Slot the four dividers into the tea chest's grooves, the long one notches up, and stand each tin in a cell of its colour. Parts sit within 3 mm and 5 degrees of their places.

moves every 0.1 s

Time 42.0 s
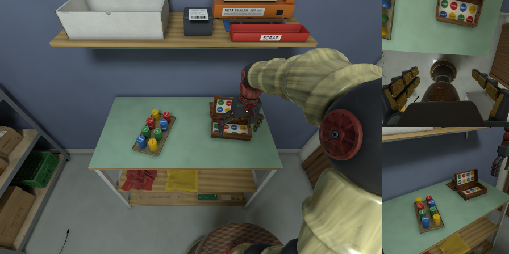C551 R550650365500600501599500511132e548534271

R501499499
R501500499
R501504499e500507503
R500511499e500513503
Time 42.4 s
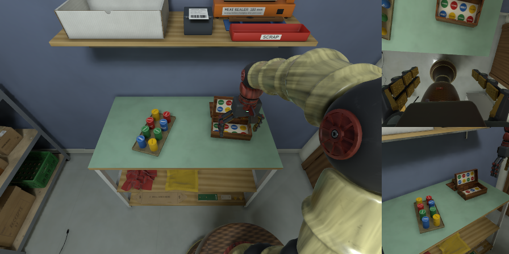C551 R550650365500600501599500511132e548533271

R500517498e500519503
R501520499e500521504
R501525499e500522506
R501522499e500521505
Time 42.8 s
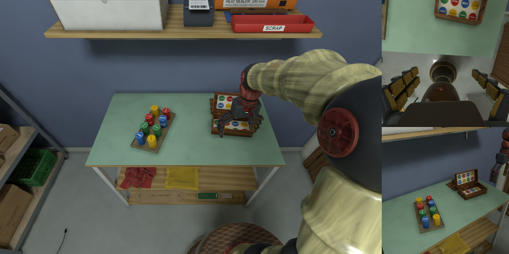C551 R550652365500600501599500511132e548533272

R501519499e500521503
R501517499e500521502
R500519498e500521503
R500518499e500521503
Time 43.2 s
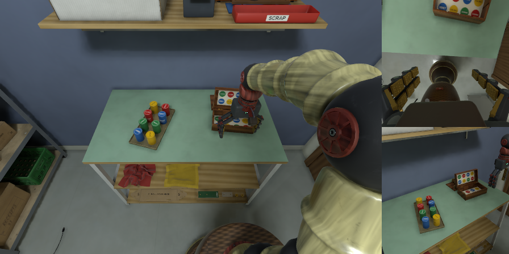C551 R549652364500600501599500511132e548533272

R501518499e500521503
R501519499e500521503
R501519499e500521503
R501519499e500521503
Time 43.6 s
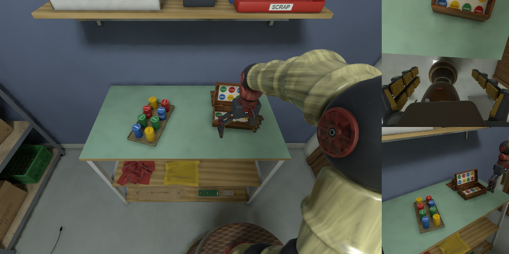C551 R550652365500600501599500511132e548534272

R501518499e500521503
R500518499e500521503
R500518499e500521503
R501519499e500521503
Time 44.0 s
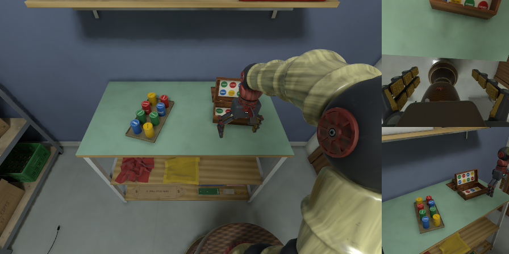C551 R549652365500600501599500511132e548533272

R501518499e500521503
R501515499e500520501
R500509499e500517500
R500503499e500510501
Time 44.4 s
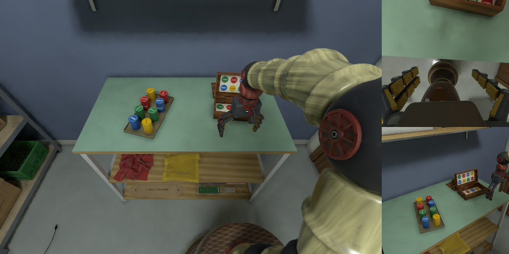C551 R549650365500600501599500511132e548533271

hold
R501499499
hold
hold
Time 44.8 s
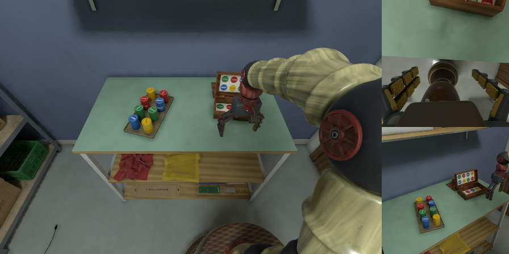C551 R549650365500600501599500511132e548534271

hold
B503499500
B510496500
B518493500
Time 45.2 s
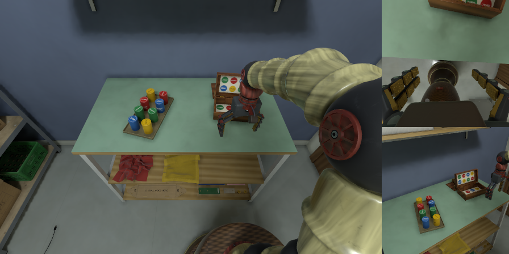C551 R550650365500600501599499511132e548534271

B525491500
B532488500
R501499499 B537486500
B540485500
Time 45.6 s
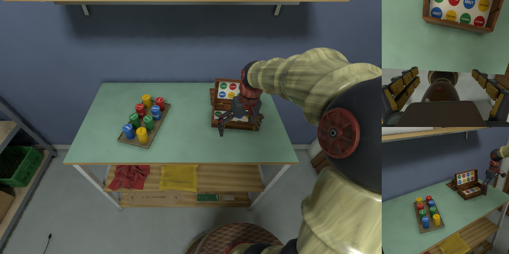C551 R550650365500600501599500511132e547534269

B541485500
B541485500
B539486500
B535487500
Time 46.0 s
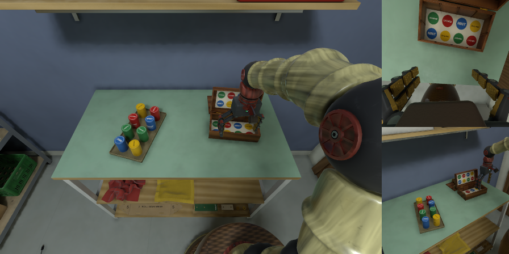C551 R549650364500600501599500511132e547534270

B529489500
B523492500
B515495500
B507497500
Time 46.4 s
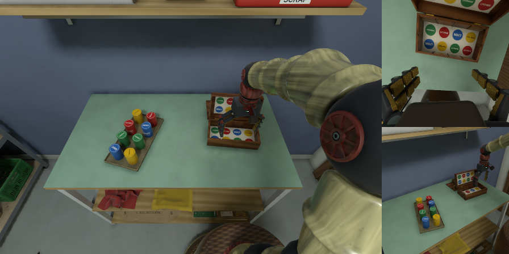C551 R549650364500600501599500511132e547534269

hold
hold
hold
hold
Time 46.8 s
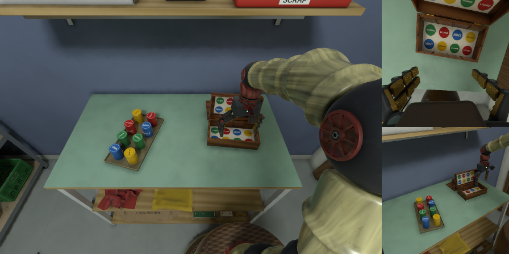C551 R550650365500600501599500511132e548534271

hold
hold
hold
R501501500500492500460
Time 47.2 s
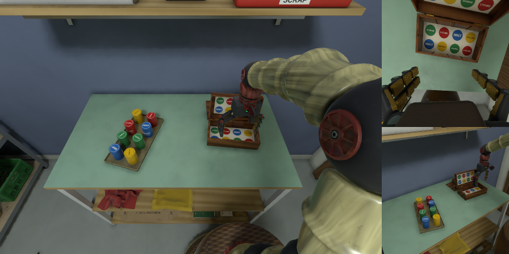C551 R550650365500600501599500513132e548534271

R501505502500484500460
R502508503500478500460
R502509503500474500500
R502510503500470500500
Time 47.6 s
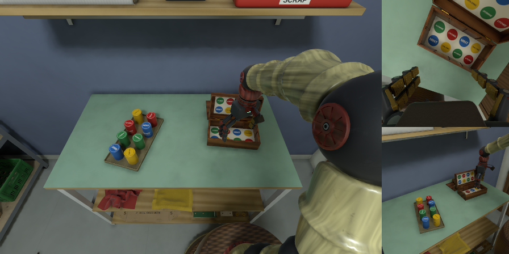C551 R550654366500600500588499547129e548535274

R502511503500467501500
R502512504500467501460
R503513504500467500460
R502512504501467500460
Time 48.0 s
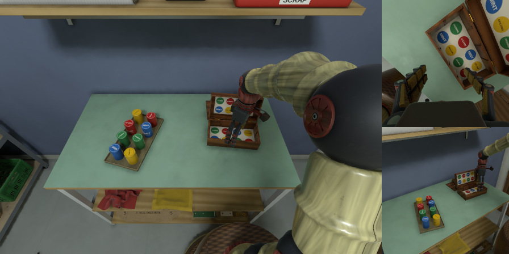C551 R551660368500600500554500584096e548536279

R502510504501469501460
R502508503500473500460
R502508502500477500460
R501505502500483500460
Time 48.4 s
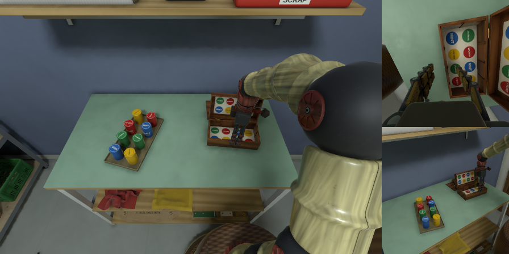C551 R551665370500600500517500598059e548538282

R501503501500489500462
R501501500501494500500
hold
R500498498
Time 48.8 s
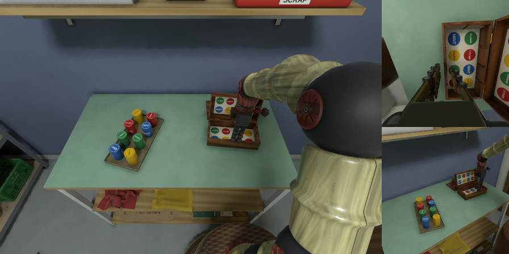C551 R551666371500600500510500600025e548538283

hold
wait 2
R501498499
R501497499
hold
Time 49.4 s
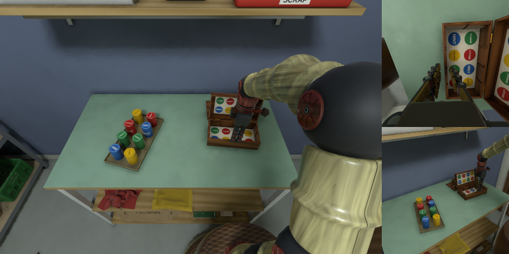C551 R551665370500600500510500600025e548538283

R501498499
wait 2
R501506499
R501514499
R500518499
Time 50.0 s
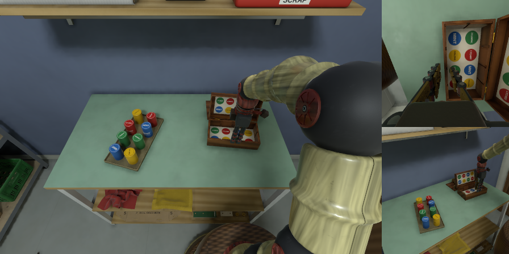C551 R551667370500600500510500599025e548539285

R500516500500500500492
R501511499
R501506499
hold
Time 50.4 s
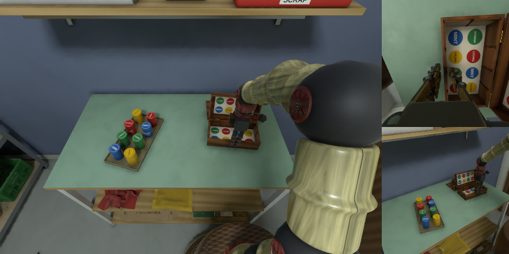C551 R552674370500600500510500600025e549541288

R500500499
hold
R500499499500500500489
hold
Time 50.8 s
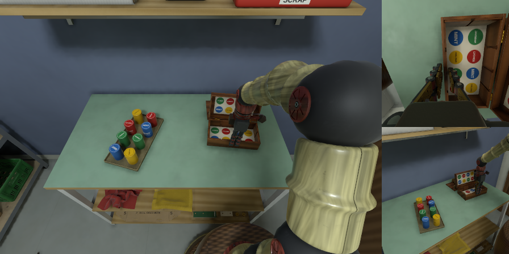C551 R551675370500600500510500599014e549541288

R501498499
hold
hold
R501498499500500501497
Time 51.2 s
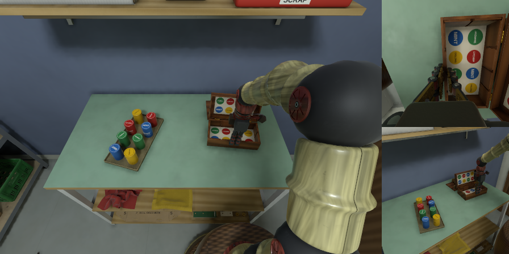C551 R551675370500600500510500600009e549541288

R500498496500500501497
R500498490500500500497
R499498483
R498498476
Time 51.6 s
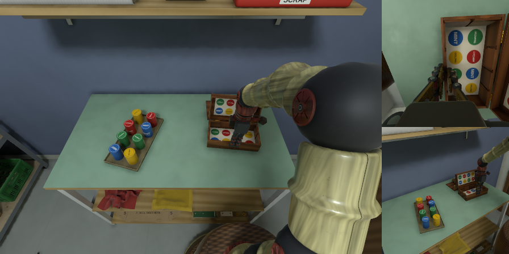C551 R551675367500600500510500600009e548540285

R497498474
R498498474
R498498479500500500513
R499498485
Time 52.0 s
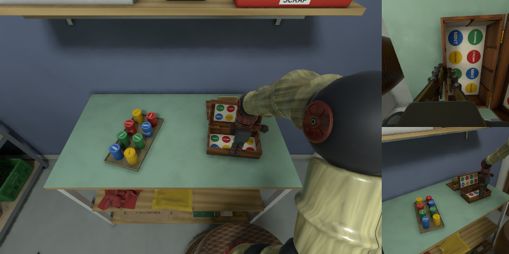C551 R550675357500600500510500600009e548538277

R500498492
R500498496
hold
hold
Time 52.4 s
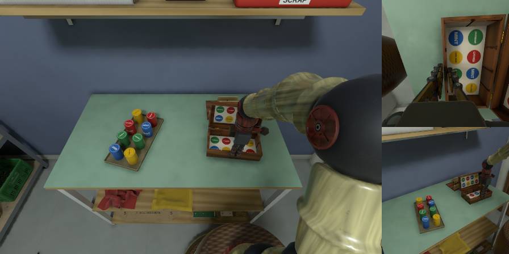C551 R550675355500600500510500600013e548537276

hold
hold
hold
R501492499
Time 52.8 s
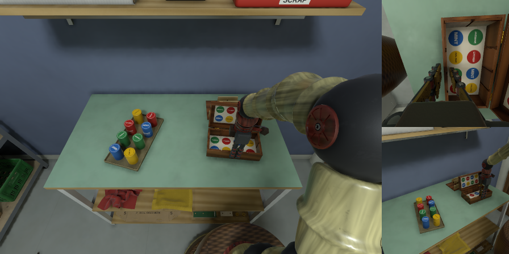C551 R550674355500600500510500600022e548537276

R501484499
R501475500
R498470501
R486472509499500500500
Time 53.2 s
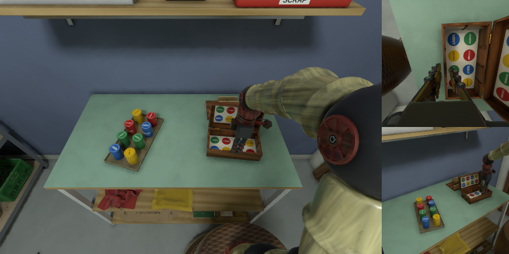C551 R549663356500600500510500600022e548535271

R472477517498499500500
R462483525
R458488529498499499500
R458491531498499499500
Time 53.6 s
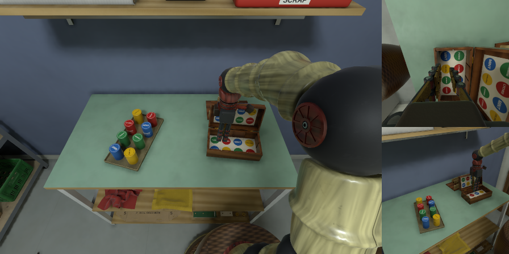C551 R532657367502600497508503600022e544536277

R459493533498499499500
R462496536498499500500
R465498540498498500500
R470500544498499499500
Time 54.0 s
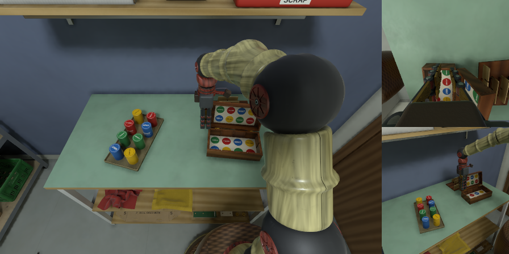C551 R517656382504600494507506600022e536542294

R477502547498499499500
R486504550499499499500
R495505552500500499500
R506506552500500499500
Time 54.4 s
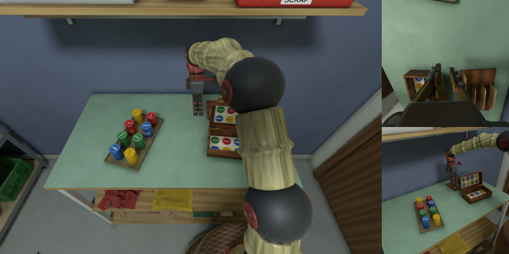C551 R510658406507599490506509599022e530554313

R517506550
R529506542501499500500
R539505532502499501500
R548504519503499502500
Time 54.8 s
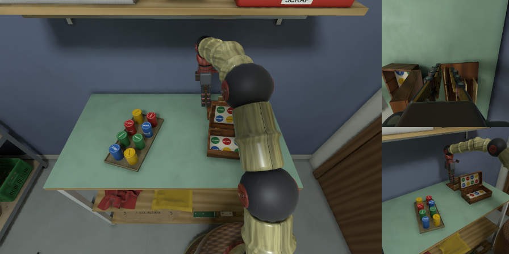C551 R522661422506599490505509599022e533566327

R554504508504498502500
R556504499505498503500
R556504493505498503500
R554504489504498503500
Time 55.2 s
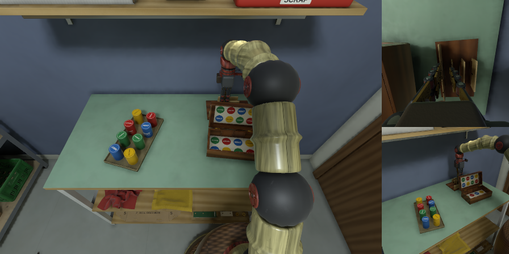C551 R546664422502600497502503600022e544563325

R550505487503499502500
R541505489502499501500
R528503492502499501500
R514501496
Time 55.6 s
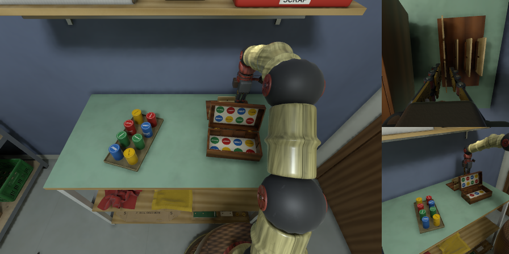C551 R560666419499600500500500600022e553560321

R504499497
hold
hold
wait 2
R499498499
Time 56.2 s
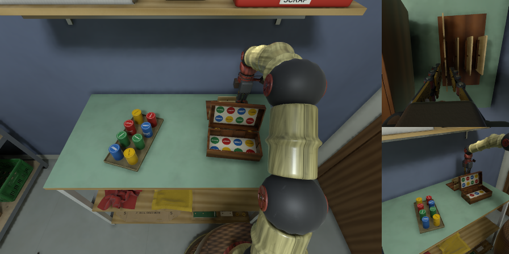C551 R562666419500600500500500600022e553559321

hold
hold
hold
R501506499
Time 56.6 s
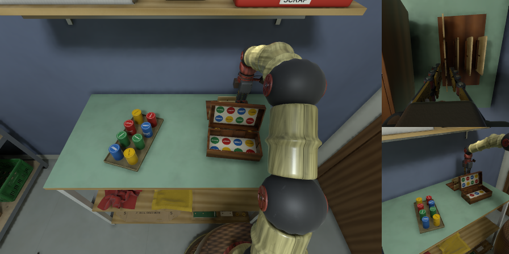C551 R561666419500600500500500600022e553559321

R501513499
R501518498500499500500
R500516499500499500477
R500511499
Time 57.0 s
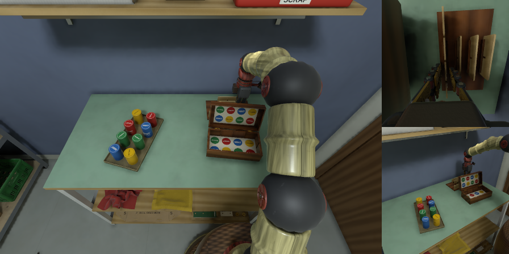C551 R562674419500600499499501600022e554562323

R500506499
hold
hold
hold
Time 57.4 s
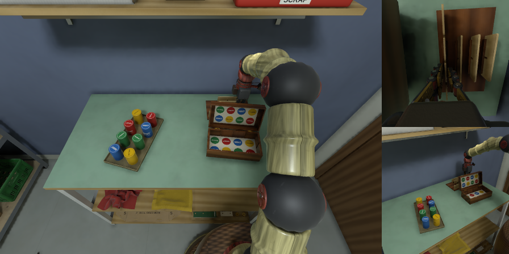C551 R562676419500600500499500600009e554563323

hold
hold
hold
R500492499
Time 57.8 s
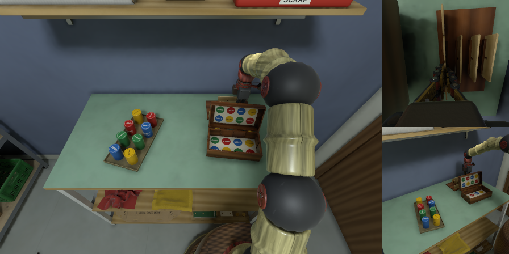C551 R562675419500600500499500600003e554563323

R500484499
R500475499
R497471499
R481475500
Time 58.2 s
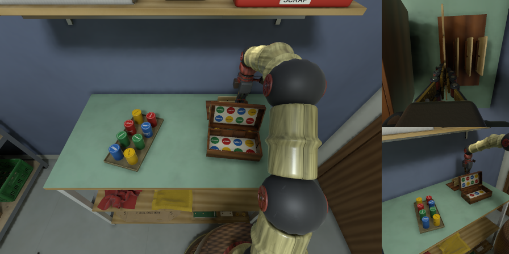C551 R560665419500600500499500600002e553560321

R463482500500500501500
R450488500500500501500
R446492500500500502500
R445495499500501503500
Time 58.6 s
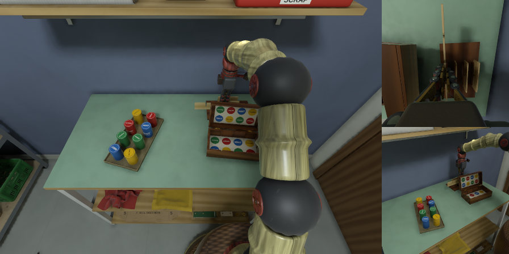C551 R542661419499600500499500600002e546558319

R446496498500501504500
R446496496500502504500
R446496493499503504500
R447495489499503504500
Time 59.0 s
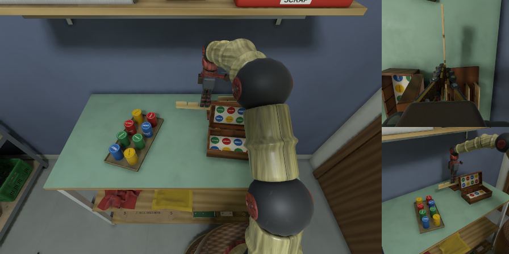C551 R515660417493600499503501600002e537558319

R448495485499504504500
R452493478499505504500
R458492471499506503500
R471490464498507502500
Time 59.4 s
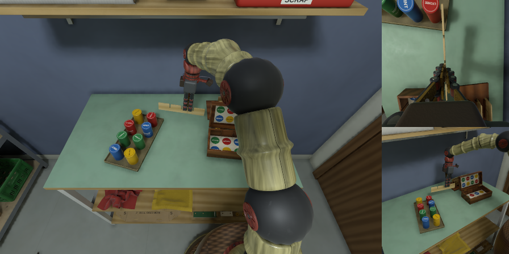C551 R495658407489599499511502599002e530555313

R486490458498508501500
R504490456498507501500
R520490456498506500500
R534492460498505499500
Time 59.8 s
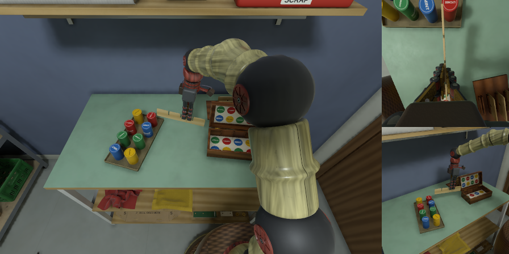C551 R498654389489599498521504598002e532545299

R543495466
R550497473499500498500
R553498478500499497500
R554499482501497497500
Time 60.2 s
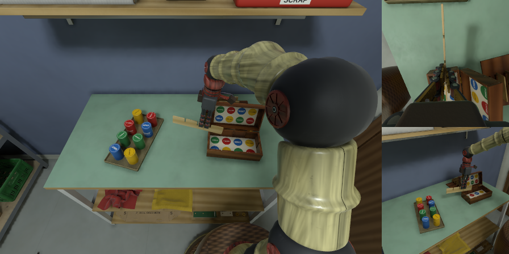C551 R518654378491600499522503598002e540539287

R555501484501496497500
R556503486501495498500
R557504488501495498500
R557506488501495498500
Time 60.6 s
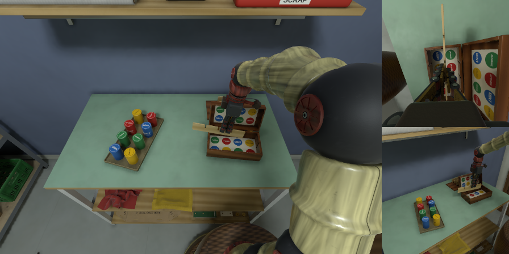C551 R539655373493600500516501599002e546537281

R554507489501495499500
R544508491501496499500
R532507494
R517504496500499499500
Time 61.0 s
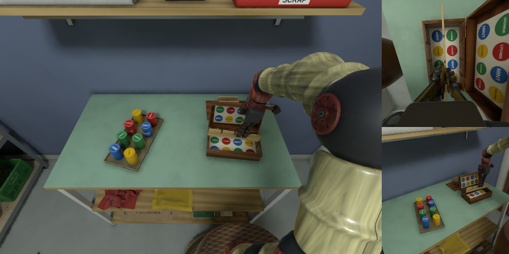C551 R558660369493600501511500599002e551537279

R506500498
hold
hold
R501503500
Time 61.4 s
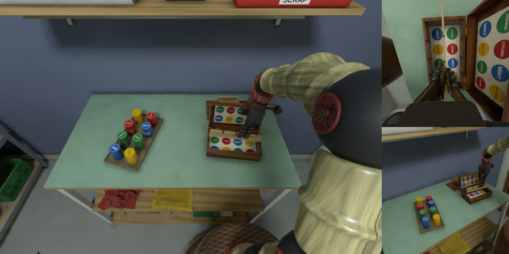C551 R559660369494600500510500599002e551537280

R502508500
R501510500
R501508499501499500500
R502504498
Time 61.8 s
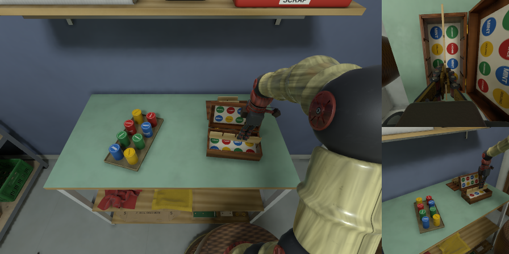C551 R559664369494600501510500600002e552539281

R504502498500500499500
R502503499499500496500
R499508500499500494500
R498514500500500495500
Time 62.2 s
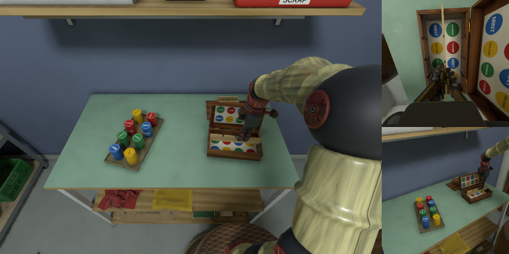C551 R559667370499600500510500600002e551539283

R499518499
R500518498
R500515498
R500509499
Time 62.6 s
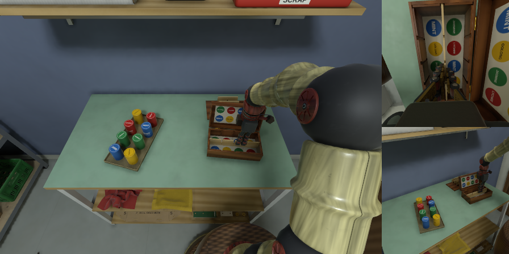C551 R559675369500600500509500600002e551541287

R500503499
hold
hold
R501499503
R501499507
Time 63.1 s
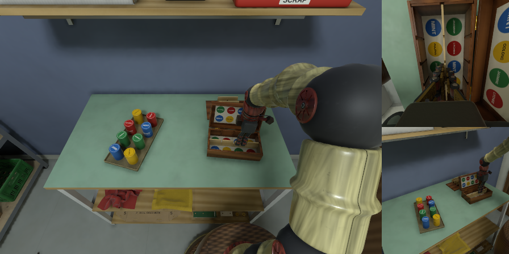C551 R559676370500600500509500600002e551542288

R502499511
R502498514
R501498512
R501498509501501500510
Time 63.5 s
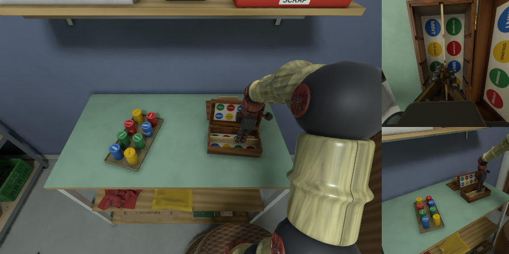C551 R560676375500600500509500600003e551543292

R501498504
R501498502
hold
hold
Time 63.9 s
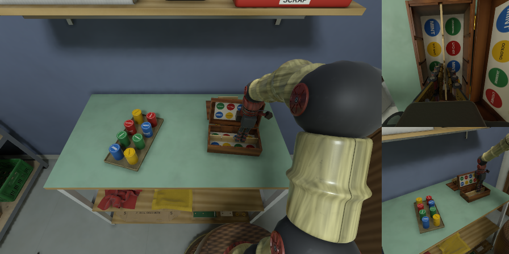C551 R560676376500600500509500600014e552544292

hold
hold
hold
R500492499
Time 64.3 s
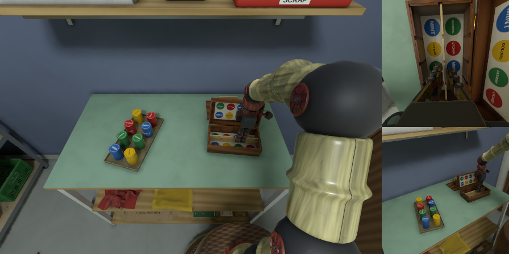C551 R560676376500600500509500600016e552544292

R500484499
R500475499
R497470499500500500506
R482470502499499500500
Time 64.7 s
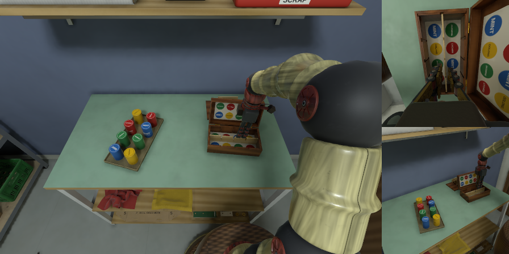C551 R558665376500600501509499600016e551541288

R465475505499498501500
R453480508499498501500
R449484508499497500500
R448488510499497500500
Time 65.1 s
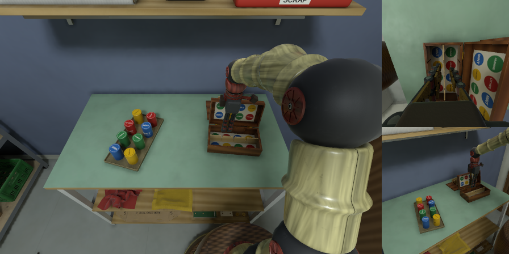C551 R538657380501600499505501600022e545540287

R448492514499497501500
R450494520499497501500
R453497525499497500500
R459501533499498500500
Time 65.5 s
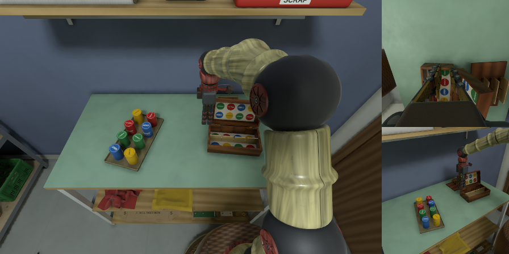C551 R516655389502600497501503600022e537543296

R466503540499499500500
R478505546499499500500
R490507551499499500500
R504509552
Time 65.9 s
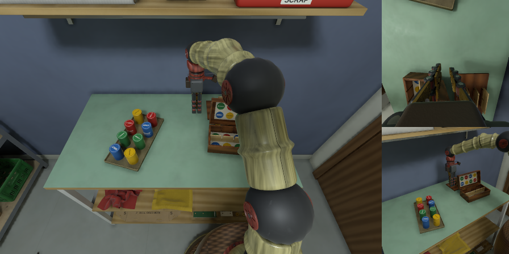C551 R508658410503600494500506600022e531555314

R516509550501500500500
R528508544
R538507536
R547507524502500501500
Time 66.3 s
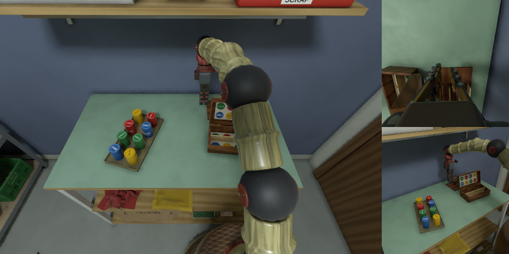C551 R520662427503600494500506600022e533568328

R553507513503500501500
R556505503504500501500
R553504496504499501500
R542503494503499501500
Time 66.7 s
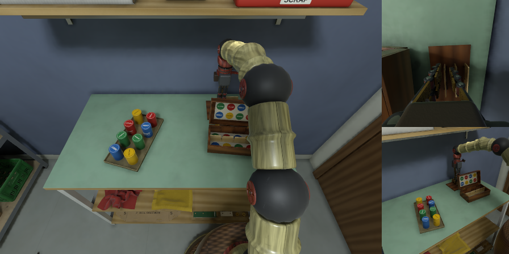C551 R542665429501600499499501600022e543567329

R529503495502500501500
R515502497
hold
hold
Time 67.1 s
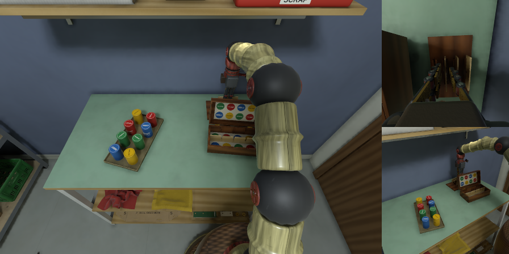C551 R547666428500600500499500600022e547566327

hold
R501505498
R501513498
R500517498
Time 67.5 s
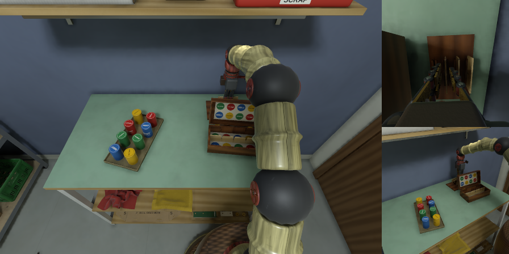C551 R547670428500600500499500600022e547567328

R500516499500500500478
R500512499
R500506498
R500501498
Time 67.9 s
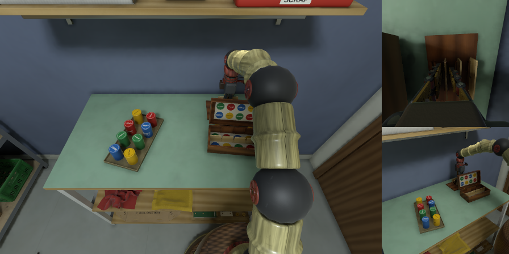C551 R547675428500600500499500600021e547569329

hold
hold
hold
hold
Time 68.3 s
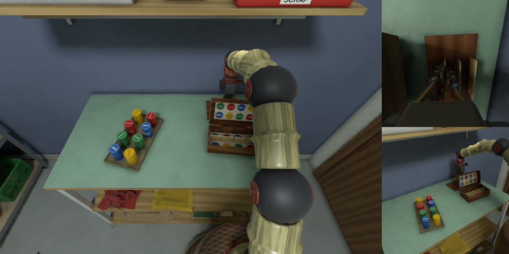C551 R547675428500600500499500600003e547569329

hold
R501492499
R501484499
R500475499
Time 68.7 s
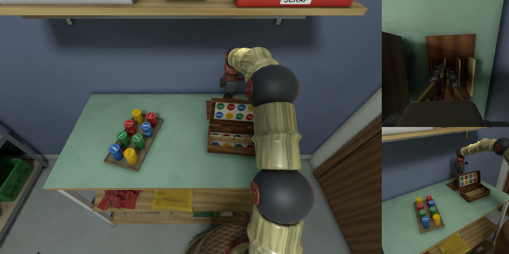C551 R547671428500600500499500600002e547568328

R497472499500501500500
R482474501500504500500
R464480502501506500500
R449487502501509500500
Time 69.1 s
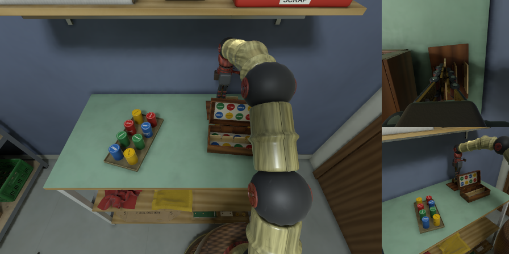C551 R536662429500600501506499600002e543565327

R443491501501512501500
R441494498502515502500
R442495494502517502500
R446495488502518502500
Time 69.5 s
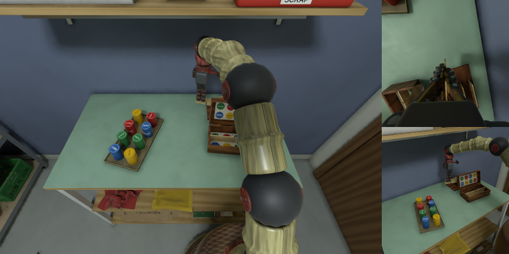C551 R511660427499600504529497596002e533564325

R452495482501520503500
R463495475501521503500
R476494468501522502500
R493492461500522502500
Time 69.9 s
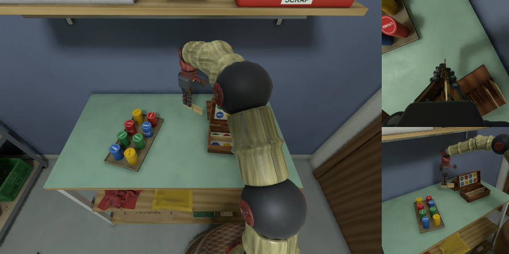C551 R497658416498600506558496581002e527558317

R508490456499522501500
R523490453499522501500
R533491453499522501500
R540491456499521501500
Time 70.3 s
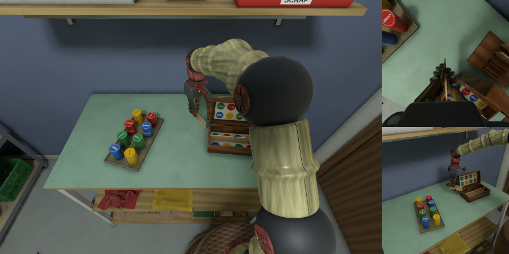C551 R507655396497600507582498557002e533546300

R545492460499521500500
R550495466499521500500
R554497472499520500500
R557498478500519500500
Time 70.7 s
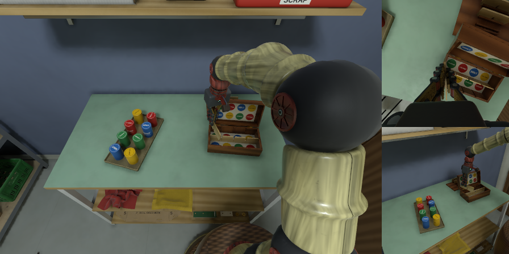C551 R525654384498600508594499533002e541539286

R559500484501519500500
R560502490501518499500
R560504495501517499500
R556506499502515499500
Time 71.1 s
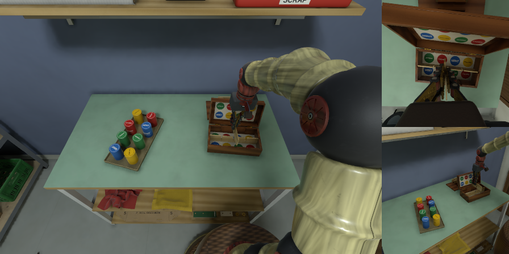C551 R553655380499599510600500503002e548538280

R550507502502512500500
R538506502502509499500
R526504503502506499500
R513501502501503499500
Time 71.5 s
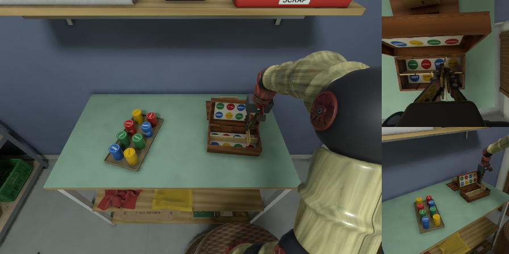C551 R567658381501599513600501491002e552539281

hold
hold
hold
R501504499
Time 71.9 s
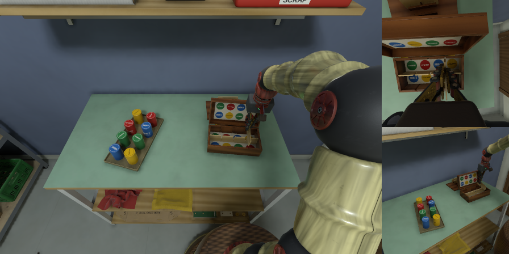C551 R567659381501599513600500491002e553539282

R501508499
R500510500
R500508499
R500504497
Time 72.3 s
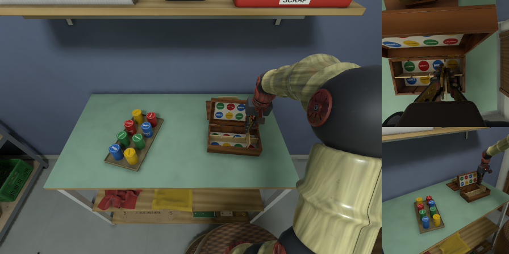C551 R567663381501599512600500491002e553540284

R500502496498499500500
R500505499493499501500
R501512503488500501500
R501518504491500501500
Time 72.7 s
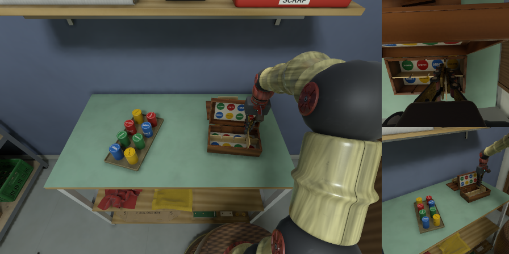C551 R568667382500600501600500491002e554543291

R500521502
R500518498
R500514497501500500510
R500509498
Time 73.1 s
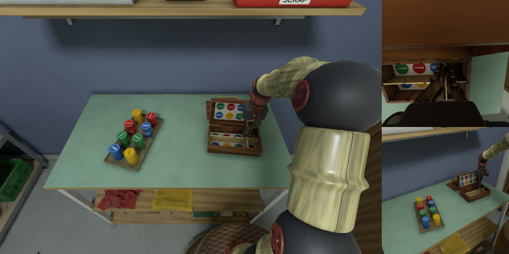C551 R568674382500600500600500492002e555546296

R500504499
hold
hold
hold
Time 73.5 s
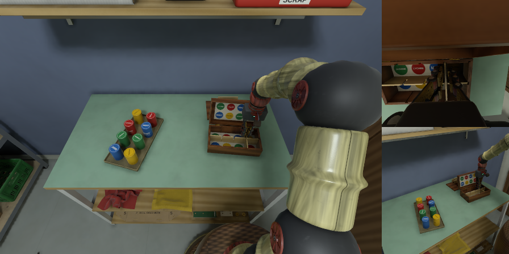C551 R567676382500600500600500492016e555546297

hold
hold
hold
R500492499
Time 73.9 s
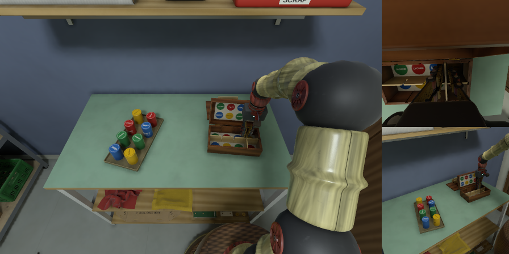C551 R567676382500600500600500492016e555546297

R500484499
R500475499
R497470499500501500506
R481471498499503500500
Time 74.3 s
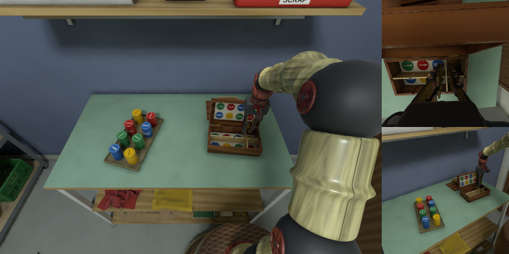C551 R566665382500600500600500490016e554543293

R463474498499505500500
R449480498498508499500
R443484498498510500500
R442488501499512500500
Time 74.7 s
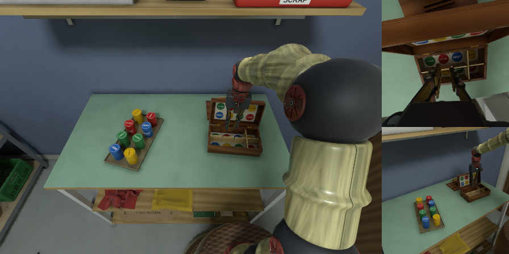C551 R544657381501600498598499478022e547541289

R443491505499514500500
R443494512498516500500
R445497518498518499500
R451500528499520499500
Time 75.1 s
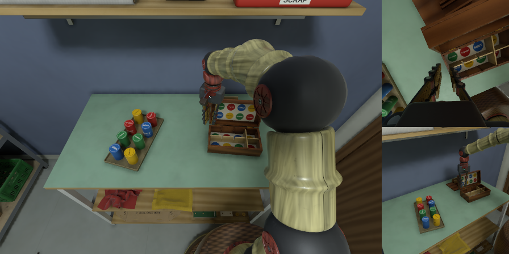C551 R519655387502600496589496454022e539543295

R459502536500521499500
R472505545500522498500
R485507551500523498500
R501509555501524498500
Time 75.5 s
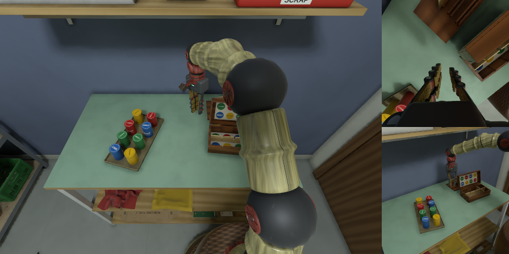C551 R509658407504600493568492427022e531554312

R514509555502524498500
R528507550503523499500
R539506544504522499500
R549505535504522500500
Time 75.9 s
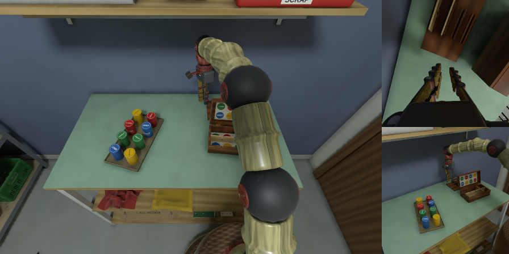C551 R521661428505600495539493408022e533568328

R555504527504521501500
R559504519504519501500
R560503513503517501500
R558504508503515501500
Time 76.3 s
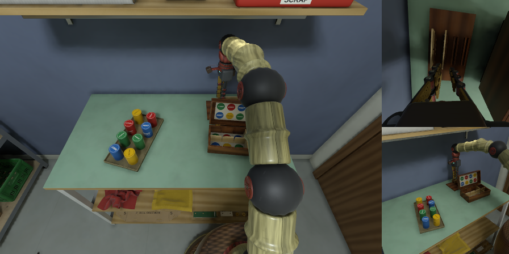C551 R545664436501600497512497401022e544573334

R554504506503512501500
R543503503502508501500
R530503500501505500500
R514501499
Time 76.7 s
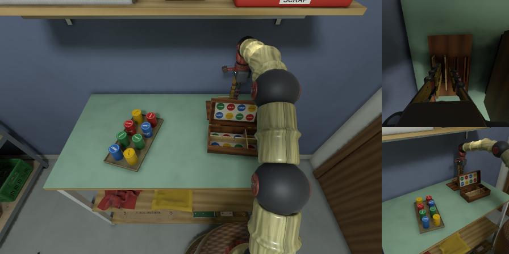C551 R561666437500600500501500400022e553574335

R504499499500501499500
R499498499
hold
hold
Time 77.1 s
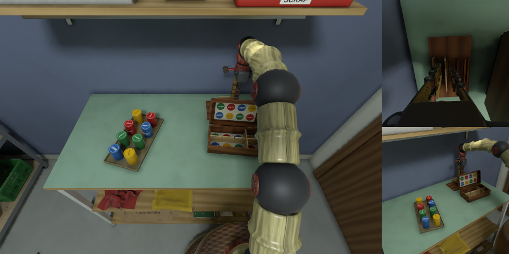C551 R562666437500600499501499400022e554575335

hold
R499506498501500500500
R499514497
R499518497
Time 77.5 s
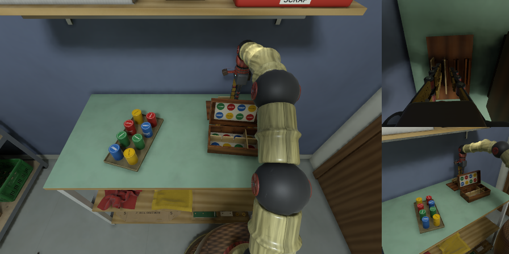C551 R561670437500600500501500400022e554575335

R500516499500500500478
R500512499
R500506499
R500501498
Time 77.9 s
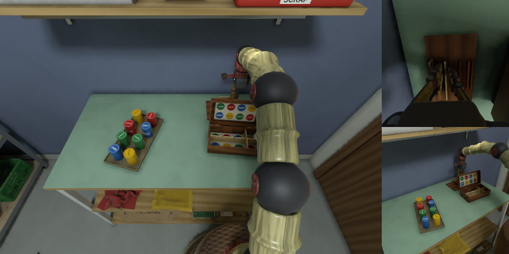C551 R561675437500600500501500400012e554577336

R500499498
hold
hold
hold
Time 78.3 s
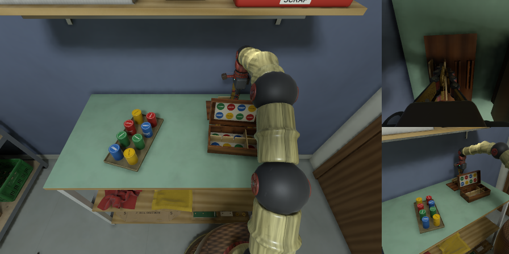C551 R561675437500600500501500400003e554577336

hold
R500492499
R500484499
R500475499
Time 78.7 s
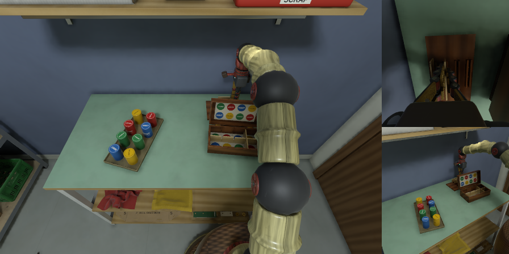C551 R561673437500600500501500400002e554576335

R497471498500499500500
R480474494500495499500
R460481489499491498500
R447488485499486497500
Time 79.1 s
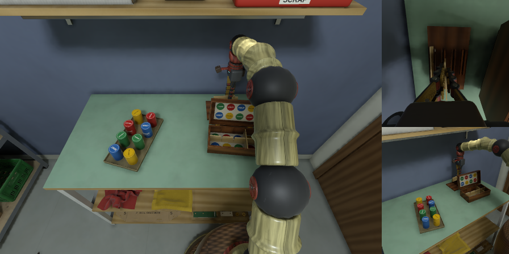C551 R550662434502600500510500401002e549571332

R443492484498482497500
R444494480498480498500
R446495477498478498500
R449495472498476499500
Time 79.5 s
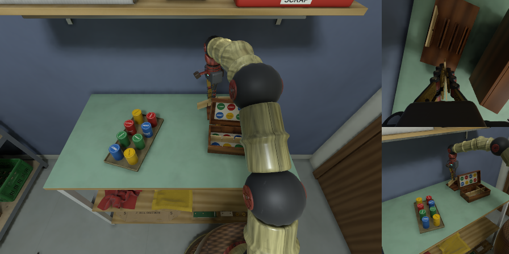C551 R526660425507600499541496409002e537565326

R452495467497475500500
R460493459498474501500
R469492452498473502500
R482490445499473503500
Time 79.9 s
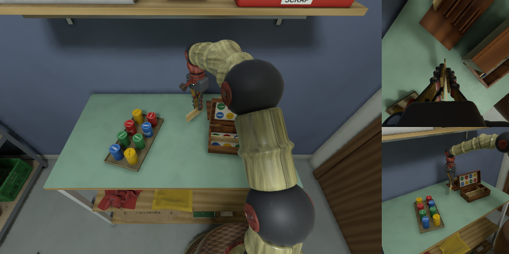C551 R509658407507600500574495433002e531556313

R495490443500474503500
R509491445501475504500
R520492450501476503500
R532496461502478502500
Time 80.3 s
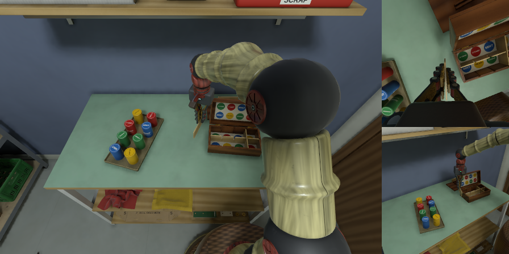C551 R514655385502600505594499465002e535543293

R541499472503480501500
R547503487503484500500
R549504498504487499500
R542505505504490498500
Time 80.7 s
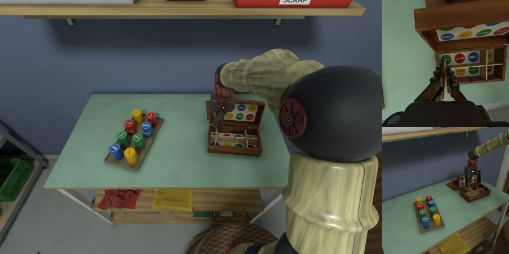C551 R533657381500599511599501487002e543539282

R531504508503494498500
R516502505
hold
R501498499501500500500
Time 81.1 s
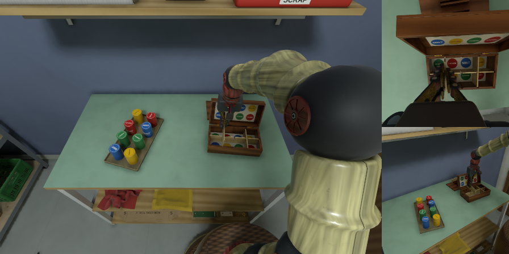C551 R539659383501599513600500491002e545539283

hold
R501498499500500500500
hold
R501500500
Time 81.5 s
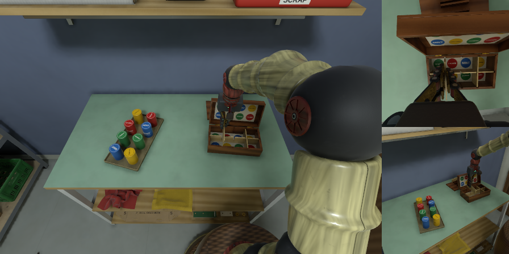C551 R539659383501599513600500491002e545539283

R501503500
R501507501
R500509500
R500508499
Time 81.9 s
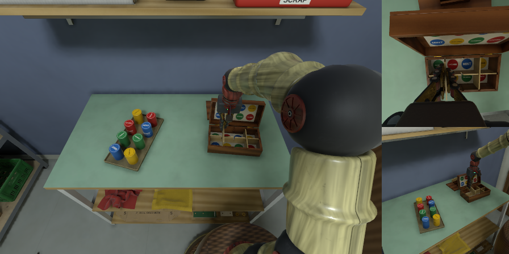C551 R539662383501599513600500491002e545540285

R501504497
R501502496498500500500
R501505499493500501500
R501512503488500502500
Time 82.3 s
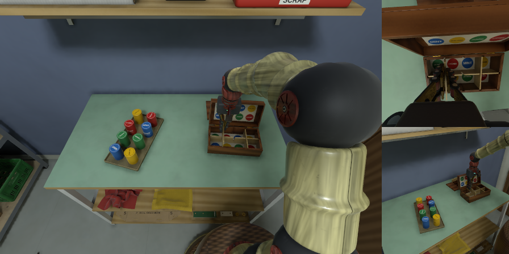C551 R539665384500600506600500491002e544541288

R501518505491500501500
R501521502
R501517499
R501514497501500500510
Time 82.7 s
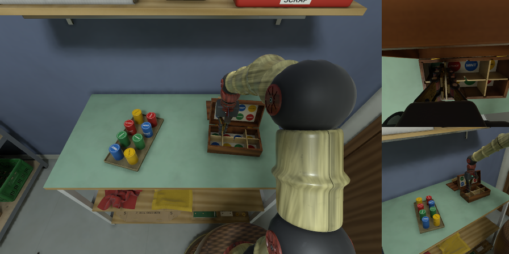C551 R539674384500600500600500491002e544546297

R501509499
R501504499
hold
hold
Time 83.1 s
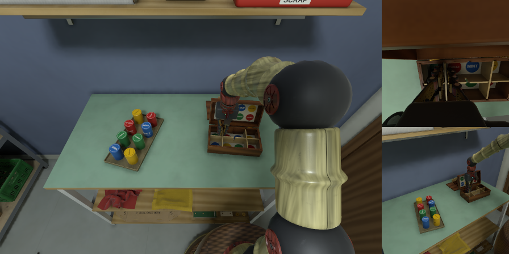C551 R539676384500600500600500491014e544547298

hold
hold
hold
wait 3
Re499498509
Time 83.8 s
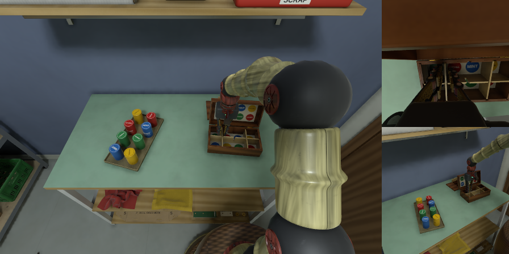C551 R539676384500600500600500491016e544547298

hold
R502499499
hold
R501498499
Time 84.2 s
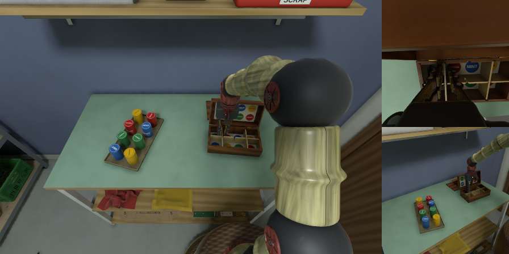C551 R539676384500600500600500491016e544546298

R500497499
R500492500
R501485500
R501476499
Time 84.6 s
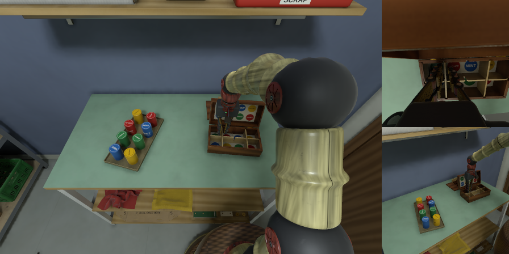C551 R539672384500600500600500491016e544545297

R498470499500499500506
R480470500500495500500
R461474502500490500500
R449481506499484499500
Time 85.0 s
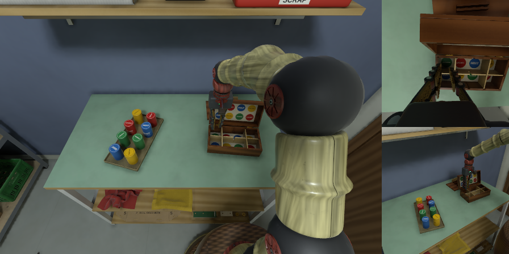C551 R530661385500600501600500499021e541542293

R446486512499480499500
R452491521500476499500
R463495530500473500500
R480499541499471500500
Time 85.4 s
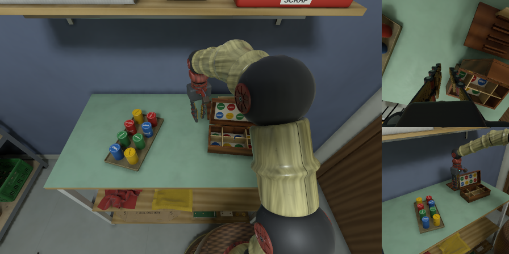C551 R510657394503600500594497534022e533546300

R496503550499469500500
R512506553499467501500
R524506552500467501500
R533504549500467501500
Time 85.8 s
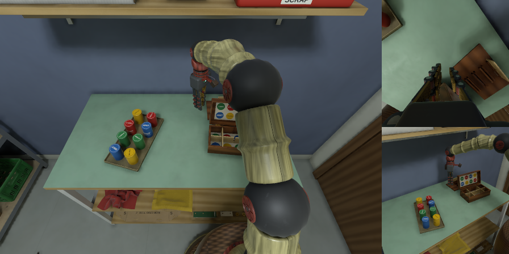C551 R514660418503600499563498578022e532558318

R538504545500467502500
R542504542501469502500
R546504539501471502500
R548504536501474501500
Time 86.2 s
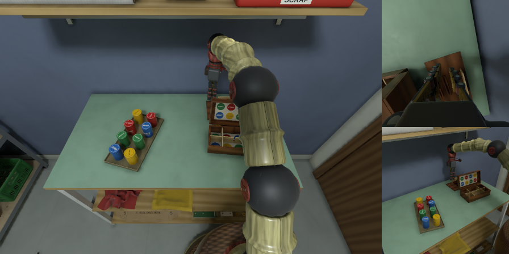C551 R532662437501600499521501598022e539571332

R548507532501478501500
R540508524501484501500
R530508516501489501500
R515504507
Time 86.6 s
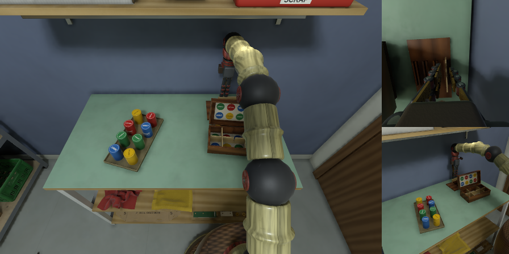C551 R547666446499600499499501600022e547583341

hold
R500497498
hold
hold
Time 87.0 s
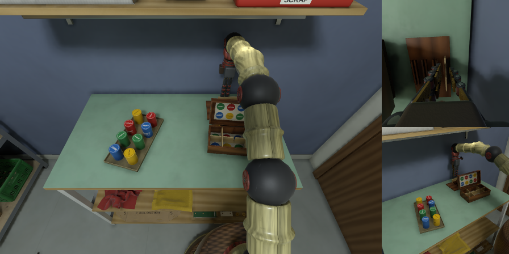C551 R547666447500600500500500600022e547583342

hold
R500499499
hold
R500499498
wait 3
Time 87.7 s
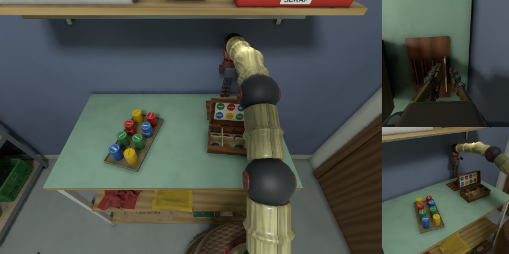C551 R547666447500600500500500600022e547583342

R500506498
R500513498500499500500
R500517498
R500516498500500500478
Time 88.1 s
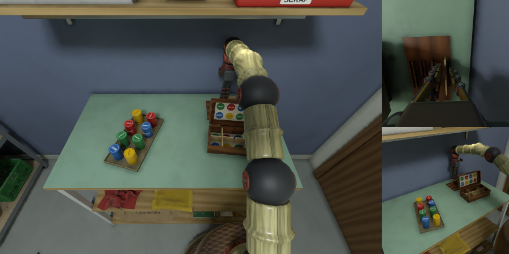C551 R547671446500600500499500600022e547585342

R501512498
R501506499
hold
hold
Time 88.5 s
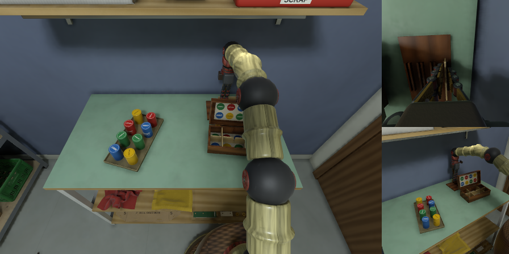C551 R547675446500600500499500600008e547586343

hold
hold
hold
hold
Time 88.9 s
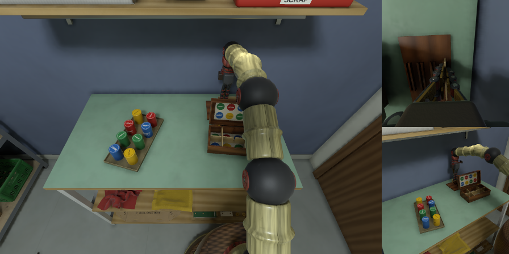C551 R547675446500600500499500600003e547586343

hold
hold
R500498498
hold
hold
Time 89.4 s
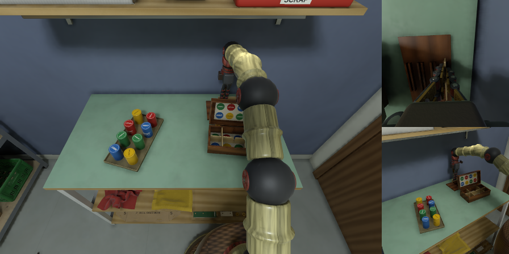C551 R547675446500600500499500600002e547586343

R500491498
R500484499
R500475499
R498471498500501500500
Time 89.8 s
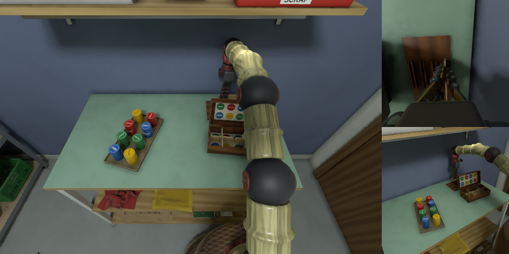C551 R547670446500600500499500600002e547584342

R484473494501506500500
R468481490501511500500
R453487485501516500500
R446491482501520501500
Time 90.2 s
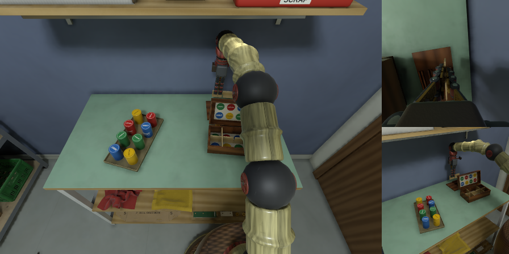C551 R534661443500600501515499599002e541577337

R445493478501523501500
R447495475501525502500
R450496470501526502500
R455496465501527502500
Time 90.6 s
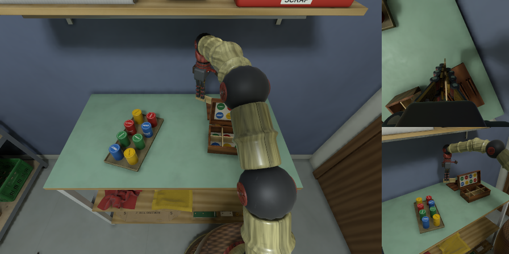C551 R511660432499600504549497587002e532568328

R463496459501526502500
R473495455500526502500
R488492451499525502500
R501491450499523502500
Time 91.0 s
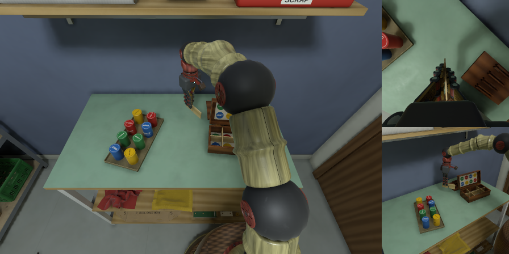C551 R499659416498600506576497565002e528556313

R515491449499521502500
R526491450499520501500
R535491453499519501500
R542493458500519500500
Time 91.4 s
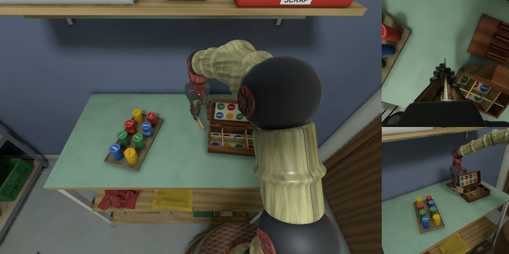C551 R508655393498600507594500534002e535544295

R548495465500518500500
R553497472500516500500
R557500481500515500500
R558502489501514499500
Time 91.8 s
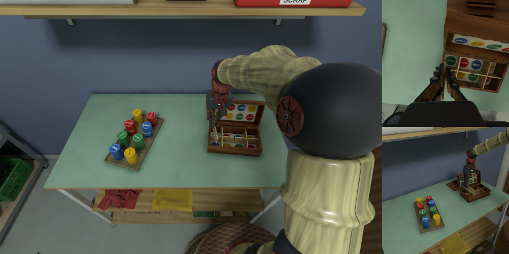C551 R527655381498600509599501513002e543538283

R555504496502513499500
R549506501502511499500
R538506504502507499500
R526505505502505498500
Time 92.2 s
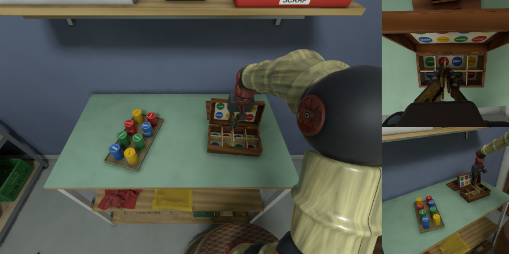C551 R548657380499599511600501494002e548538281

R514502503
R505499501
hold
hold
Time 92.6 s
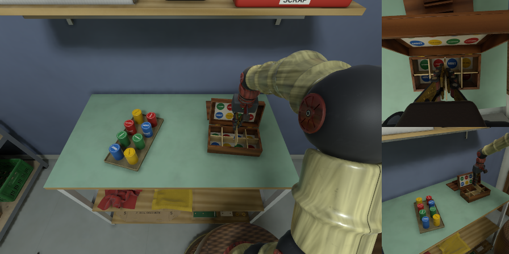C551 R553659381501599513600500491002e549539282

hold
hold
R501499500
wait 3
R501503499
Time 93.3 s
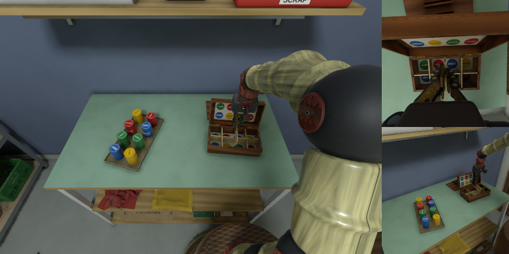C551 R553659382501599513600500491002e549539282

R501507499
R501509499
R500507499
R500504497500500501500
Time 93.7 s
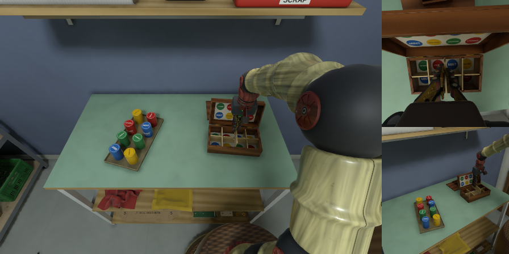C551 R553663382501599512600500491002e549540284

R500503496499500501500
R501506499493500501500
R501512503488500501500
R501518505491500501500
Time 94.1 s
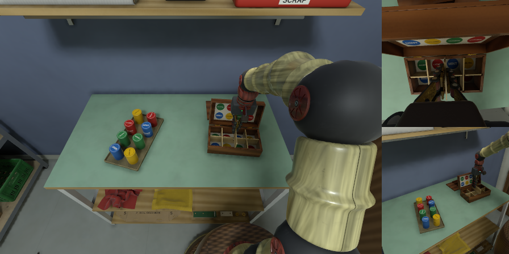C551 R553666382500600503600500491002e549542292

R500520502
R500517498
R500514497501500500510
R500509498
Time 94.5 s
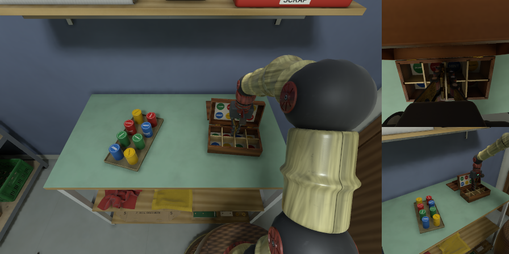C551 R553674383500600500600500491002e550545296

R500504499
hold
R501499499
hold
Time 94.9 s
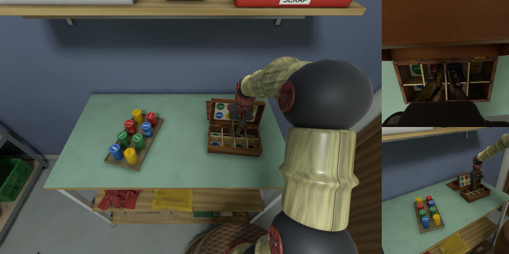C551 R553676382500600500600500491016e550546297

hold
hold
hold
R500491499
R500484499
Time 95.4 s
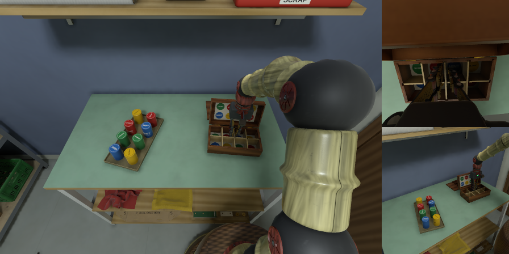C551 R553674382500600500600500491016e550546296

R500475499
R498471499500499500540
R485472496500498500540
R469477491500496500540
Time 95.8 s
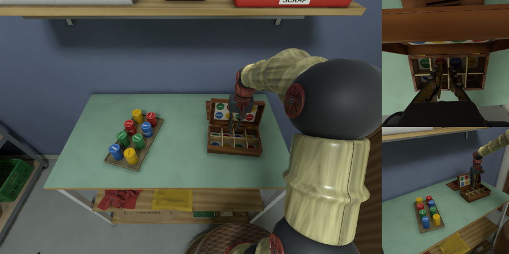C551 R548663381500600501600500493018e548542291

R457483488499494500540
R450486487499492500540
R448491486500491500535
R448494485500490500500
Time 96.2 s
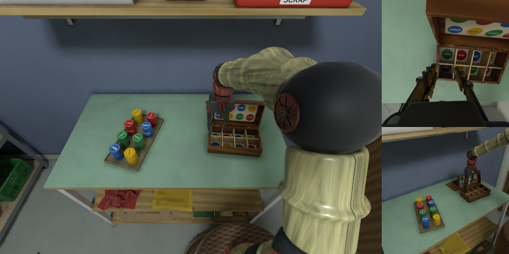C551 R527658376501600501600499506051e542539285

R448495485500489501500
R447496486500488501500
R448498486499488501500
R448499486499487501500
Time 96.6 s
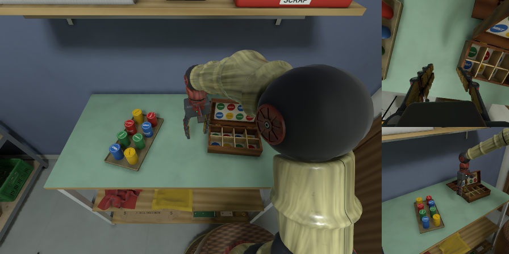C551 R504657370501600500597499524064e536539283

R448499487500487502500
R448499486500487502500
R448500486500488501500
R447500486500488501500
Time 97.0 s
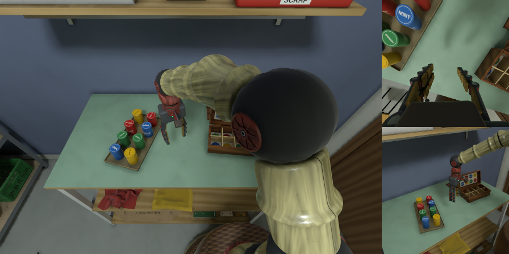C551 R481657364501600500591499542064e528540283

R447500486500488501500
R448501486500488501500
R448501486499489501500
R449501486499490501500
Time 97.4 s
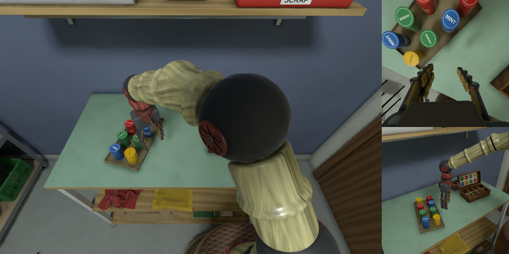C551 R457658358501600500582499557064e518543284

R450502487500492501500
R454502487500493501500
R464501490500495502500
R475501493500497502500
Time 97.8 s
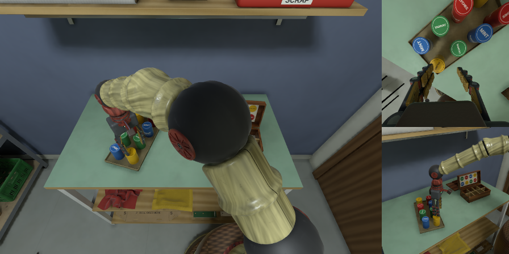C551 R440659353501600500577499564064e509547286

R488500496
hold
hold
hold
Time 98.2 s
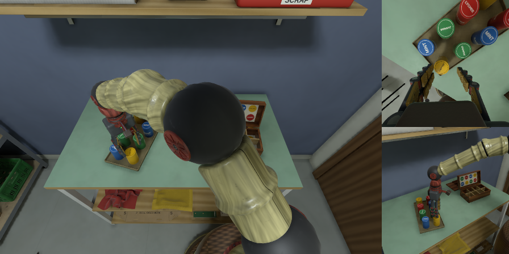C551 R437660352500600500576500564064e507548286

R496506496
R492514494
R494518495
R499516497500500500479
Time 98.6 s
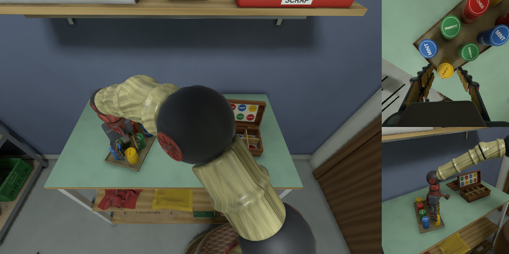C551 R435665351500600500577500564064e504550287

R502511498
R502506499
hold
hold
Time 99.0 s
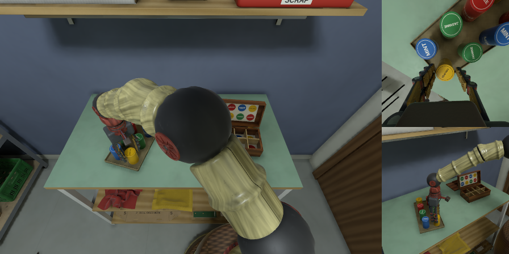C551 R435669351500600500577500564054e503551288

hold
hold
hold
hold
R501492499500500500496
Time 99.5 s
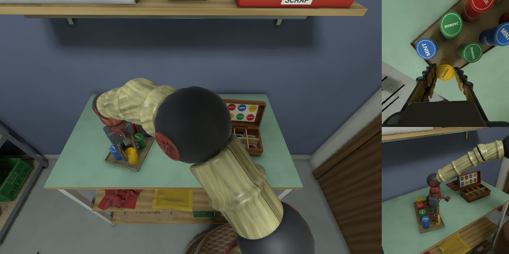C551 R435669351500600500577500564046e503551288

R501484499
R501475499
R504471500
R517471503
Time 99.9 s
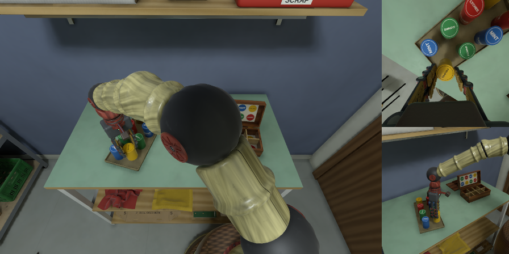C551 R436659351500600500577500564046e506548286

R533475506500501500500
R545479508500502500500
R551483510500503500500
R553487510500503500500
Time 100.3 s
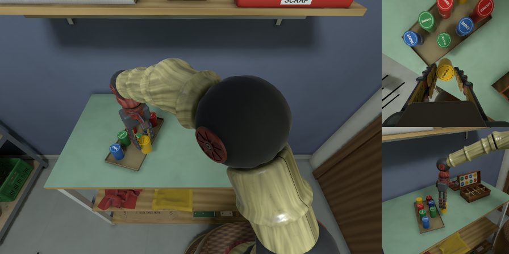C551 R455651355499600500579501562046e517542282

R554490510500503499500
R554492510500503499500
R555494511500503499500
R555494511500503499500
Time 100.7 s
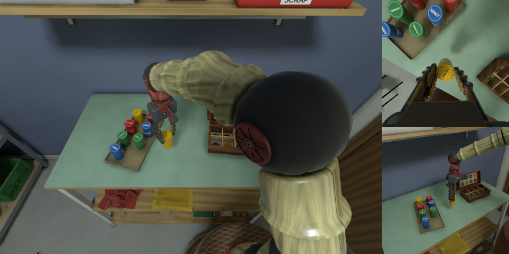C551 R478649360499600500581501558046e528538278

R555495511500503499500
R555496511500503499500
R555497511500503499500
R555498510500503498500
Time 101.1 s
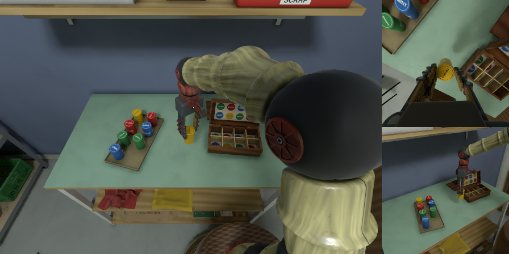C551 R499648365499600499583502555046e536537276

R555498511501503498500
R555498511501503499500
R555498511500503499500
R555499511500503499500
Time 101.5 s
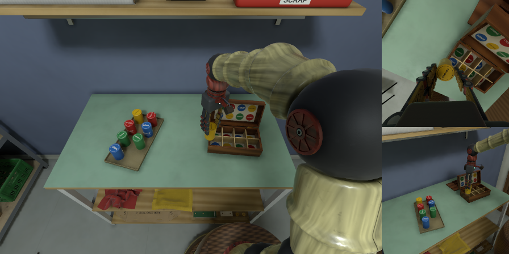C551 R525647371499600500586501551046e542536276

R555500511500503499500
R555500511500503499500
R555499511500503499500
R555499511501503499500
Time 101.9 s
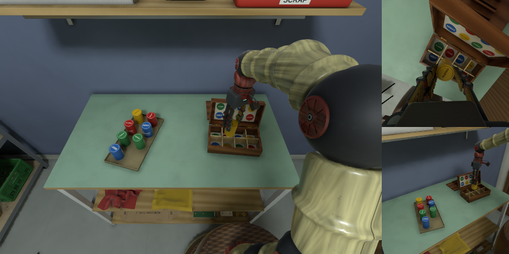C551 R548648375499600499588501547046e547537279

R555500511501503499500
R553500510500503499500
R549500510500502499500
R539500508500502499500
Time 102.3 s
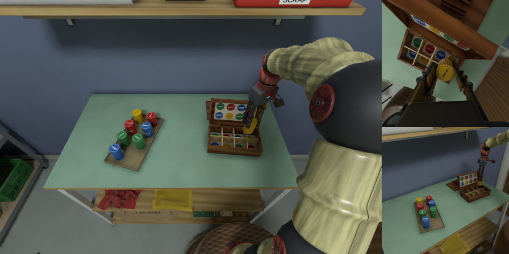C551 R570648380499600499590501543046e553539284

R527499506
R513499503
R504498500
hold
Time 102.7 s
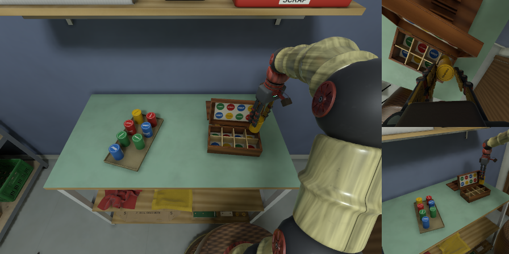C551 R575648381500600499590501543046e555540287

Re500496504
R499499499
hold
R500500499
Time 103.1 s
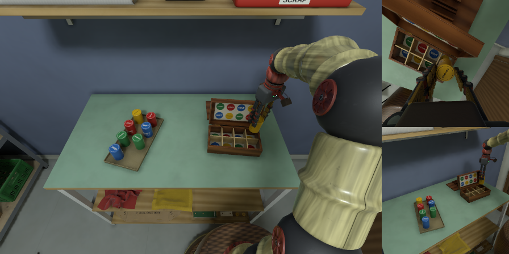C551 R575649381500600499590500543046e555539287

R500507499
R499516499
R499524499
R500528499501500499500
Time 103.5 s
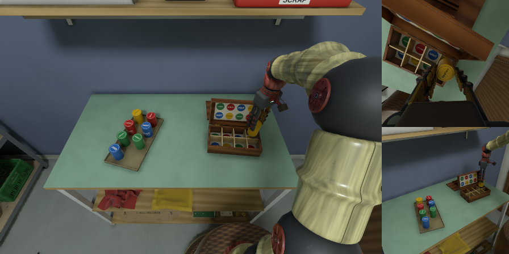C551 R575657381500600499590500543046e556541290

R500528498
R499525498
R500518499
R500512499500500500510
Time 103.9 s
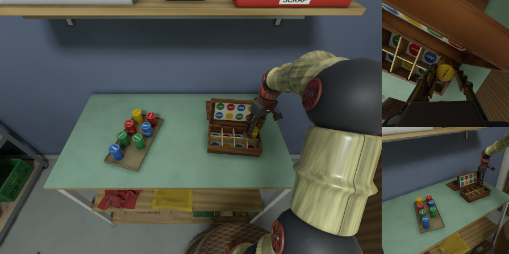C551 R575668381501600500590500543046e557543294

R500505499
hold
hold
hold
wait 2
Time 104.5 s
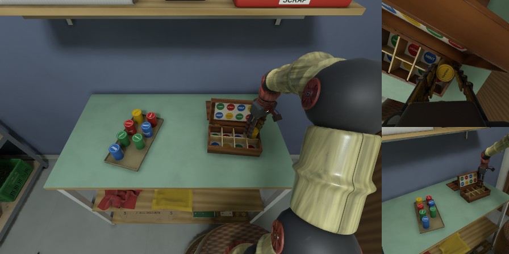C551 R575669381500600500590500543046e557544294

hold
R500499499
hold
hold
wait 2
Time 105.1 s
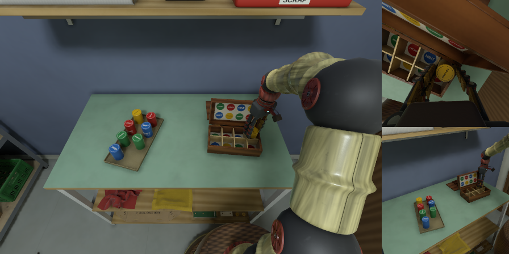C551 R575669381500600500590500543056e557544294

hold
R499498498
hold
hold
hold
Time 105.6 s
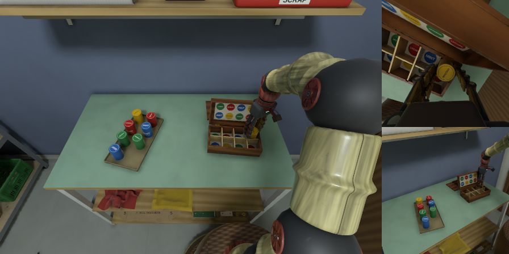C551 R575669381501600500590500543056e557544294

R500492500
R500485500
R500476499
R497472499500500500508
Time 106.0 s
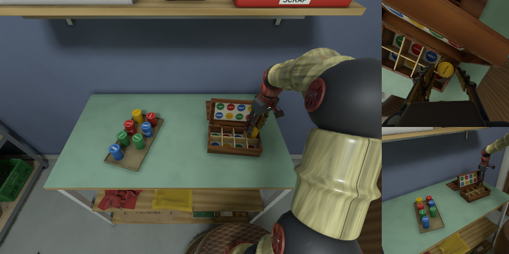C551 R575662381501600500590499543056e556542292

R485473500
R472478501
R460483503
R452488503
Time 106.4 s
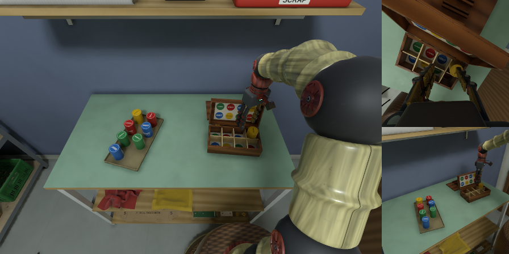C551 R561653382501600500590499543061e552540288

R447491503
R446493504
R446496504
R446498504
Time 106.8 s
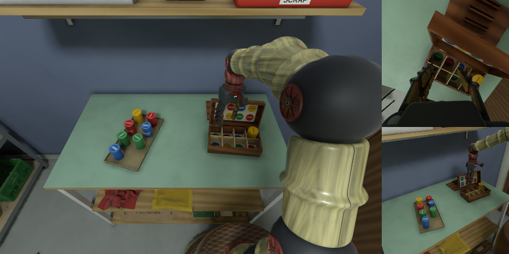C551 R537651384501600500590499543064e545539288

R446499504
R446500504
R447501503
R447502503
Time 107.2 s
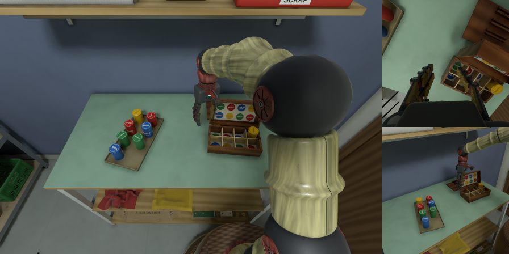C551 R516652385501600500590499543064e537541292

R447502504
R447503504
R447503504
R447503504
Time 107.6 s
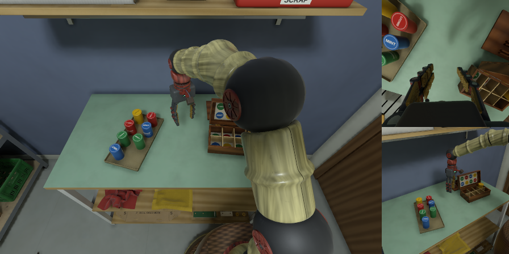C551 R490654388501600500590499543064e528545297

R447503504
R447503504
R447504504
R447504504
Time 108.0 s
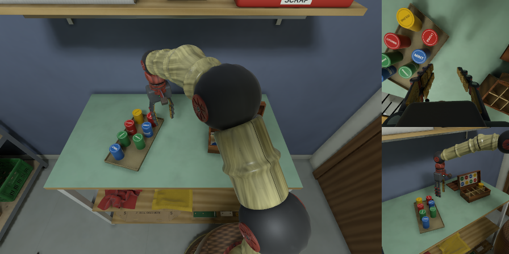C551 R466656389501600500590499543064e517551303

R447504504
R447504504
R448504503
R449503503
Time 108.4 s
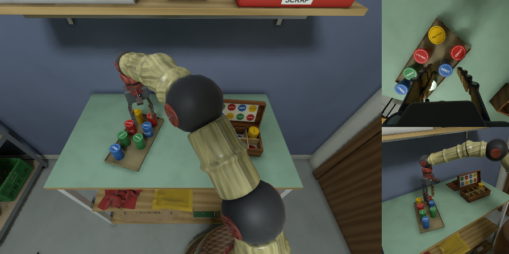C551 R443658391501600499590500543064e504560308

R452503503
R458503503
R470502502
R481500501
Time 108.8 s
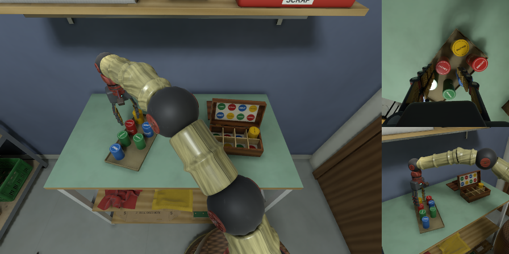C551 R427660392501600499590500543064e494570313

R492498500
hold
hold
hold
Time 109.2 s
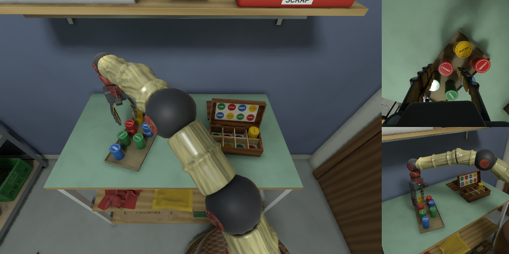C551 R425660393500600500590500543064e492572313

hold
hold
R502498499
R503498499
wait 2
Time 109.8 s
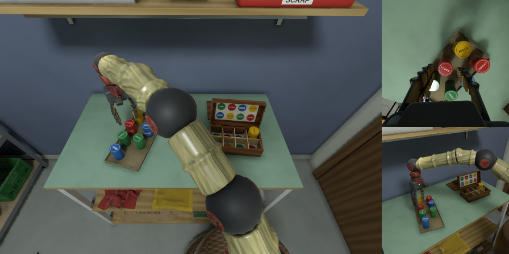C551 R425660393500600500590500543064e492572313

hold
R502506497
R502513496
R502517496
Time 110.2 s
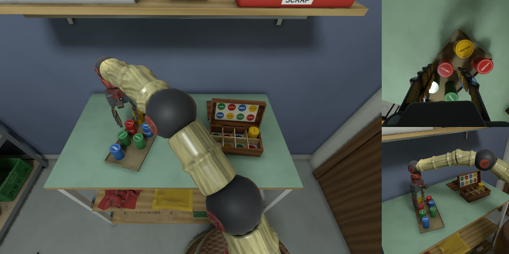C551 R425664392500600500590500543064e492572313

R502515498501501500479
R502511498
R501505499500500500500
R501501499
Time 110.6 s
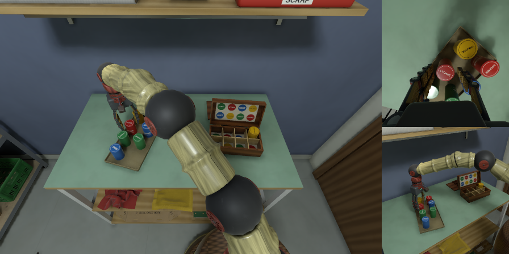C551 R425669392500600500591500542064e491573314

hold
hold
hold
hold
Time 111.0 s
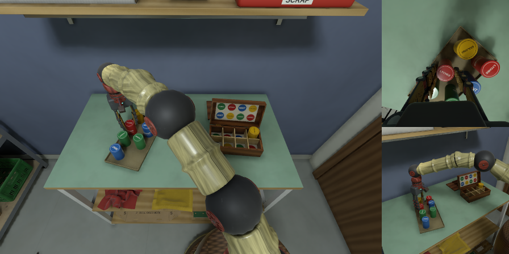C551 R425669392500600500591500542047e491573314

hold
R501492499
R501485499500500500496
R501475499
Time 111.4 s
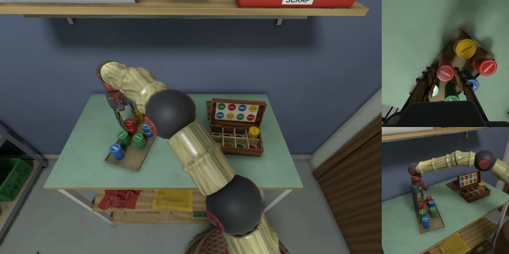C551 R425665392500600500591500542046e492573313

R502469498501500500500
R506464492504500501500
R511463485506501502500
R520462479507501502500
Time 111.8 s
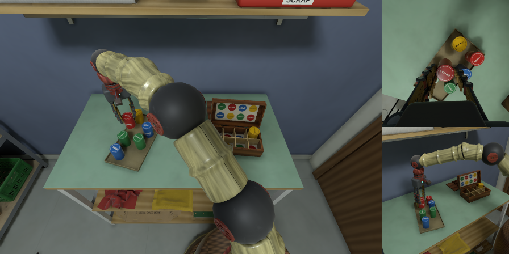C551 R429651387498600507591499541046e497563306

R528465477507501501500
R537472477505501501500
R545478478502501500500
R552484481
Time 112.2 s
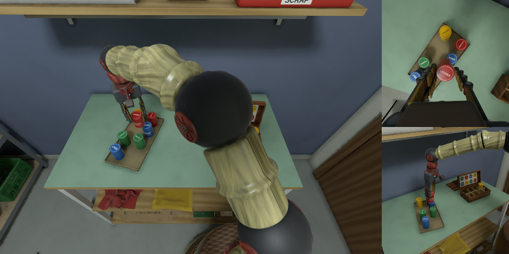C551 R445640379497599514592498540046e510547292

R556488485498500499500
R559493487497500499500
R559495489497501499500
R560498491496500498500
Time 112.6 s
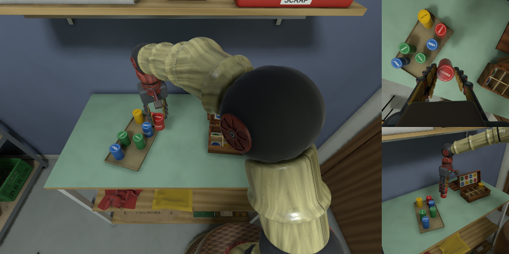C551 R470638374497599510592499540046e524539283

R560500492496500498500
R560502494496500499500
R560502494497500499500
R561503494497499498500
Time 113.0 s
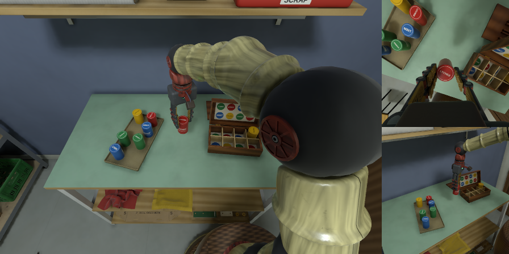C551 R495640371498600505591500540046e534536277

R560504495497499498500
R560505496
R560504496498500499500
R560504495
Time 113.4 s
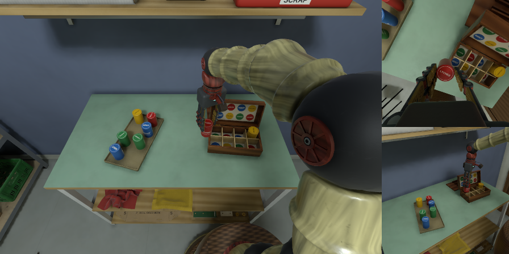C551 R518642370498600503591500541046e541535273

R560505496498499498500
R561506496
R561506496
R561505496
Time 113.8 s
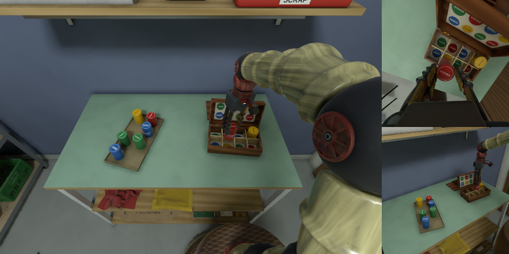C551 R543645368499600501591500542046e547534271

R560504497499500499500
R556504497
R549505498
R538503498500499499500
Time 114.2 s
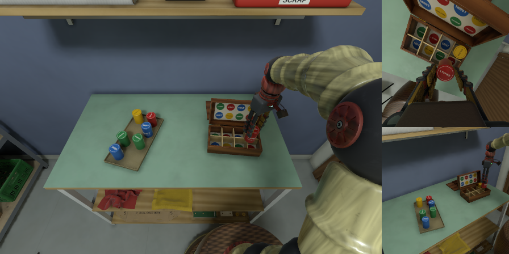C551 R569648367499600500591501542046e551535273

R526501499
R513500499
hold
hold
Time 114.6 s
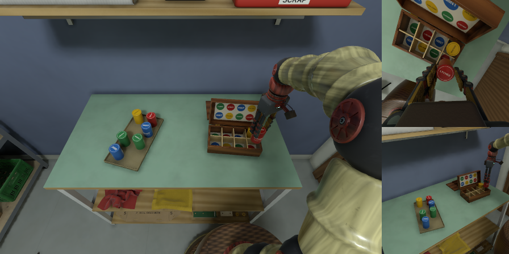C551 R574649366500600500590500543046e553536274

R500498500e500498504
Re501497504
hold
hold
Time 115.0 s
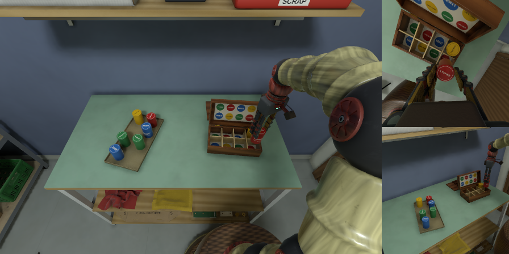C551 R574649367500600500590500543046e553536275

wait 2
R499498499
hold
R499498499
hold
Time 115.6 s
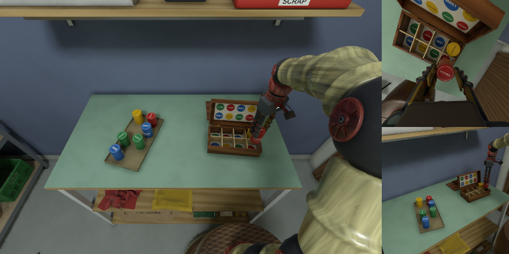C551 R573649367500600500590500543046e553536274

hold
hold
R501507499
R501516499
R500525499
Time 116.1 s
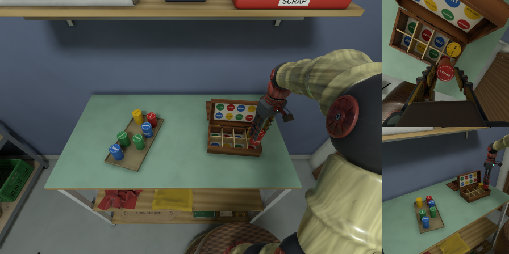C551 R574654367500600500590500543046e553536276

R500529499
R500528499
R500524498
R500518498
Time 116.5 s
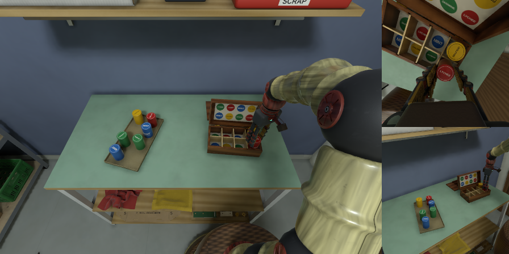C551 R574667366500600499590500543046e555539281

R500512499501500500510
R500505499
R500501499
hold
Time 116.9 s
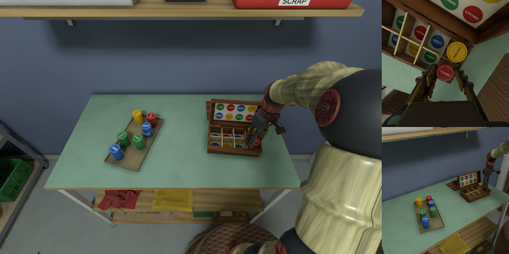C551 R574669367500600500590500543051e555540283

hold
hold
hold
hold
R500492499
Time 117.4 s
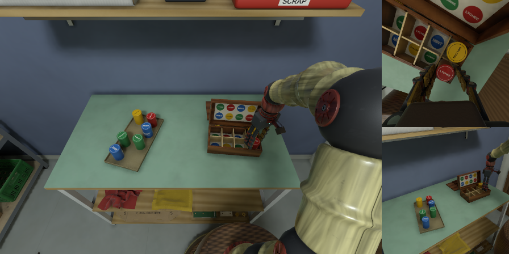C551 R574669367500600500590500543056e555540283

R500485499
R500476499
R497472499500500500507
R485473502
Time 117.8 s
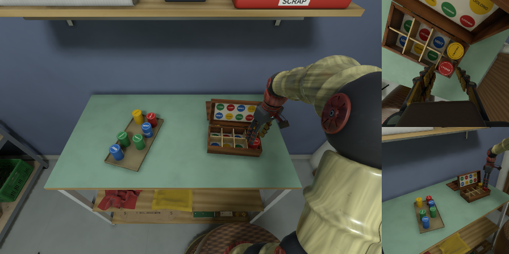C551 R572659367500600501591500543056e554538279

R470478505
R457484507
R450488508
R447492508
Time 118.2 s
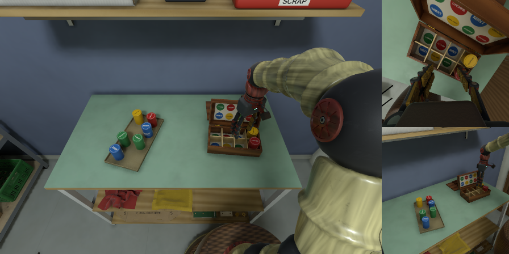C551 R553653370501600500590499543063e549536277

R447495508
R447498509
R446499509
R446500509500500501500
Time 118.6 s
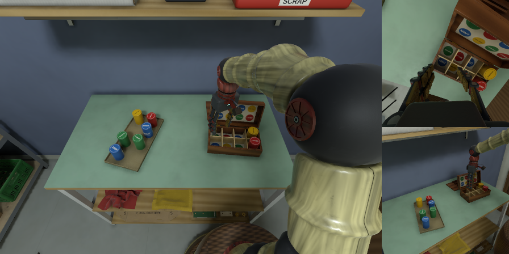C551 R530652374501600500591499543063e543537280

R447502508
R447503509
R447503509
R447503509
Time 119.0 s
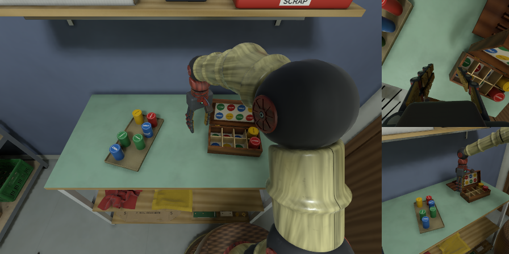C551 R506654378501600500591499542063e536540287

R448504509
R448505509
R447505509
R447505509
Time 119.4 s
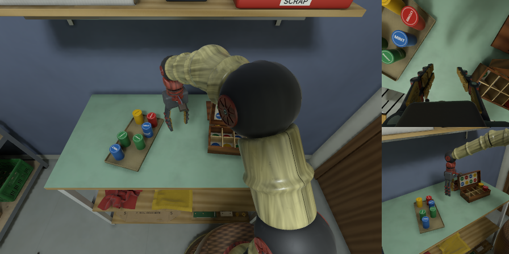C551 R483656382501600500591499542063e526545294

R447505509
R447505509
R448505509
R452505508
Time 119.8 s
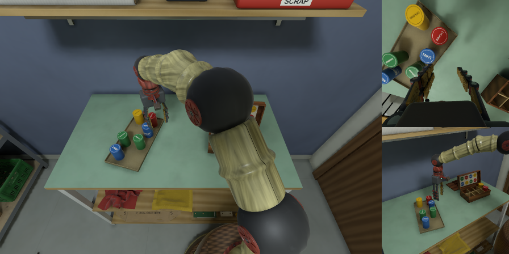C551 R460659386501600500591499542063e514552302

R457504507
R468503505
R479501503
R491499501
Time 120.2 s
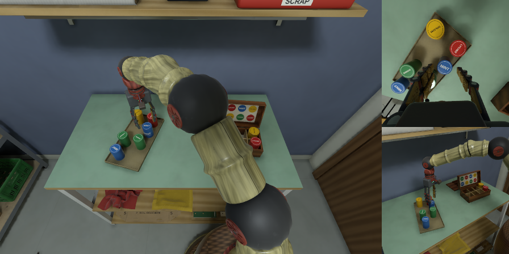C551 R447661388500600500591500543063e506558306

hold
R501498500
R501498500500500500500
hold
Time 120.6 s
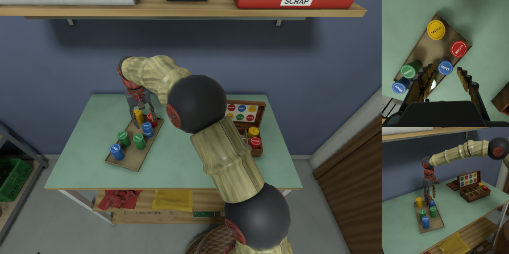C551 R447661388500600500591500542063e505559307

hold
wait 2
R502498499
R503498499
hold
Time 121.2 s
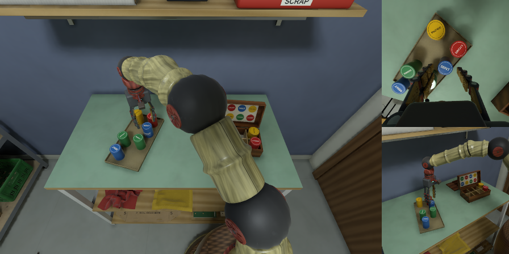C551 R447661388500600500591500543063e505559307

hold
hold
R501506498
R500513498
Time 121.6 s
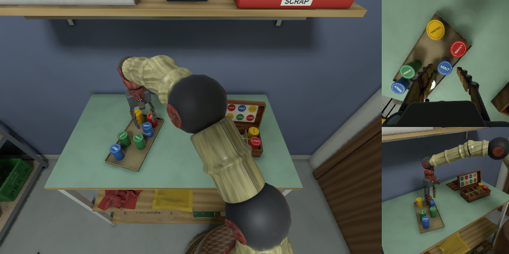C551 R447662388500600500591500543063e505559307

R500517498
R501516499501500500480
R502512499
R502506499
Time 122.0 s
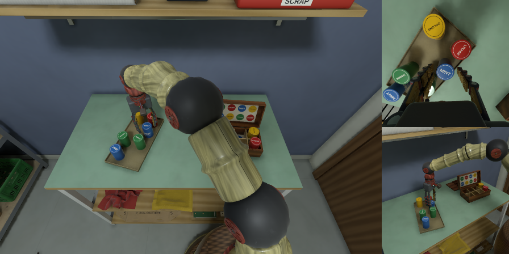C551 R447669388500600500591499542063e504561308

R501501499
hold
hold
hold
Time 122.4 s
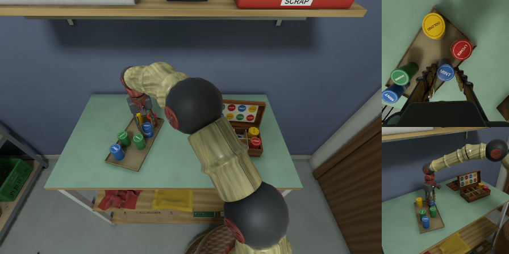C551 R447670388500600500591499542046e504562308

hold
R501498499500500500496
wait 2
R502492499
R502484499
R501475499
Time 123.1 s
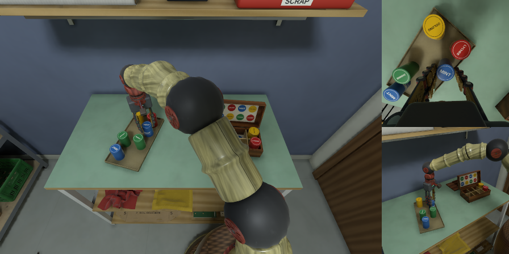C551 R447667388500600500591499543046e505560307

R503470499
R514471498
R528475498500499501500
R541480496499497501500
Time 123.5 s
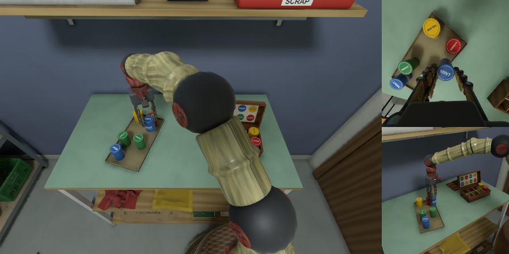C551 R453656388500600501590500543046e510555304

R549482496499497500500
R552486495500497499500
R554490495500496499500
R555493495500496499500
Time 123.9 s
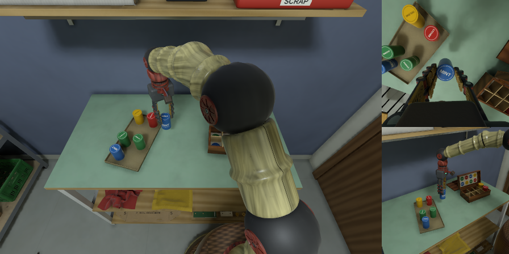C551 R474651386499600500588500548046e521547298

R555494496500497499500
R555495496500496499500
R556496496500496500500
R556497495500496500500
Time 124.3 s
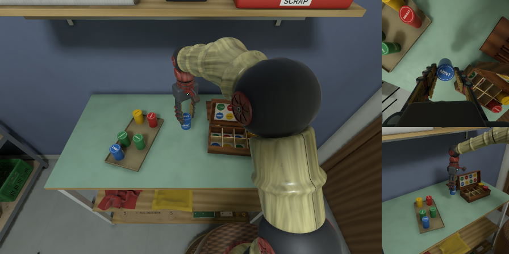C551 R498649385499600501585500553046e532542292

R556497495500497499500
R555498496500497499500
R555498496500496499500
R556498496500496499500
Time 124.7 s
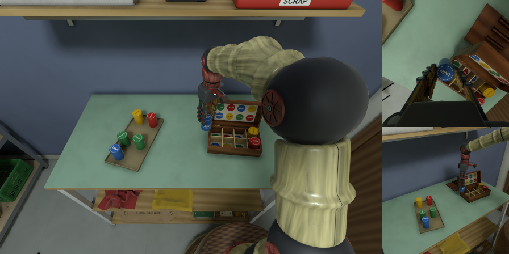C551 R522649384499600501582500557046e540540288

R556498496500496499500
R555499496499497499500
R554498496500497499500
R550498497500497499500
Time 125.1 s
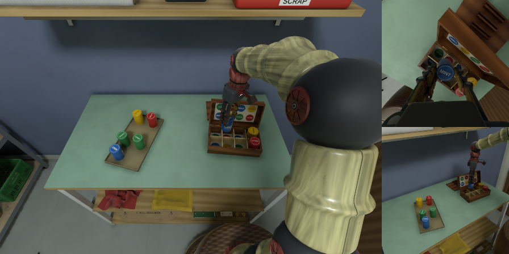C551 R545649382499600500579501562046e547539286

R544498497500497499500
R532499498500498499500
R521499498
R510499499500499499500
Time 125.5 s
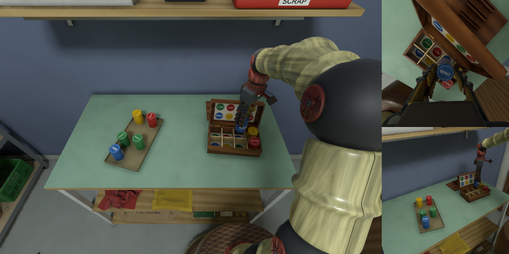C551 R560649382499600500577500564046e551539286

R503498499
hold
hold
hold
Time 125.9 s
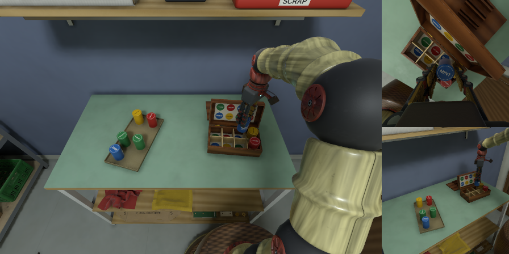C551 R561649382500600500576500565046e551539286

hold
R499499499
hold
hold
R500499499
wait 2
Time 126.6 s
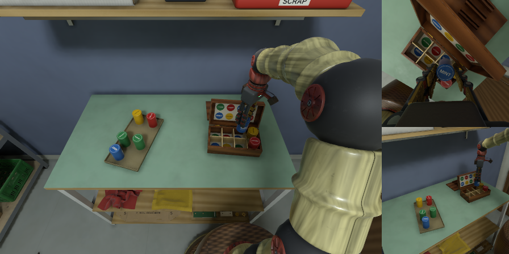C551 R560649382500600500576500565046e551539286

R500507499
R500516499
R500525499
R501528499
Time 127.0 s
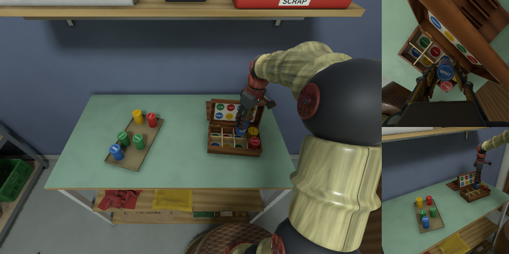C551 R560655382500600500576500565046e551541289

R501528499
R500524499
R500518498
R500512498500500500510
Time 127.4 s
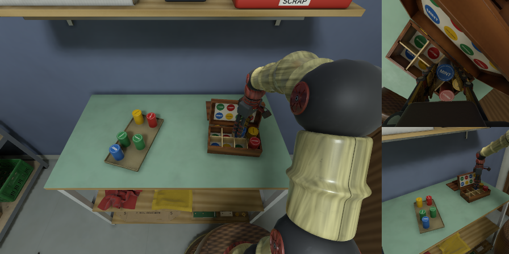C551 R560668382500600500576500565046e552544293

R500505499
R500501499
hold
hold
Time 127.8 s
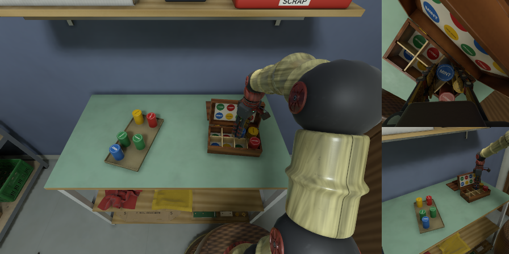C551 R560670382500600500576500564049e552544294

hold
hold
hold
R500492499
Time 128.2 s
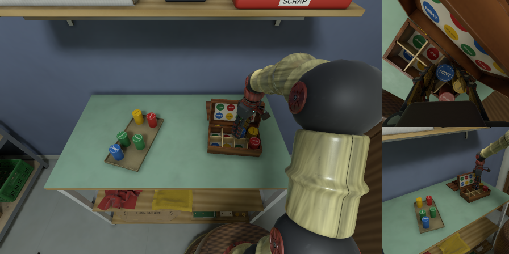C551 R560670382500600500576500564056e552544294

R500485499
R501476499
R499471499500501500508
R487472500
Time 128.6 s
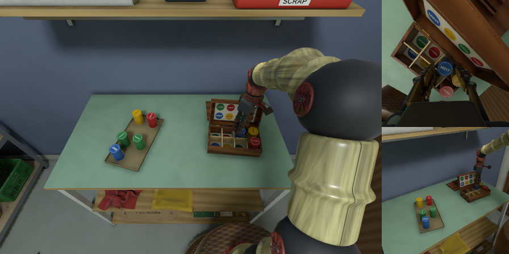C551 R560661382500600500577500564056e551542290

R473477500
R461481502
R453485503
R449489503
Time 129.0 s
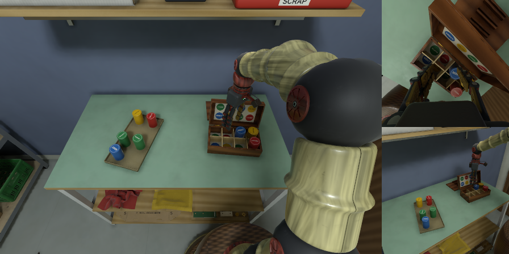C551 R545653383500600500577500564064e546540288

R447492504
R447495506500501501500
R447498507
R447501508
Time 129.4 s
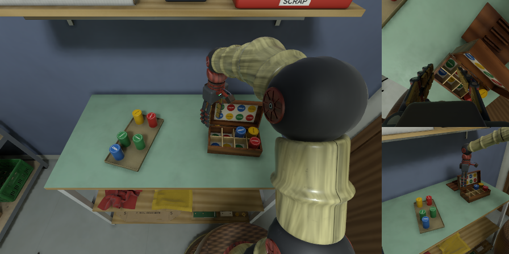C551 R521651385501600500578500563064e539541291

R447502510
R448503511
R449504512
R449506513
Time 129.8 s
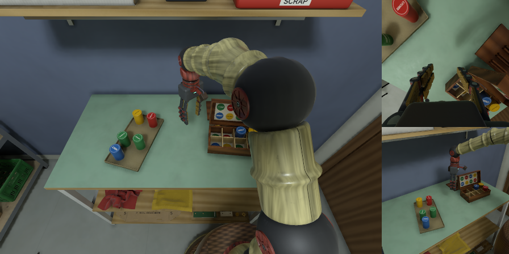C551 R501652389501600499578500563064e530546298

R449507515501499501500
R449507516
R450507516
R450507516
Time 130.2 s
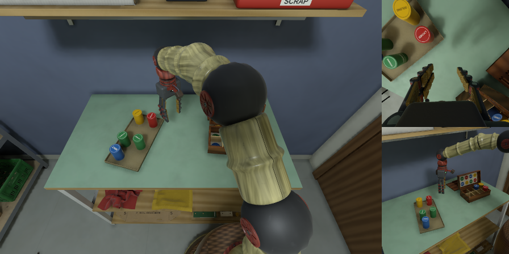C551 R475656397501600500577500564064e519554307

R452507516
R456507515
R461506513
R471504510501499501500
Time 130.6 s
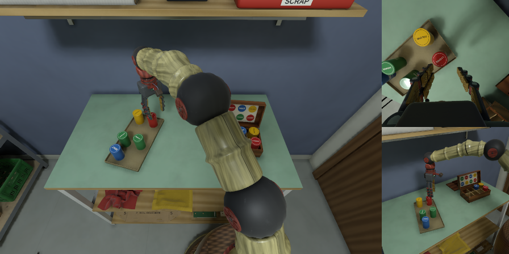C551 R455659403500600500577500564064e507564315

R482502506
R493499502
R499498500
hold
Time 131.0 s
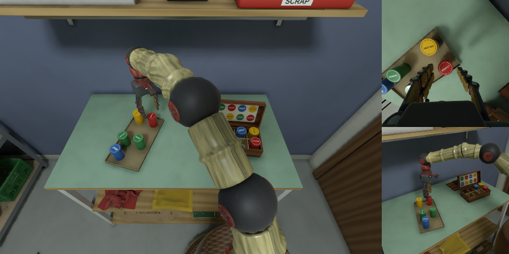C551 R450660405500600500577500564064e504568317

hold
hold
hold
R502498499
hold
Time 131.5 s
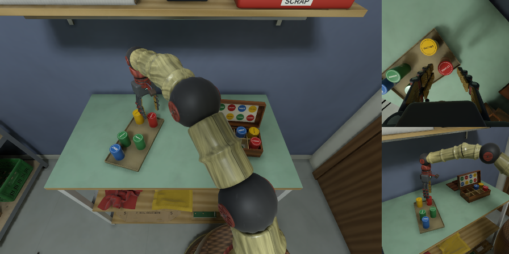C551 R450661405500600500577500564064e504568317

hold
hold
R502505499
R502513498
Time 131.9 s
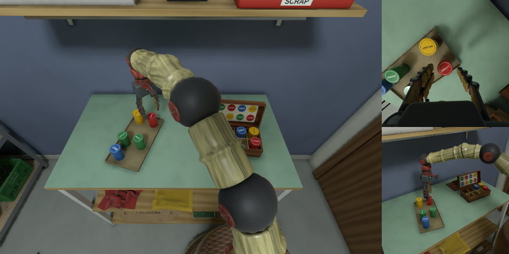C551 R450662405500600500577500564064e504568318

R502518498
R501516498500500500479
R501511499
R501506499500500500500
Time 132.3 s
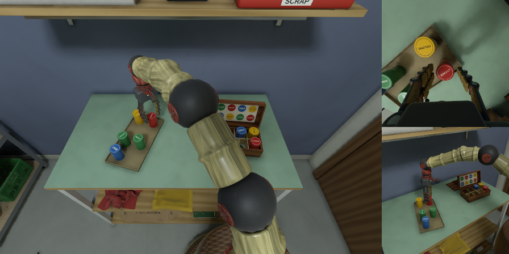C551 R450669405500600500577500564064e504570318

hold
hold
hold
hold
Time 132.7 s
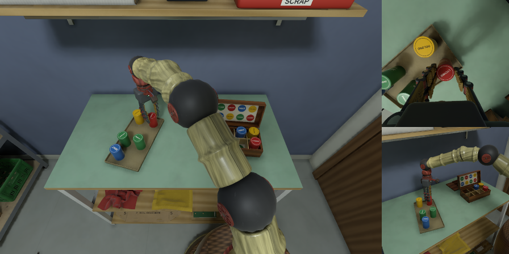C551 R450670405500600500577500564047e504570319

hold
hold
R501492499500500500496
R501484499
R501475499
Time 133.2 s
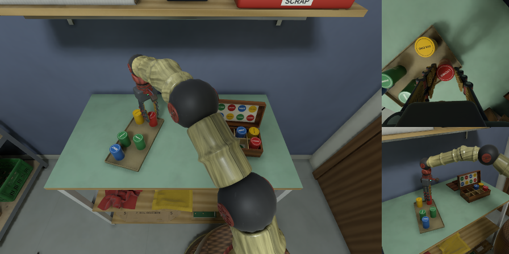C551 R451668405500600500577500564046e504569318

R503470498
R513473494
R524479490
R535483486
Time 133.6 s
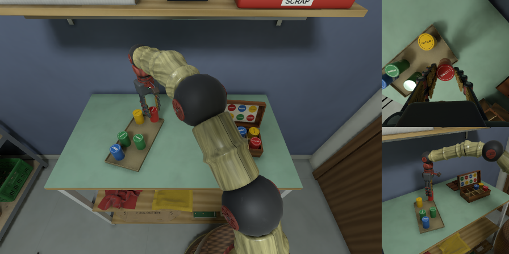C551 R456657403500600500577500564046e508563314

R542486483501500500500
R547490481
R550492481
R552494482
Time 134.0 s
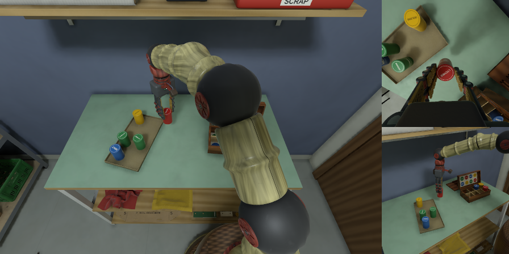C551 R472653397499600502576499564046e520552305

R553495483
R553495485
R554495486
R554494487
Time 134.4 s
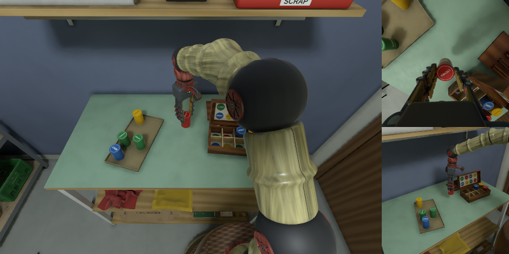C551 R498652390500600501576499564046e530545296

R555494488499500500500
R555495489
R555496491
R553495492
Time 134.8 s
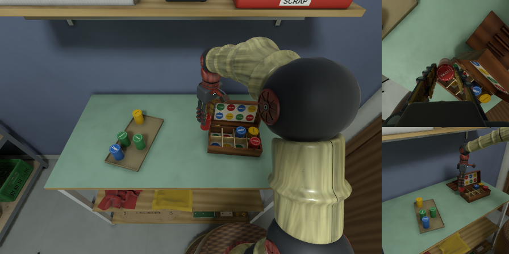C551 R518650386499600501576501564046e540541289

R552495494
R547496496499500499500
R541497497
R531497498
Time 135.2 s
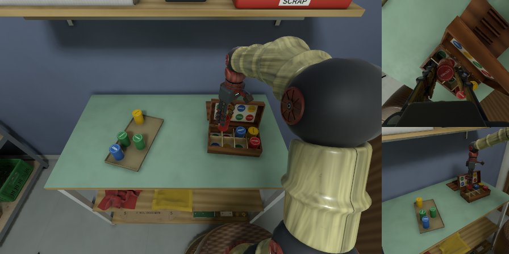C551 R541649383499600500576501564046e546540287

R520497498
R510498499
hold
hold
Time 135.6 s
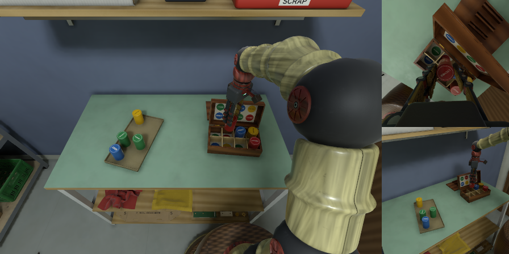C551 R546649383500600500576500565046e547540287

hold
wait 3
R500498498
hold
hold
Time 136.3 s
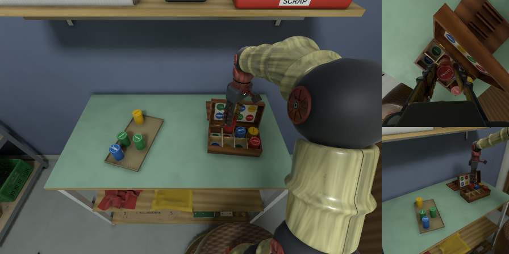C551 R546649383500600500576500564046e547539286

hold
R501507500
R501516500
R500525499
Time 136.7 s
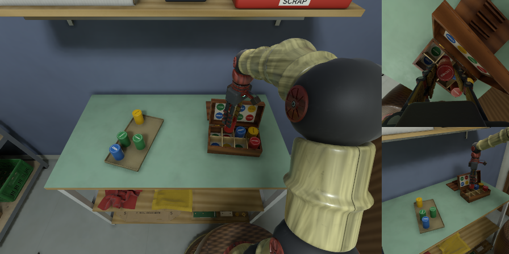C551 R546653383500600500576500564046e547540288

R500529499
R501528498
R501524498
R501518498
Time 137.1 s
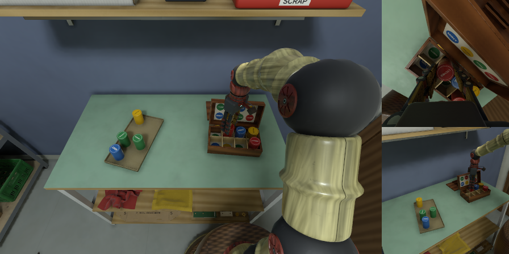C551 R546665383500600499576500564046e547543293

R500512499501500500510
R500505499
R500501499
R501499499
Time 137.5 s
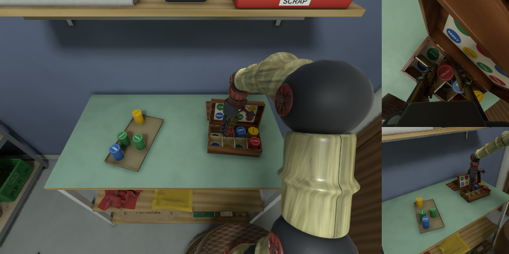C551 R546669383500600500576500564046e547544294

hold
hold
hold
hold
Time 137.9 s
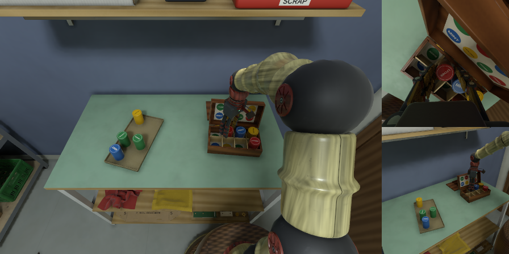C551 R546669383500600500576500564056e547544294

R500492499
R500484499
R501476499
R498472499500500500508
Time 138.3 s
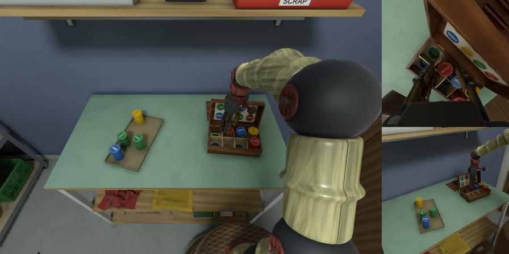C551 R546662383500600500576500564056e547543292

R484474498
R467479496
R454485494
R448490493
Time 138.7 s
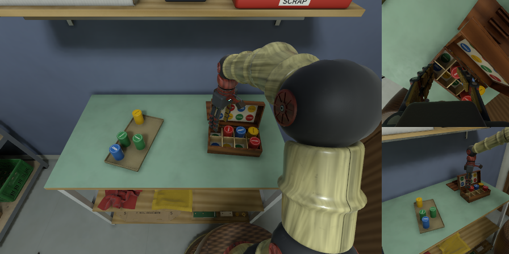C551 R530654382500600500576499564064e543540288

R446494492
R446496492
R447499493
R447501493
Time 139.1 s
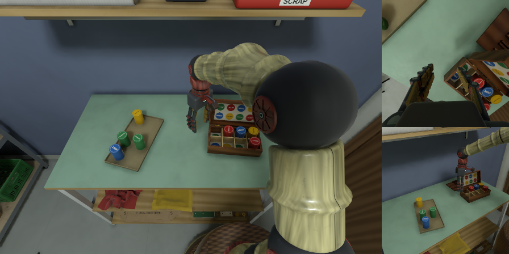C551 R507654379501600500577499564064e536541287

R447502493
R447502493
R447504493
R447504493500500501500
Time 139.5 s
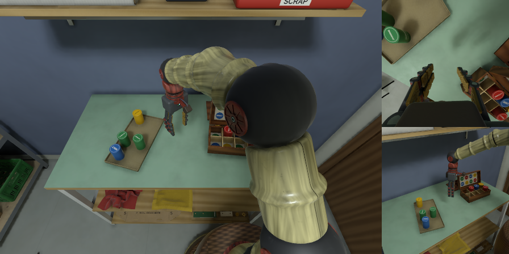C551 R483655376501600500577499564064e527543289

R447505493
R447505493
R447505493500500501500
R448505493
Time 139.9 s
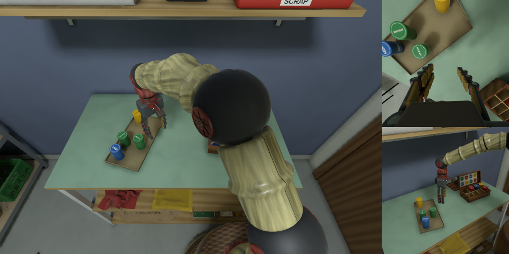C551 R459658373501600500577499564064e516547293

R450505494
R454505494
R465503495
R477502496
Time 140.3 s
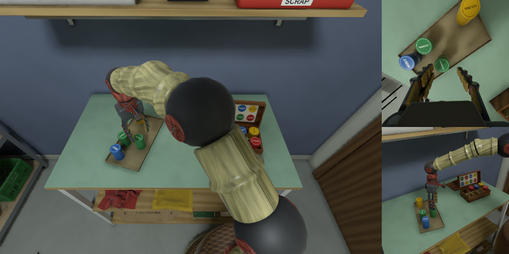C551 R442660370501600500577499564064e507553296

R489500498
hold
hold
R502498499
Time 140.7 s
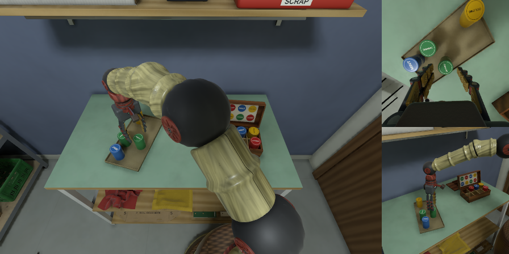C551 R440661370500600500577500564064e505554296

R501498499
hold
R501502499
R501509500
R501515500
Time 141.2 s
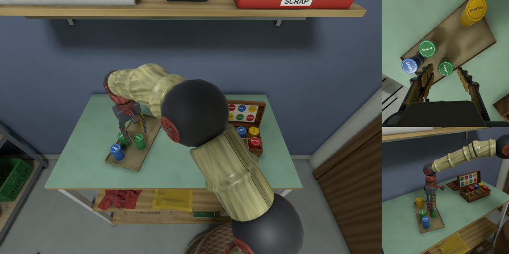C551 R439664370500600500577500564064e504554297

R501517500
R502515499500500500479
R502509498
R501503499
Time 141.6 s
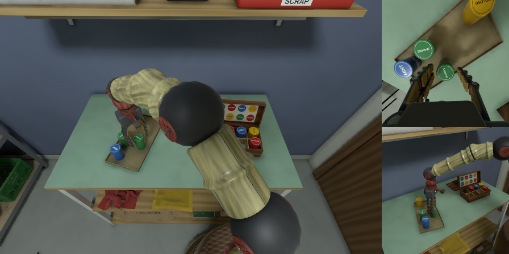C551 R440670370500600500577500564064e503556299

hold
hold
hold
hold
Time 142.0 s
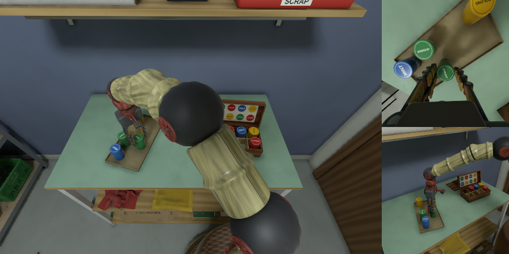C551 R439670370500600500577500564047e503557299

hold
hold
R501492499500500500496
R501484499
R501475499
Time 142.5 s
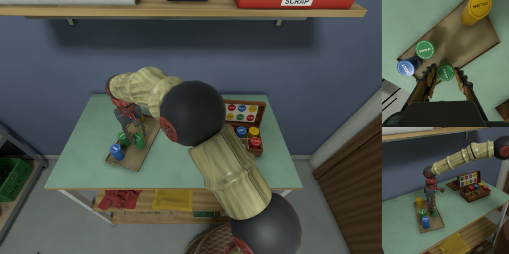C551 R440666370500600500577500564046e503556298

R504471499
R518471498
R534475498
R546479497
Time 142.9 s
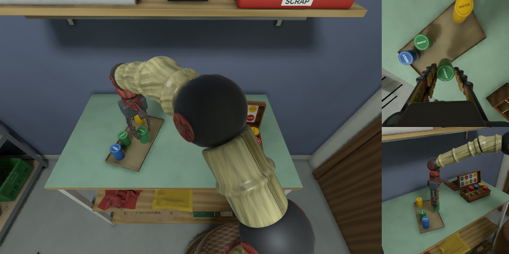C551 R449655370500600500577500564046e510550294

R552483497
R554487496
R555490496
R556492496
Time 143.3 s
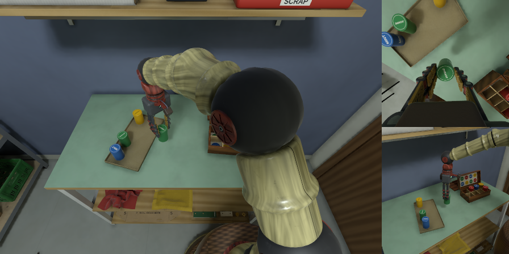C551 R472650369499600500577501564046e522543287

R556493497
R556494497
R556495497
R556496496
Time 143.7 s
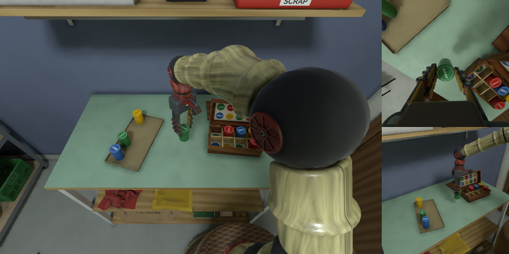C551 R496648368499600500577501564046e533538280

R556497496
R556497497
R556497498
R556498498
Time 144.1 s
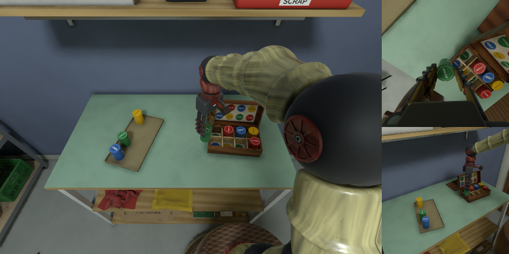C551 R520648367499600500577500564046e541536275

R556499498
R556499498
R556499499
R554500500
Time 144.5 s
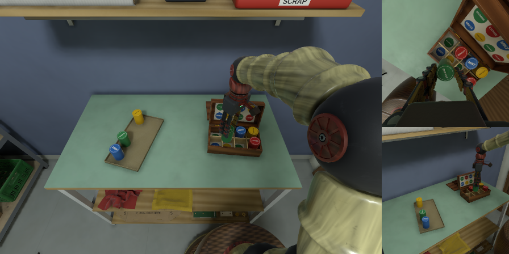C551 R544648367500600500577500564046e546535272

R551501500
R540501501
R528501501
R515500500
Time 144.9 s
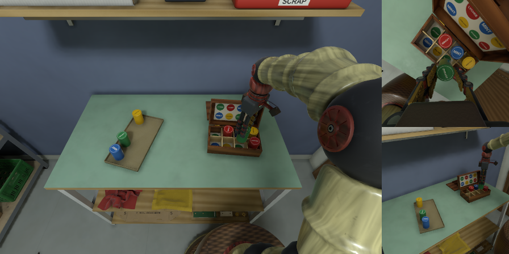C551 R559649368500600500577500564046e549536273

R505499499500500500500
R500499499
hold
hold
hold
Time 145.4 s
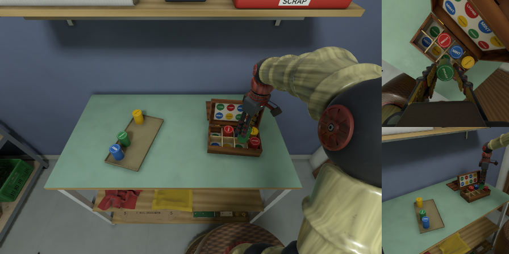C551 R559649368500600500577500564046e550536274

R501507499
R501516499
R501525499
R500528500
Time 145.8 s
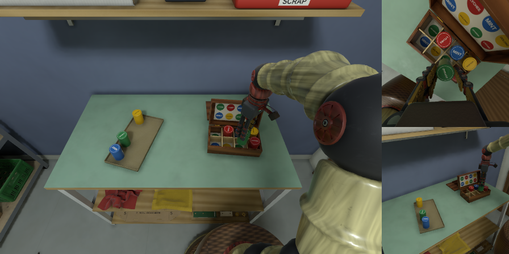C551 R559656368500600499577500564046e550537277

R500528499
R500524498
R501517498
R501512498500500500510
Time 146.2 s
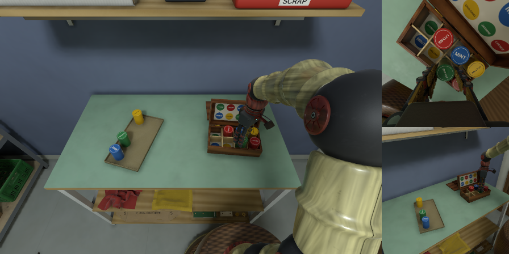C551 R559666368500600499577500564046e551540281

R500506499
hold
hold
hold
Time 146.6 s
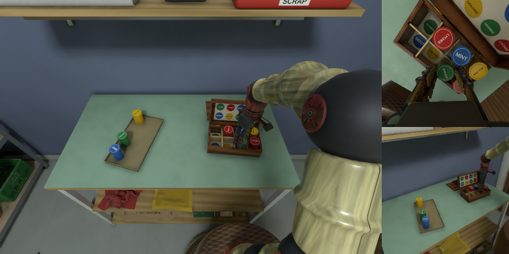C551 R559669368500600499577500564051e551540283

hold
hold
hold
R501493499
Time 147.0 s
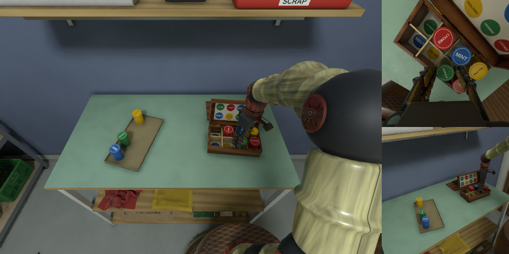C551 R559669368500600499577500564056e551540283

R501485499
R500476499
R498472499500500500504
R486473500
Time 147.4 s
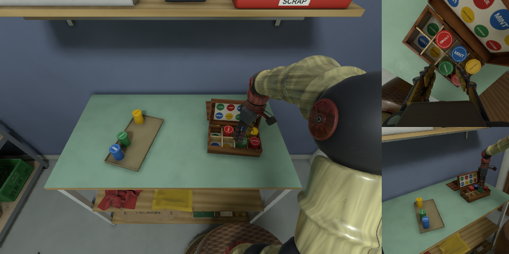C551 R558659368500600500577500564056e550538278

R472478502
R459484502500500500500
R451488502
R447492502
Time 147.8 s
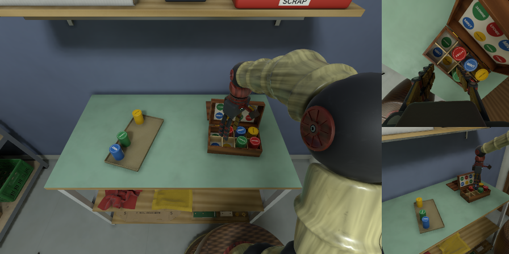C551 R540653369501600500577500564060e546537276

R446495502
R446497502
R446498502
R446500502
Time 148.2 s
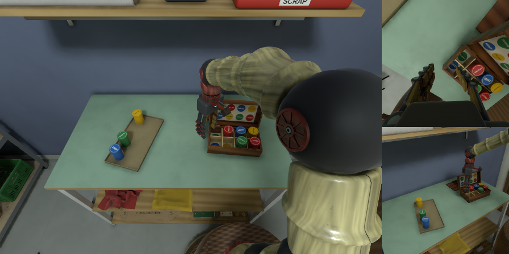C551 R516652370501600500577499564060e540537278

R447501502
R447502502
R446503502
R446503502
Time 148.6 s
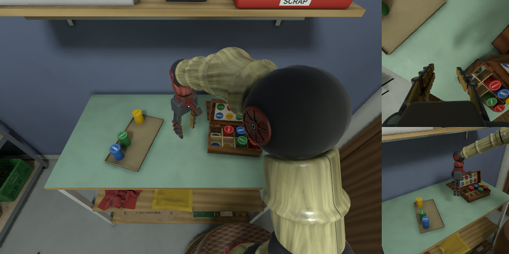C551 R495653371501600499577500564060e532540284

R446503503501500501500
R446503503
R446504502
R447505502
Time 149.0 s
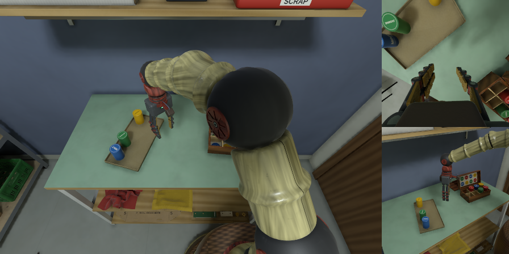C551 R471655372501600500577499564060e521544290

R447505502
R447504503
R446504503
R446505502
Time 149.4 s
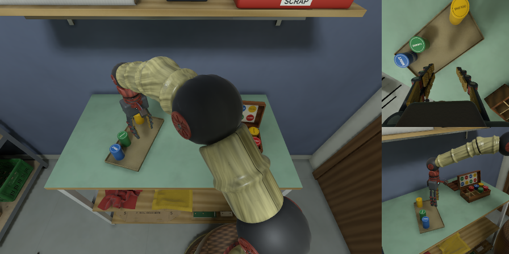C551 R444658373501600500577499564060e509551296

R448505502
R453504502
R458503502
R469502501
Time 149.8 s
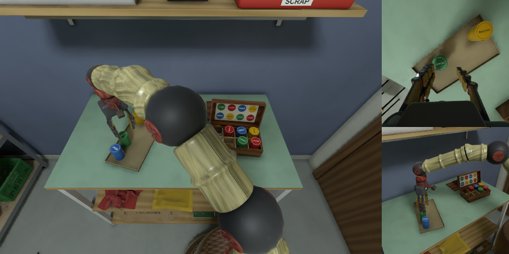C551 R425660374501600500577500564060e496561301

R480501500
R491499500
hold
hold
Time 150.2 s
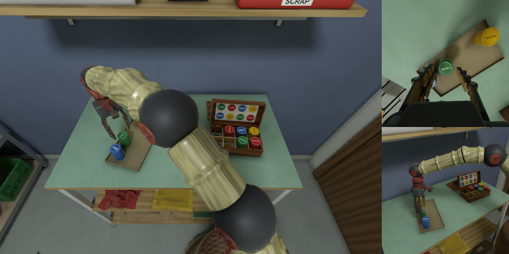C551 R421660374500600500577500564060e493563302

hold
hold
hold
R502505499
R502513498
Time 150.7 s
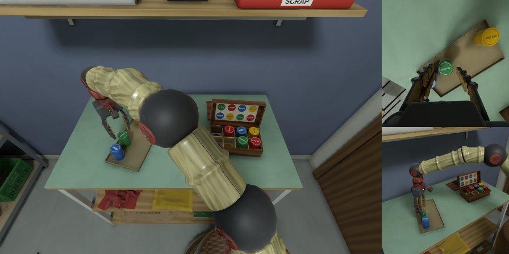C551 R421662374500600500577500564060e493564303

R502517498
R502516499500500500483
R502511499
R502506499
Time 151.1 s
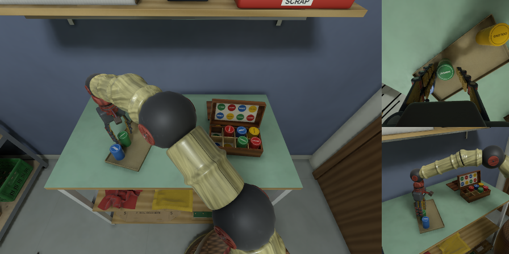C551 R421669374500600500577500564060e492566303

R501501499
hold
hold
hold
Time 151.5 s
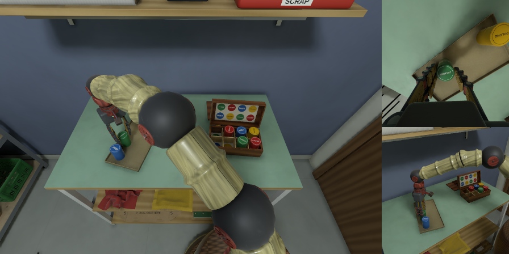C551 R421670374500600500577500564047e492566304

hold
R501498499500500500496
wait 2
R501492499
R501485499
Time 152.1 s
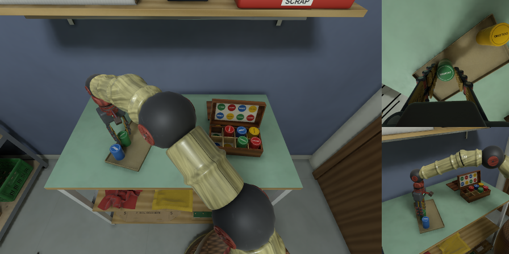C551 R421668374500600500577500564046e492566303

R501475499
R504470499
R514470500
R526475501
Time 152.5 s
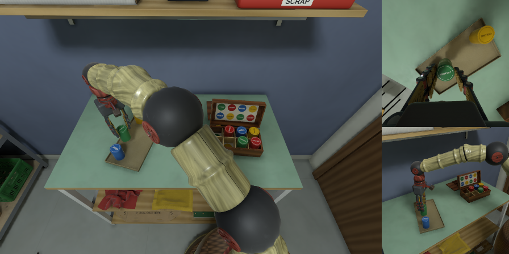C551 R425657374500600500577500564046e495561301

R538481502
R545484503
R551487503
R553490503
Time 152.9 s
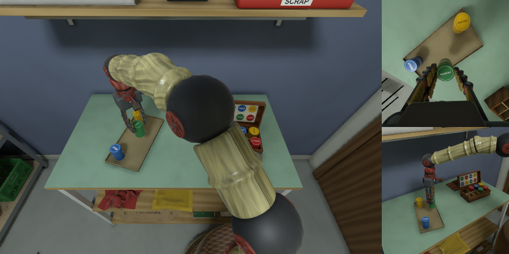C551 R444652376499600500577501564046e506553298

R555492503
R555493504
R555495504
R555497504
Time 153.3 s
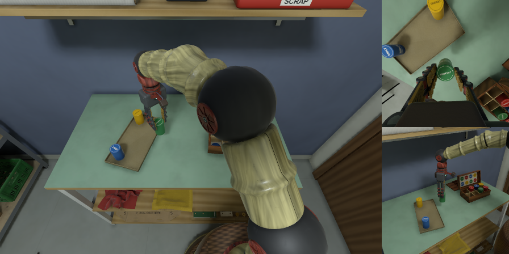C551 R468650378499600500577500564046e518547294

R555497504
R556497503
R556498503
R556499504
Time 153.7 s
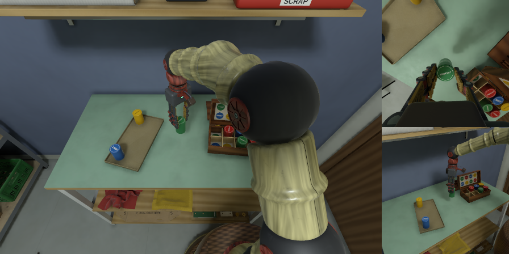C551 R489650380500600500577500564046e529543291

R555499504
R555498504
R554497504
R552497504
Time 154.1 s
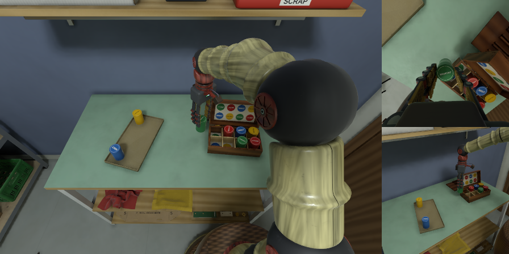C551 R515650383500600500577500564046e537541288

R547497504
R540497503
R530496502
R520496501
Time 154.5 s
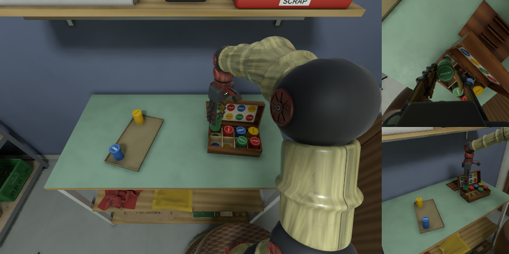C551 R530649384500600500577500564046e542540288

R510497501500500500500
hold
hold
hold
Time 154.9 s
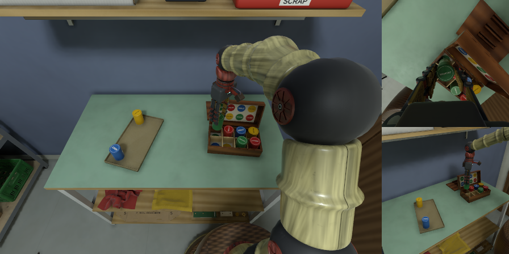C551 R532649385500600500577500564046e543540288

R500507498
R500517498
R500526499
R501528500
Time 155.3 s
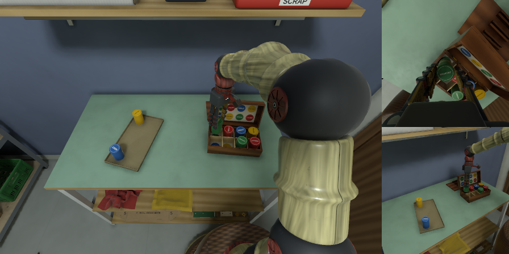C551 R531658385500600500577500564046e542542291

R501528499
R501525498
R501518498501500500500
R501512498501500500510
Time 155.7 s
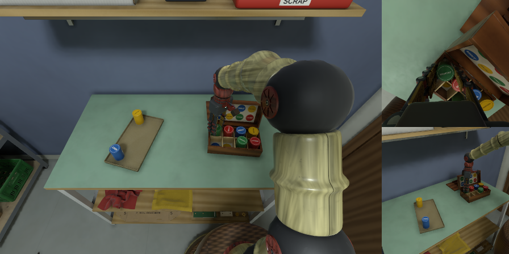C551 R531667384500600500577500564046e542545295

R501505499
R501501500
hold
hold
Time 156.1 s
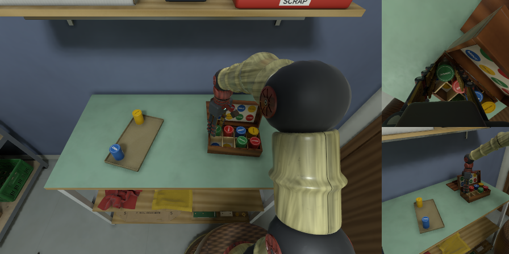C551 R531669385500600500577500564053e542545296

hold
hold
hold
R501492499
R501484499
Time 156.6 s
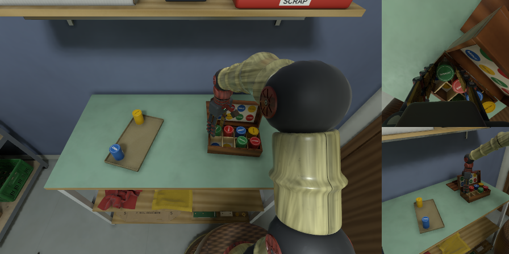C551 R532669384500600500577500564056e542545295

R501476499
R499471499500500500508
R487472499
R473477499500501501500
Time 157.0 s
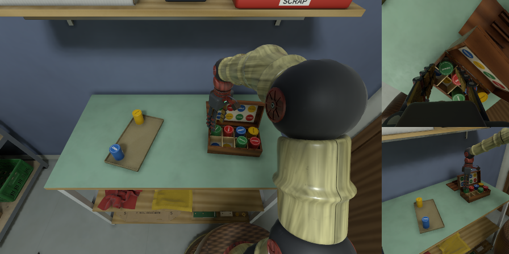C551 R529658385500600501577499564056e541542291

R460483501501501501500
R453487504
R449491506501500502500
R448495509502500503500
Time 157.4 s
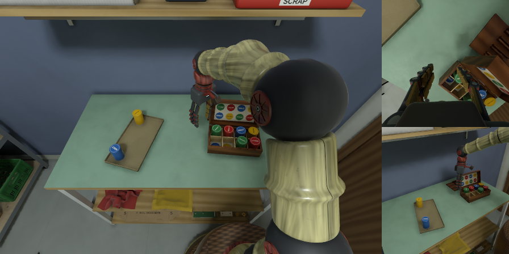C551 R509652386499600502577499563064e535542291

R448498511
R448500513502500502500
R449502515502500503500
R449503515503500503500
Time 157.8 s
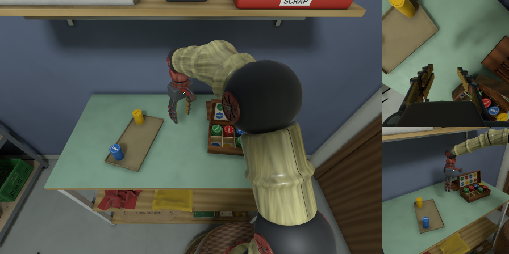C551 R486652392497600504578500563064e527547298

R449504515
R449505516503499502500
R450506517503499503500
R451506517503499503500
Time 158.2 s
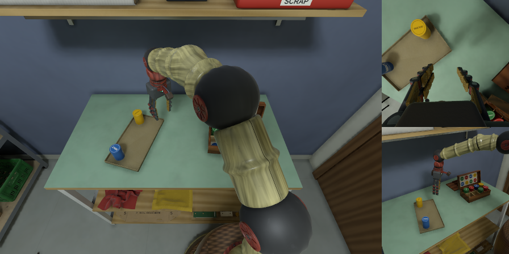C551 R463655399494600508577499564064e516554305

R450506517
R450506516502500503500
R454506515503500503500
R461505513
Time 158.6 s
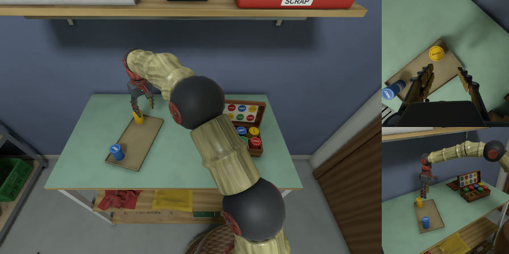C551 R442658406492599510577500564064e504565313

R471503510502499502500
R482502507
R493499503
R499498500501500501500
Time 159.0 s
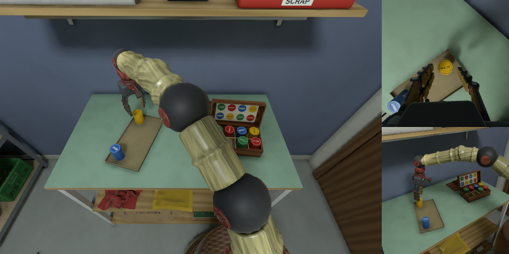C551 R433660409491599511577500564064e499571316

hold
hold
hold
hold
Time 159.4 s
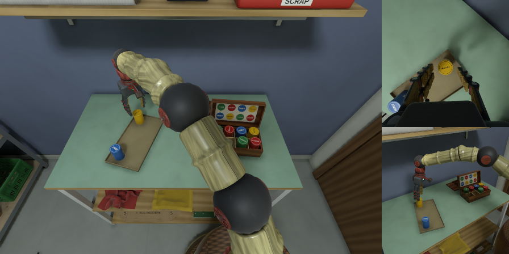C551 R432660409490599512577500564064e499571316

R502498499
hold
R502498499
hold
hold
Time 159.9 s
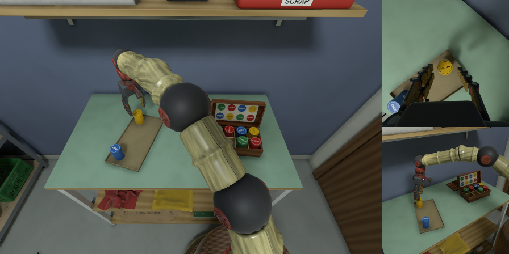C551 R432660409490599512577500564064e499570316

hold
R501506499
R501513499
R500518500
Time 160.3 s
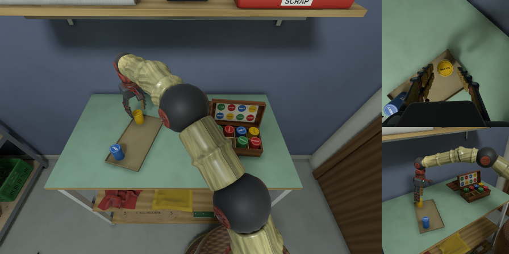C551 R432664409490599512577500564064e499572317

R499516500500500500479
R500511500
R501504500
R501500499
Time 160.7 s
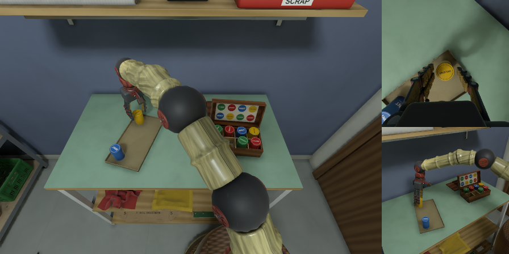C551 R432669410490599512577500564059e498574318

hold
R501498499
hold
hold
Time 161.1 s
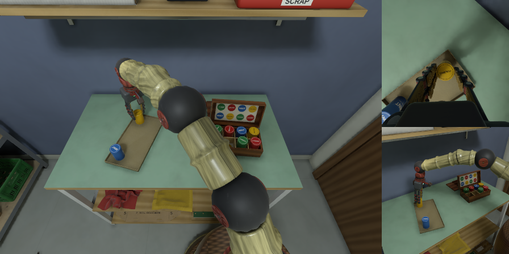C551 R432669410490599512577500564046e498574318

R502498499501500500496
hold
hold
hold
R501492499
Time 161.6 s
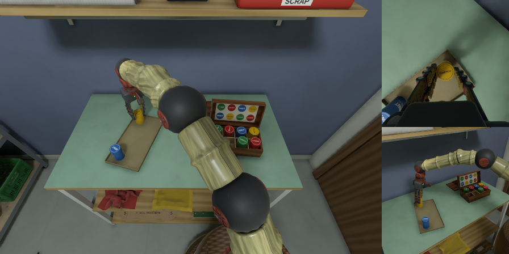C551 R432669410490599512577500564046e498574318

R501485499
R500475499
R503469498
R512470494
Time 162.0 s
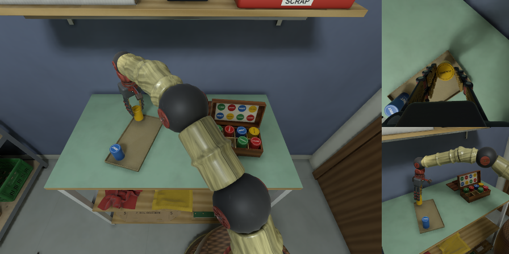C551 R432660410490599513577499564046e499571316

R523476488
R534480483
R541482480
R546486477
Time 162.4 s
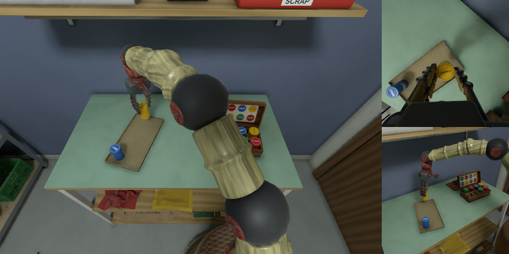C551 R443653404490599513577499564046e508559308

R548489476500500500500
R549490476
R550490476
R550492477
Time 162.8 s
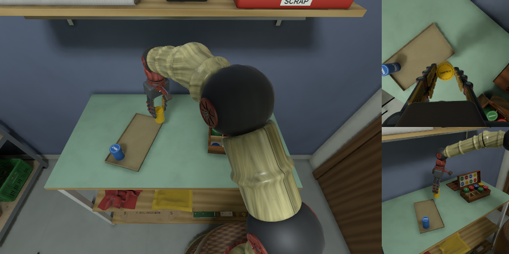C551 R466649394489598514577499564046e521547296

R551492478
R551492478
R551492478499500500500
R551493478
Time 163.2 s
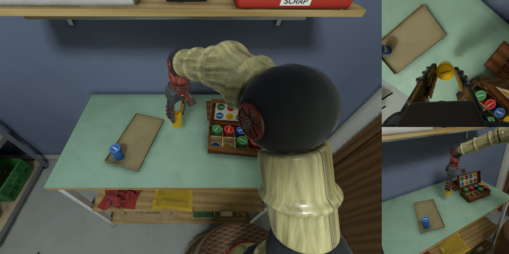C551 R485646386489598514576500564046e532540284

R552493480
R552494481499500499500
R553496481
R553497482
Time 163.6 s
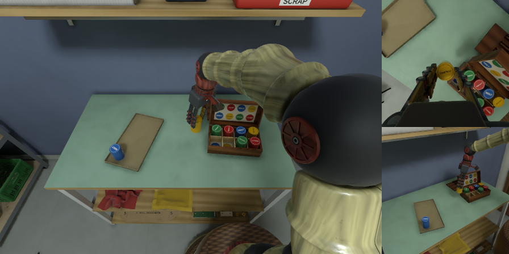C551 R510644376488598513576500565046e541536273

R553498484499500499500
R552500486
R550502488
R545504490
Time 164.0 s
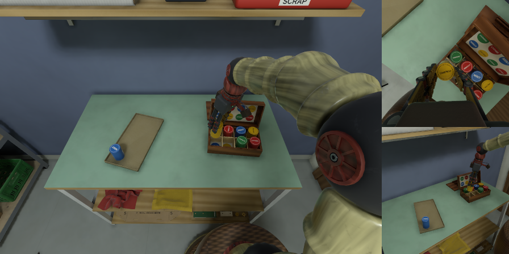C551 R532645370489599512576501565046e546535266

R539506493
R529506497
R520505499
R510502500
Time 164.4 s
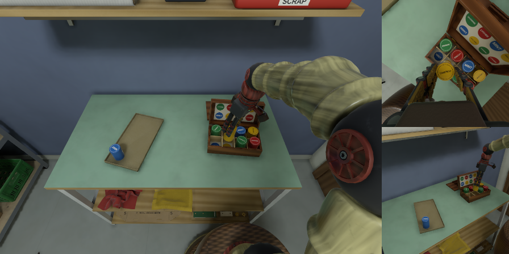C551 R544648369489599512576501565046e548535266

hold
R500498499
hold
hold
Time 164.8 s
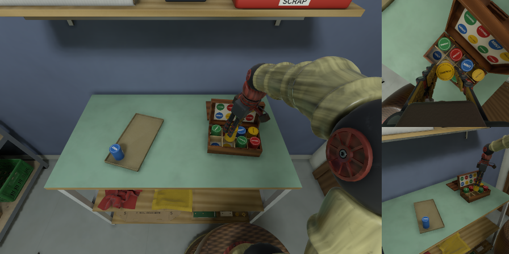C551 R545649369490599512576500565046e548535266

hold
R501507499
R501516499500501500500
R500525499
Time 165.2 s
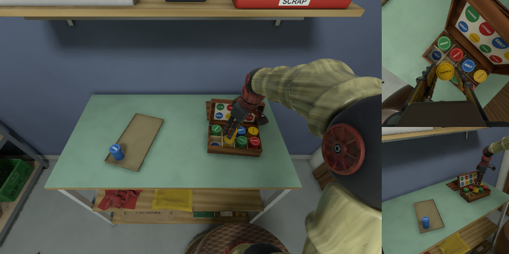C551 R545654369490599512577500564046e548536268

R500528499
R501528499
R501524499
R501518498
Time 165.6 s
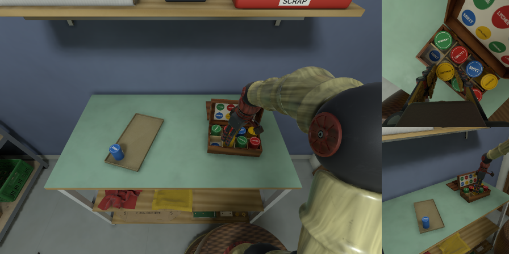C551 R545666369490599512577500564046e548538274

R500512498501500500510
R500505499
R500501499
hold
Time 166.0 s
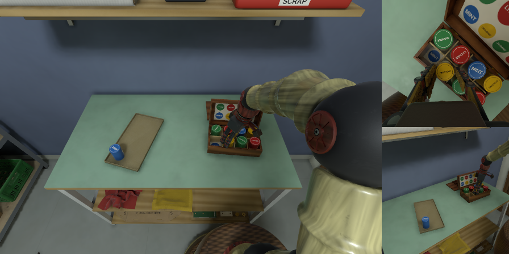C551 R545669369490599512577500564056e548539275

R501499499
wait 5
R500498499
hold
hold
hold
R500492499
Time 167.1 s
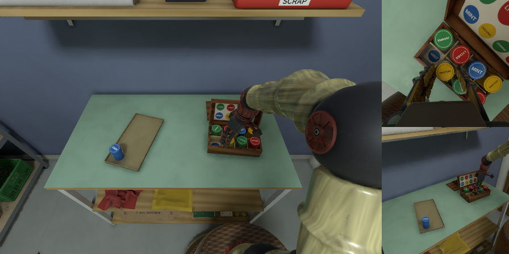C551 R545669369490599512577500564056e548539275

R500485499
R501476499
R498472498500500500507
R485473498499500500500
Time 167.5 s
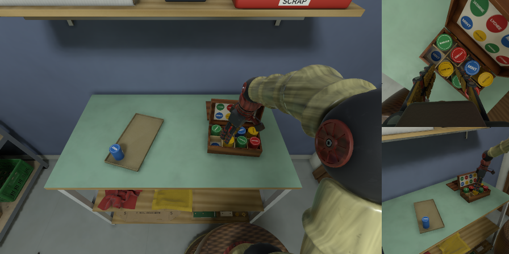C551 R544658368490599513577500564056e548537271

R470479497
R458485496499500499500
R450488495499500499500
R447492494498500499500
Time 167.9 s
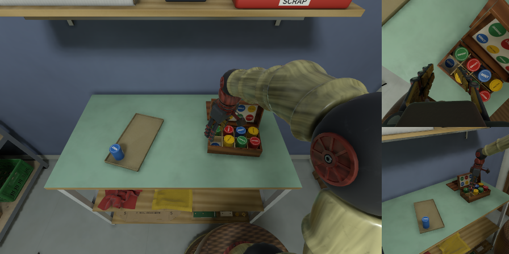C551 R525653367492599511577499564063e545536268

R446495494
R447497494498499500500
R447499494498499500500
R446500495499500500500
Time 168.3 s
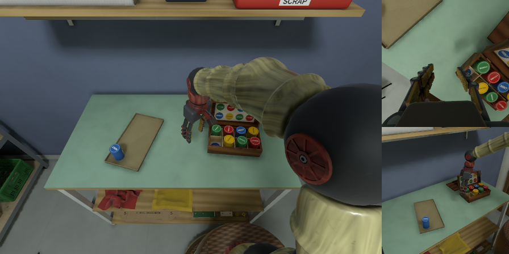C551 R501652364494599508577499564063e539536271

R446502494499500500500
R447502494498500500500
R447503494498500500500
R447504495499500500500
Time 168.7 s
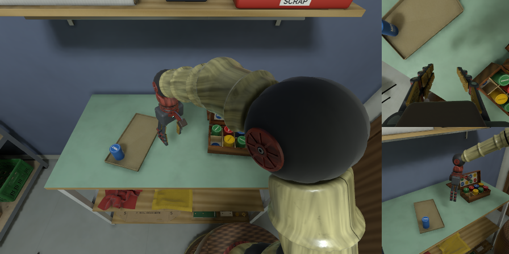C551 R477653362496600506577499564063e531538276

R447504494499499500500
R447504494498500500500
R447505494498500500500
R447506495498500500500
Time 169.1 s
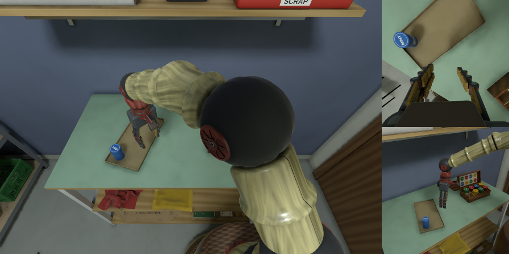C551 R454656359498600503577499564063e519543283

R447505495498500500500
R446505495499500500500
R447505494499500500500
R451505494499500500500
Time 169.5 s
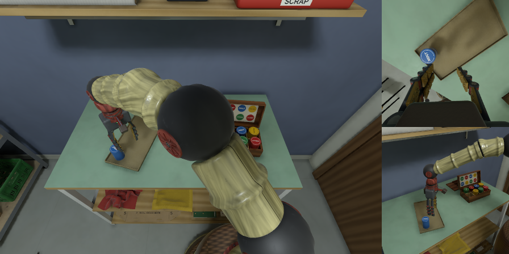C551 R430659357500600501577499564063e504550289

R456504495499499500500
R468503496
R479501498499500501500
R490499499
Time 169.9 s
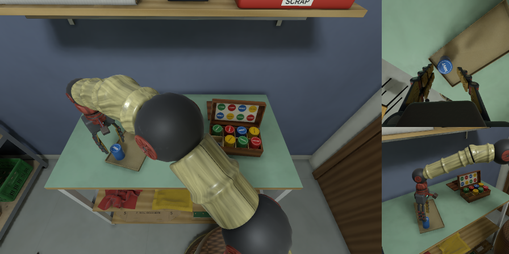C551 R418660356501600500576499564063e495557292

R498499499
hold
hold
hold
hold
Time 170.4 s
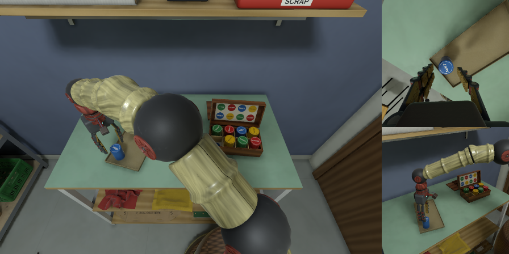C551 R417660356500600500577500564063e494557292

R502506500
R502513500
R502518500
R501516499501500500479
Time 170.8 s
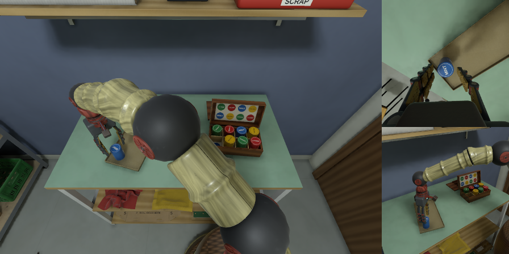C551 R417666356500600500577500564063e493559293

R501512499
R501505498
R502501499
hold
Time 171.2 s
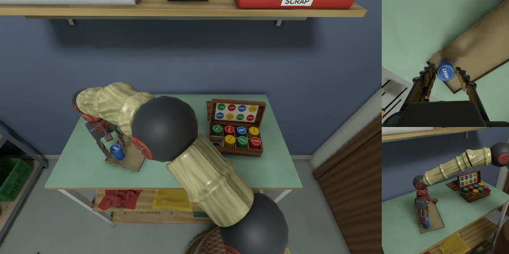C551 R417670356500600500577500564052e492560294

hold
hold
hold
hold
R501492499
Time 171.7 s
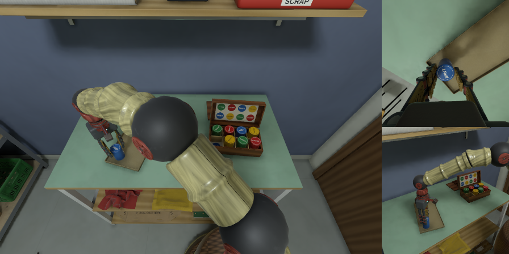C551 R417670356500600500577500564046e492560294

R501485499
R501475499
R503470499
R514470501
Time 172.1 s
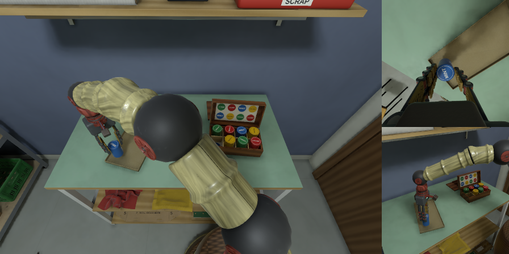C551 R418661356500600501577500564046e494557292

R528475503
R541480504
R548483504
R552486505
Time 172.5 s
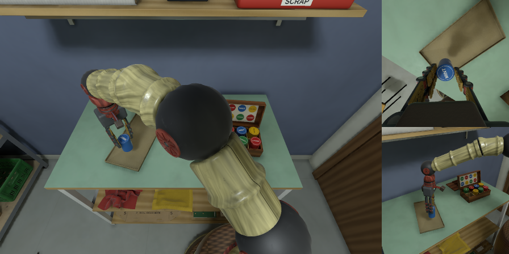C551 R433653358499600501577500564046e506549288

R554488505
R555491506
R555493506
R555495506
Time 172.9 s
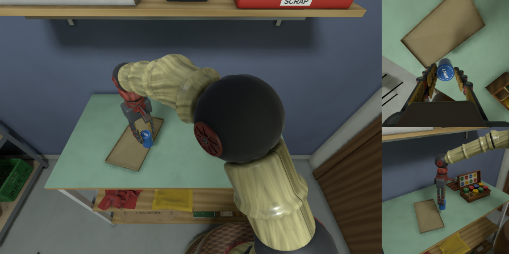C551 R456649361499600500577500564046e518543284

R556496505
R556497505
R555497506
R555497506500500500500
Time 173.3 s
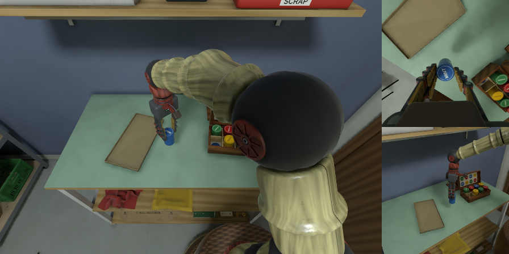C551 R477649363499600500577500564046e529539280

R556498506
R556499506
R555499506
R555499506
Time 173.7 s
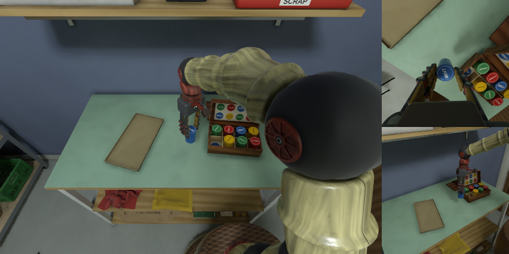C551 R503649367498600500577501564046e537537276

R554499506
R551499505
R544499505
R533499504
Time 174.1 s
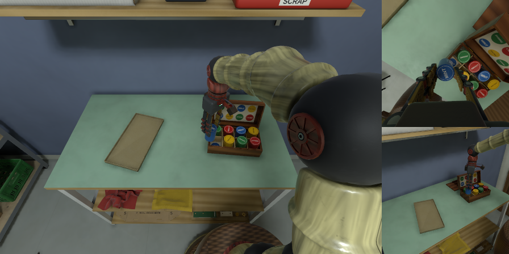C551 R524649369499600500577501564046e542537275

R522499502
R512499501
Re499497508
hold
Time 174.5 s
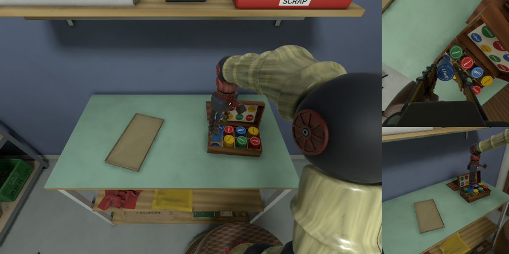C551 R530649370500600501577500564046e543536276

hold
R500507499
R500516499
R501525499499500500500
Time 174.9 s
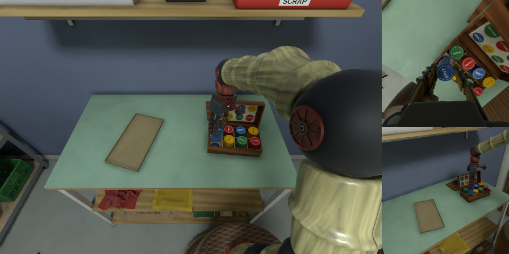C551 R530653371500600500577500564046e543537278

R501529499
R501529499
R501524498
R501517498
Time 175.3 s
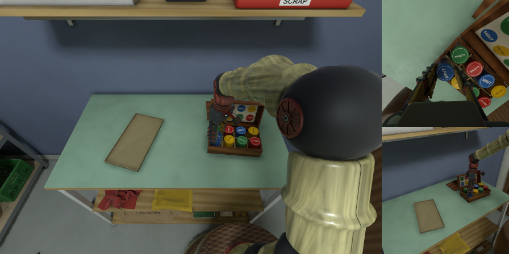C551 R530666370500600499577500564046e542540283

R501512498501500500510
R501505499
R501500499
R501499500
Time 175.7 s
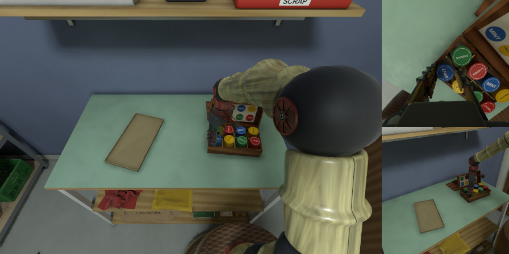C551 R530669370500600500577500564046e542541285

hold
hold
hold
hold
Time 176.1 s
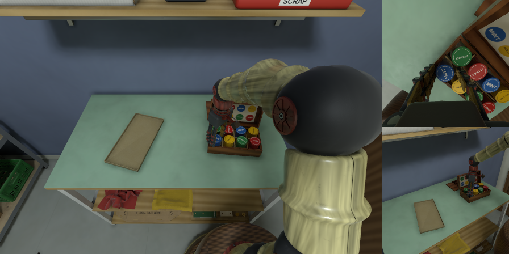C551 R530669370500600500577500564056e542541285

R501492499
R501485499
R501476499
R501470498500500500519
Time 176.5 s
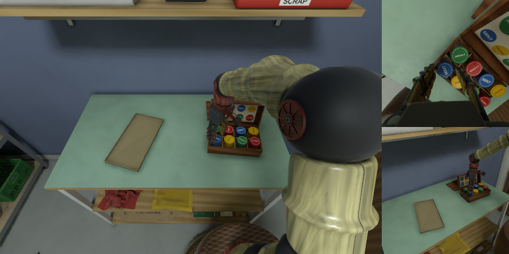C551 R530664370500600500577500564056e542539282

R500466491
R499464483
R499465477
R499469476
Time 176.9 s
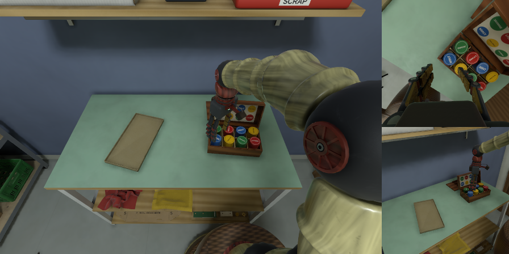C551 R529647363500600501577499564072e544535270

R500476481
R500484486
R500492493
R501496497
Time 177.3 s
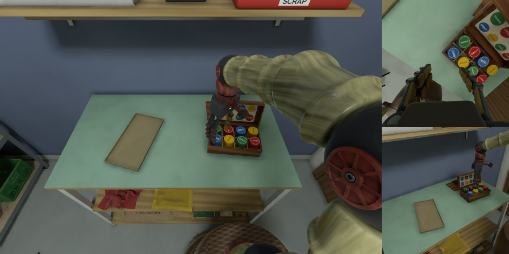C551 R529642358500600500577499564075e545533263

hold
hold
hold
hold
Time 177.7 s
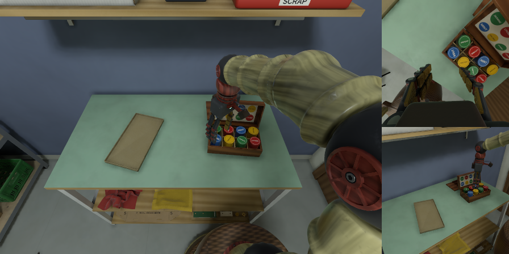C551 R529642358500600500577500564075e545533263

hold
hold
hold
hold
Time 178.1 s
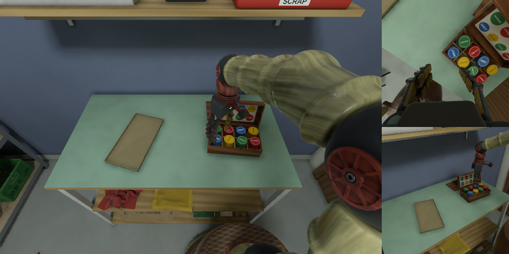C551 R529642358500600500577500564075e545533263

done
